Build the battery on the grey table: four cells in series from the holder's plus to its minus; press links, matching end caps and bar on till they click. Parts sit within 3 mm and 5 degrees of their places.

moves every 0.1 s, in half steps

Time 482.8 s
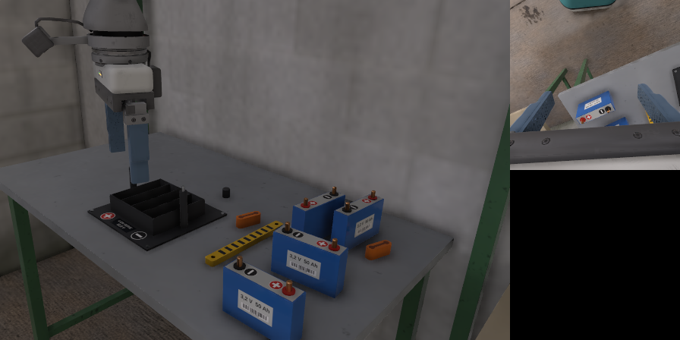C523 R463560381499600499451500587110e391463336

hold
B502500501
B506500502
B513500505
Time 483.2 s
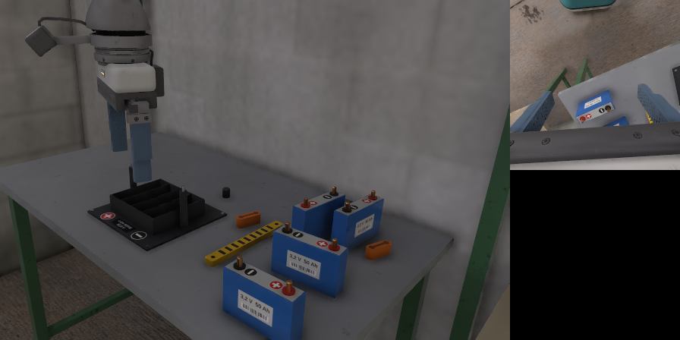C523 R464560381499600500451500587110e392463337

B519500508
B525500512
B531501516
B537501518
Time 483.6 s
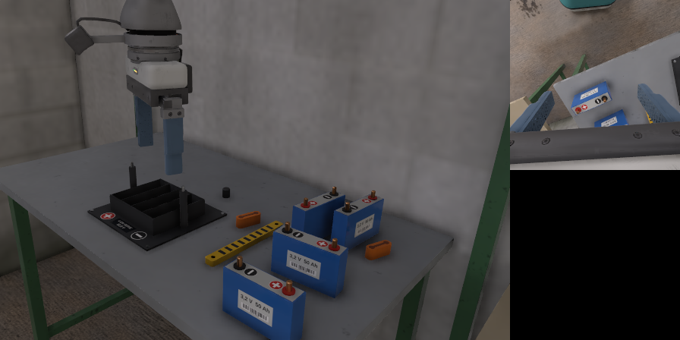C523 R473560389499600500449500586110e400463342

B542501520
B545501521
B548502523
R499500502 B550502524
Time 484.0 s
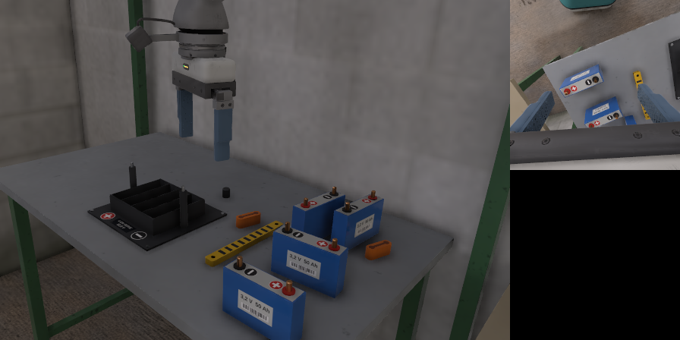C523 R486560404499600500445500584110e415463353

B552503523
B552503523
B551503522
B549503518
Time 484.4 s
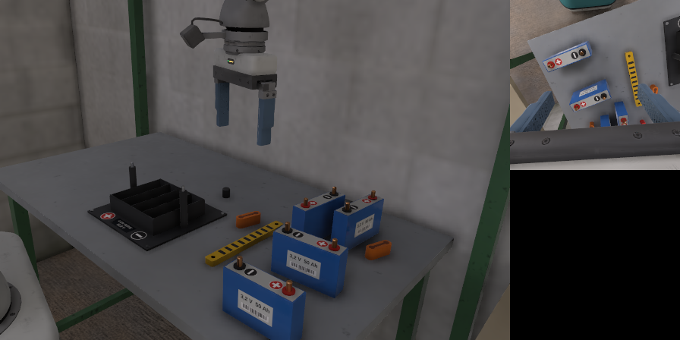C523 R500560423499600499440500580110e432463367

R501500498 B547504516
B544504513
B541504509
B536504503
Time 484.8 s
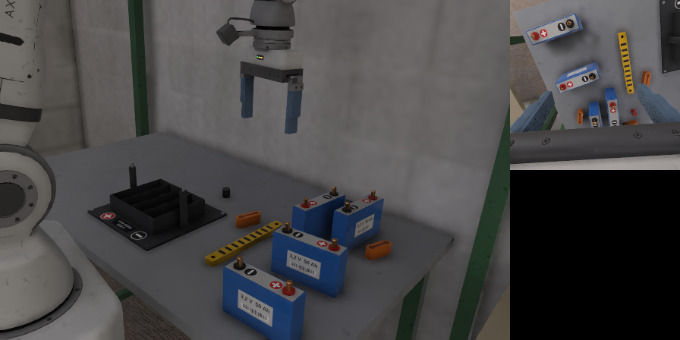C523 R509560437499600499436500577110e446463381

B530505501
B524505498
B518505494
B511505493
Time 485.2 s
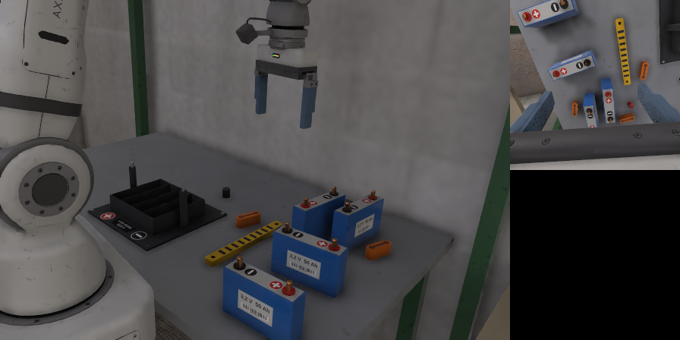C523 R516560446499600499434500575110e454463388

B505505493
hold
hold
hold
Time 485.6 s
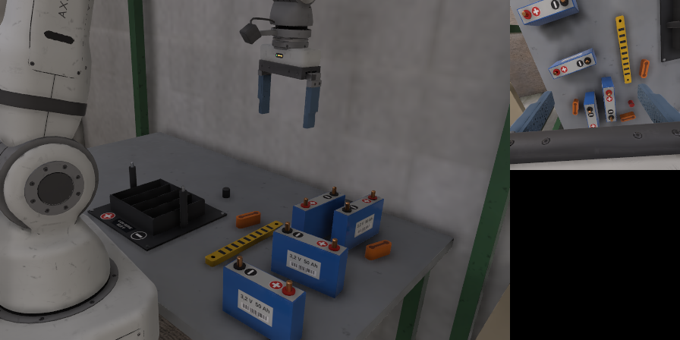C523 R517560447499600499435500576110e455463389

hold
hold
hold
R504500506500500500460 B500500500
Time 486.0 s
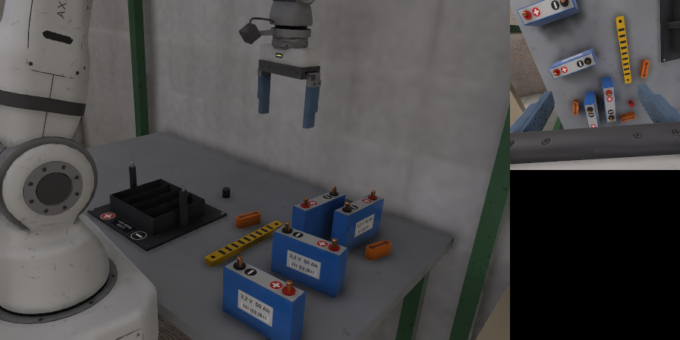C523 R517560447499600499435500576110e455463389

R512498515500500500460
R529500540500498500460
R545504564
R564522585500498500467
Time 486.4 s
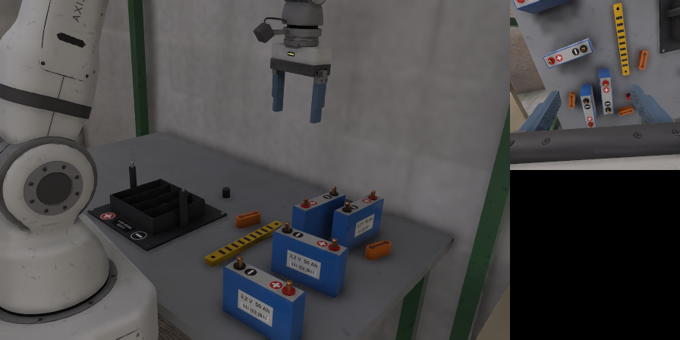C523 R524561457499600499434500575087e461465395

R574544598500496500500
R575572602
R570594596500496500500
R556606577
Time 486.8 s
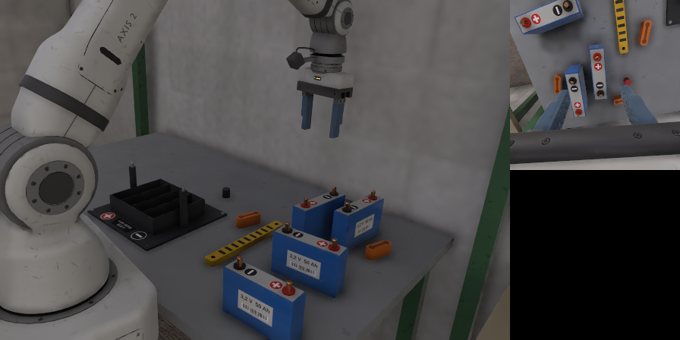C523 R538574475499600498432500573068e478478414

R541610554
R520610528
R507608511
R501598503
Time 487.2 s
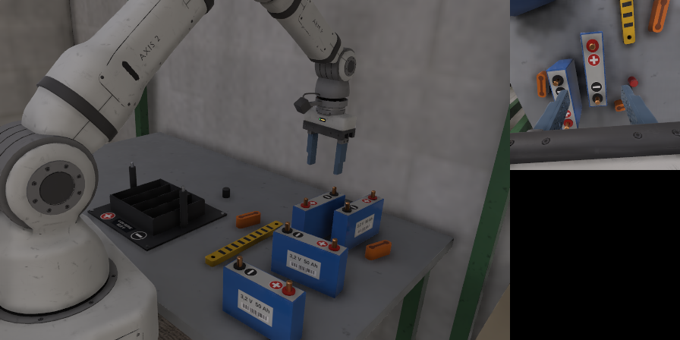C523 R543597482499600498432500573068e488491425

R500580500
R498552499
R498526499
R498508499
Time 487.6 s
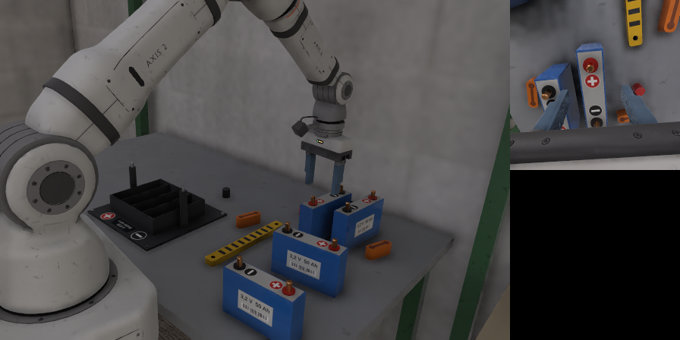C523 R543610482499600499432500573068e491496429

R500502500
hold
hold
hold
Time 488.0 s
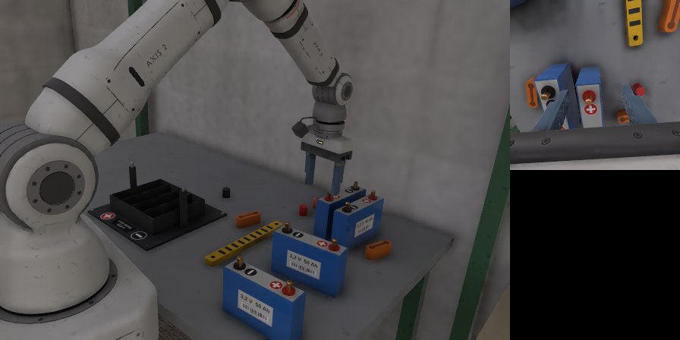C523 R543610482499600499432500573068e491496429

hold
R505498504500500500486
R516498510
R535498523
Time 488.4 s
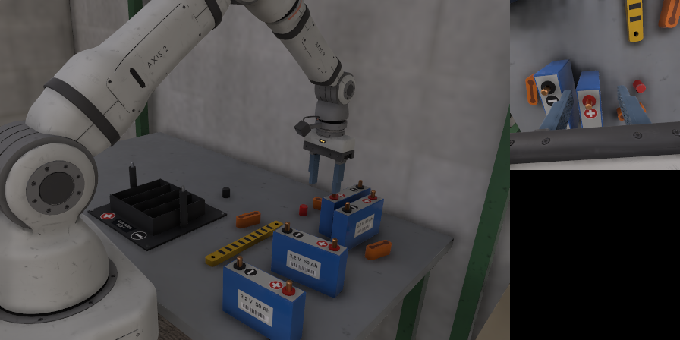C523 R545610483499600499432500573058e492497429

R551500535
R562500542
R562502542
R543502530
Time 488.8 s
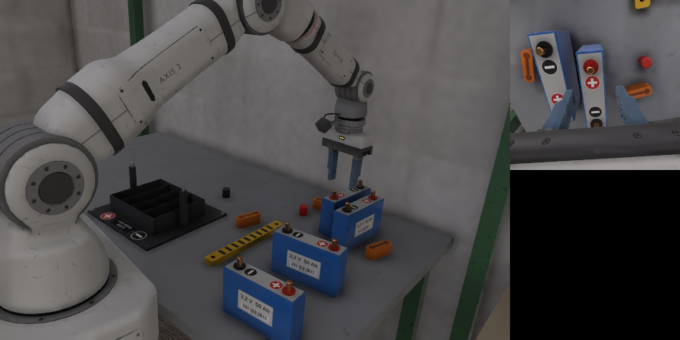C523 R556610491499600499432500573054e498508434

R524502517
hold
R502498501
hold
hold
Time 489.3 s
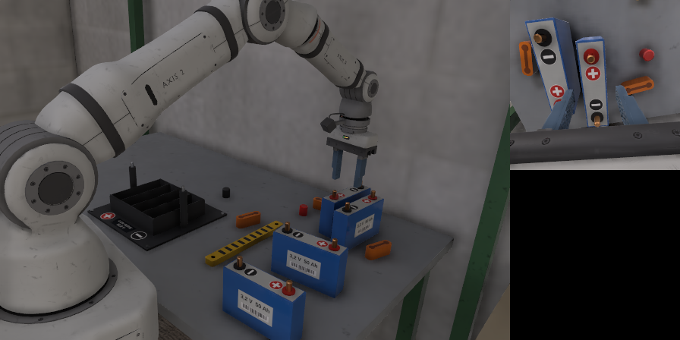C523 R560610494499600499432500573054e500512435

R505504504
R511508506501502498500
R511516506
R505522504
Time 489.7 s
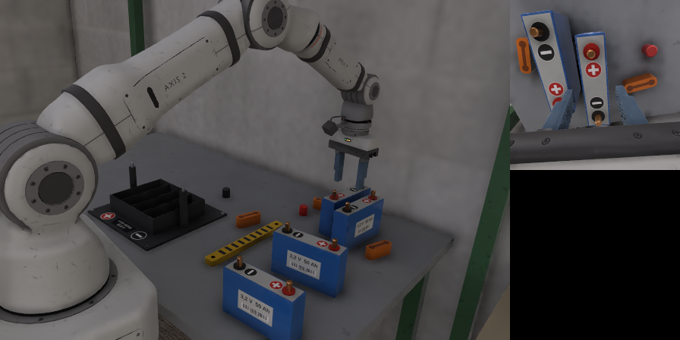C523 R561612494500600499432500574054e501514436

R501528503
R502530501
R500526500
R500518500
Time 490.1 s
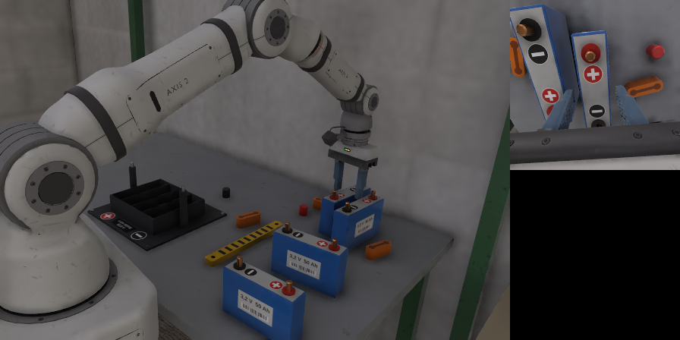C523 R562618495500600499432500574054e502518437

hold
hold
R500500500500500500460
R498500499500500500460
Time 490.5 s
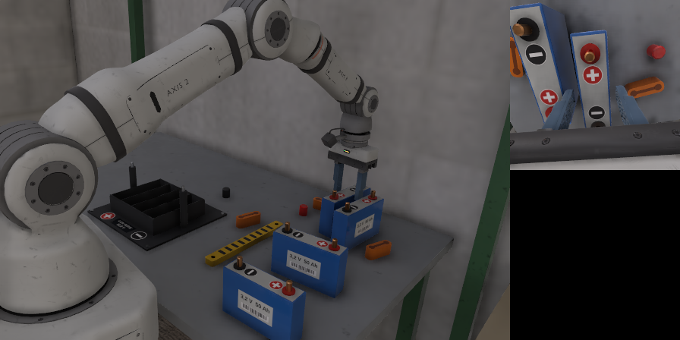C523 R562619495500600499432500574051e502518437

R498500499500500500460
R500498500500500500460
R500498500500500500461
hold
R500496500
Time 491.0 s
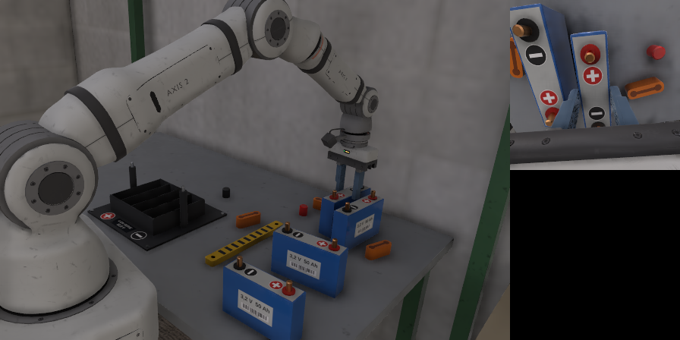C523 R561619495500600499432500574039e502518437

R500480500
R500462500
R500460500
R498468499
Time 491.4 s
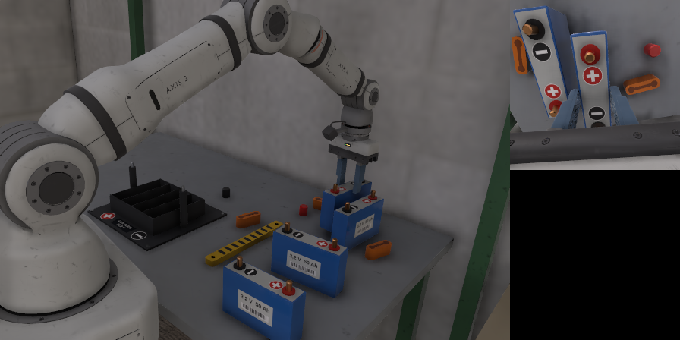C523 R562615495500600499432501574039e501516436

hold
hold
hold
hold
R499490497
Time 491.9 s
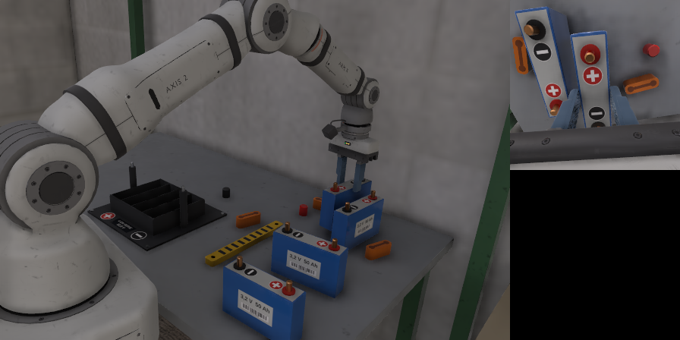C523 R561614495500600499432501574039e501516436

R499488497
hold
hold
hold
R492484499
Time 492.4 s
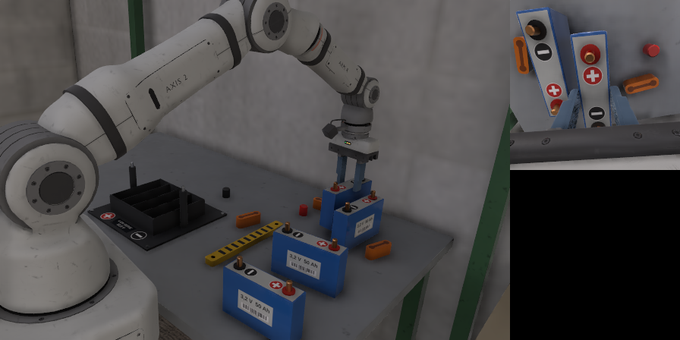C523 R561614495500600499432501574039e501515436

R478474501
R449448506502498501500
R419422508
R390398511500496500500
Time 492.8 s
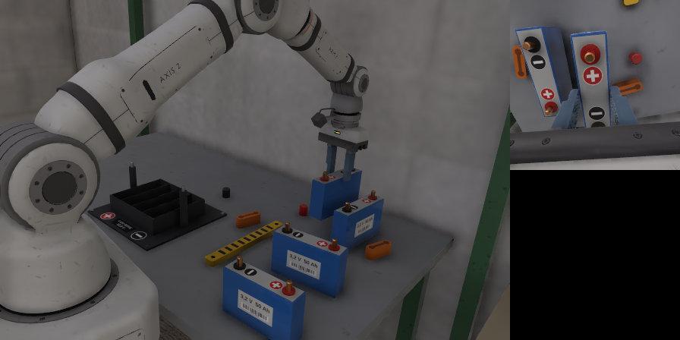C523 R552606496499600500432500573039e495506435

R375390512
R370402514500498500500
R370422514500498500500
R370452514500496500500
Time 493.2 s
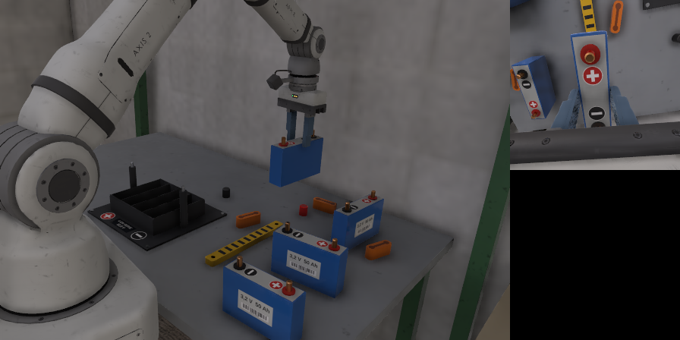C523 R526587499500600499430500572039e477488430

R370474516500496500500
R368488516
R370490516499496502500
R370492514
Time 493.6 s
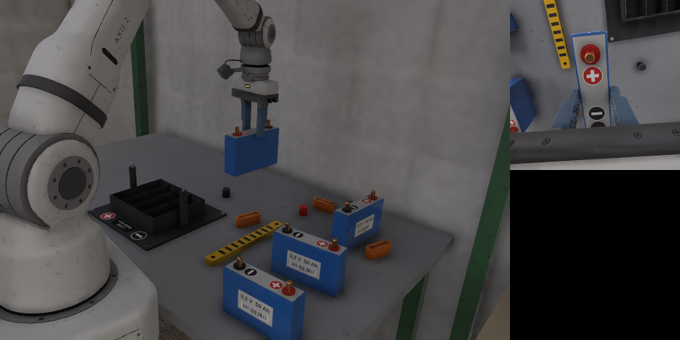C523 R499585503500600499429500570039e464481429

R370492514500496500500
R370492514
R370492514500498500500
R370492514500498500500
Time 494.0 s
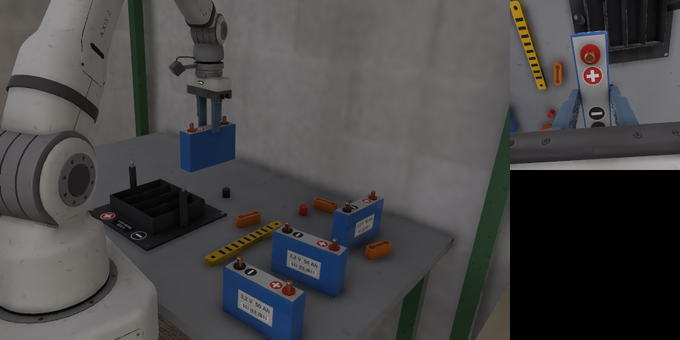C523 R472584506500600499427501569039e451478428

R370494514499496502500
R370492516
R374492516500496500500
R387494514
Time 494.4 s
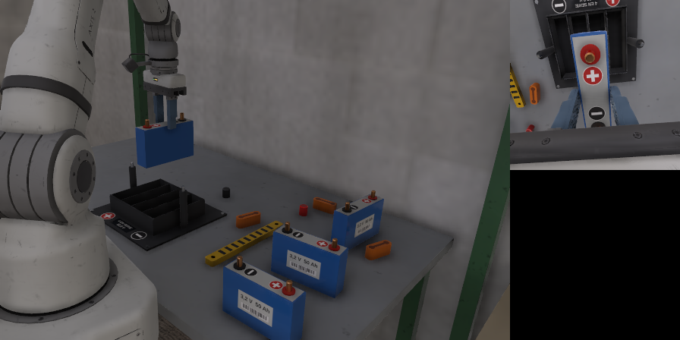C523 R448584509500600499426501567039e440478430

R406494510
R439494506
R469494504
R489494501
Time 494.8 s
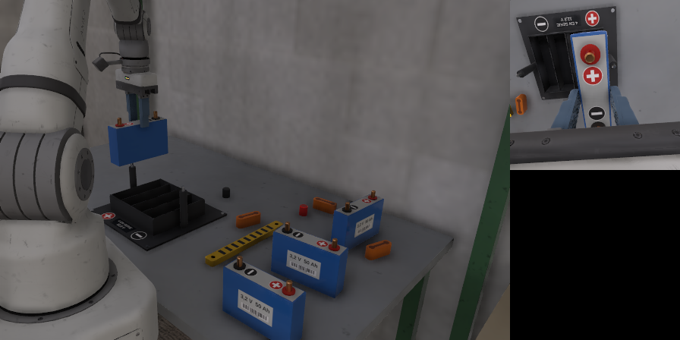C523 R430585512500600499425501566039e434479431

R498492499
R500490500500498500500
hold
hold
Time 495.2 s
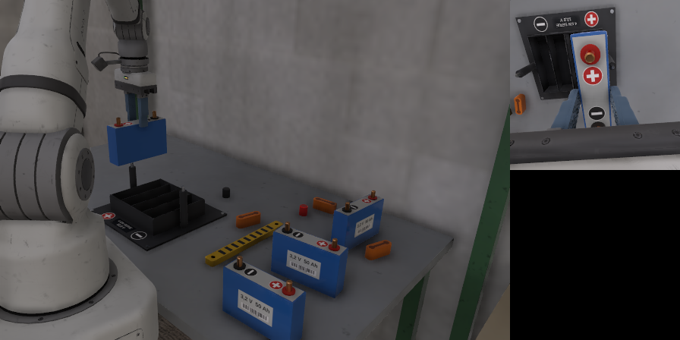C523 R430585512500600499425501566039e434479431

hold
R501492498
R501494498
R503494499
hold
R501492498
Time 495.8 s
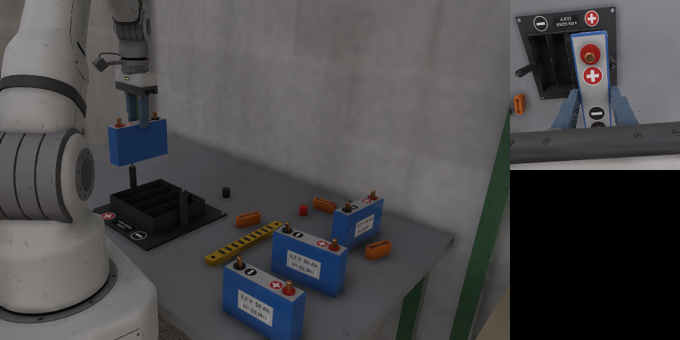C523 R430585512500600499425501566039e434479432

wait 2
R499502497
R499518497
R499536497
R500550500
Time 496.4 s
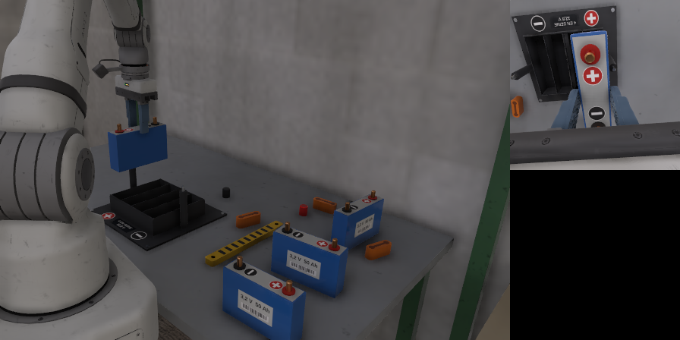C523 R430589512500600499425501566039e434480434

R501556498
R501556498500502500500
R499552497
R499548497
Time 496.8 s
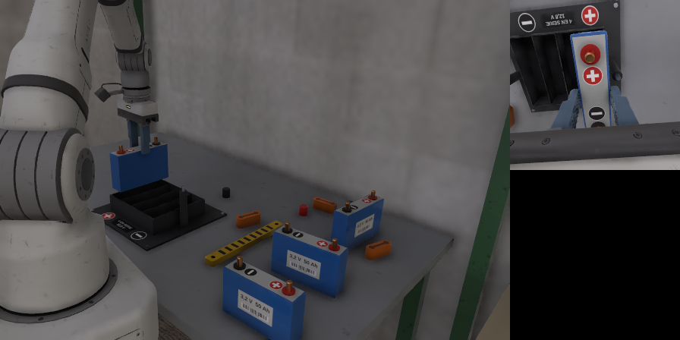C523 R430604512500600499425501566039e434486440

R499544497
R501540498
R501530498
R501518498500500500509
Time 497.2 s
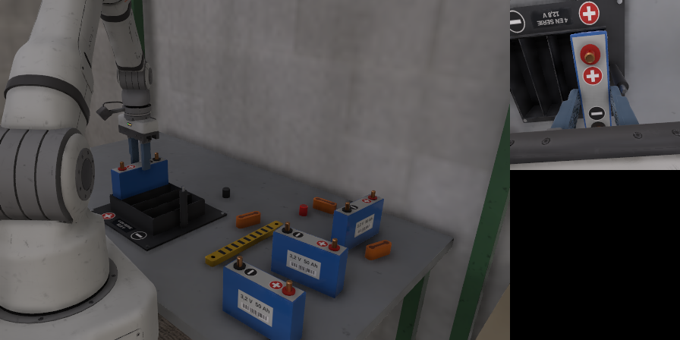C523 R430614512500600499425501566039e433490444

R499504497
R499496497
R501502498
hold
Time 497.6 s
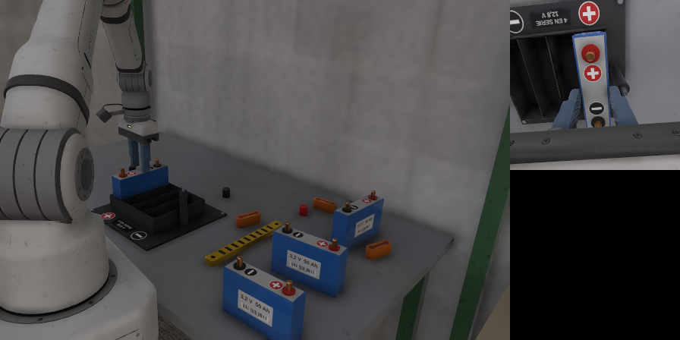C523 R430615511500600499425501566038e433491445

hold
R500498500500500500508
hold
hold
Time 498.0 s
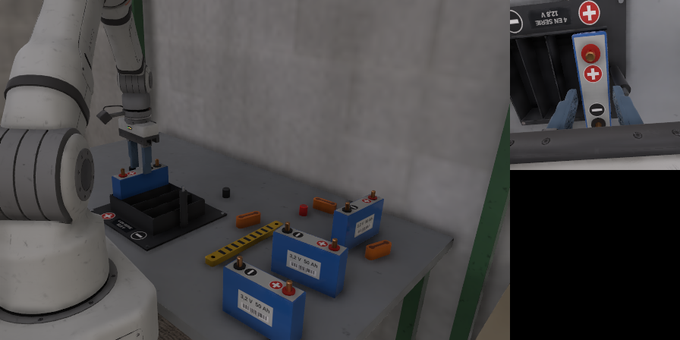C523 R430615512500600499425501566046e433491445

hold
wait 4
R498488499
R500476500
R507462498
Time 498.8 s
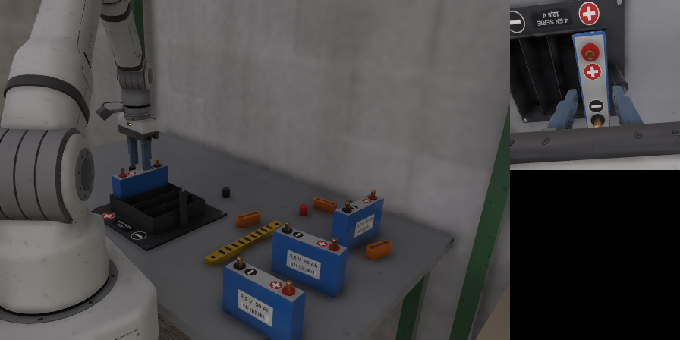C523 R430613512500600499425501566046e433490444

R523458493500500500521
R553468487
R586486479
R613498473500502500500
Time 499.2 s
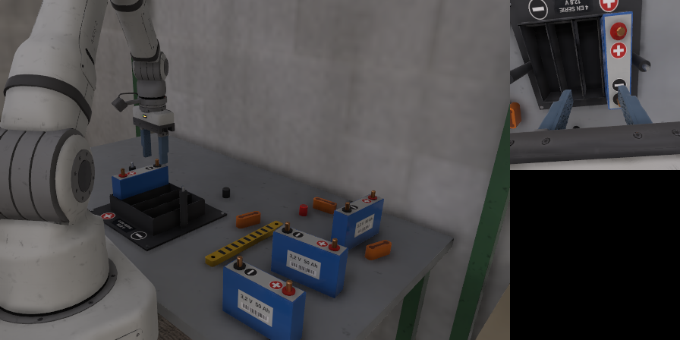C523 R443607508500600499425500566064e439486440

R626500472
R631498469500502500500
R631498469498504499500
R632500467
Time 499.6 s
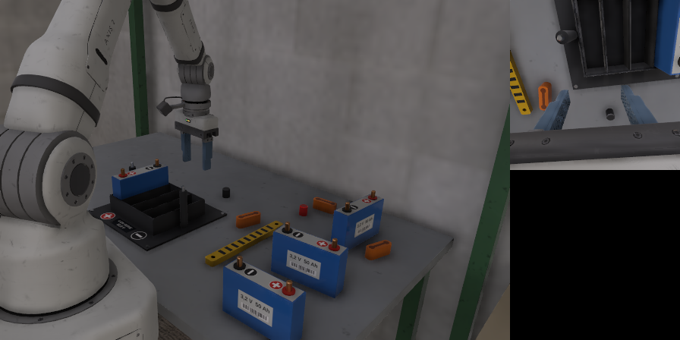C523 R471607502499600499427500568067e452484436

R632500467
R629500469500502500500
R629500469
R631500469501502498500
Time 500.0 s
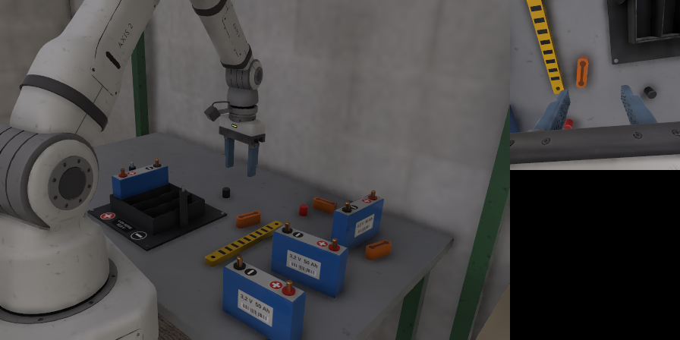C523 R498607495499600499428500569067e466486433

R632500467501502498500
R631500469
R631498469499502497500
R631500469498504499500
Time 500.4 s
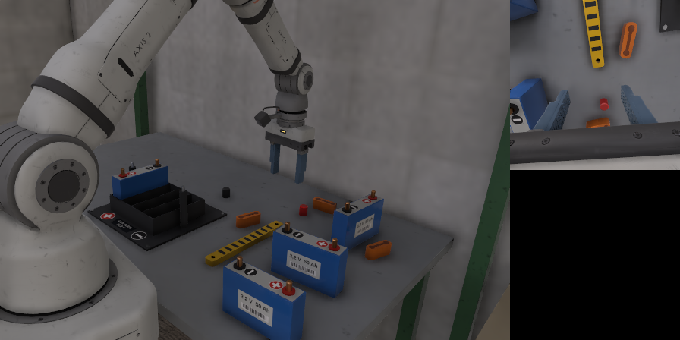C523 R526607488499600499429500570067e480490431

R631500469
R631500469501502498500
R627500470501502498500
R615504472
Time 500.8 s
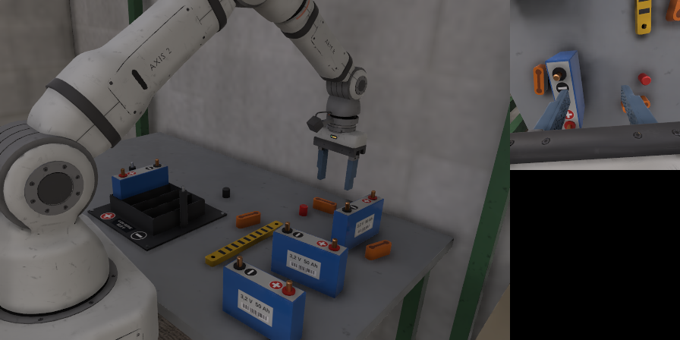C523 R553607482499600499430499571067e494498428

R600512475
R567514483501502498500
R535514491
hold
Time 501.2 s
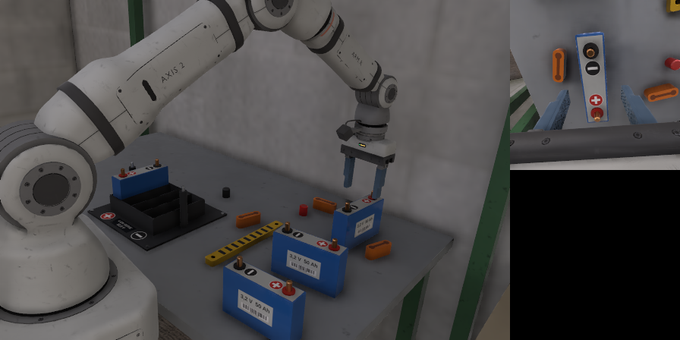C523 R566610479499600500430499572067e503506427

R502502501
hold
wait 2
R500510500
R500522500
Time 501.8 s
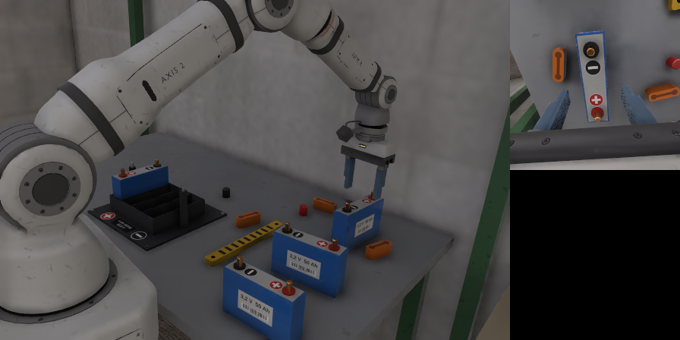C523 R566611479499600500430500572067e503507427

R500534500
R500538500498500499485
R500530500
R500520500
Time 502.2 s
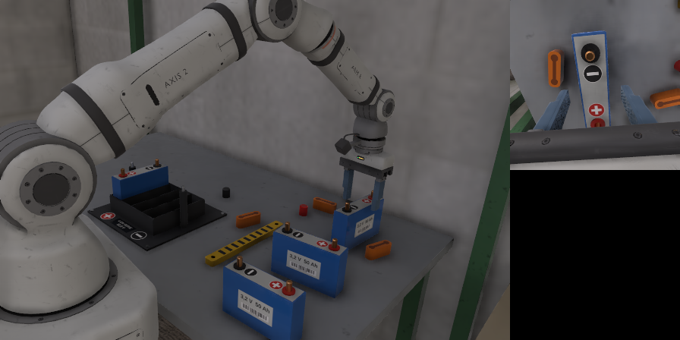C523 R566618479500600499430501572065e504511429

hold
hold
hold
R500500500500500500460
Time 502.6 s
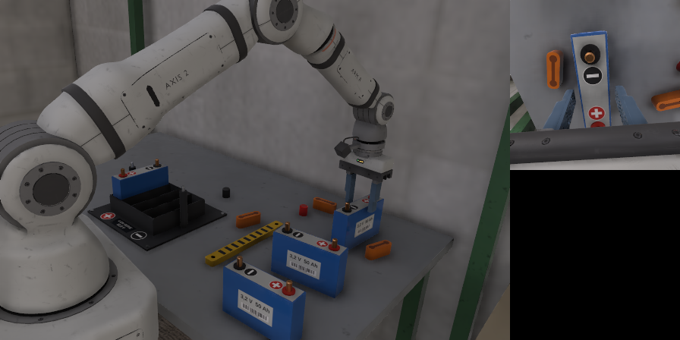C523 R566619479500600499430501572052e505511429

R500500500500500500460
R500500500500500500460
R500498500500500500490
R500488500500500500490
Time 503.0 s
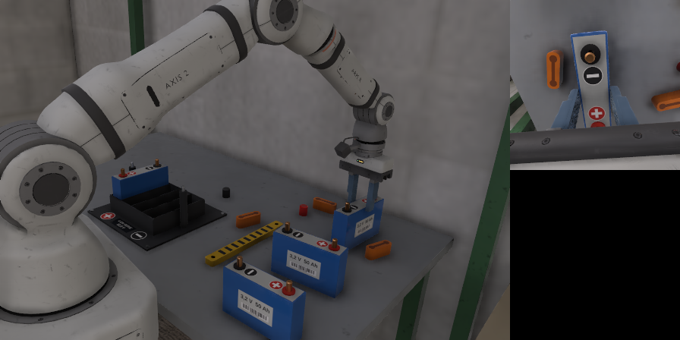C523 R566619479500600499430501572039e505511429

R500470500500500500490
R500460500
hold
R498478499
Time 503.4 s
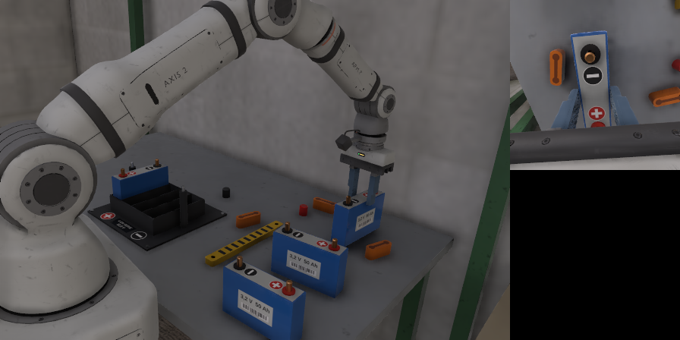C523 R566615479499600499430500572039e504509428

hold
hold
hold
hold
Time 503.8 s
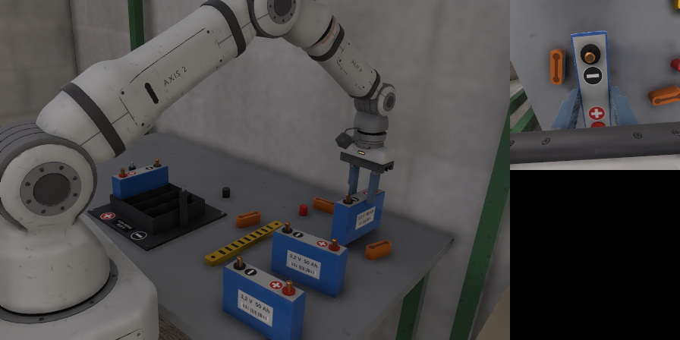C523 R566614479499600499430500572039e504509428

R492486499
R480474502
R452448509500498500500
R423426514
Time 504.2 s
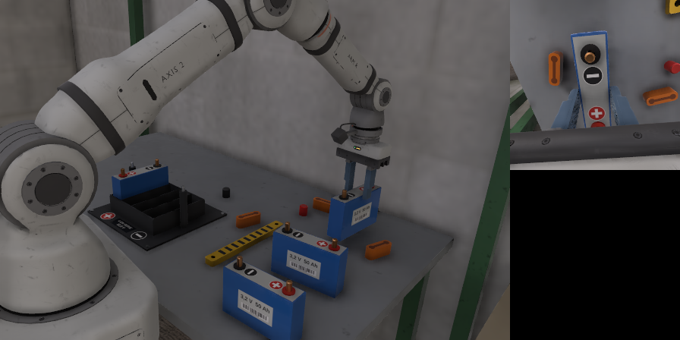C523 R562610480499600499430500572039e500504428

R396402519500498500500
R378392521500498500500
R373400524
R371418523500498500500
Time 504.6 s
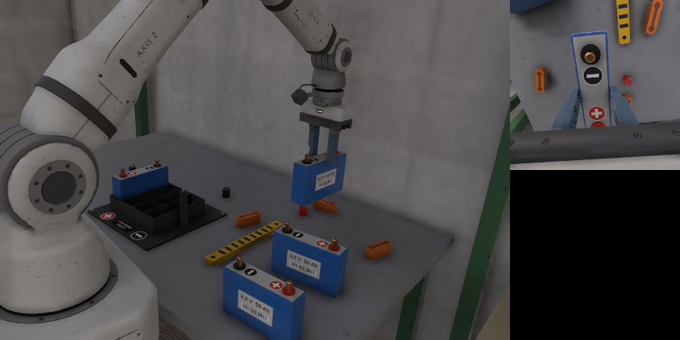C523 R538591485500600499429501571039e484487424

R373448524500496500500
R373472524
R371486523
R371490523499498502500
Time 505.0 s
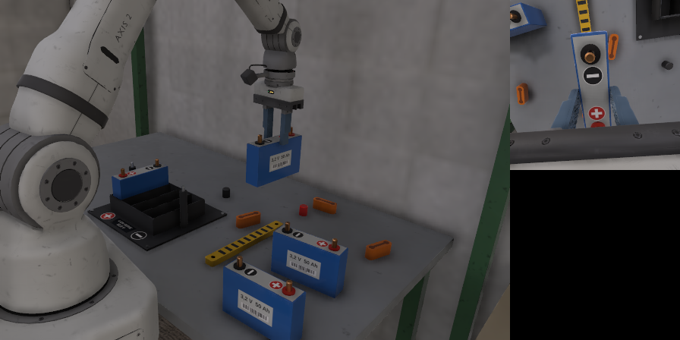C523 R515585489500600499428501570039e469479422

R372492521500496500500
R374494522
R373492524500498500500
R373492524499498502500
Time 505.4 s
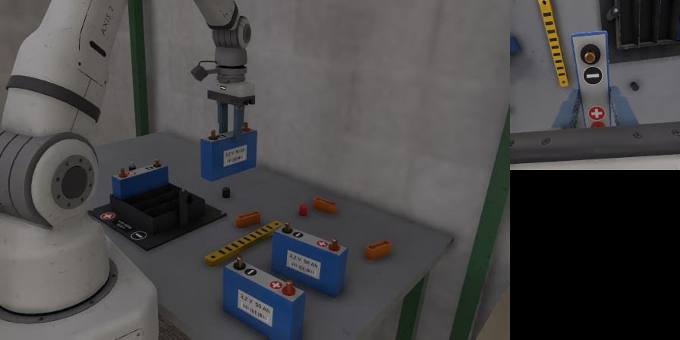C523 R489585494500600499427501568039e457475422

R373492524499496502500
R373494524
R373494524500498500500
R376494523500498500500
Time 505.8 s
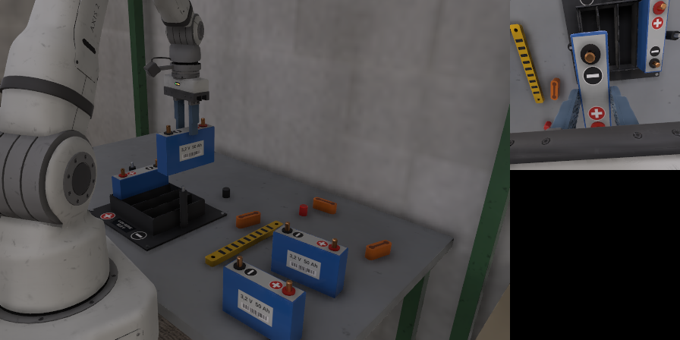C523 R459585500500600498426501567039e446474424

R389494521
R407494517500498500500
R439494511
R469494504
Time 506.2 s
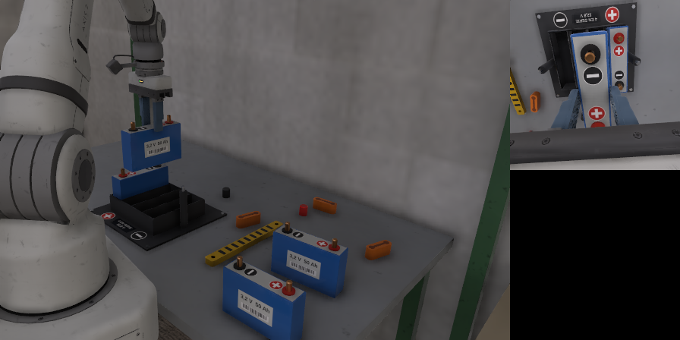C523 R440585504500600498425501566039e438475426

R491494501
R498492499
hold
hold
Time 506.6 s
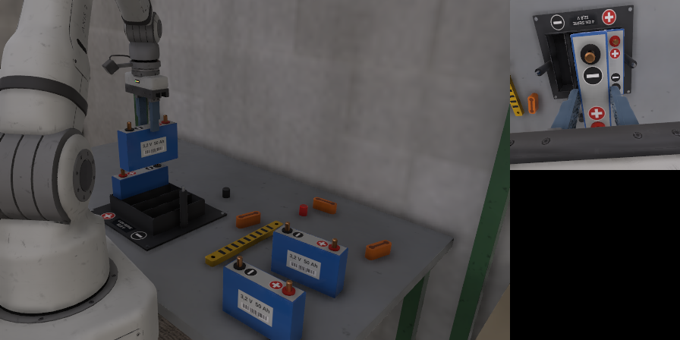C523 R438585504500600498425501566039e438475426

hold
hold
R500504500
R500518500
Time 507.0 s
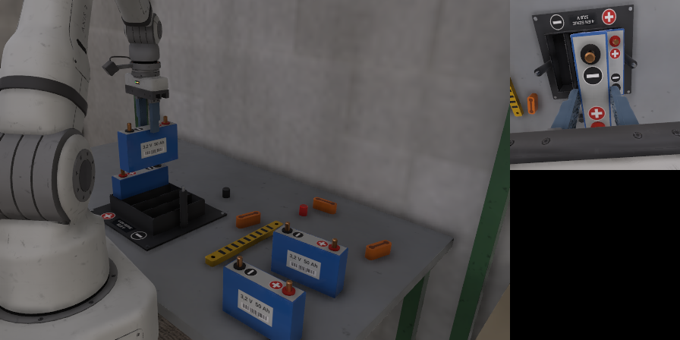C523 R438586505500600499425501566039e438476427

R501536498
R501548498
R501556498
R501558498
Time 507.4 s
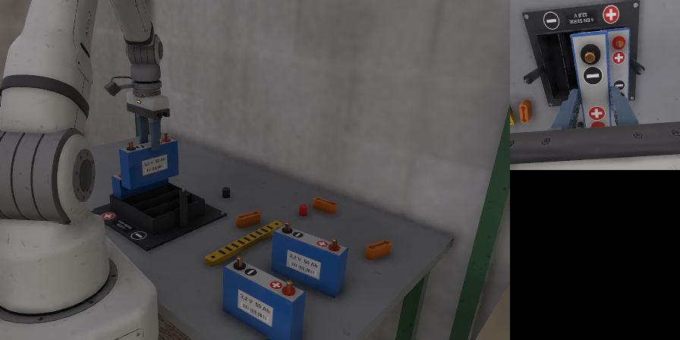C523 R438599504500600499425501566039e438479432

R501554498
R499548497
R499542497
R499538497
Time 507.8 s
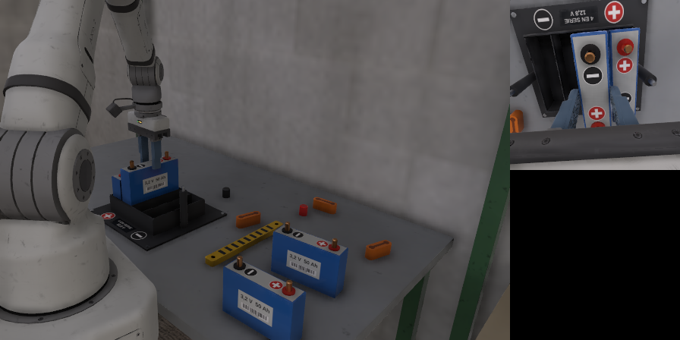C523 R438610504500600499425501566039e438484439

R500532500
R501520498500500500509
R501506498
hold
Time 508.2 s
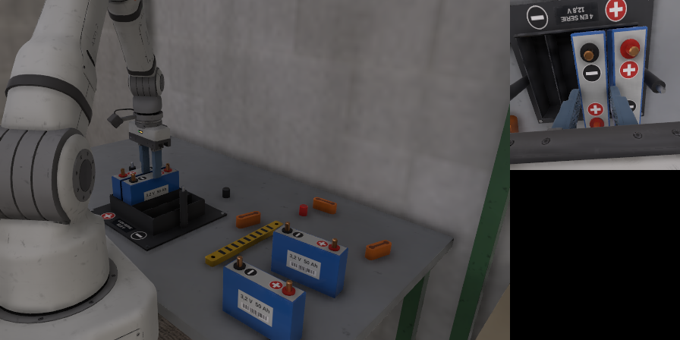C523 R439615504500600499425501566038e438487442

R501502498
hold
R500504500
R499498497500500500508
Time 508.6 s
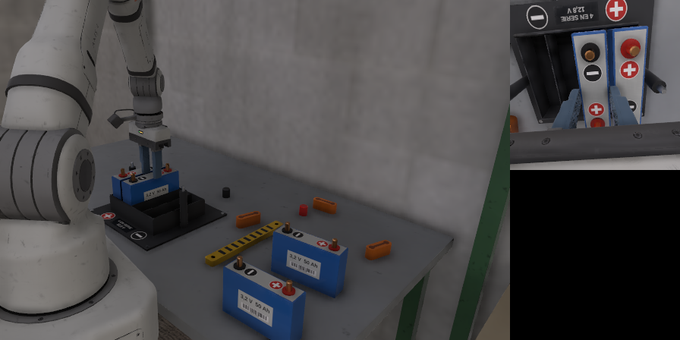C523 R439615504500600499425501566042e438488442

R499498497
hold
hold
R500488500
R501476498
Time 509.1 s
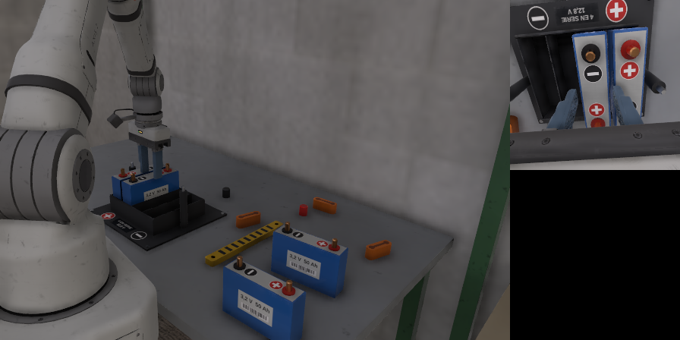C523 R438615504500600499425501566046e438487441

R505466493500496500500
R512466483500490500521
R531478458500480500500
R551490433500468500500
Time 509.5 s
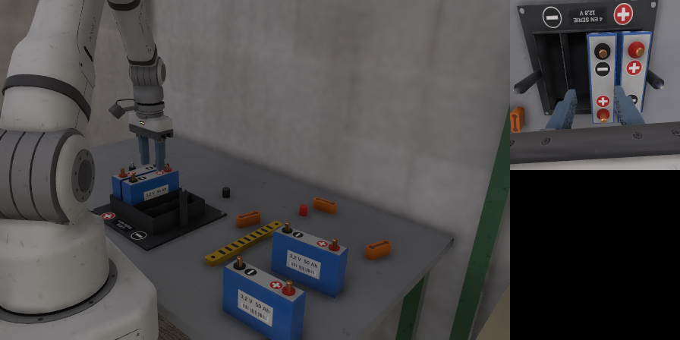C523 R440609502500600499421501562048e439482436

R569498412500458500500
R575500399498452499500
R577500393498450499500
R578498391501450498500
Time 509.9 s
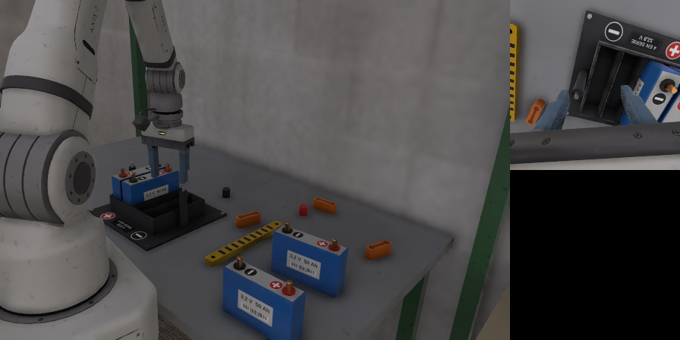C523 R456608480500600499405500530067e447475425

R580498392501450498500
R580500392499450497500
R578500391498450499500
R578500390498450499500
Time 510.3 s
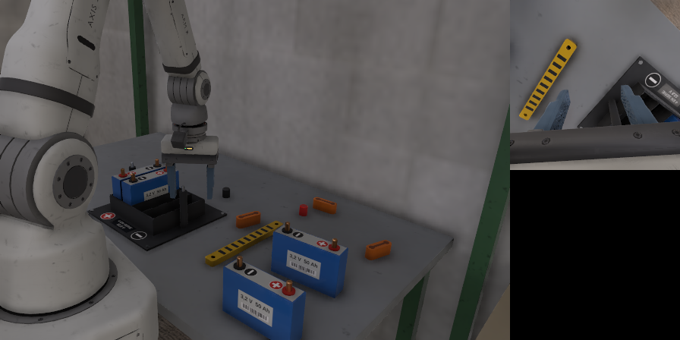C523 R473608457500600500400500494067e454469412

R579500388499450497500
R578500390499450497500
R576498389499450497500
R577500387499450497500
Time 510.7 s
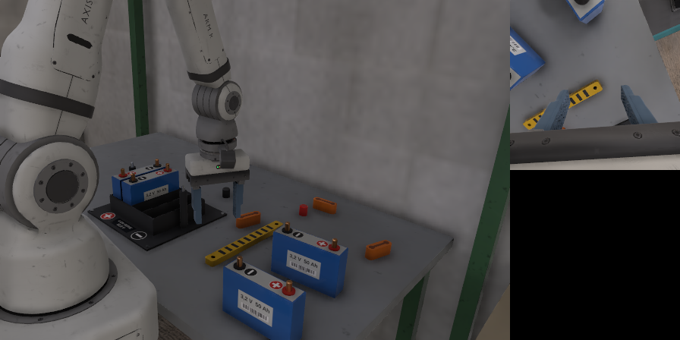C523 R487608436500600500407500463067e461466400

R577500387498448499500
R576500389498450499500
R571502398499454497500
R560504413499462497500
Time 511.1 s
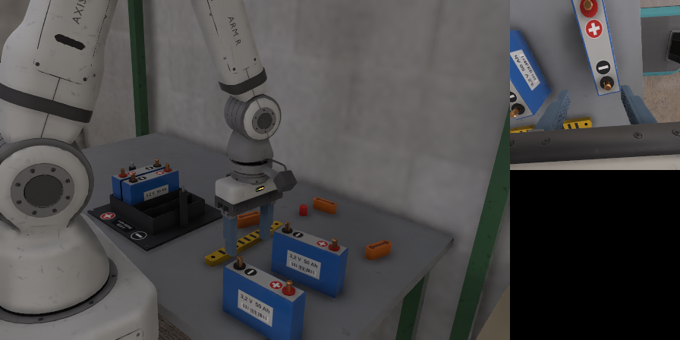C523 R504608411500600501429501429067e468466390

R539506442498474499500
R521508469498486499500
R510506489
hold
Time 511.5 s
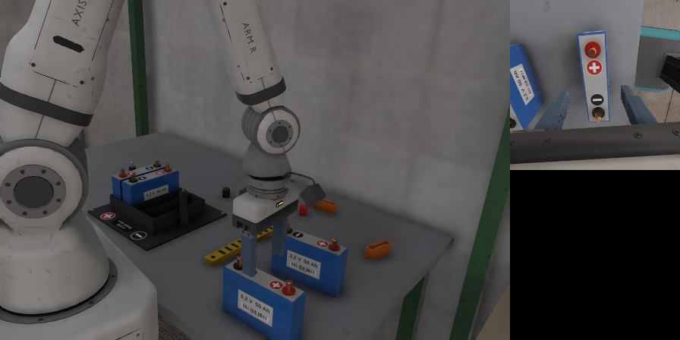C523 R509610402500600501439501421067e472467387

hold
hold
hold
R498510499
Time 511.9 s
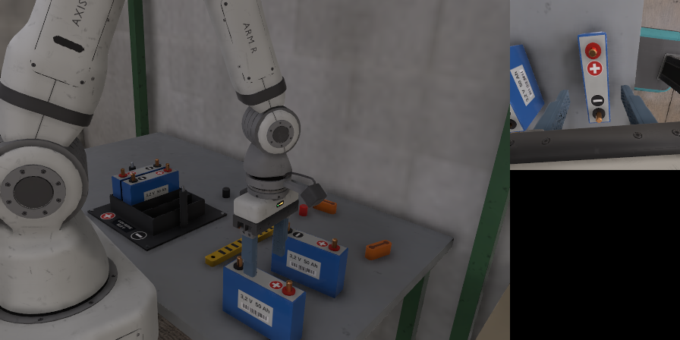C523 R509610402500600501439501421067e472467387

R496522501497500501500
R497532501
R499536502497500501485
R500530500
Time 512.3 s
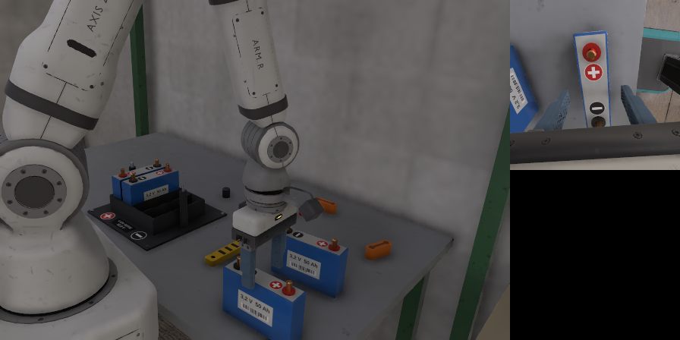C523 R509617403499600499439499421064e478470390

R500520500
hold
R499502497
hold
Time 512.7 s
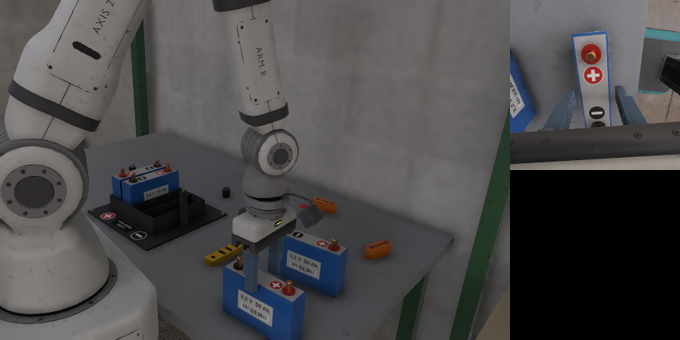C523 R509618402499600499439499421052e481471391

R500500500500500500460
R500500500500500500460
R500500500500500500460
R500500500500500500490
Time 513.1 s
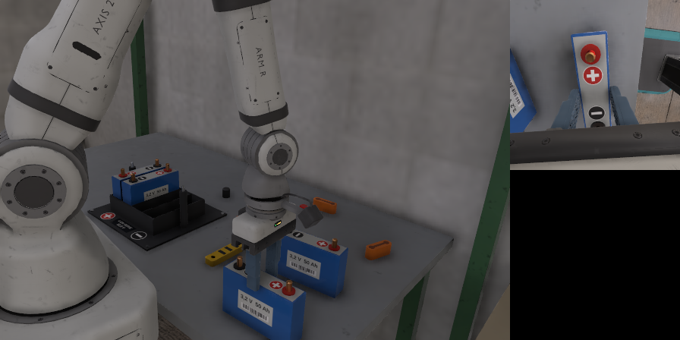C523 R509618402500600499439499421039e481471391

R500490500500500500490
R500470500500500500490
R500462500
hold
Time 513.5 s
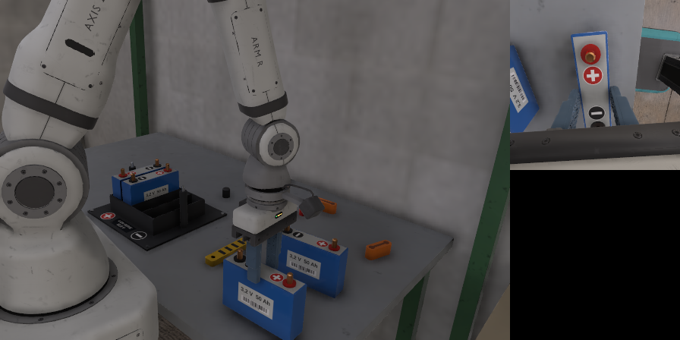C523 R509614402499600499439499421039e477469389

R500482500
hold
hold
hold
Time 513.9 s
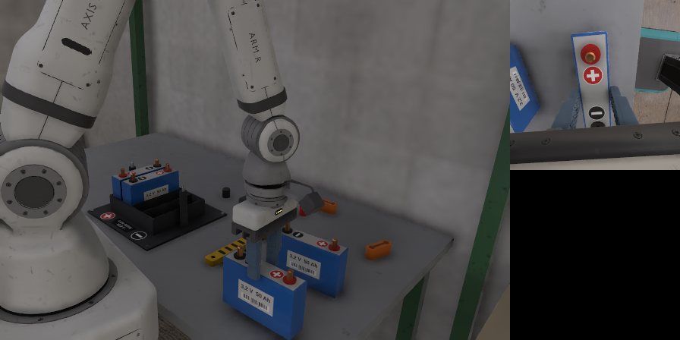C523 R509613402499600499439499421039e475469389

hold
hold
hold
R496488505500502500500
R490478516500508500500
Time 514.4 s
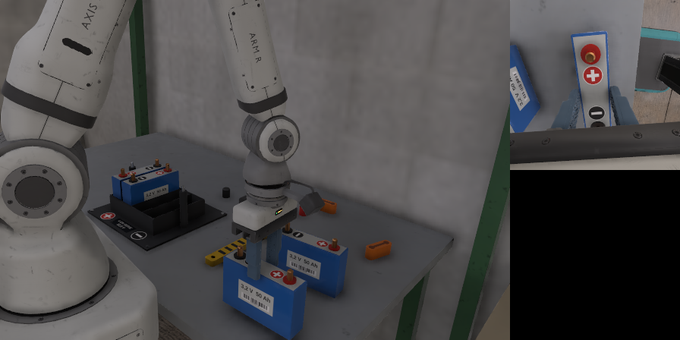C523 R509613403499600499438499421039e475468389

R474454538500518500500
R458430562501530498500
R444408582501540498500
R435398596501548498500
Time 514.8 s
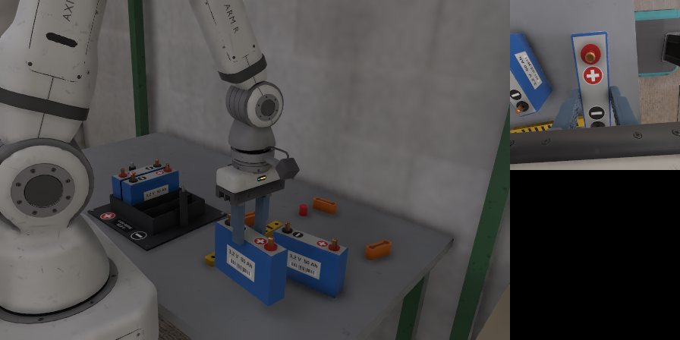C523 R503603412499600499426499432039e460463387

R432402604503550499500
R430418605502550501500
R432446606502552501500
R432470606500552500500
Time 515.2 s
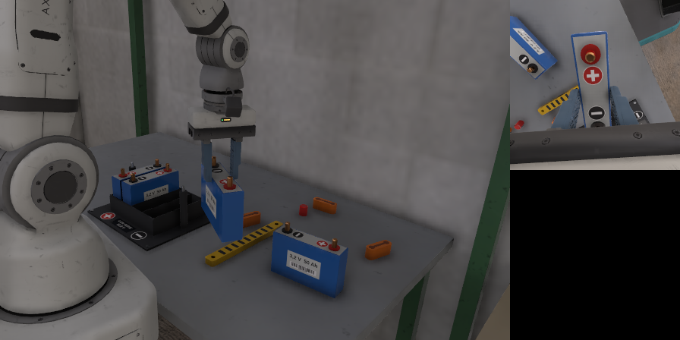C523 R489586433499600499407499463039e446461384

R430486605500552500500
R429490607502552501500
R430492605502552501500
R430494605502550501500
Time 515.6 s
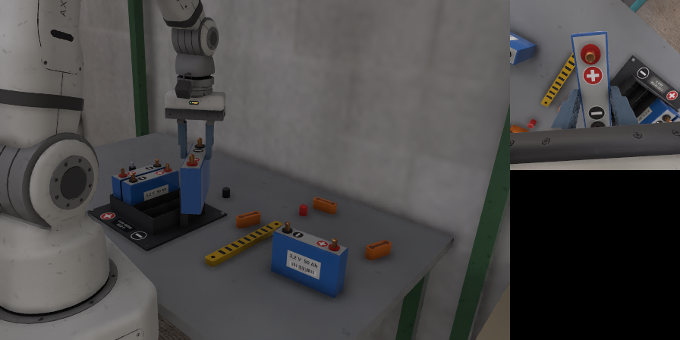C523 R472584458499600499400499505039e446463395

R430494605500550500500
R430494605500552500500
R430492605502552501500
R432492604502550501500
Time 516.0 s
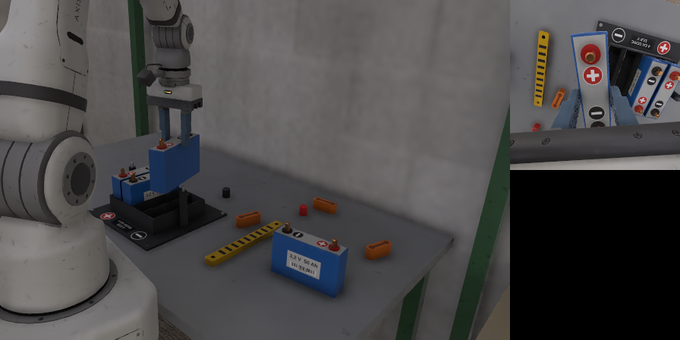C523 R460584477500600499407500537039e444467409

R439494591503544499500
R449494575503536499500
R467494548502524501500
R485492526500514500500
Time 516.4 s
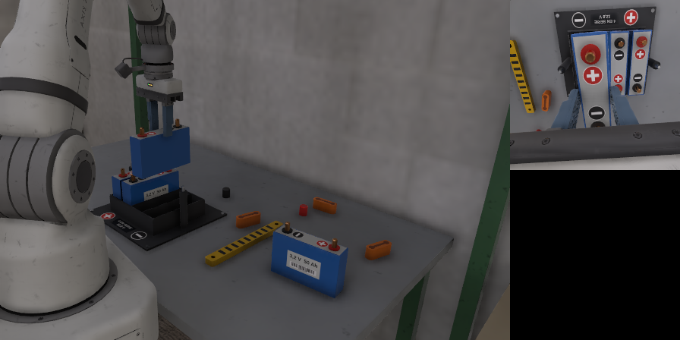C523 R447585496500600500423500564039e441472420

R495494509500506500500
hold
hold
hold
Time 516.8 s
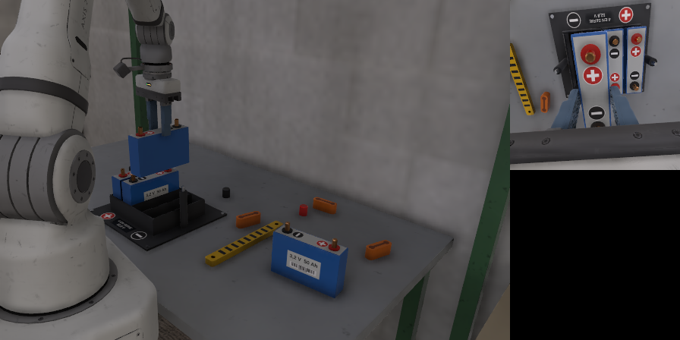C523 R447585497500600499425500566039e441472421

R501502498
R501518498499500502500
R501536498
R501550498
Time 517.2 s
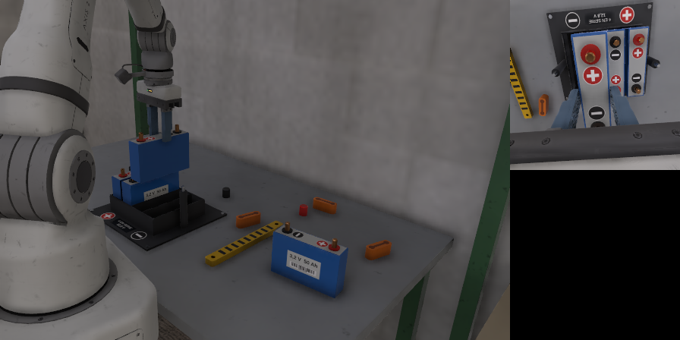C523 R447590497499600499425500566039e441474424

R501556498
R499556497
R500552500
R501548498
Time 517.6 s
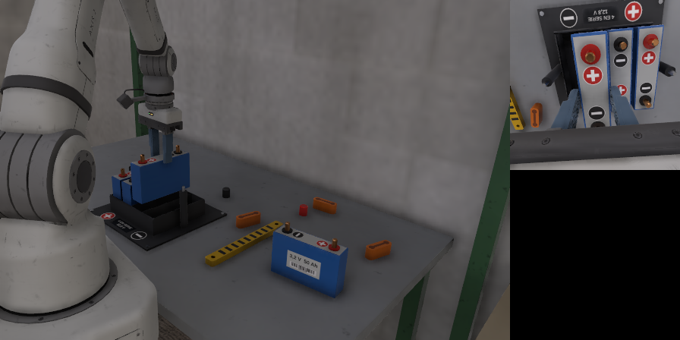C523 R447603497499600499425500566039e442479431

R499544497
R499538497
R501530498
R501520498500500500509
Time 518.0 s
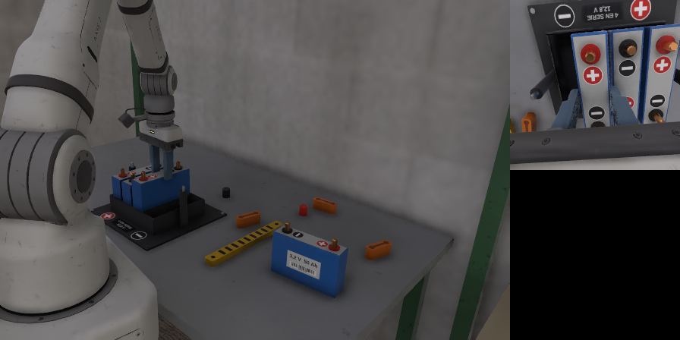C523 R447613497499600499424500566039e442483437

R501506498500500500500
hold
R498500499
R499506497
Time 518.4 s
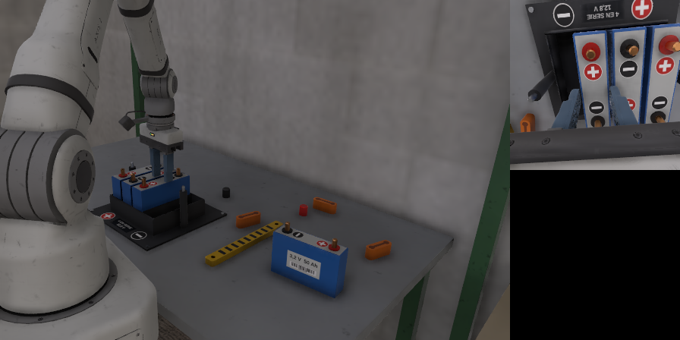C523 R447614497499600499424500566038e442484438

hold
R501500498500500500508
R501498498
R500498500
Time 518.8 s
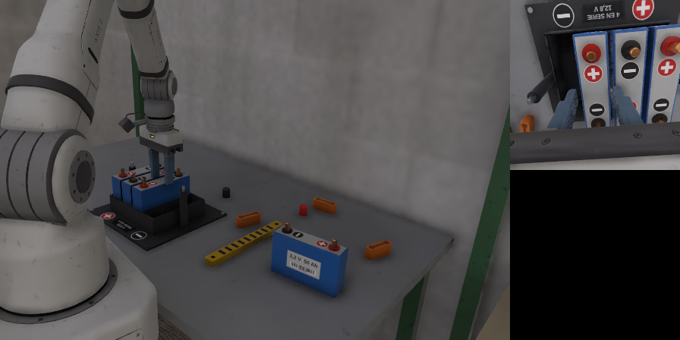C523 R447615497499600499425500566046e443484438

hold
hold
R500488500
R501480498
R506474496500502500500
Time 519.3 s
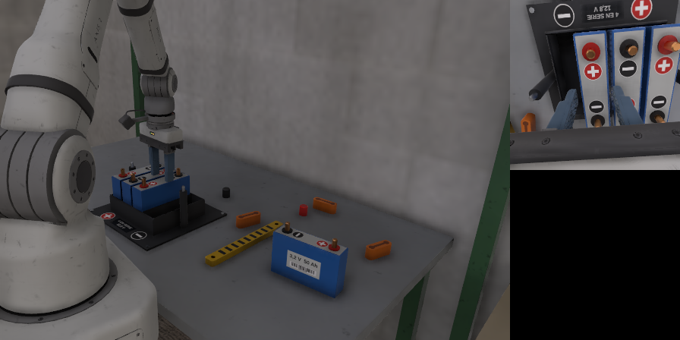C523 R447614497499600499424500566046e442483437

R515474488500508500521
R539482473500520500500
R564492455500530500500
R587498439500540500500
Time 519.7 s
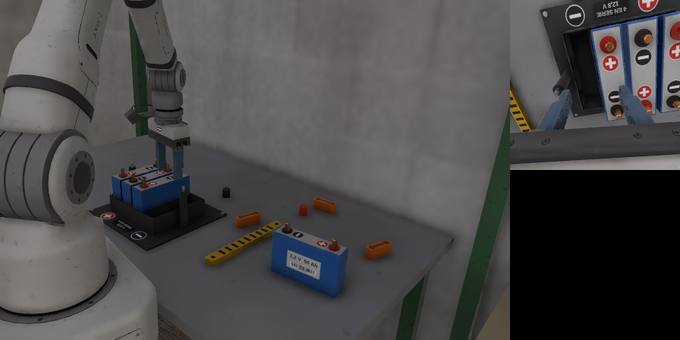C523 R455609491499600499434500575067e446479432

R601500429500548500500
R605500424498552499500
R606500425498552499500
R606500425500550500500
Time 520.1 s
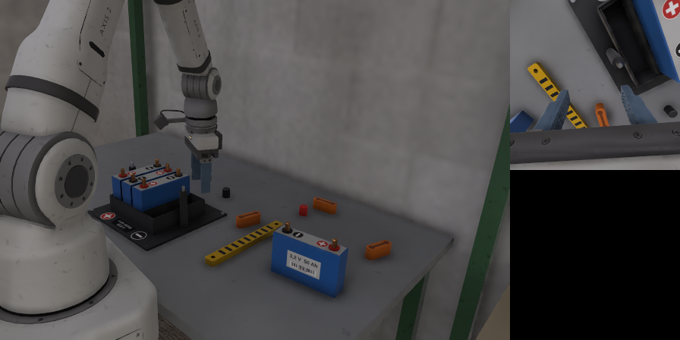C523 R476609476499600499465500594067e457476424

R606500425500550500500
R606498425500552500500
R606498425498552499500
R606500425498552499500
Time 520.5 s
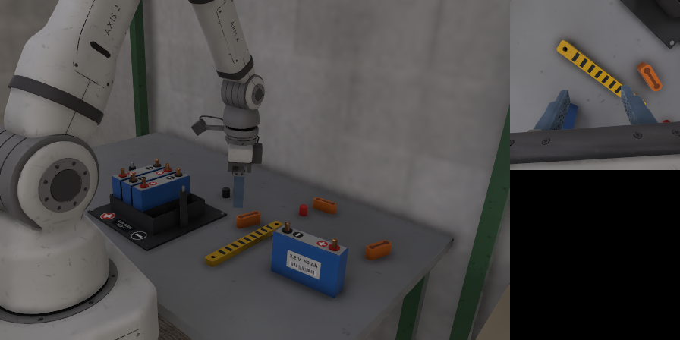C523 R498609460498600500501500600067e468475415

R606500425498552499500
R606500427498550499500
R605500428498550499500
R595500433501546498500
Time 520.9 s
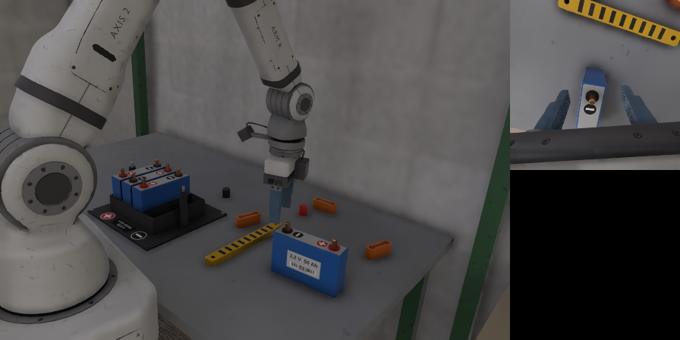C523 R520609444497600500538501593067e479476408

R578500445501538498500
R550500465498524499500
R527502482498512499500
R513500494
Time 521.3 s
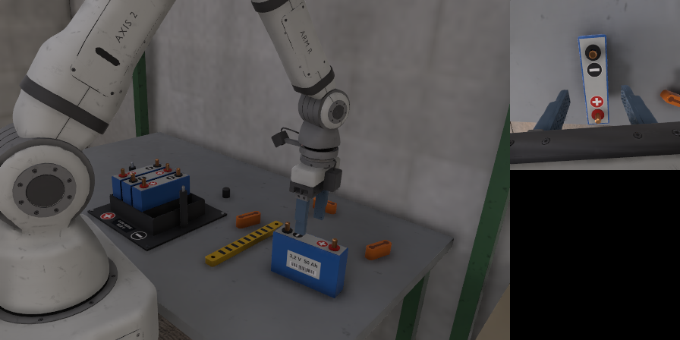C523 R532610436498600500555501583067e485477404

hold
hold
hold
hold
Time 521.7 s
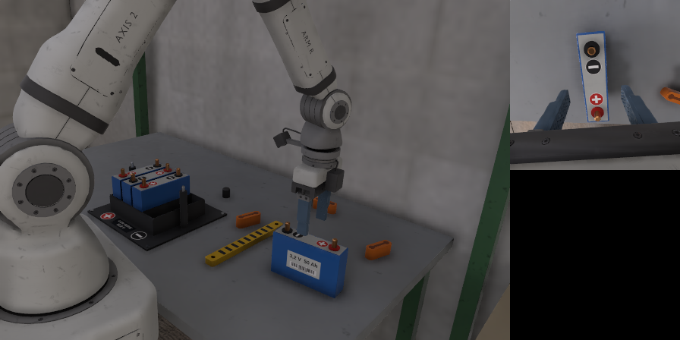C523 R533609436498600500555501583067e485477404

R498512499498502499500
R497524501
R499534502
R500538500501500498485
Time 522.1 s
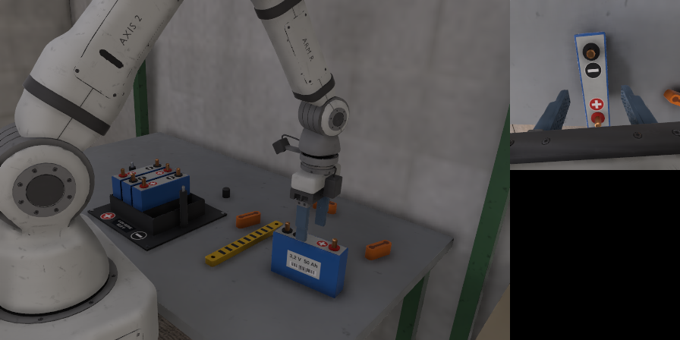C523 R532614436498600500556501583067e487480406

R500532500
R500522500
hold
hold
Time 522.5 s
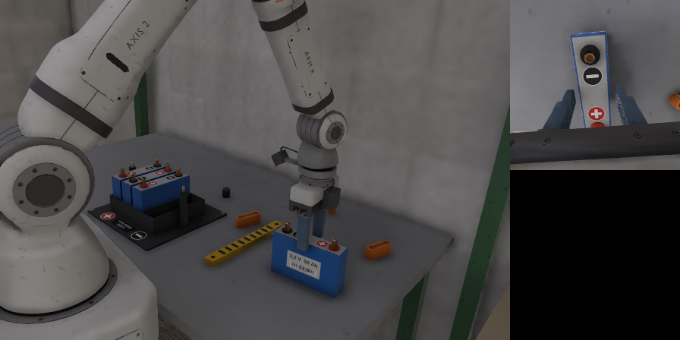C523 R532619436499600500556501583052e490482408

hold
R498500499500500500460
R500500500500500500460
R500500500500500500460
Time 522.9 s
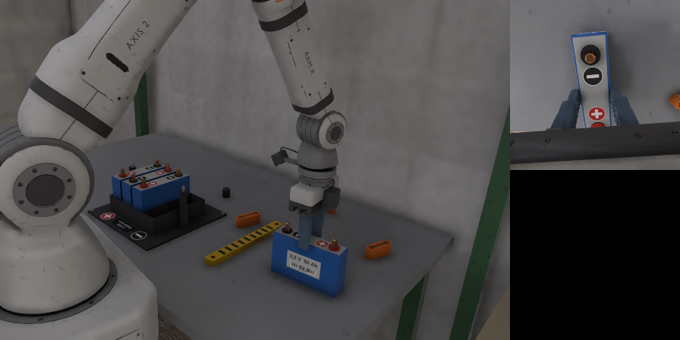C523 R532619436499600500556500583039e490482408

R500500500500500500490
R500490500500500500490
R500470500500500500490
R500462500
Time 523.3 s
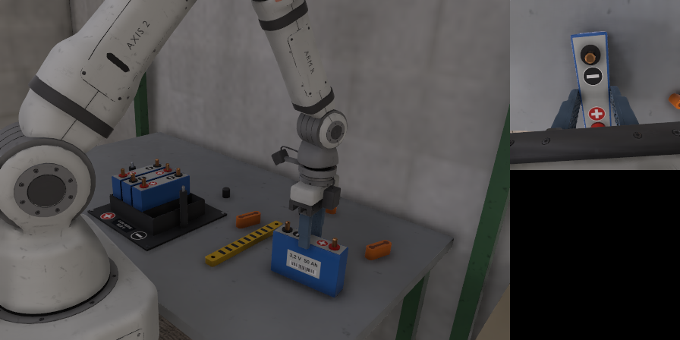C523 R532618436499600500556501583039e489481407

R500470500500500500500
R500480500
hold
hold
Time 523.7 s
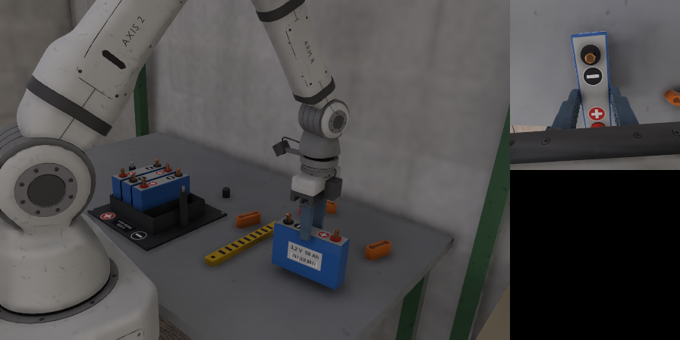C523 R533614436499600499556501583039e487479406

hold
hold
R492486504500496500500
R482474511500490500500
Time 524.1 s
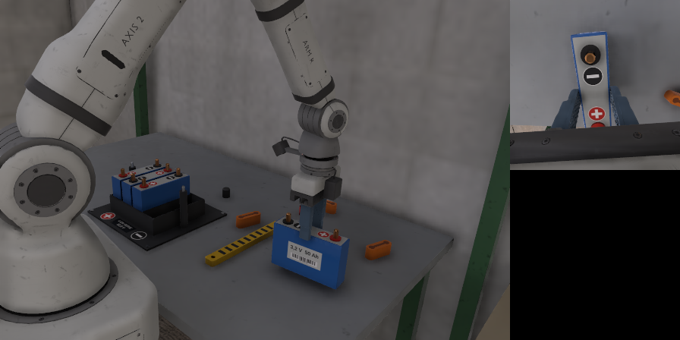C523 R532614436499600499556501583039e487479406

R456448529500478500500
R431422546501464498500
R407400561501452498500
R396390570500446500500
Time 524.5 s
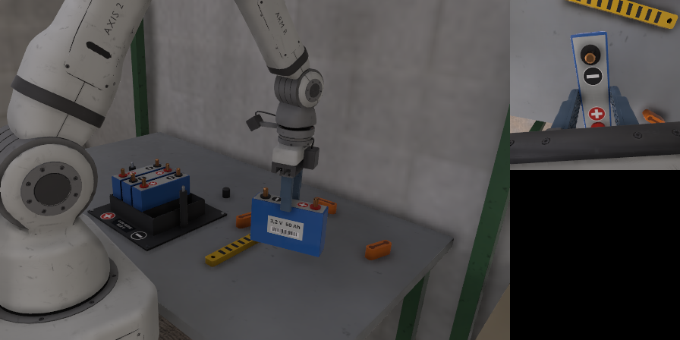C523 R522603444499600499538501592039e473472404

R392402573500442500500
R392424575501442498500
R390454574501442498500
R389476576500442500500
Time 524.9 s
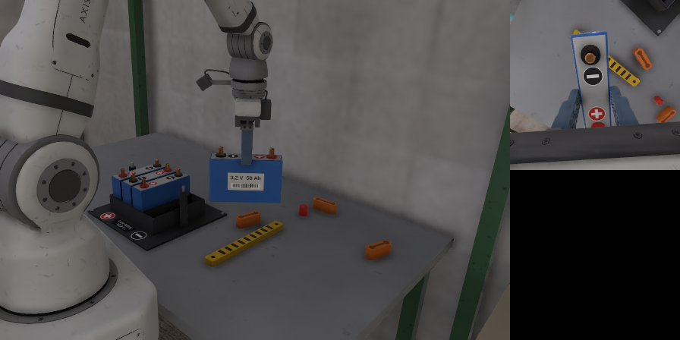C523 R497585461500600499492501600039e457466402

R389490576500440500500
R389494576500440500500
R390494574500442500500
R392494573500444500500
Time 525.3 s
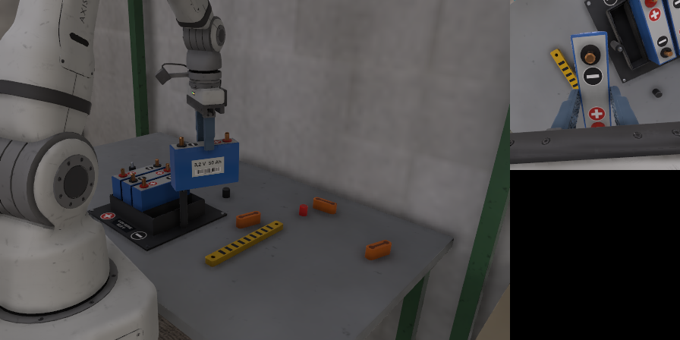C523 R473585477500600499451501587039e450467408

R402494568500448500500
R417494556500456500500
R445494536500470500500
R473494518501484498500
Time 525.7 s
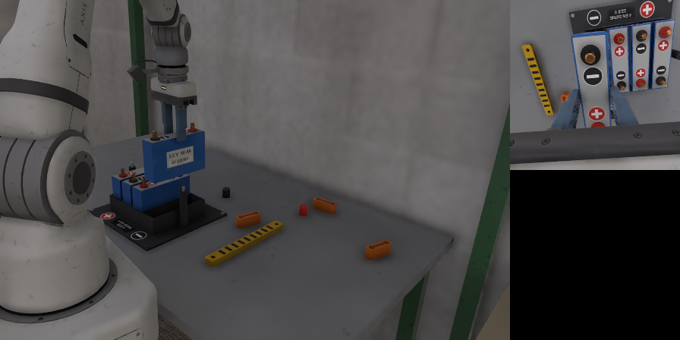C523 R456585489501600499427501568039e444470415

R491494507
R497494501500498500500
hold
hold
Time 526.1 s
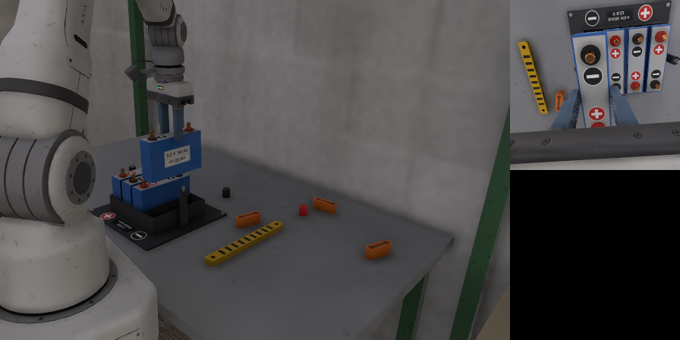C523 R455585490501600499425502566039e444470416

R501504498
R500518500501500503500
R500536500
R501548498
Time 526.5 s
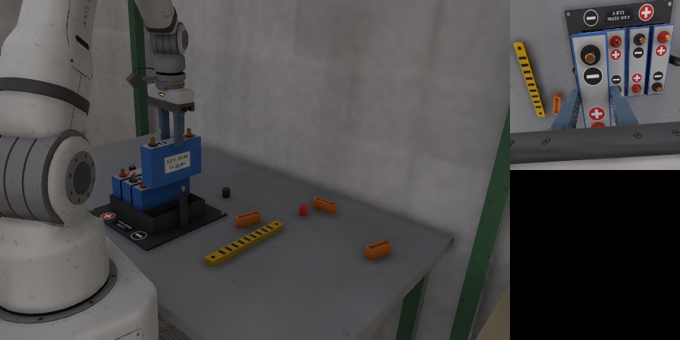C523 R455589490500600499425500566039e444471419

R499556497
R499556497499500502500
R499552497
R501546498
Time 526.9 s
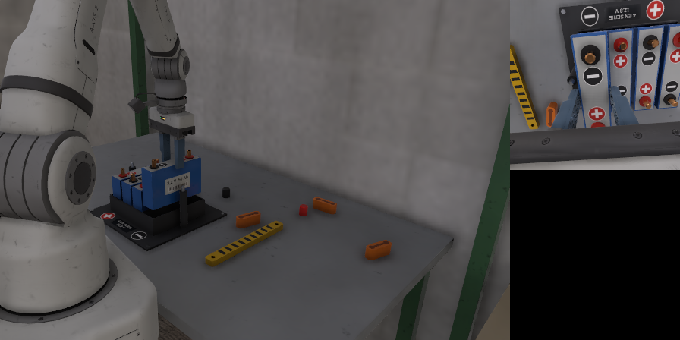C523 R455604489499600499425500566039e446476427

R501542498
R501540498
R501532498
R499520497500500500509
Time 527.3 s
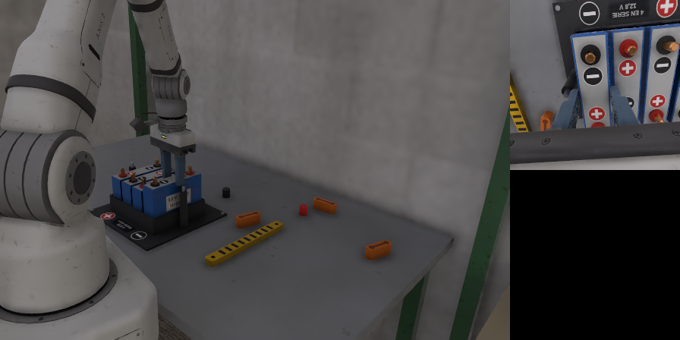C523 R455614489499600499425500566039e447481433

R499504497
R498496499
hold
R501504498
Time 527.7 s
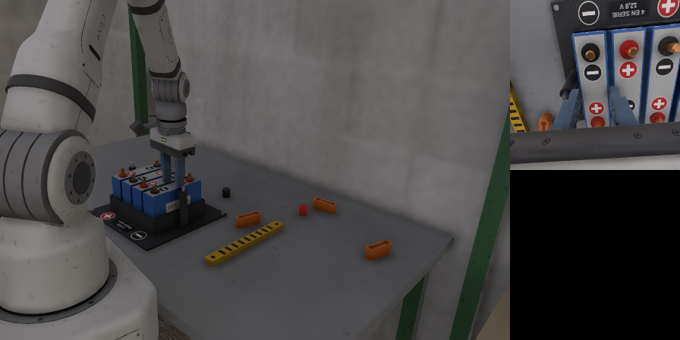C523 R455614489499600500425500566038e447481434

hold
R501504498500500500508
hold
R498498499
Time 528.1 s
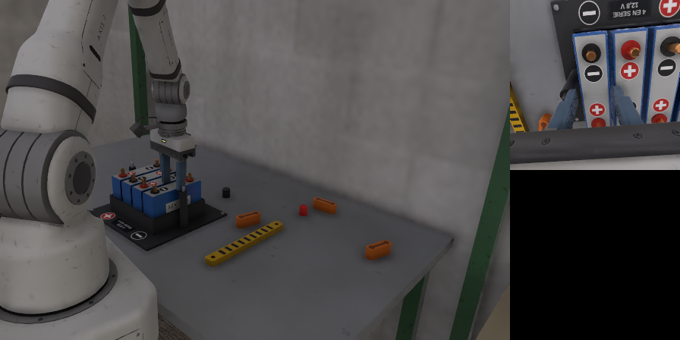C523 R455615489499600500425500566046e447481434

R500498500
hold
hold
hold
R500490500
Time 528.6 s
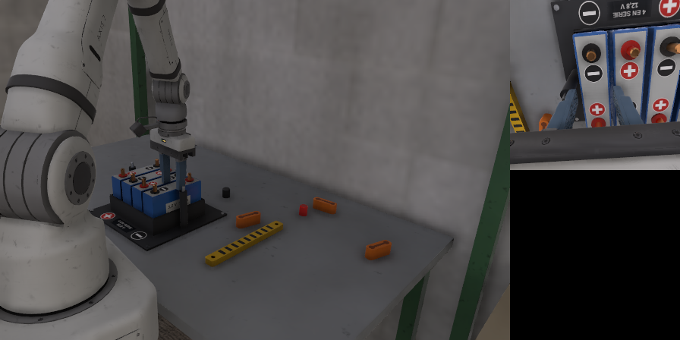C523 R455615489499600500425500566046e447481434

R500478500
R508460501500502500500
R521450501500504500504
R554462504500508500500
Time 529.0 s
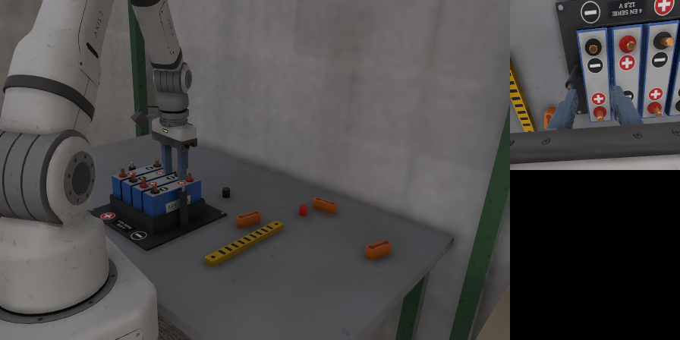C523 R456609489499600500425500566046e447478430

R585484506498512499500
R611512509498518499500
R626536510500520500500
R631564507500520500500
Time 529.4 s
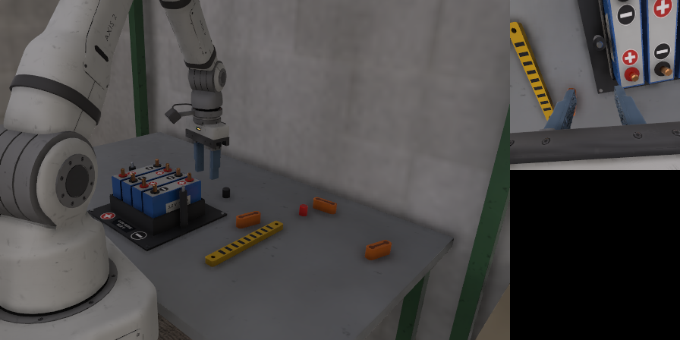C523 R479609491499600499434500575050e458482432

R625588507501518498500
R597596506501514498500
R566586504501510498500
R535556504501506498500
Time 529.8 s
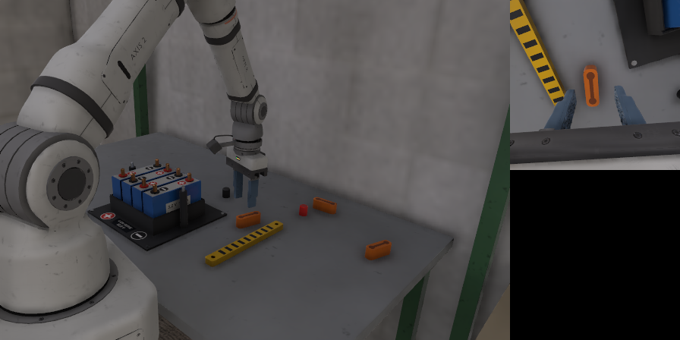C523 R498625492499600499442500581050e473496441

R513530500
R502510501
hold
hold
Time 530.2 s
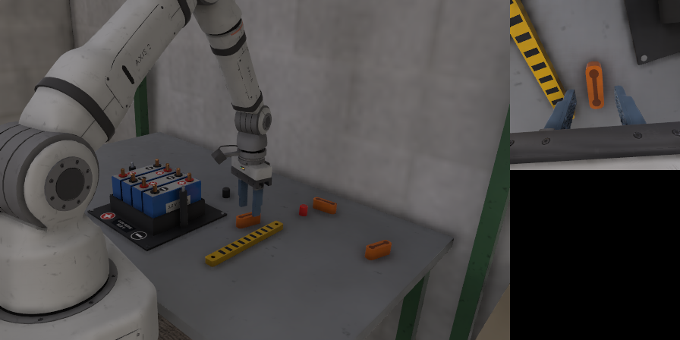C523 R501631492499600499443500582050e475498443

hold
R498510499
R498522499
R499532502
R499532502500500500485
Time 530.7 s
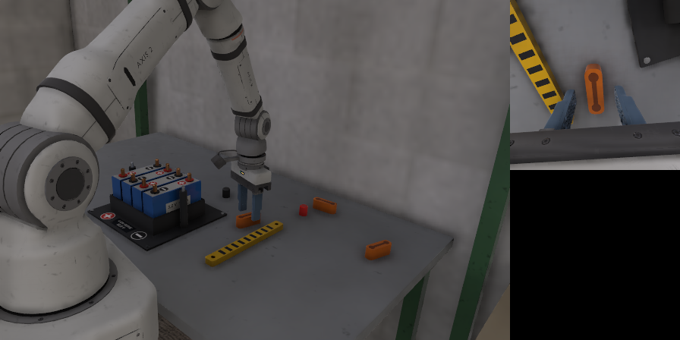C523 R501635492499600499443500582050e475501444

R500528500
R500518500
R500508500
R500502500
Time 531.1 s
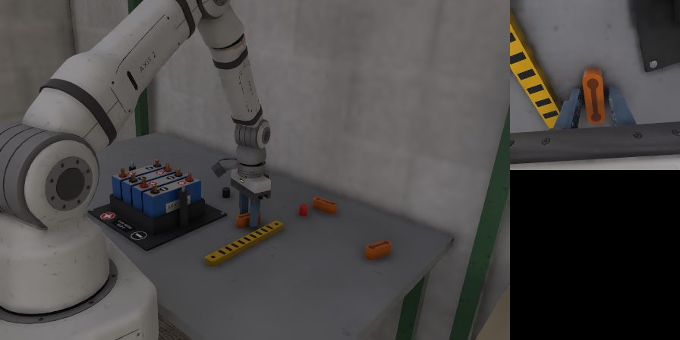C523 R501640492499600499443500582035e476504446

R500500500500500500465
hold
hold
hold
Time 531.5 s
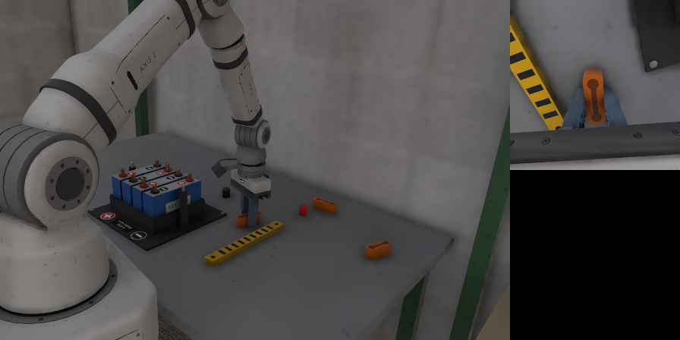C523 R501640492499600499443500582022e476504446

R500496500
R500480500
R498464499
R499470497
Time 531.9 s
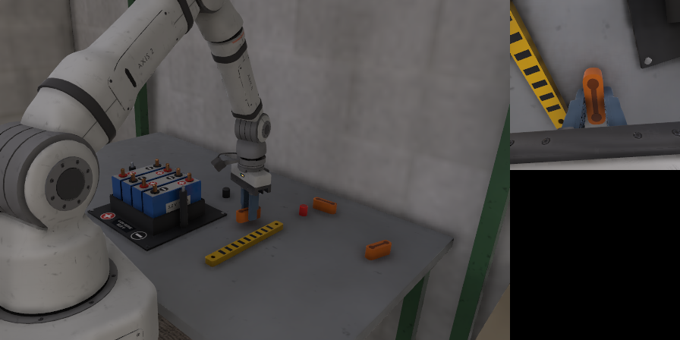C523 R501635492500600499443500582022e476501445

hold
hold
hold
R500492500
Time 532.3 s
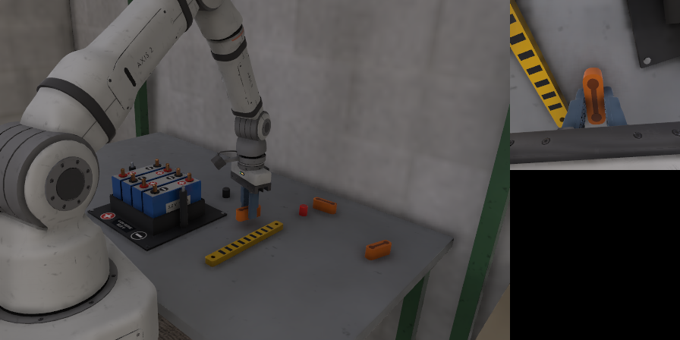C523 R501635492499600499443500582022e475501444

R499482502
R493458502500504500500
R481432506500512500500
R456408518500528500500
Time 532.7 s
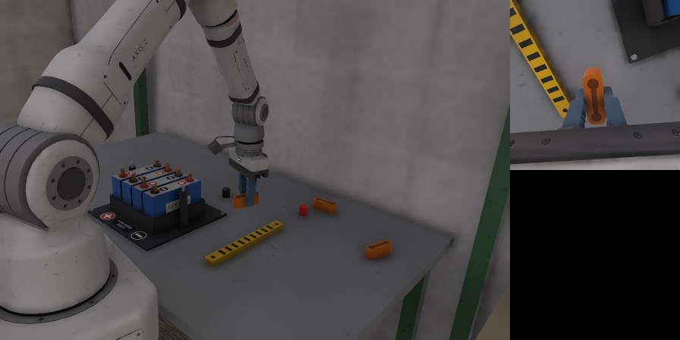C523 R499624493500600499448500586022e472495441

R430400531500546500500
R403410541499562502500
R389430546499572502500
R381458550499576502500
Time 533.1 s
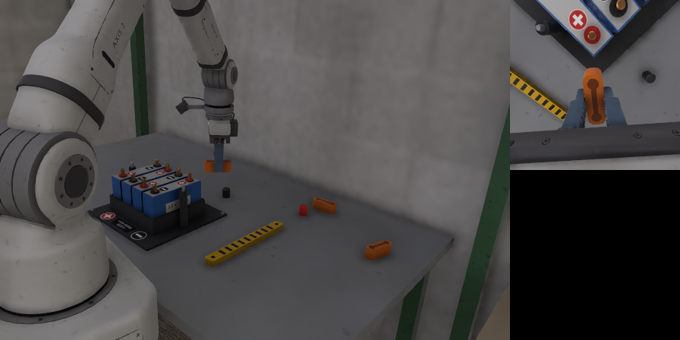C523 R478607502500600499492501600022e459486437

R381482550499578502500
R381496550499578502500
R384500549501576503500
R396502544502568501500
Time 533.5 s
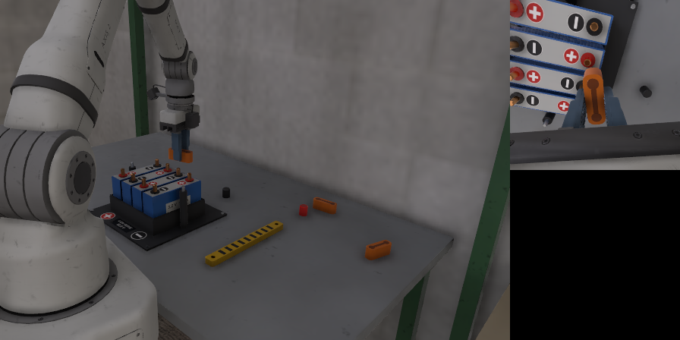C523 R453606513499600499546501589022e447487441

R414502536502558501500
R443504525499538502500
R470504513499520502500
R490502505
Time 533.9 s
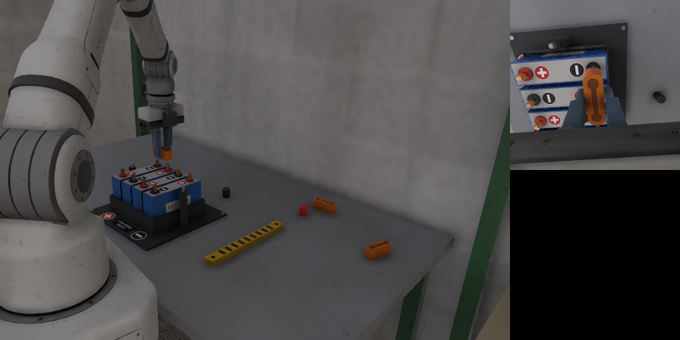C523 R443607517499600499566501575022e440490444

R497500501502502501500
R500500500
hold
hold
R501504498499500497500
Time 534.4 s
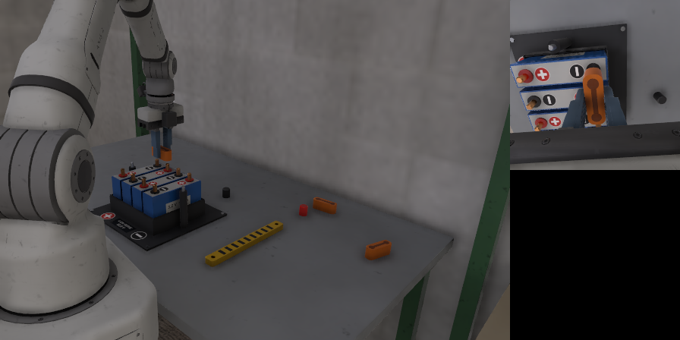C523 R443607518498600500566501575022e440490444

R501512498
R501516498
R500518500
R500518500
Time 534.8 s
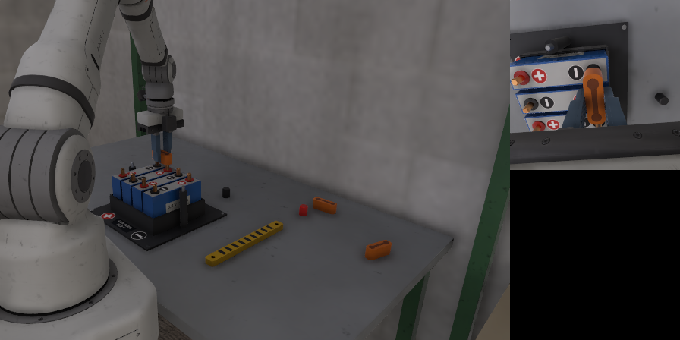C523 R443610517500600499566501575022e440492446

R500522500
R501524498
R501526498
R500526500
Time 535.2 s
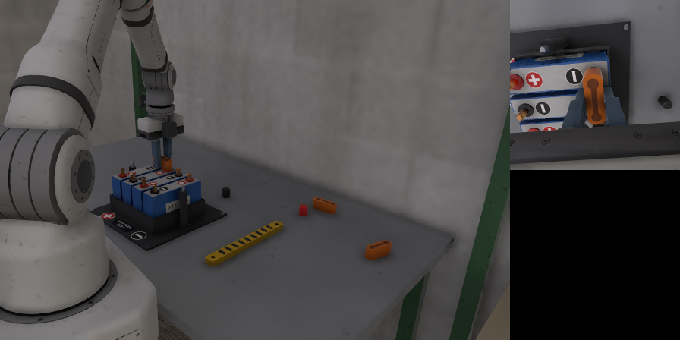C523 R443614517500600500566500575022e440493448

R500532500
R500522500
R500510500
R500502500
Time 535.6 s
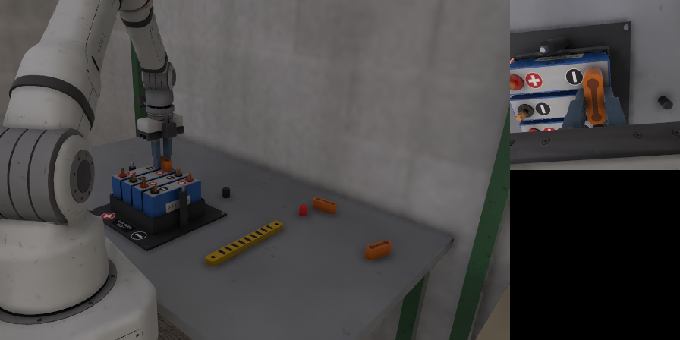C523 R443614517500600500566501575022e440493448

R500496500
R500494500
hold
hold
R500494500500500500513
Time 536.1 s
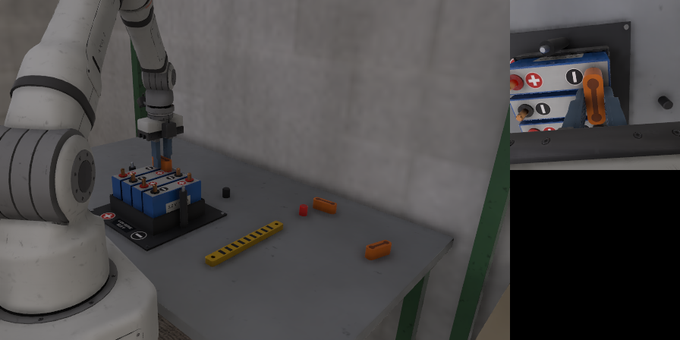C523 R443614517500600500566501575022e440493447

hold
hold
hold
R501502498
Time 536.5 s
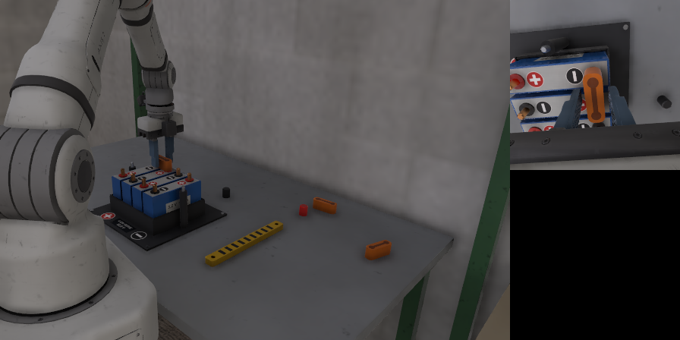C523 R443613517500600500566500575035e440493447

hold
R501496498
R500488500
R500472500
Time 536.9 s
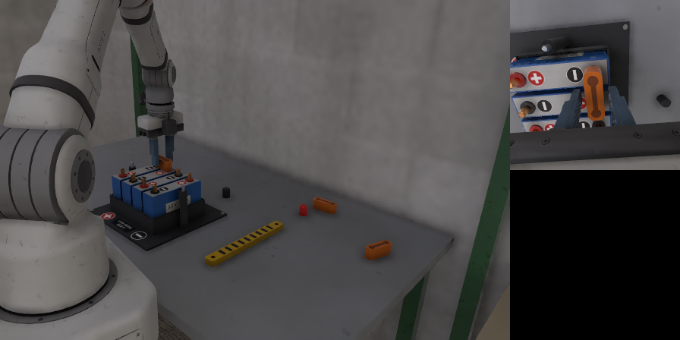C523 R443611517500600499566501575035e440492447

R500450500
R511444499
R530458500
R559478501498498499516
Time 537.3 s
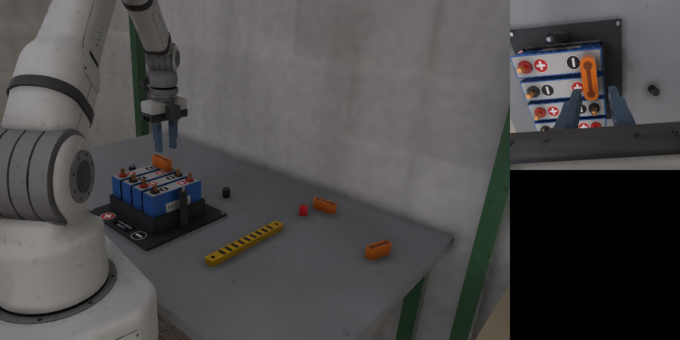C523 R447602517500600500566500575035e441488442

R590492502
R613498499500496500500
R625500499
R627498500500496500500
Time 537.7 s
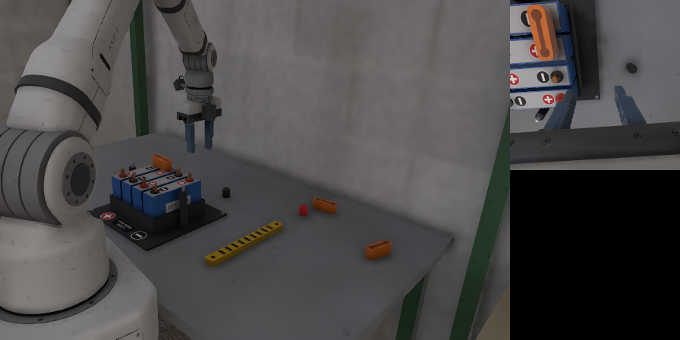C523 R471601517499600499564501577051e452489442

R627500500500496500500
R627500500501496498500
R629500500501496498500
R629502500
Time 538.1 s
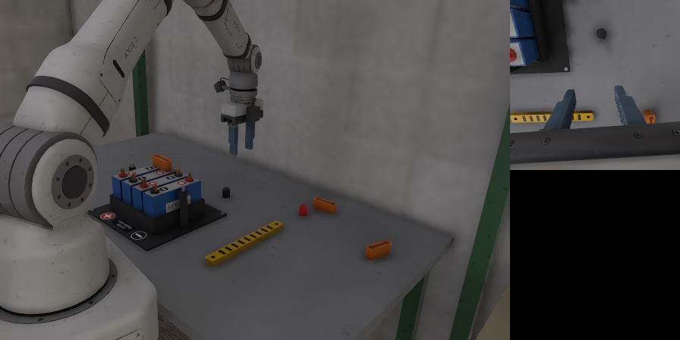C523 R498601517499600500562501579051e465494443

R627508500500496500500
R627526500
R626550501501496498500
R626576501
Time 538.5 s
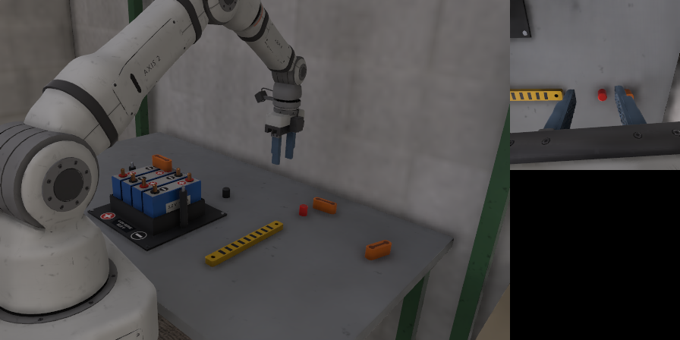C523 R525609517499600499559501580051e480506446

R626594501501496498500
R619598499
R604590500500498500500
R576568501501498498500
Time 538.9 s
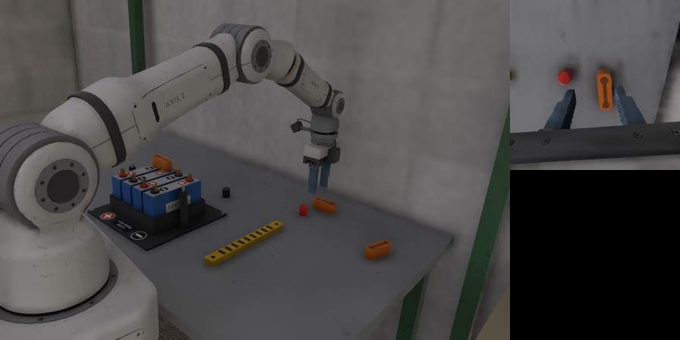C523 R549628517498600499558502581051e495530449

R544540500501498498500
R519516500
hold
hold
hold
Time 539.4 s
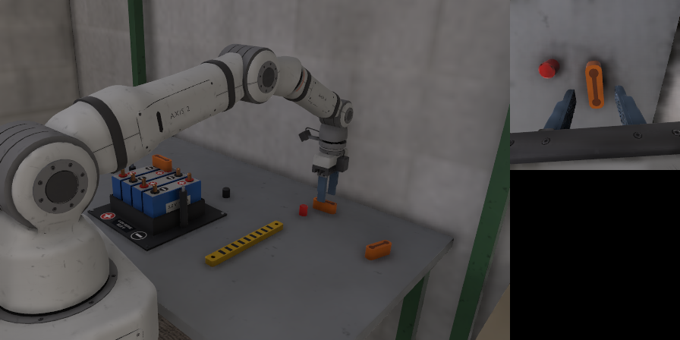C523 R553632517499600499558501582051e499539450

hold
hold
R499498502
hold
R499500502
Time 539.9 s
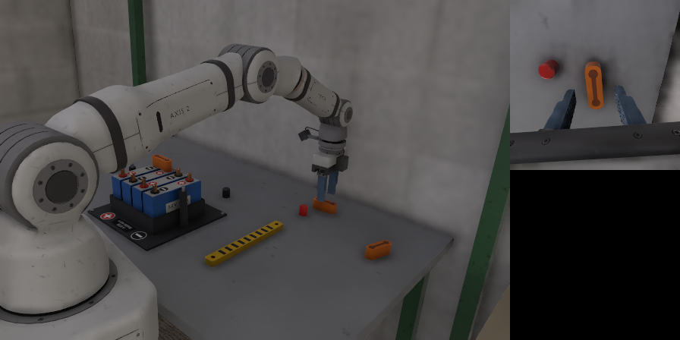C523 R553632517499600499558501582051e498539450

hold
hold
R498510499
R498520499
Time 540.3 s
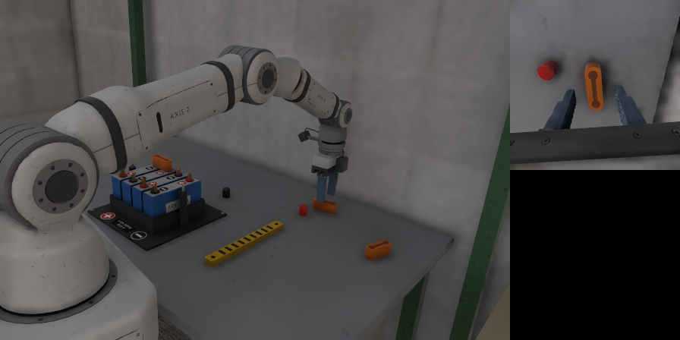C523 R552633517499600499558501582051e499540450

R498530499
R500532500500500500485
R500526500
R500518500
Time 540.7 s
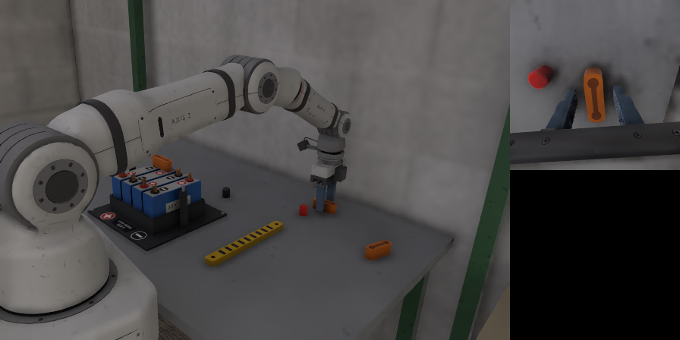C523 R552639517499600499558501582043e499544450

R500508500
hold
hold
R500500500500500500465
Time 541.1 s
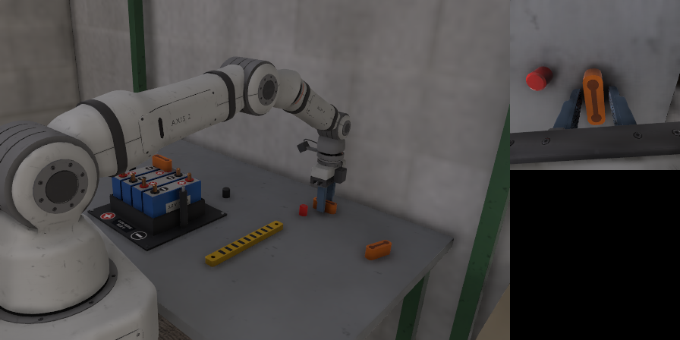C523 R552640517499600499558501582031e499545451

hold
hold
hold
R501488498
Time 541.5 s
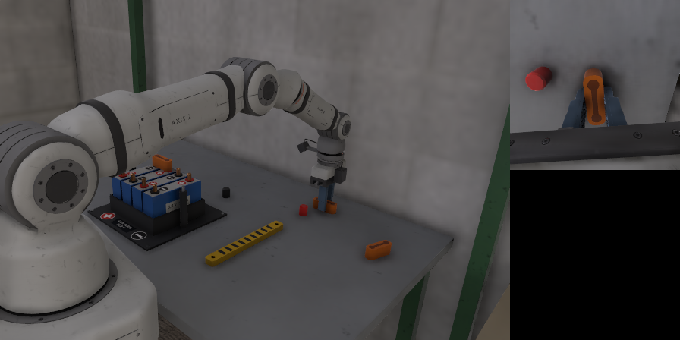C523 R552640517499600499558501582022e499545451

R501470498
R500464500
R498478499
hold
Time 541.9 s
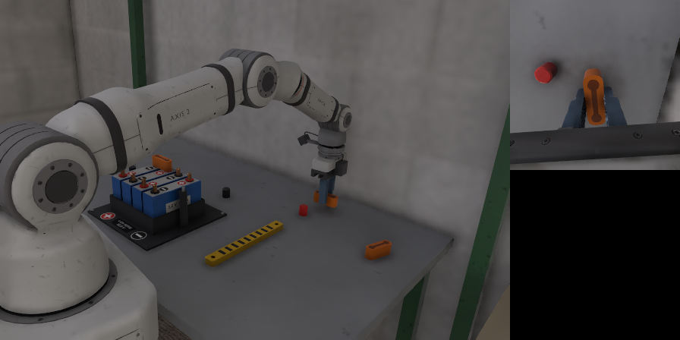C523 R552635517499600499558501582022e499541450

R500500500
hold
R496496499
R488488498
R465468492
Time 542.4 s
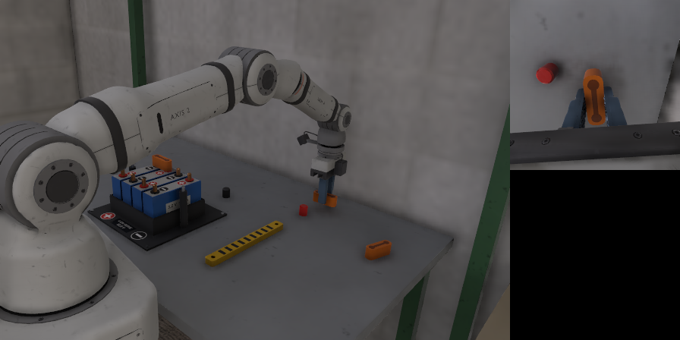C523 R551634517499600499558501582022e498539450

R435442486500502500500
R406414478
R385398473500502500500
R373402469500504500500
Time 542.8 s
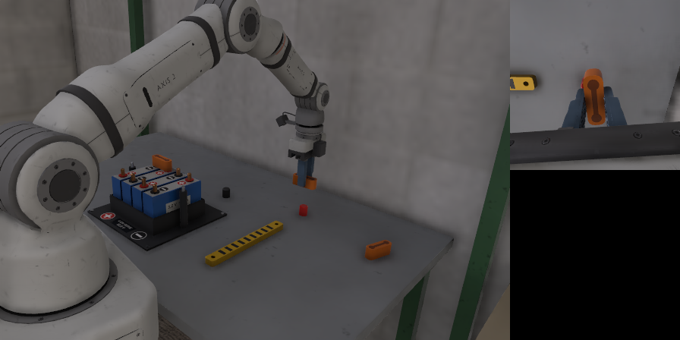C523 R534618513500600500558500581022e487514446

R369418469
R369446469497502501500
R370472472497502501500
R370490472499504502500
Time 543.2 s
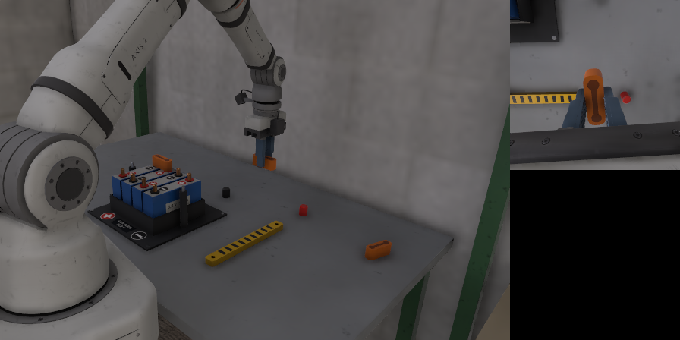C523 R510606508500600500560500580022e471493439

R371496470499504502500
R371498470
R372500473499502502500
R372500473499504502500
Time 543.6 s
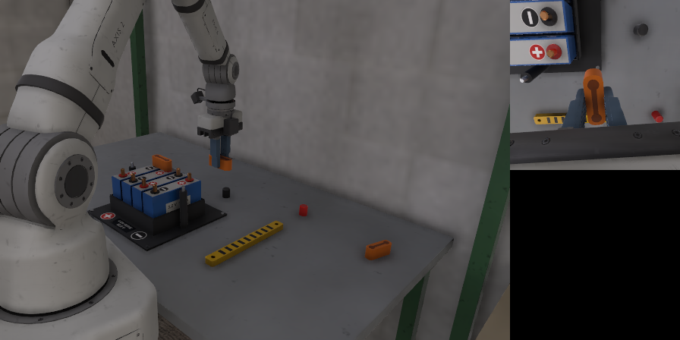C523 R479606501500600499562500579022e457484435

R373500471
R371500470500504500500
R371500470
R380500473499502502500
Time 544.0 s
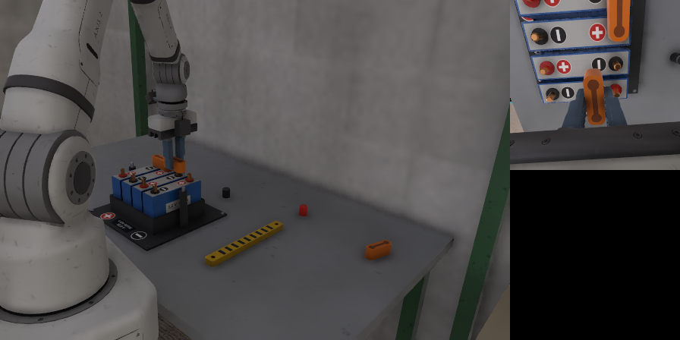C523 R455606495501600499564500577022e444479431

R394502476499502502500
R421504483
R453504490
R480502495
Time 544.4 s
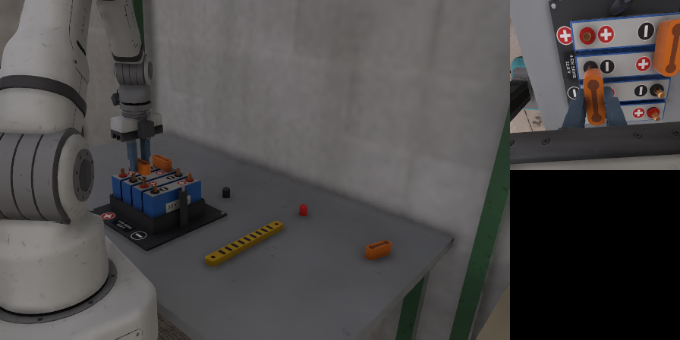C523 R435606491500600499565500576022e436477430

R494502498
hold
R500500500500502500500
hold
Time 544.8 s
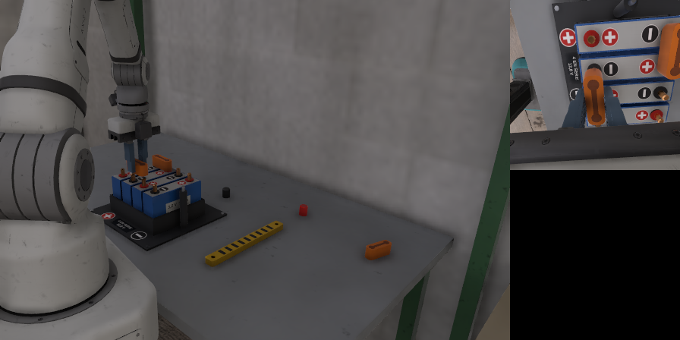C523 R434607491500600499565501576022e436478430

hold
R502504501
R502510501
R500516500
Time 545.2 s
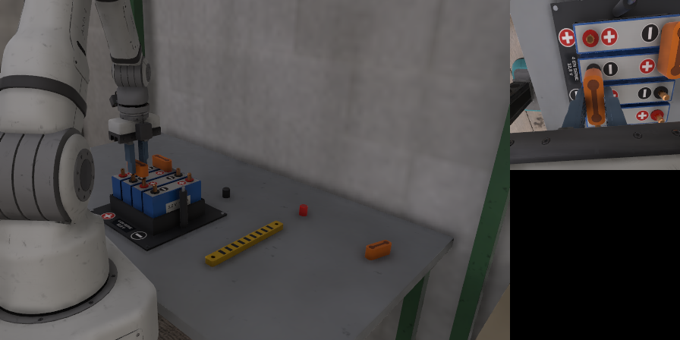C523 R434608491500600499565501576022e436478430

R500518500
R500520500499500502500
R500522500
R500526500
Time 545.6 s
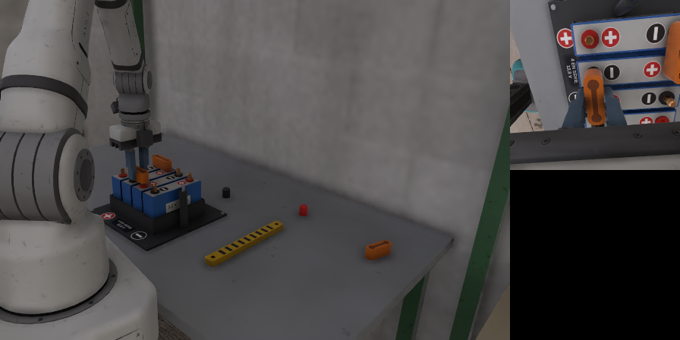C523 R434612491499600499565502576022e436480433

R500526500
R500524500
R500528500
R500520500
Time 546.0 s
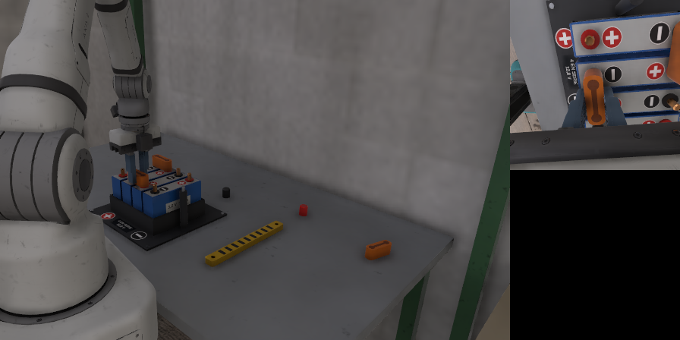C523 R434614490500600499565501576022e436481435

R500510500
R499502502
R499496502
R499494502
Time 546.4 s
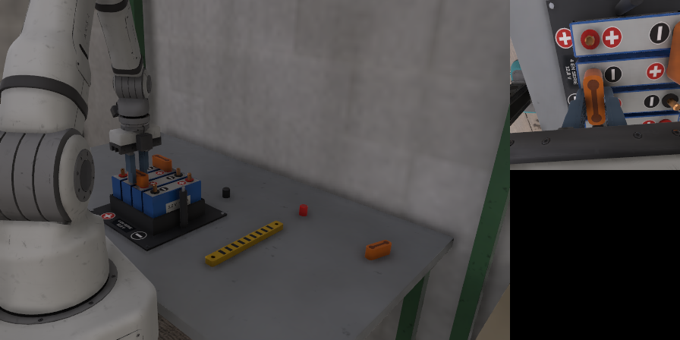C523 R434614490500600499565501576022e436481434

hold
hold
R499494502500500500513
hold
hold
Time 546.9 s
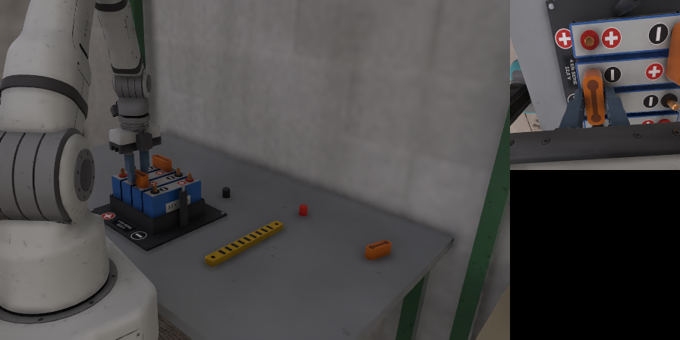C523 R434613491500600499565501576030e435481434

hold
R501496498
R501486498
R500468500
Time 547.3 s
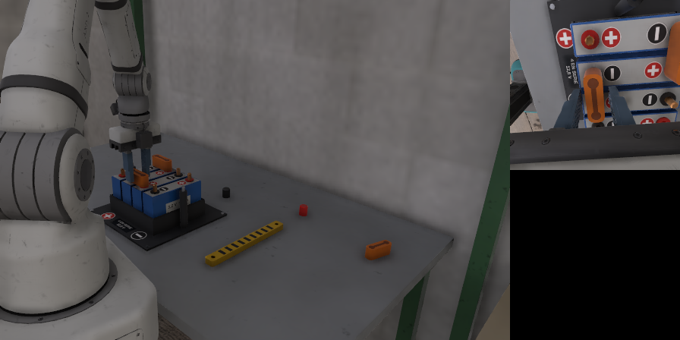C523 R434612491500600499565501576035e436480433

R502450501
R516446497500496500500
R537460492498490499500
R566480487498484499516
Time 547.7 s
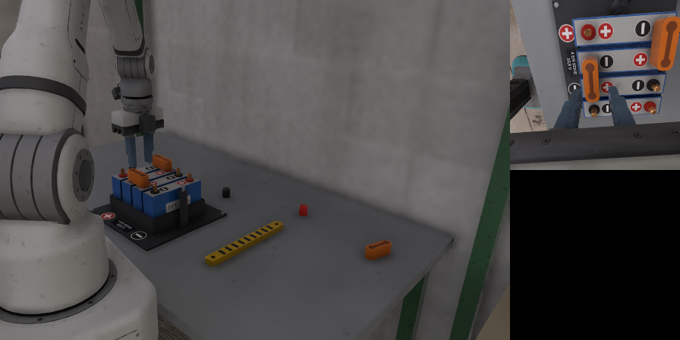C523 R436603490500600499564501577035e437475426

R597494483500476500500
R620498478500470500500
R629500475500468500500
R631500476500466500500
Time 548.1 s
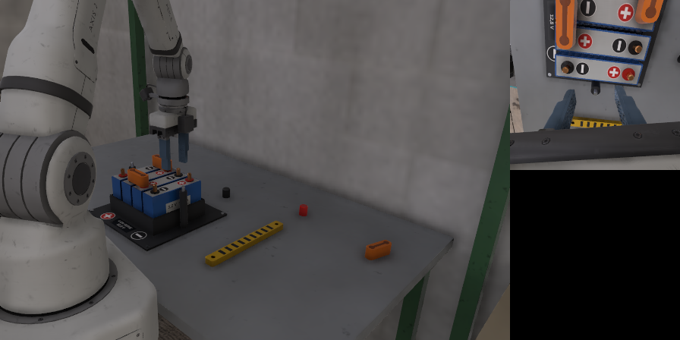C523 R461601486499600499546502589051e448474424

R631500476501466498500
R632500474501466498500
R632500474499466497500
R631500476499466497500
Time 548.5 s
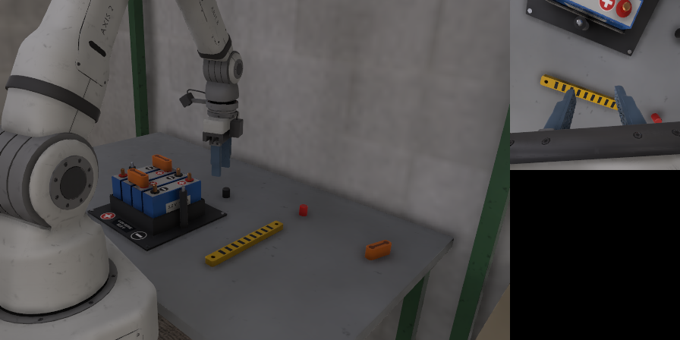C523 R488601480499600499523501597051e460476422

R631500476501468498500
R631500476501468498500
R633500476501466498500
R631502476498466499500
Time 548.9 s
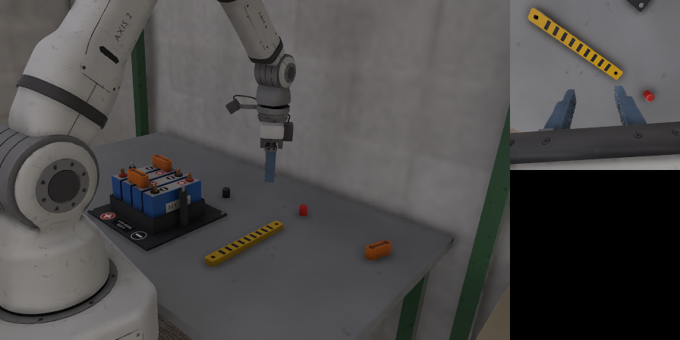C523 R516601475499600499499501600051e474479420

R631506476499466497500
R631520476501468498500
R631542476501468498500
R631570476501466498500
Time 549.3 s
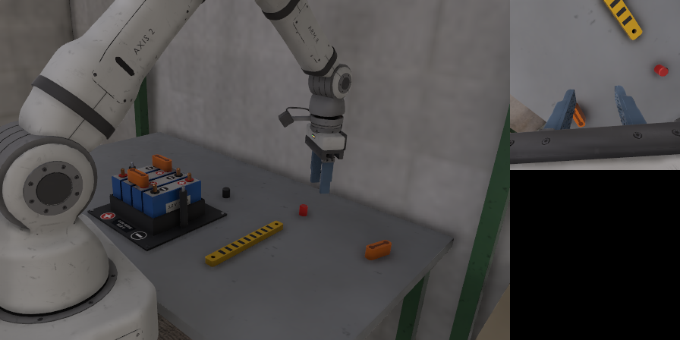C523 R543605469500600500475500597051e489489420

R631596476501466498500
R622604477501468498500
R608596480499472497500
R581572486499480497500
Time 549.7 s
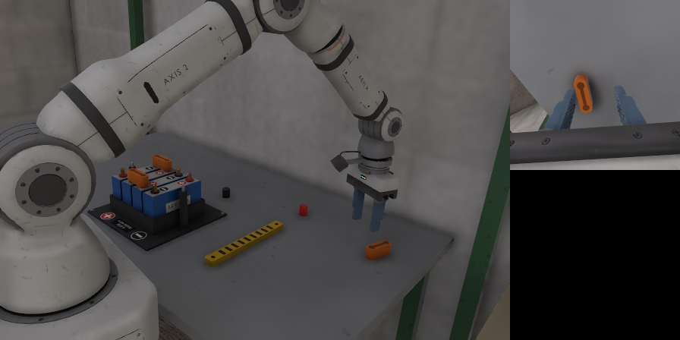C523 R566623465499600500455500589051e508509422

R547544493501488498500
R522520497501494498500
hold
hold
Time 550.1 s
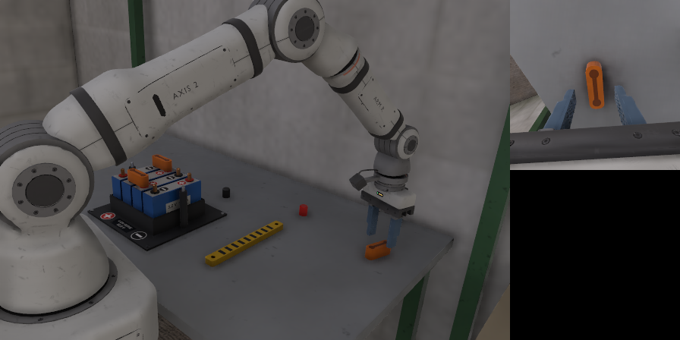C523 R576632463500600500448500586051e513517422

hold
hold
R499510502
R497520501499500502500
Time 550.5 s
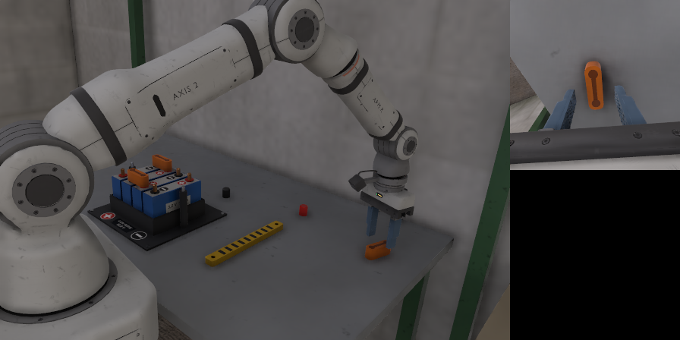C523 R576633463500600500448501586051e513517423

R498530499
R500532500499500502485
R500528500
R500518500
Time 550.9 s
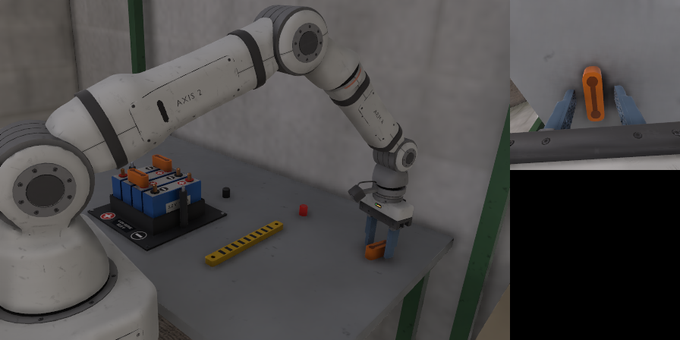C523 R576639463499600499448500586045e515522424

R498508499
hold
R500500500
R500500500500500500465
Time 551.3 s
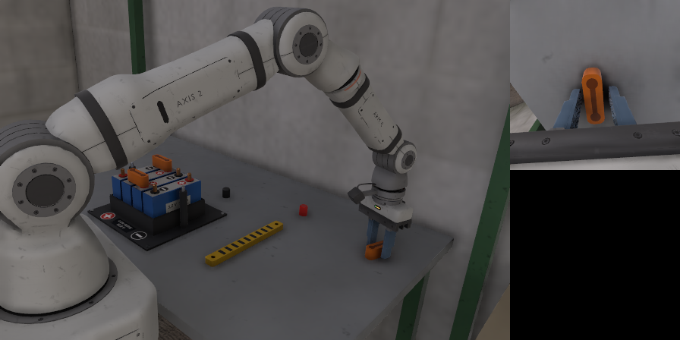C523 R575640463499600499448500586031e515522424

hold
hold
hold
R500496500
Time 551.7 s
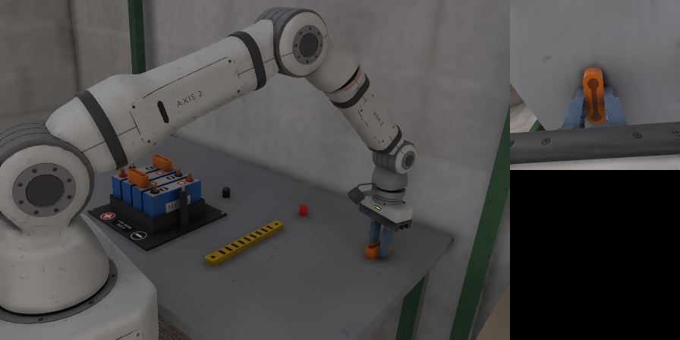C523 R575640463499600499448500586022e515522424

R500480500
R500464500
R498470499
hold
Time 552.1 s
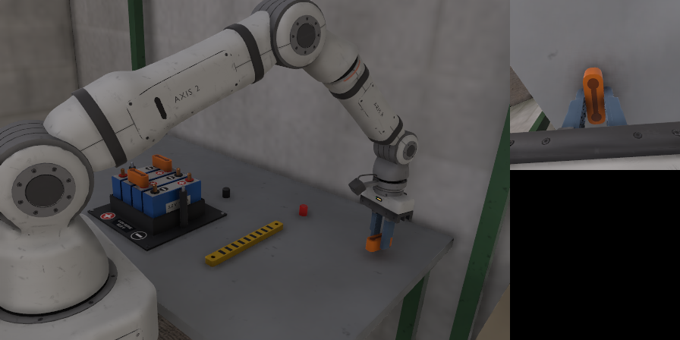C523 R575635463499600499448500586022e514519423

R500500500
hold
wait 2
R501500498
hold
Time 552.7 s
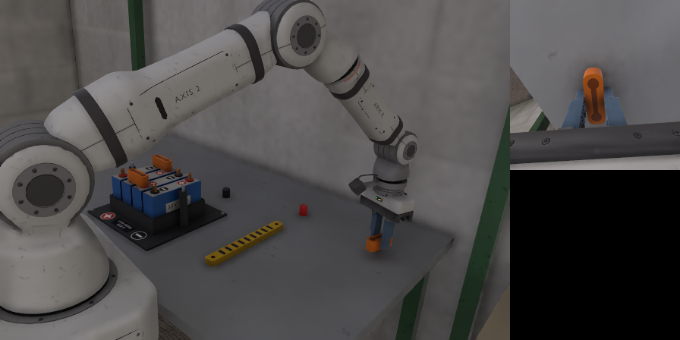C523 R575635463499600499448500586022e514519423

hold
hold
R493492502500502500500
R479480505500506500500
R450454517501514498500
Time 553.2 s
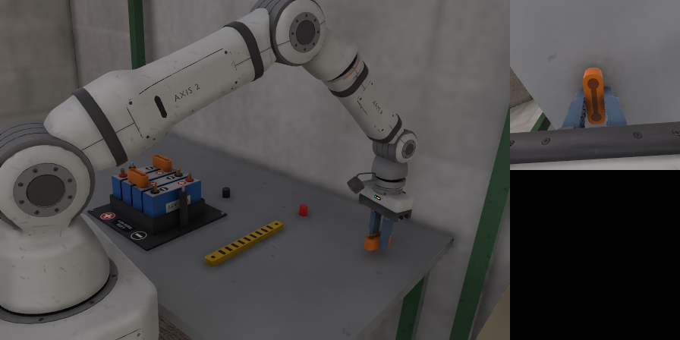C523 R575634463499600499449500586022e513517423

R421426528500524500500
R395404536500532500500
R381398539500538500500
R374410541499540502500
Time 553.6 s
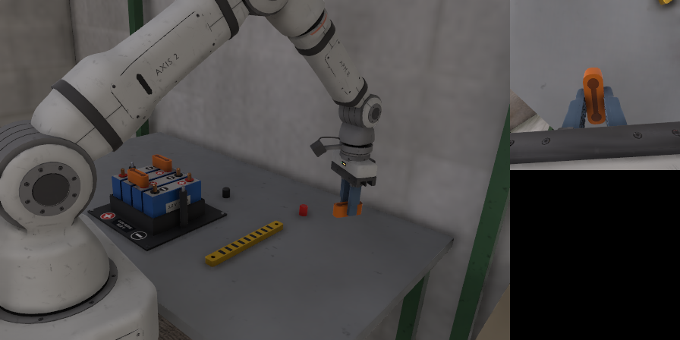C523 R557618470500600499466501594022e498498424

R374432541501538503500
R373460543501538503500
R373482543499540502500
R373496543500540500500
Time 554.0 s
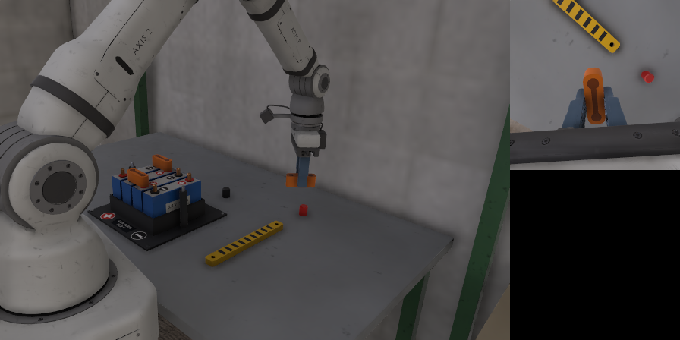C523 R527606480500600499498501600022e481487425

R373500543500540500500
R374500541502538501500
R374498541501538503500
R376500542501540503500
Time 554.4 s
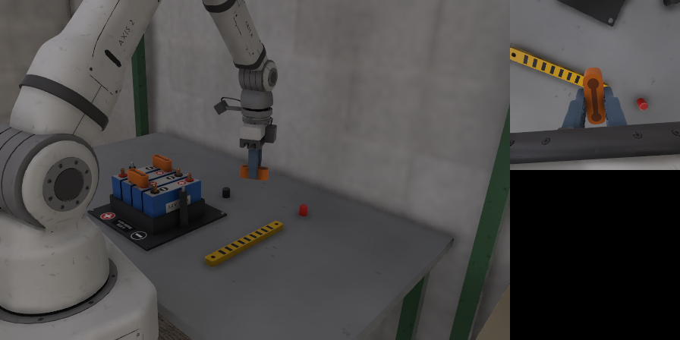C523 R504606487500600500522500597022e468483429

R375498544500540500500
R373498543500538500500
R376500542502538501500
R390502538502536501500
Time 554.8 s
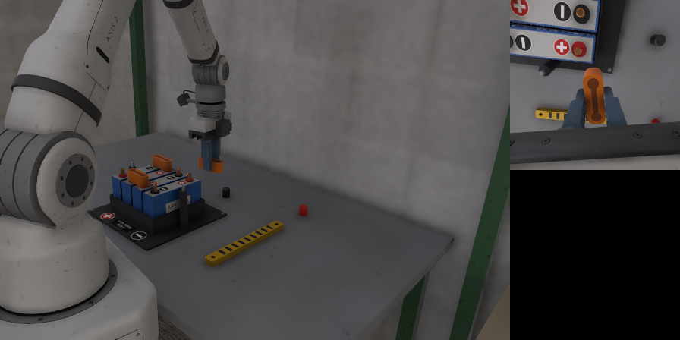C523 R474605498501600500552500585022e455482433

R407504531499530502500
R438506521499520502500
R469504510502510501500
R490502503502504501500
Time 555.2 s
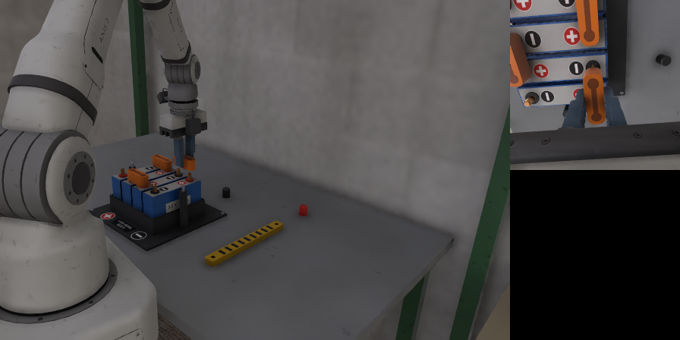C523 R460607502501600499565500576022e448483436

R497500501
hold
hold
R500504500
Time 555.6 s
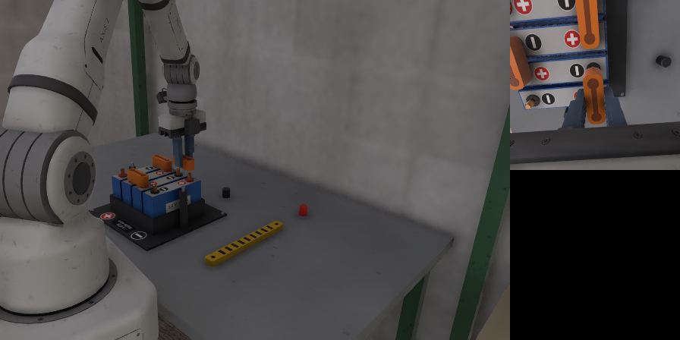C523 R460607503500600500565500576022e448483436

R500510500499500502500
R500516500
R500518500
R498520499
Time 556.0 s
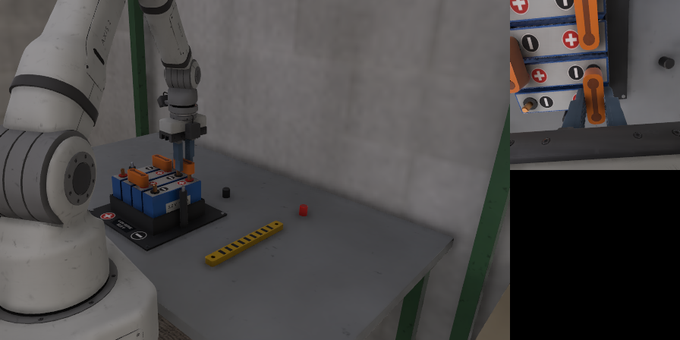C523 R460610503499600500565501576022e449485438

R498520499
R500524500
R500528500
R500526500
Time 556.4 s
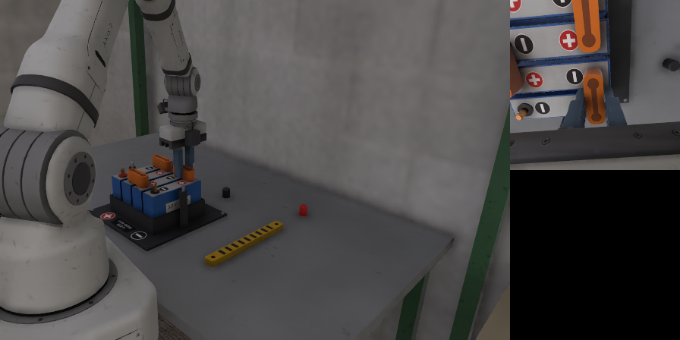C523 R460614503499600500565501576022e449487440

R500528500
R500520500
R500510500
R500502500
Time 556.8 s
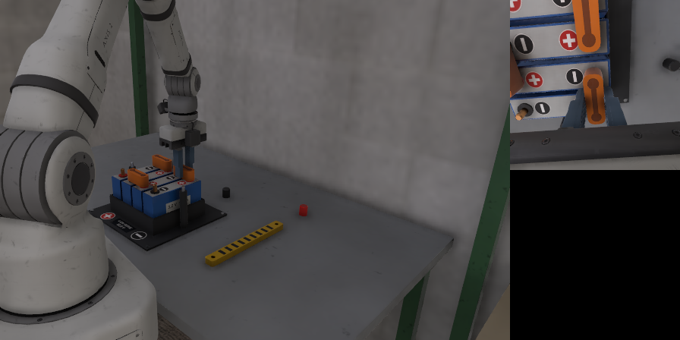C523 R460614502499600500565501576022e449487440

R500496500
R500494500
hold
hold
R500494500500500500513
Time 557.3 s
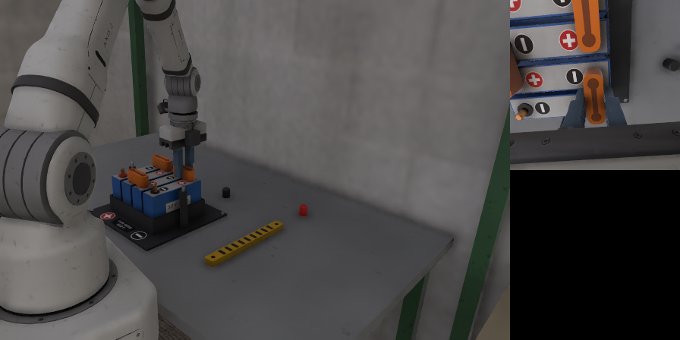C523 R460614502499600500565501576022e449486440

hold
hold
hold
hold
hold
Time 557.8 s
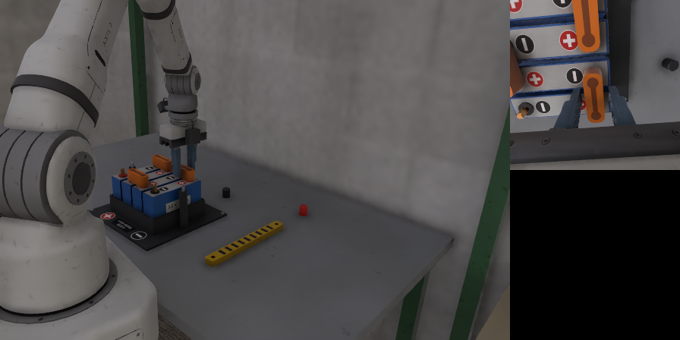C523 R460613503499600500565501576035e449486439

R500496500
R500488500
R500472500
R500454500
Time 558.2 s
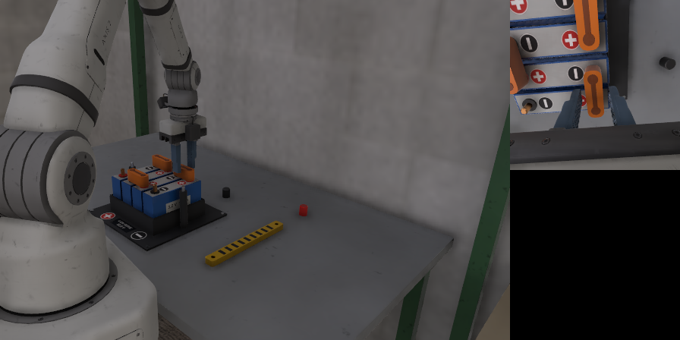C523 R460609503499600500565501576035e449485438

R506448506
R515458518
R533480539498500499516
R552502563
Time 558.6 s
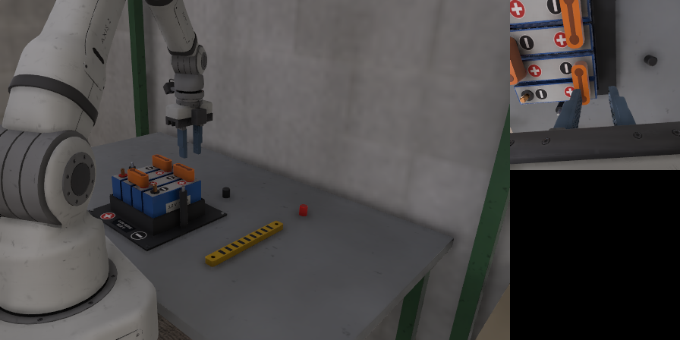C523 R464602508500600499565501576035e450484436

R567528580
R576556587
R573580582
R564596573
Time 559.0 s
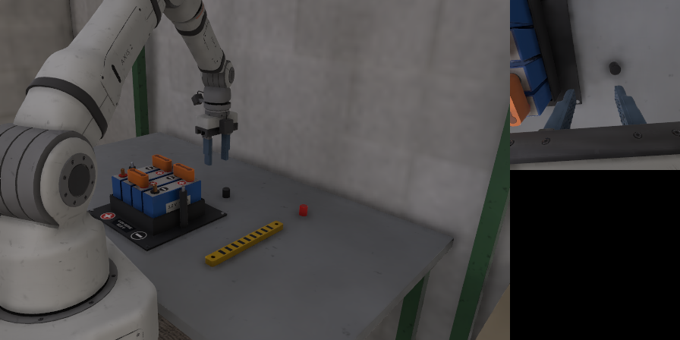C523 R480615526499600498565502576051e458500451

R545596554
R524586529
R509562511
R503536503
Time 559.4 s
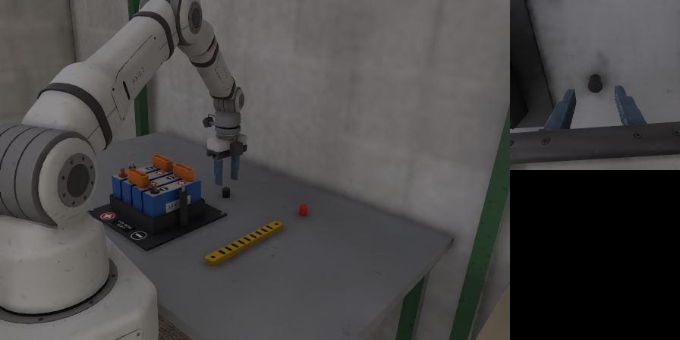C523 R484630531499600498565502576051e463517459

R500516500
hold
hold
hold
hold
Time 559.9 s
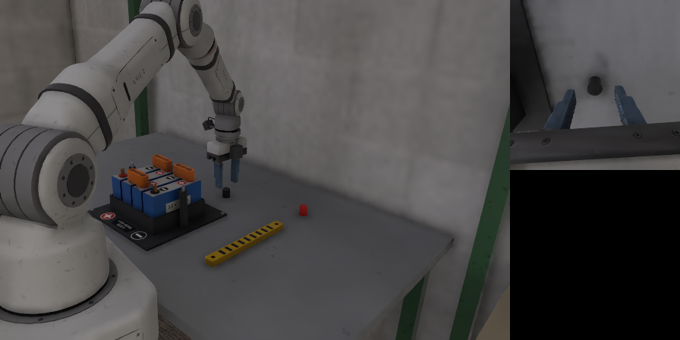C523 R484632532500600499565501576051e463518460

R500510500
R501520498
R501530498
R500534500500500500485
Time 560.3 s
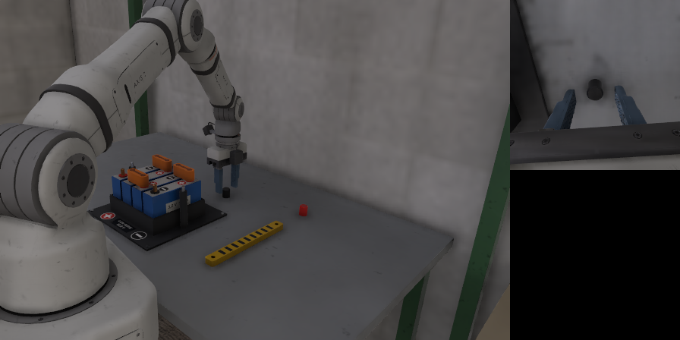C523 R484635531500600499565501576051e463520461

R500528500
R500518500
R500510500
hold
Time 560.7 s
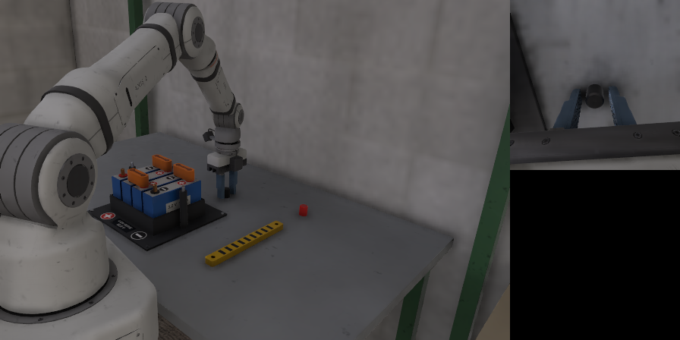C523 R484640531500600499565501576036e464523462

hold
R499498497502500501465
hold
R500498500
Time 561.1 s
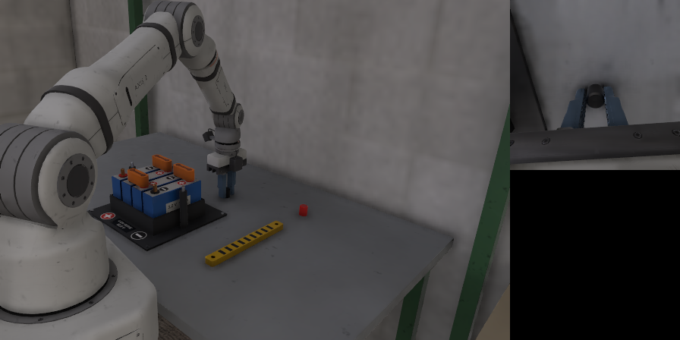C523 R484640531499600500565501576021e464522462

hold
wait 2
R500496500
R500480500
R500466500
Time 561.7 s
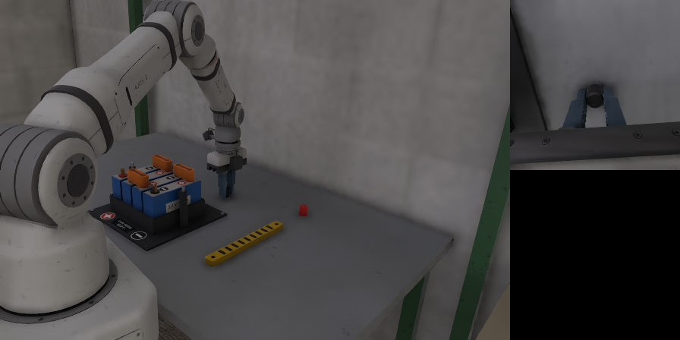C523 R484639531499600500565501576020e464522462

R501472498
hold
R500500500498500499500
hold
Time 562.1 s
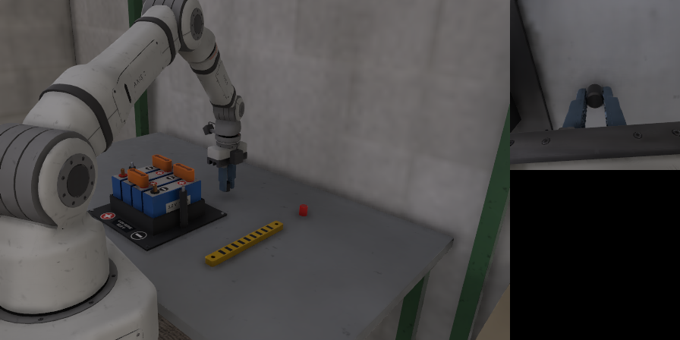C523 R485635531499600500565501576020e463519461

hold
R500492500
R498482499
R496456494
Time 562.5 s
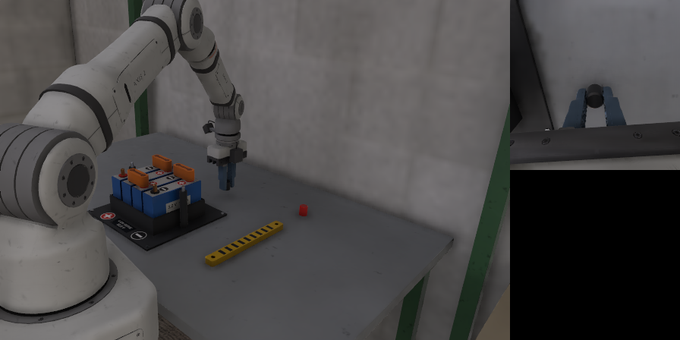C523 R484634531500600499565501576020e463519460

R489430483
R471406460
R453398435
R437402413
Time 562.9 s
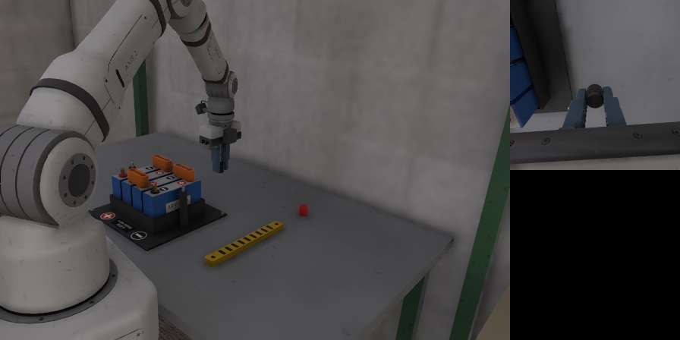C523 R479616524500600500565500576020e459502451

R429418399
R425448394
R423474393
R423490393
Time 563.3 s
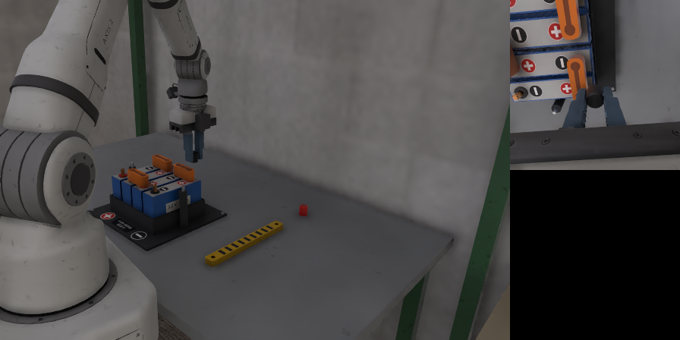C523 R464604502500600500565500576020e450482435

R424498395
R431506406
R443514421
R463516449
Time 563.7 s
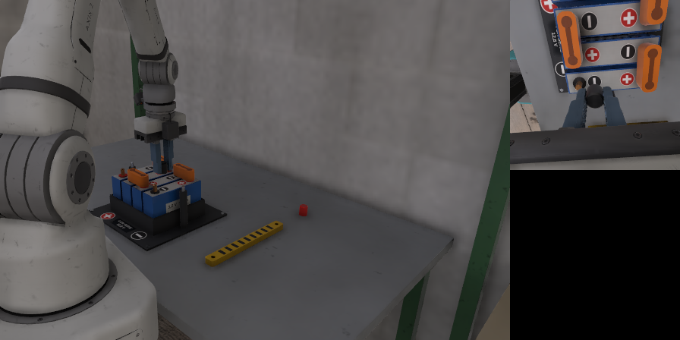C523 R449605483500600499565500576020e443474424

R482516473
R494510492
R499504497
hold
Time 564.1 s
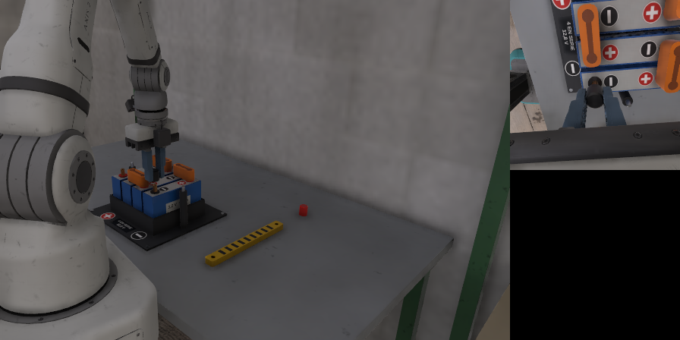C523 R447607479500600499565501576020e442474423

hold
R500504500
R500512500
R500516500
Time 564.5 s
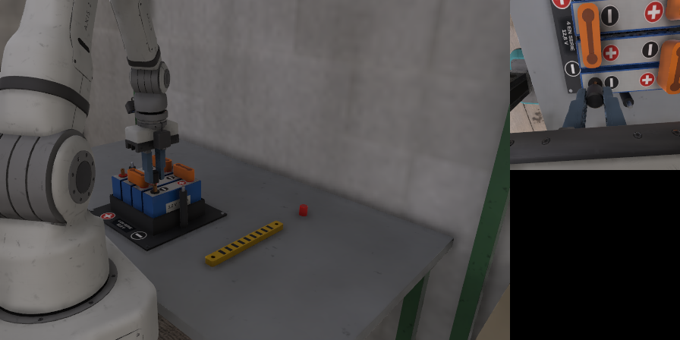C523 R447608479500600499565501576020e442474424

R500518500
R500520500
R500522500
R500522500
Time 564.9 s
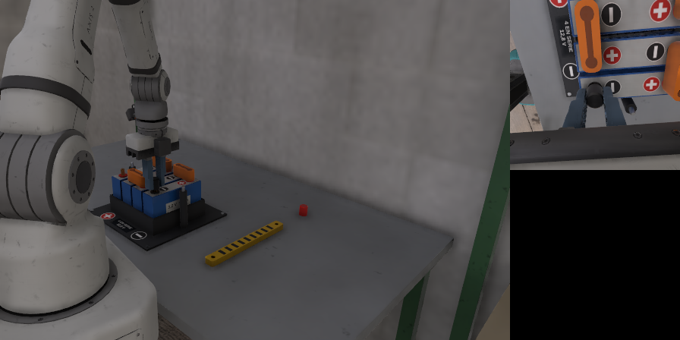C523 R447613479500600499565501576020e442476427

R500522500
R500520500
R500522500
R500516500
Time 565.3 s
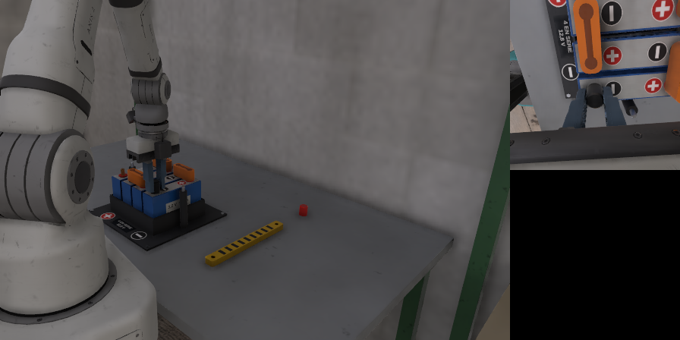C523 R447614479500600500565501576020e442477429

R500508500
R500500500
R500494500
hold
hold
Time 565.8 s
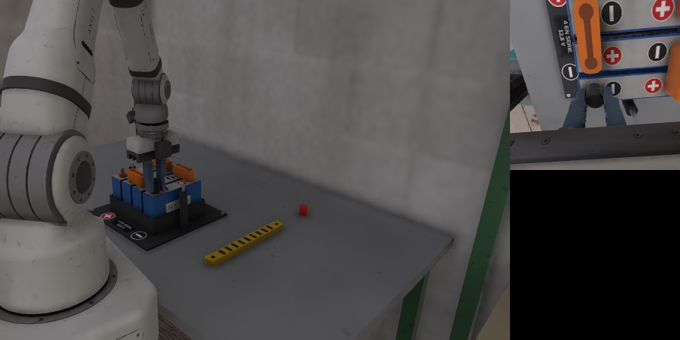C523 R447614479500600499565501576020e442477428

R500494500500500500514
hold
hold
hold
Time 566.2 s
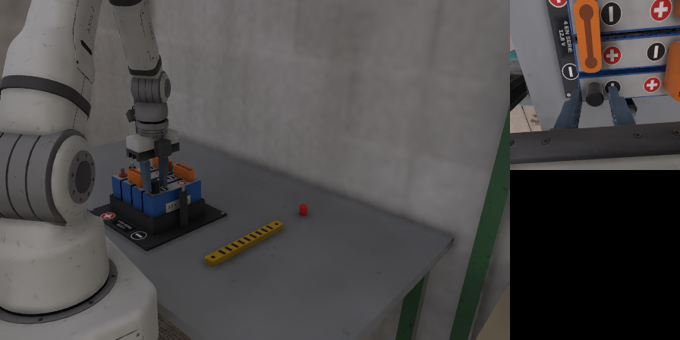C523 R447613479500600500565500576034e442476428

R500498500498500499516
R498492499
R498482499
R501462498
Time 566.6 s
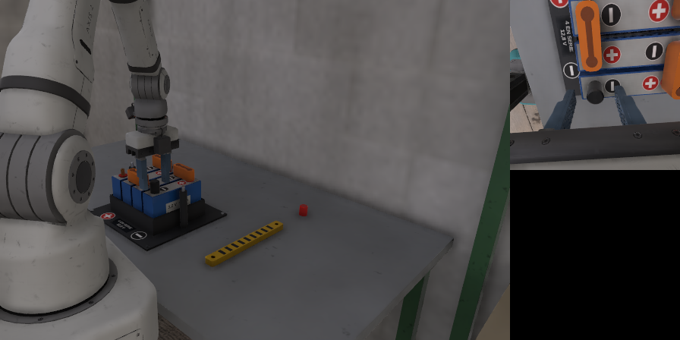C523 R447610479500600499565501576050e442476427

R506446502
R519450507500498500500
R538468511500496500500
R569486522500492500500
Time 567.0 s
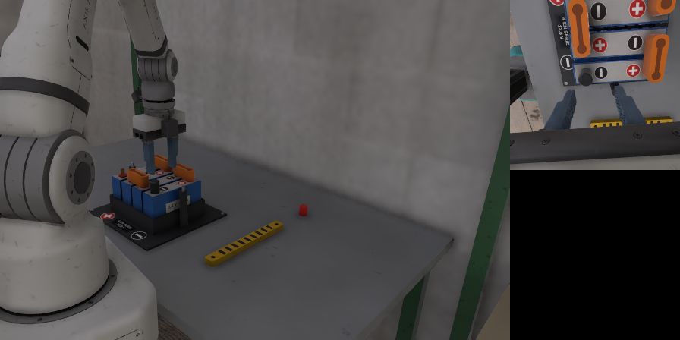C523 R452601481500600499564501577050e443472421

R596494533500490500500
R612500537500488500500
R620502539500486500500
R620500539500486500500
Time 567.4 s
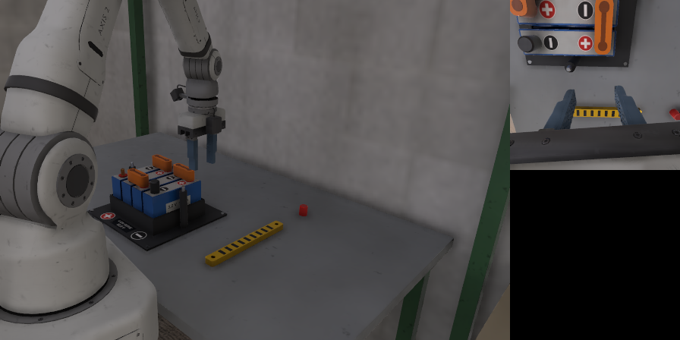C523 R473601488499600499557501582050e454476425

R622500540501488498500
R622506540501488498500
R620514539501486498500
R620538539501486498500
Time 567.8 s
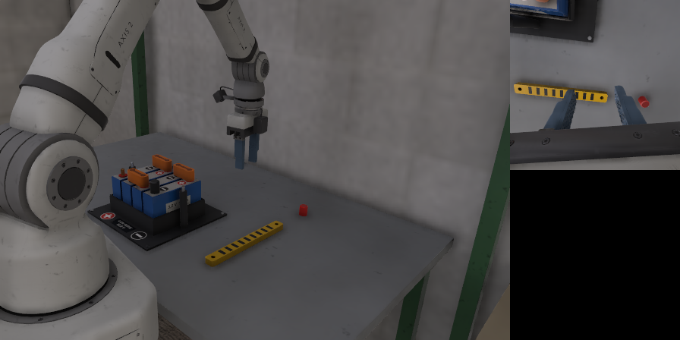C523 R502603497499600499548501588050e467485432

R620564539501486498500
R621588542500486500500
R617600541500488500500
R604596536501490498500
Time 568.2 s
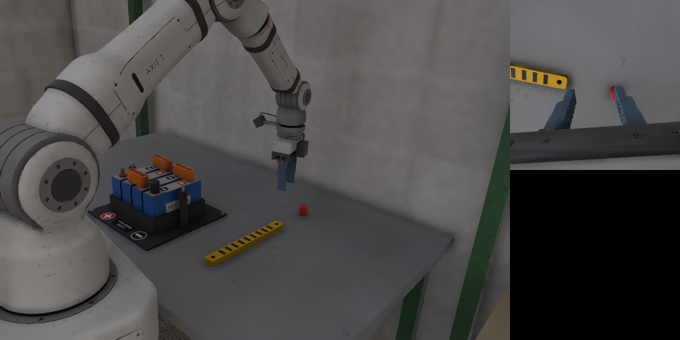C523 R527622505498600499540502592050e483505443

R586580528501490498500
R557552520
R528528512503496499500
R509508505
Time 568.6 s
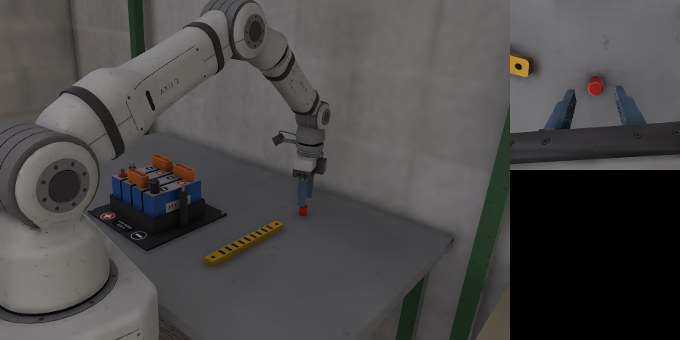C523 R537632509499600499535501594050e492520447

R502500501501500498500
hold
R497500501
hold
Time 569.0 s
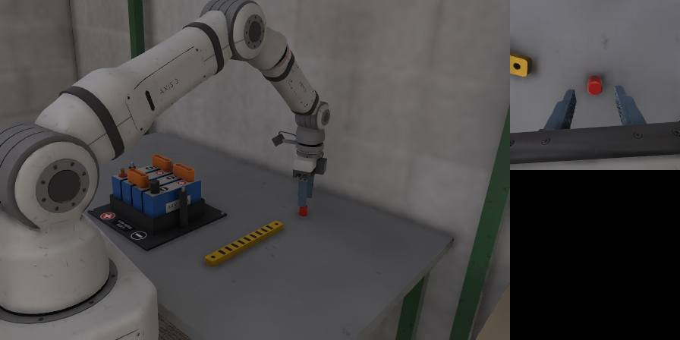C523 R537632509500600499535501594050e492520447

hold
R500510500
R500522500
R498532499
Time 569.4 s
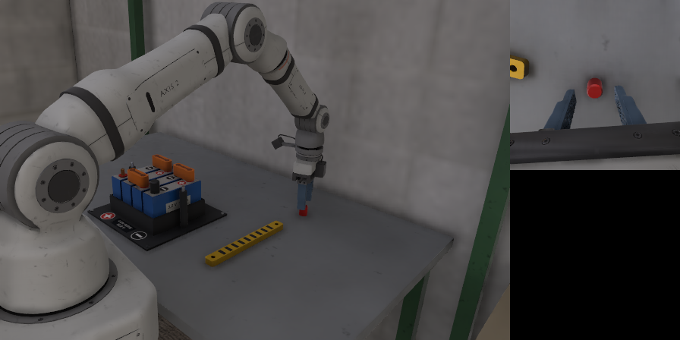C523 R537635509500600499535501593050e492522448

R498534499500500500485
R500528500
R500518500
hold
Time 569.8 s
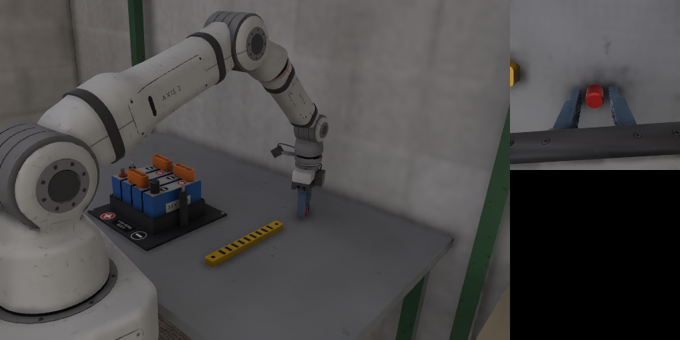C523 R537640509500600499535501594035e493525449

hold
R500500500
R500500500500500500465
hold
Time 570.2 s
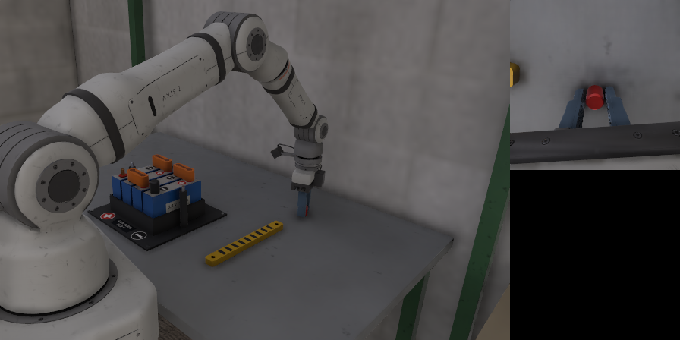C523 R537640509500600499535501594023e493526449

hold
hold
R500488500
R500470500
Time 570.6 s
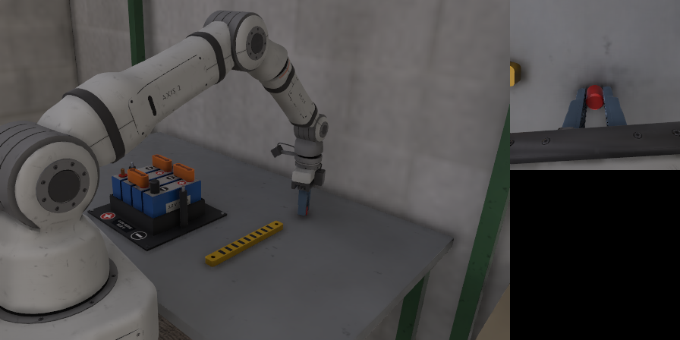C523 R537639509500600499535501594021e493525449

R500466500
hold
R500496500
hold
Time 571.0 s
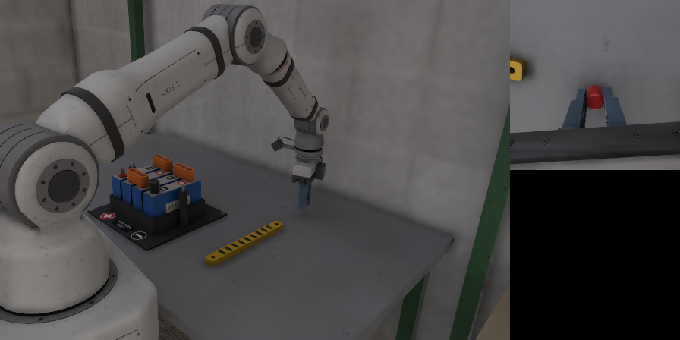C523 R537635509500600499535501594021e492522448

hold
R492492499
R482482498
R453458496
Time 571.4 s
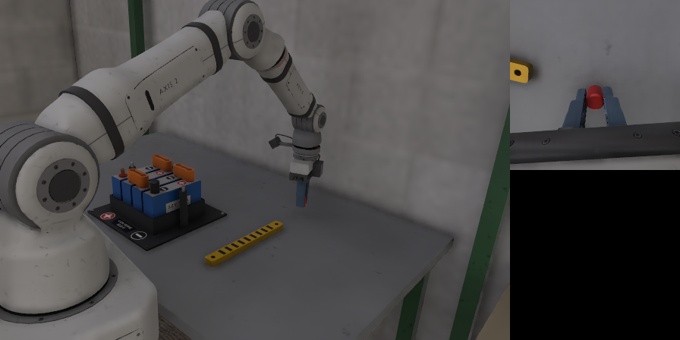C523 R534633509500600499536501593021e491520448

R424434495
R394410493
R381398490
R374400490
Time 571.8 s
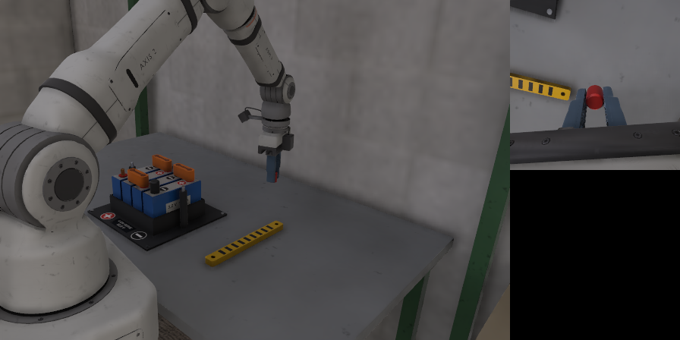C523 R512614507500600500535500593021e478501443

R372412492
R372438492
R372462492
R372484492
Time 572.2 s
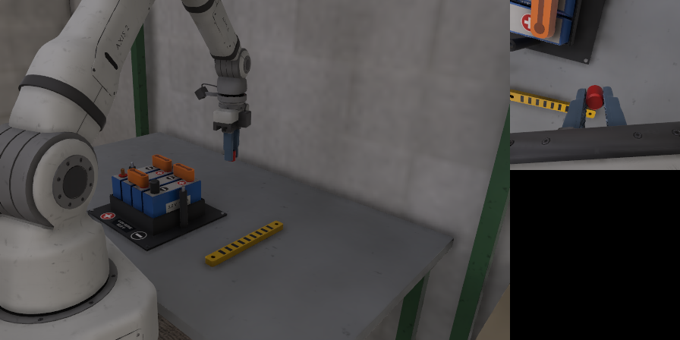C523 R489602506500600499535500594021e462487437

R372496492
R372500490
R374500492
R374500492
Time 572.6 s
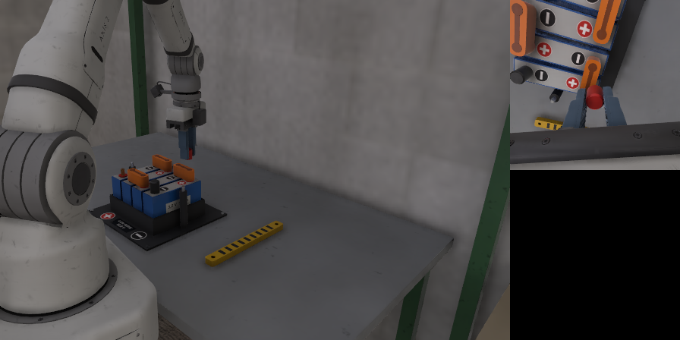C523 R459602504501600499535501593021e449482435

R374500492
R374500490
R376500491
R389508491
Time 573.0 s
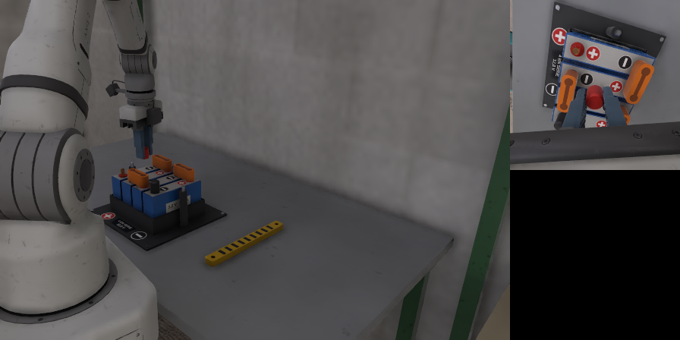C523 R435602502501600499536501593021e436480434

R409518494
R442524497
R470522500
R490512499
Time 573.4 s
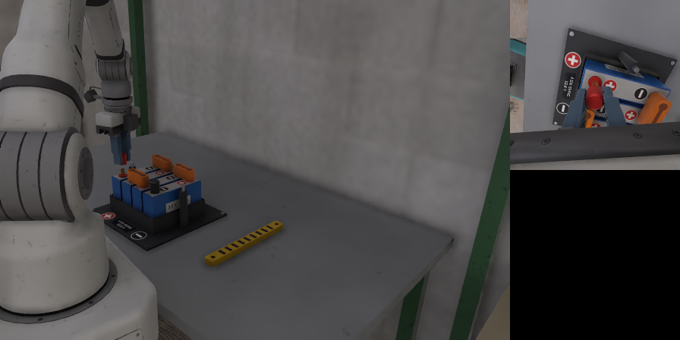C523 R421607501500600499535501594021e430482436

hold
R500498500
R500500500
hold
R500506500
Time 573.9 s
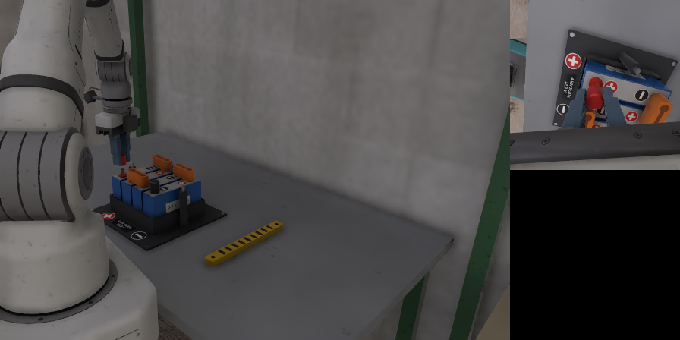C523 R421607501500600499535501594021e429483436

R501510503
R501516503
R500518500
R501522498
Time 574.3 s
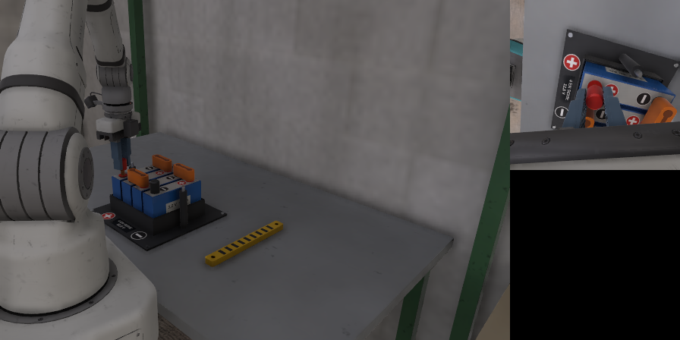C523 R421610502500600499535501593021e429484438

R500522500
R500524500
R500522500
R500520500
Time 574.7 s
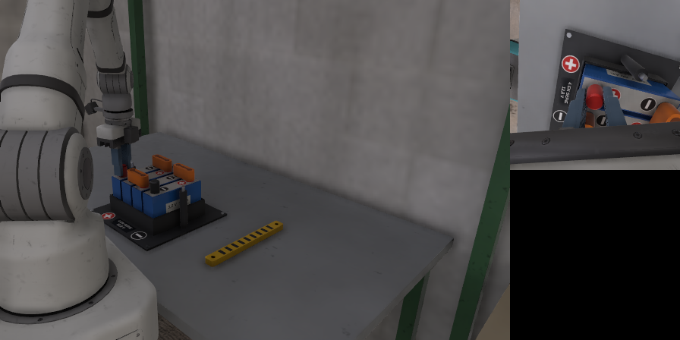C523 R421614502500600499535501594021e429486440

R500522500
R500516500
R500508500
R500500500
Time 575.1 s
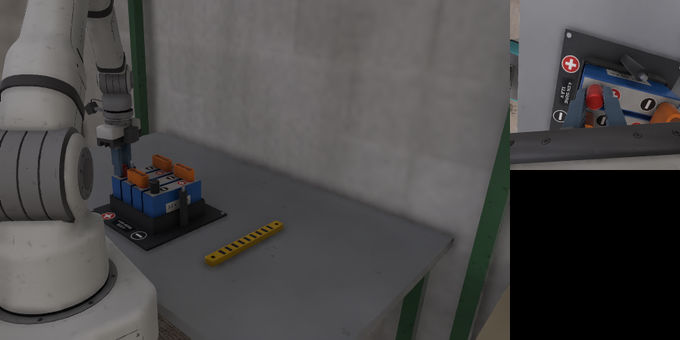C523 R421614502500600499535501594021e429486440

R500496500
R500494500
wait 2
R500494500500500500513
hold
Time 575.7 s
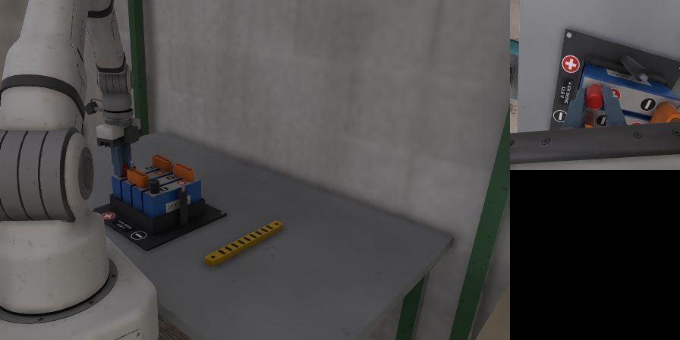C523 R421614502500600499535501594021e429486440

hold
hold
hold
hold
R500496500500500500520
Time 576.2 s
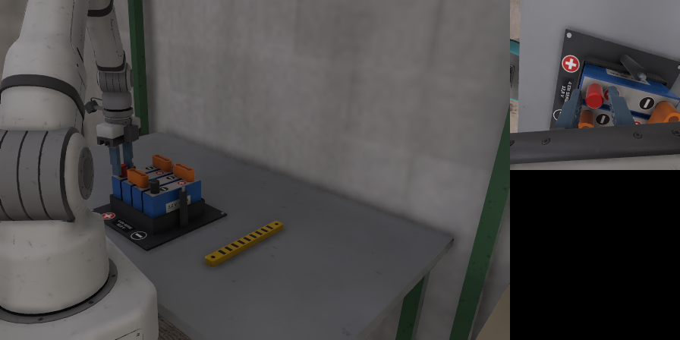C523 R421613502500600499535501594034e429486439

R500486500
R500468500
R501448498
R513446494500494500500
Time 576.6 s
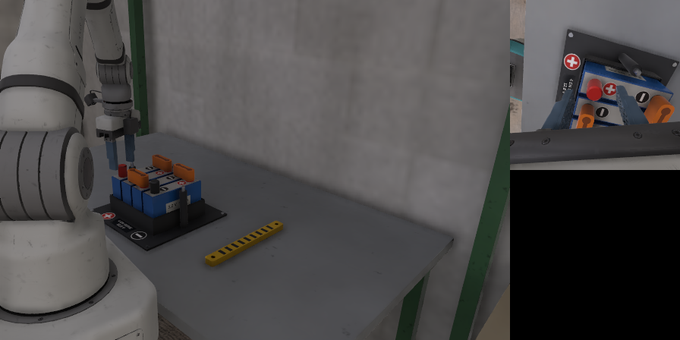C523 R421607502500600499535501594054e429483436

R532460486500486500500
R562480475500474500500
R591492464500462500500
R611498454500452500500
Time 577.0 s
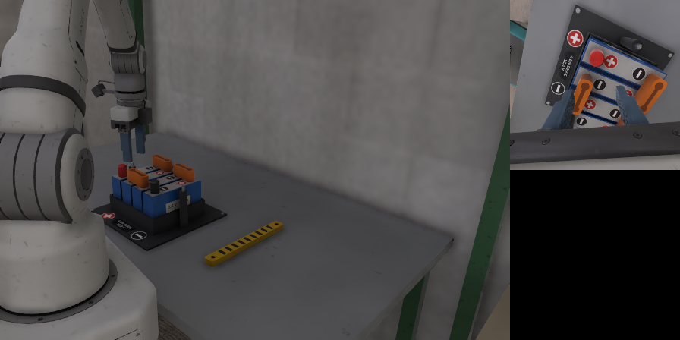C523 R430601498500600499522501598054e436478430

R619500450500448500500
R621504451499448497500
R621510449499448497500
R623528449499446497500
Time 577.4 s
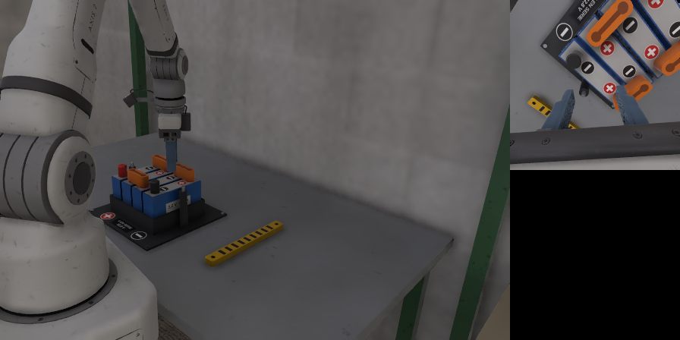C523 R455602488500600499485501599054e447475424

R623556449501446498500
R623584449501446498500
R623602449499448497500
R614604453499450497500
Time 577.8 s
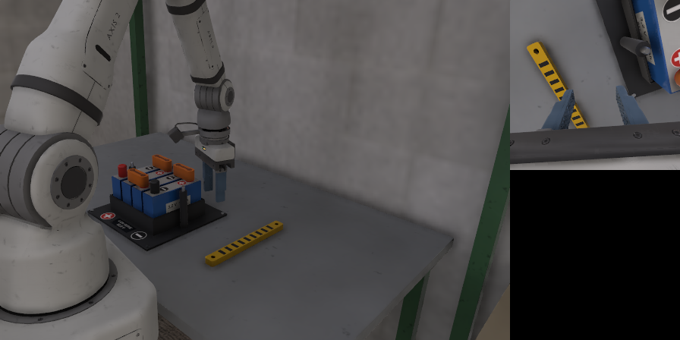C523 R484618475500600500445500583054e463481429

R601596459500456500500
R577572467501466498500
R547544480499480497500
R520520492499490497500
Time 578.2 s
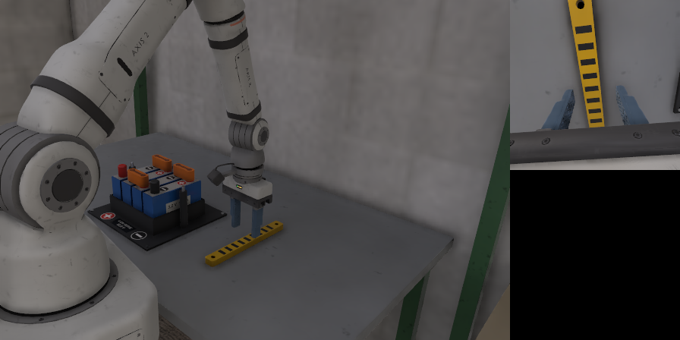C523 R501633468500600500426500567054e477491433

hold
hold
hold
R499506502
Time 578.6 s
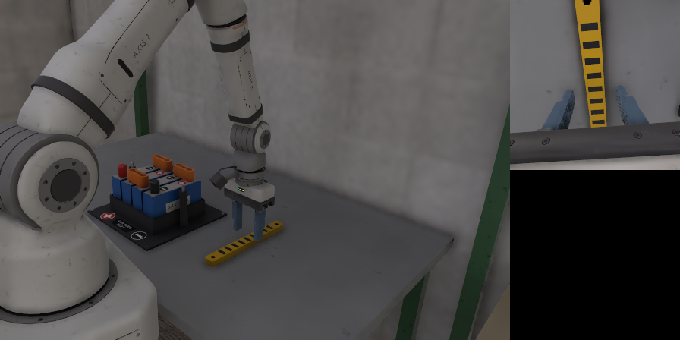C523 R501634468500600499425501566054e478491434

R500516500499500502500
R500524500
R500526500500500500485
R500522500500500500500
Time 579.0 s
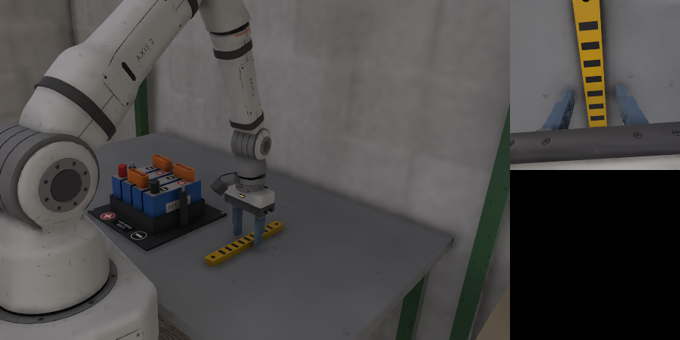C523 R501638468500600499425500566054e479495436

R500514500
R500508500
R500502500
hold
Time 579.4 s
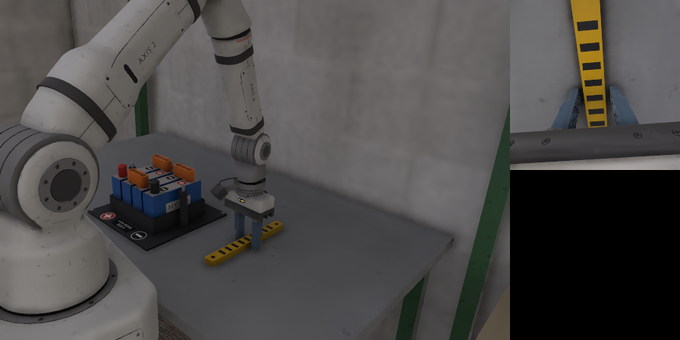C523 R501640468500600499425500566039e480496437

R500498500500500500461
hold
hold
hold
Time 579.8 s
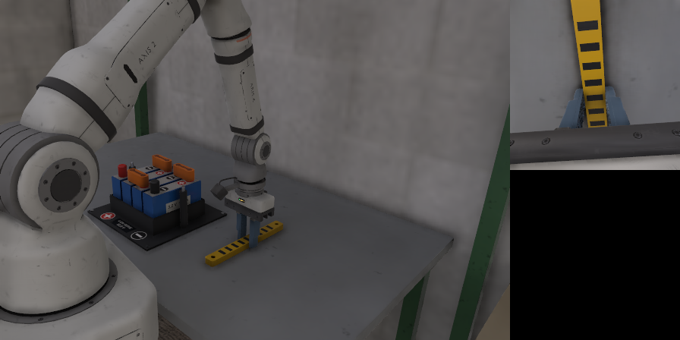C523 R501640468500600499425500566026e480496437

R500496500
R500480500
R500464500
R499472497
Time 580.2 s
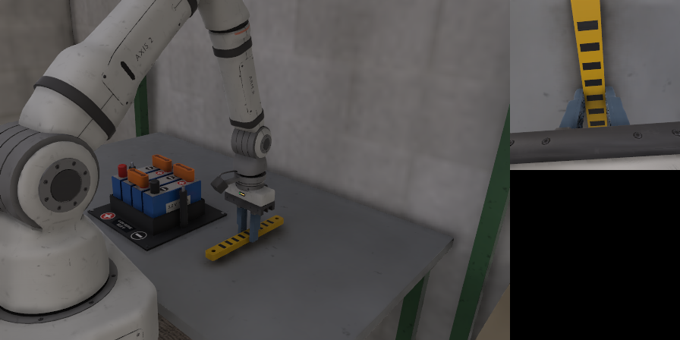C523 R501636468500600499425500566026e479493435

R499488497
R500500500
hold
hold
hold
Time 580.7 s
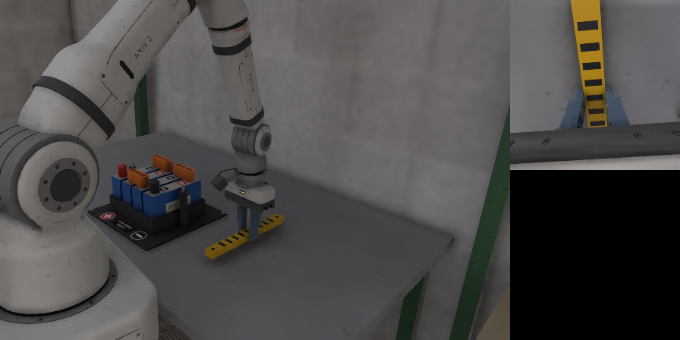C523 R501635468500600499425500566026e479493434

R500492500
R498480499
R492454504500506500500
R482426511500516500500
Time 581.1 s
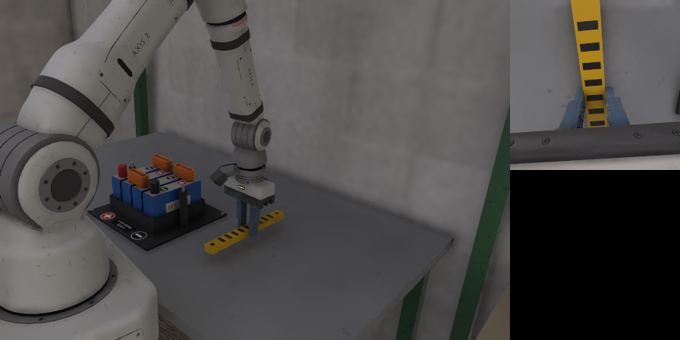C523 R501631468500600499426500567026e477489432

R454402524500536500500
R425392540500556500500
R401396553500572500500
R390410561501582503500
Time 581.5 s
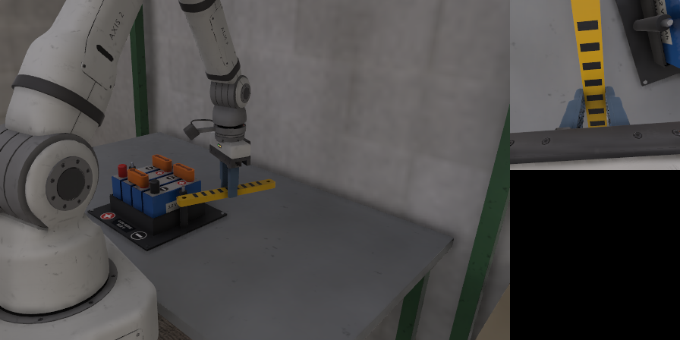C523 R487610476500600499455501590026e462478424

R385438564501588503500
R383466563501590503500
R380486564501590503500
R383502563501588503500
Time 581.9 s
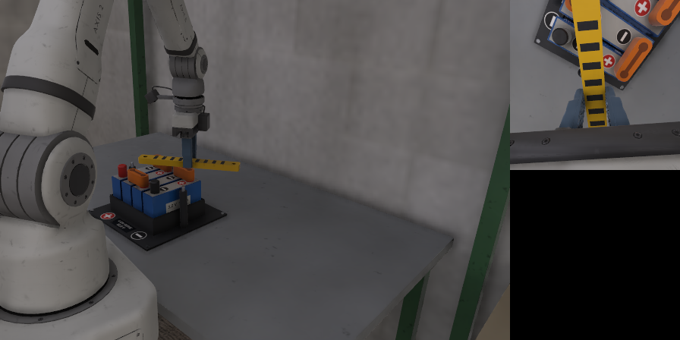C523 R466601488500600499510501599026e449475425

R393522558501580503500
R411538550499568502500
R442538533499546502500
R469530517502524501500
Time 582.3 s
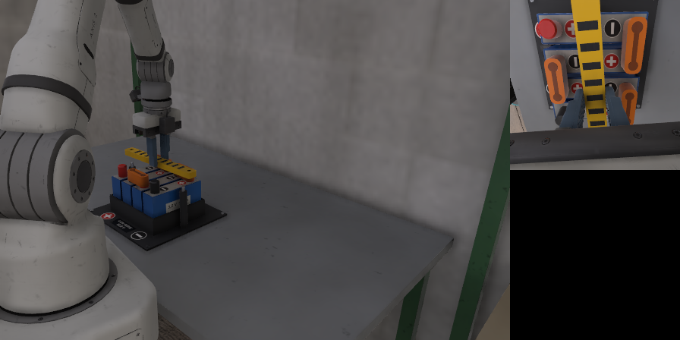C523 R444606499499600499562501578026e441481434

R489516507502510501500
R497506501
R500502500
hold
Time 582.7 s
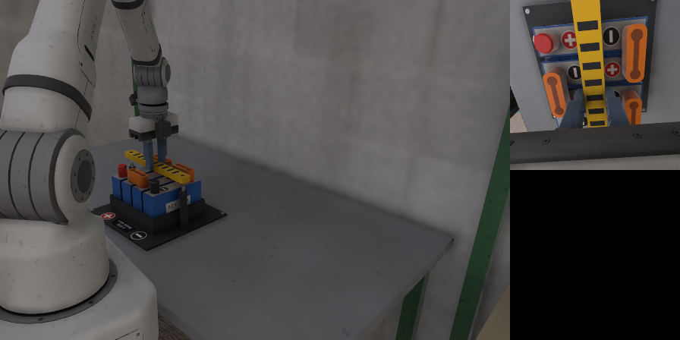C523 R443609500499600500566501576026e440482436

hold
R500506500
R501510498498500499500
R501514498
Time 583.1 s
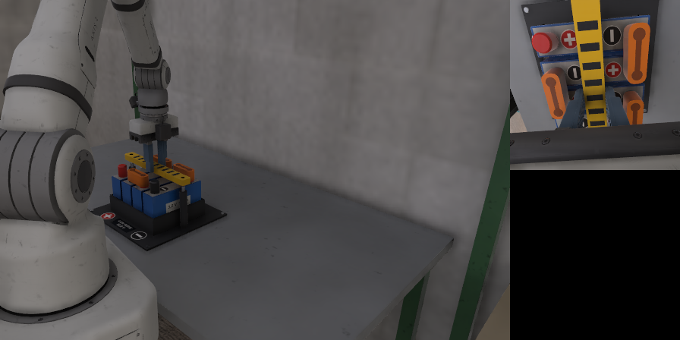C523 R443610500499600499566501576026e440483436

R500514500
R500518500
R500522500
R500526500
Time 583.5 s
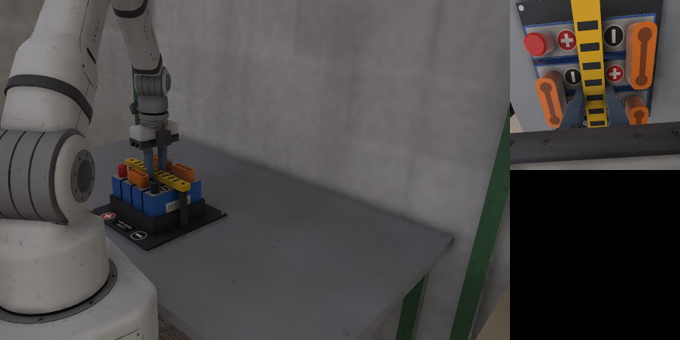C523 R443614500499600499566501576026e440485439

R500526500
R500526500
R500530500
R500522500
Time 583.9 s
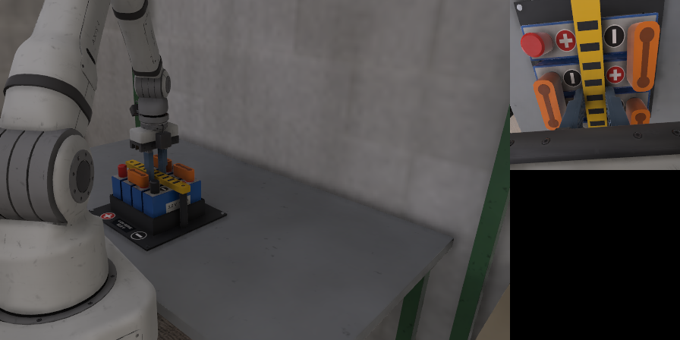C523 R443615500500600499566501576026e440486440

R500512500
R500504500
R500498500
R500496500
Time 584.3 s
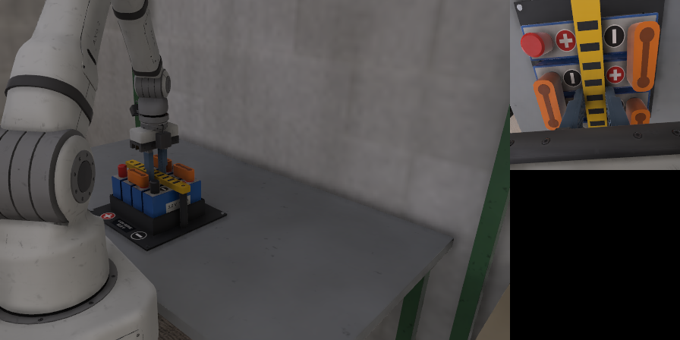C523 R443615500500600499566501576026e440486440

hold
hold
R500496500500500500513
hold
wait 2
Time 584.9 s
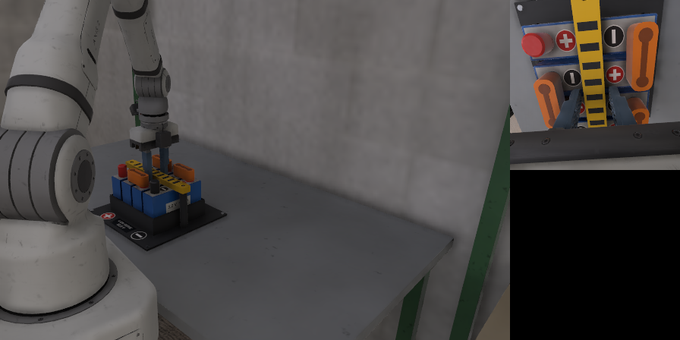C523 R443615500500600499566501576036e440485439

hold
hold
R501496498
R500490500
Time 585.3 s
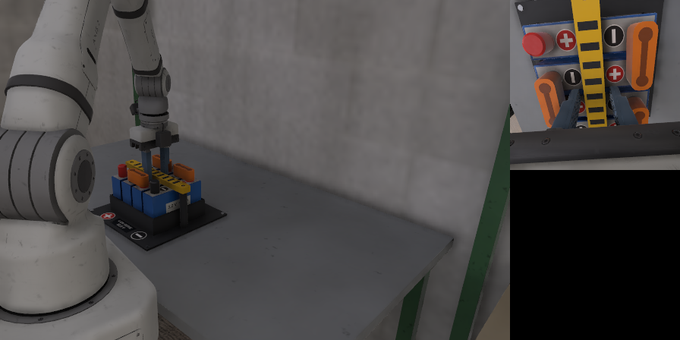C523 R443614500500600499566501576039e440485439

R500468500
R500438500
R498412493
R498396480
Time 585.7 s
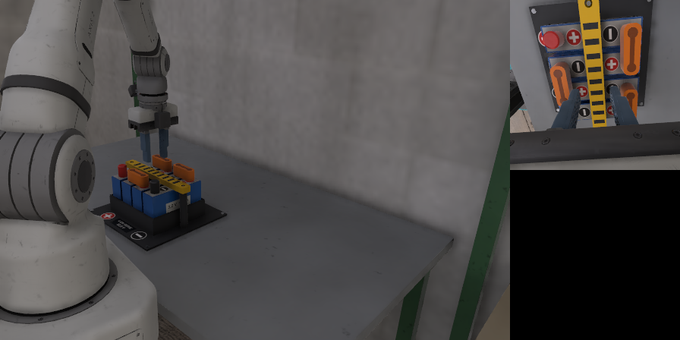C523 R443600499500600499566501576039e440480432

R499396461500500500540
R499408436500500500540
R498434432498500499540
R499464449497500501540
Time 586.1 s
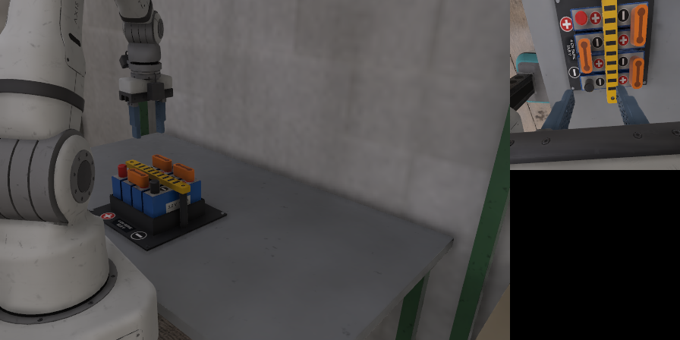C523 R442583487500600499565501576059e439469414

R498488474497500501540
R499498491500500500540
R499500497500500500538
hold
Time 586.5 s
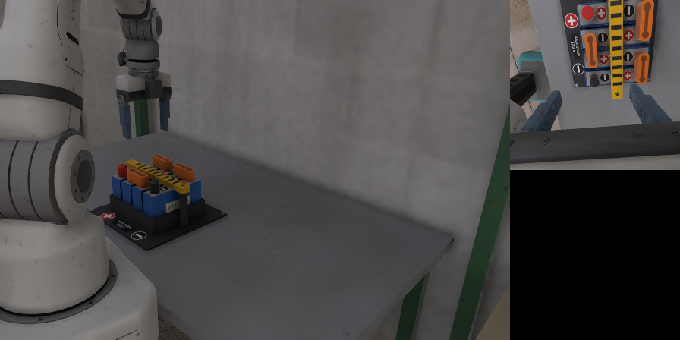C523 R442582485499600499566501576094e439467411

hold
hold
hold
hold
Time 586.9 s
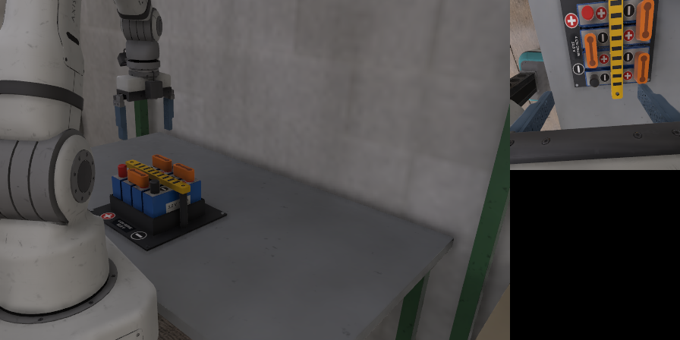C523 R442582485499600499566501575110e439467411

hold
hold
hold
hold
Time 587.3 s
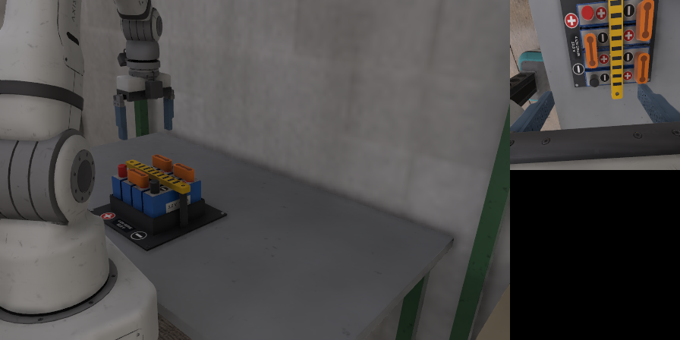C523 R442582485499600499566501575110e439467411

hold
hold
hold
hold
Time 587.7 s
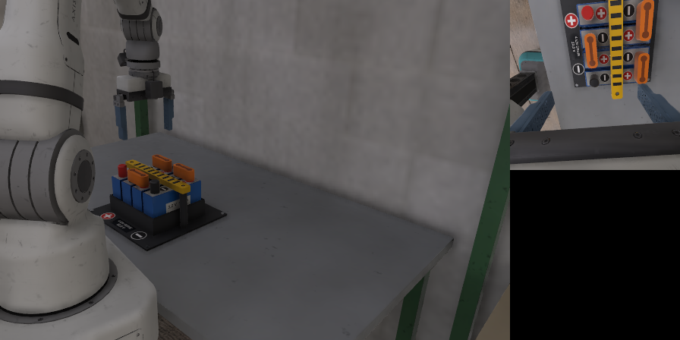C523 R442582485499600499566501575110e439467411

done
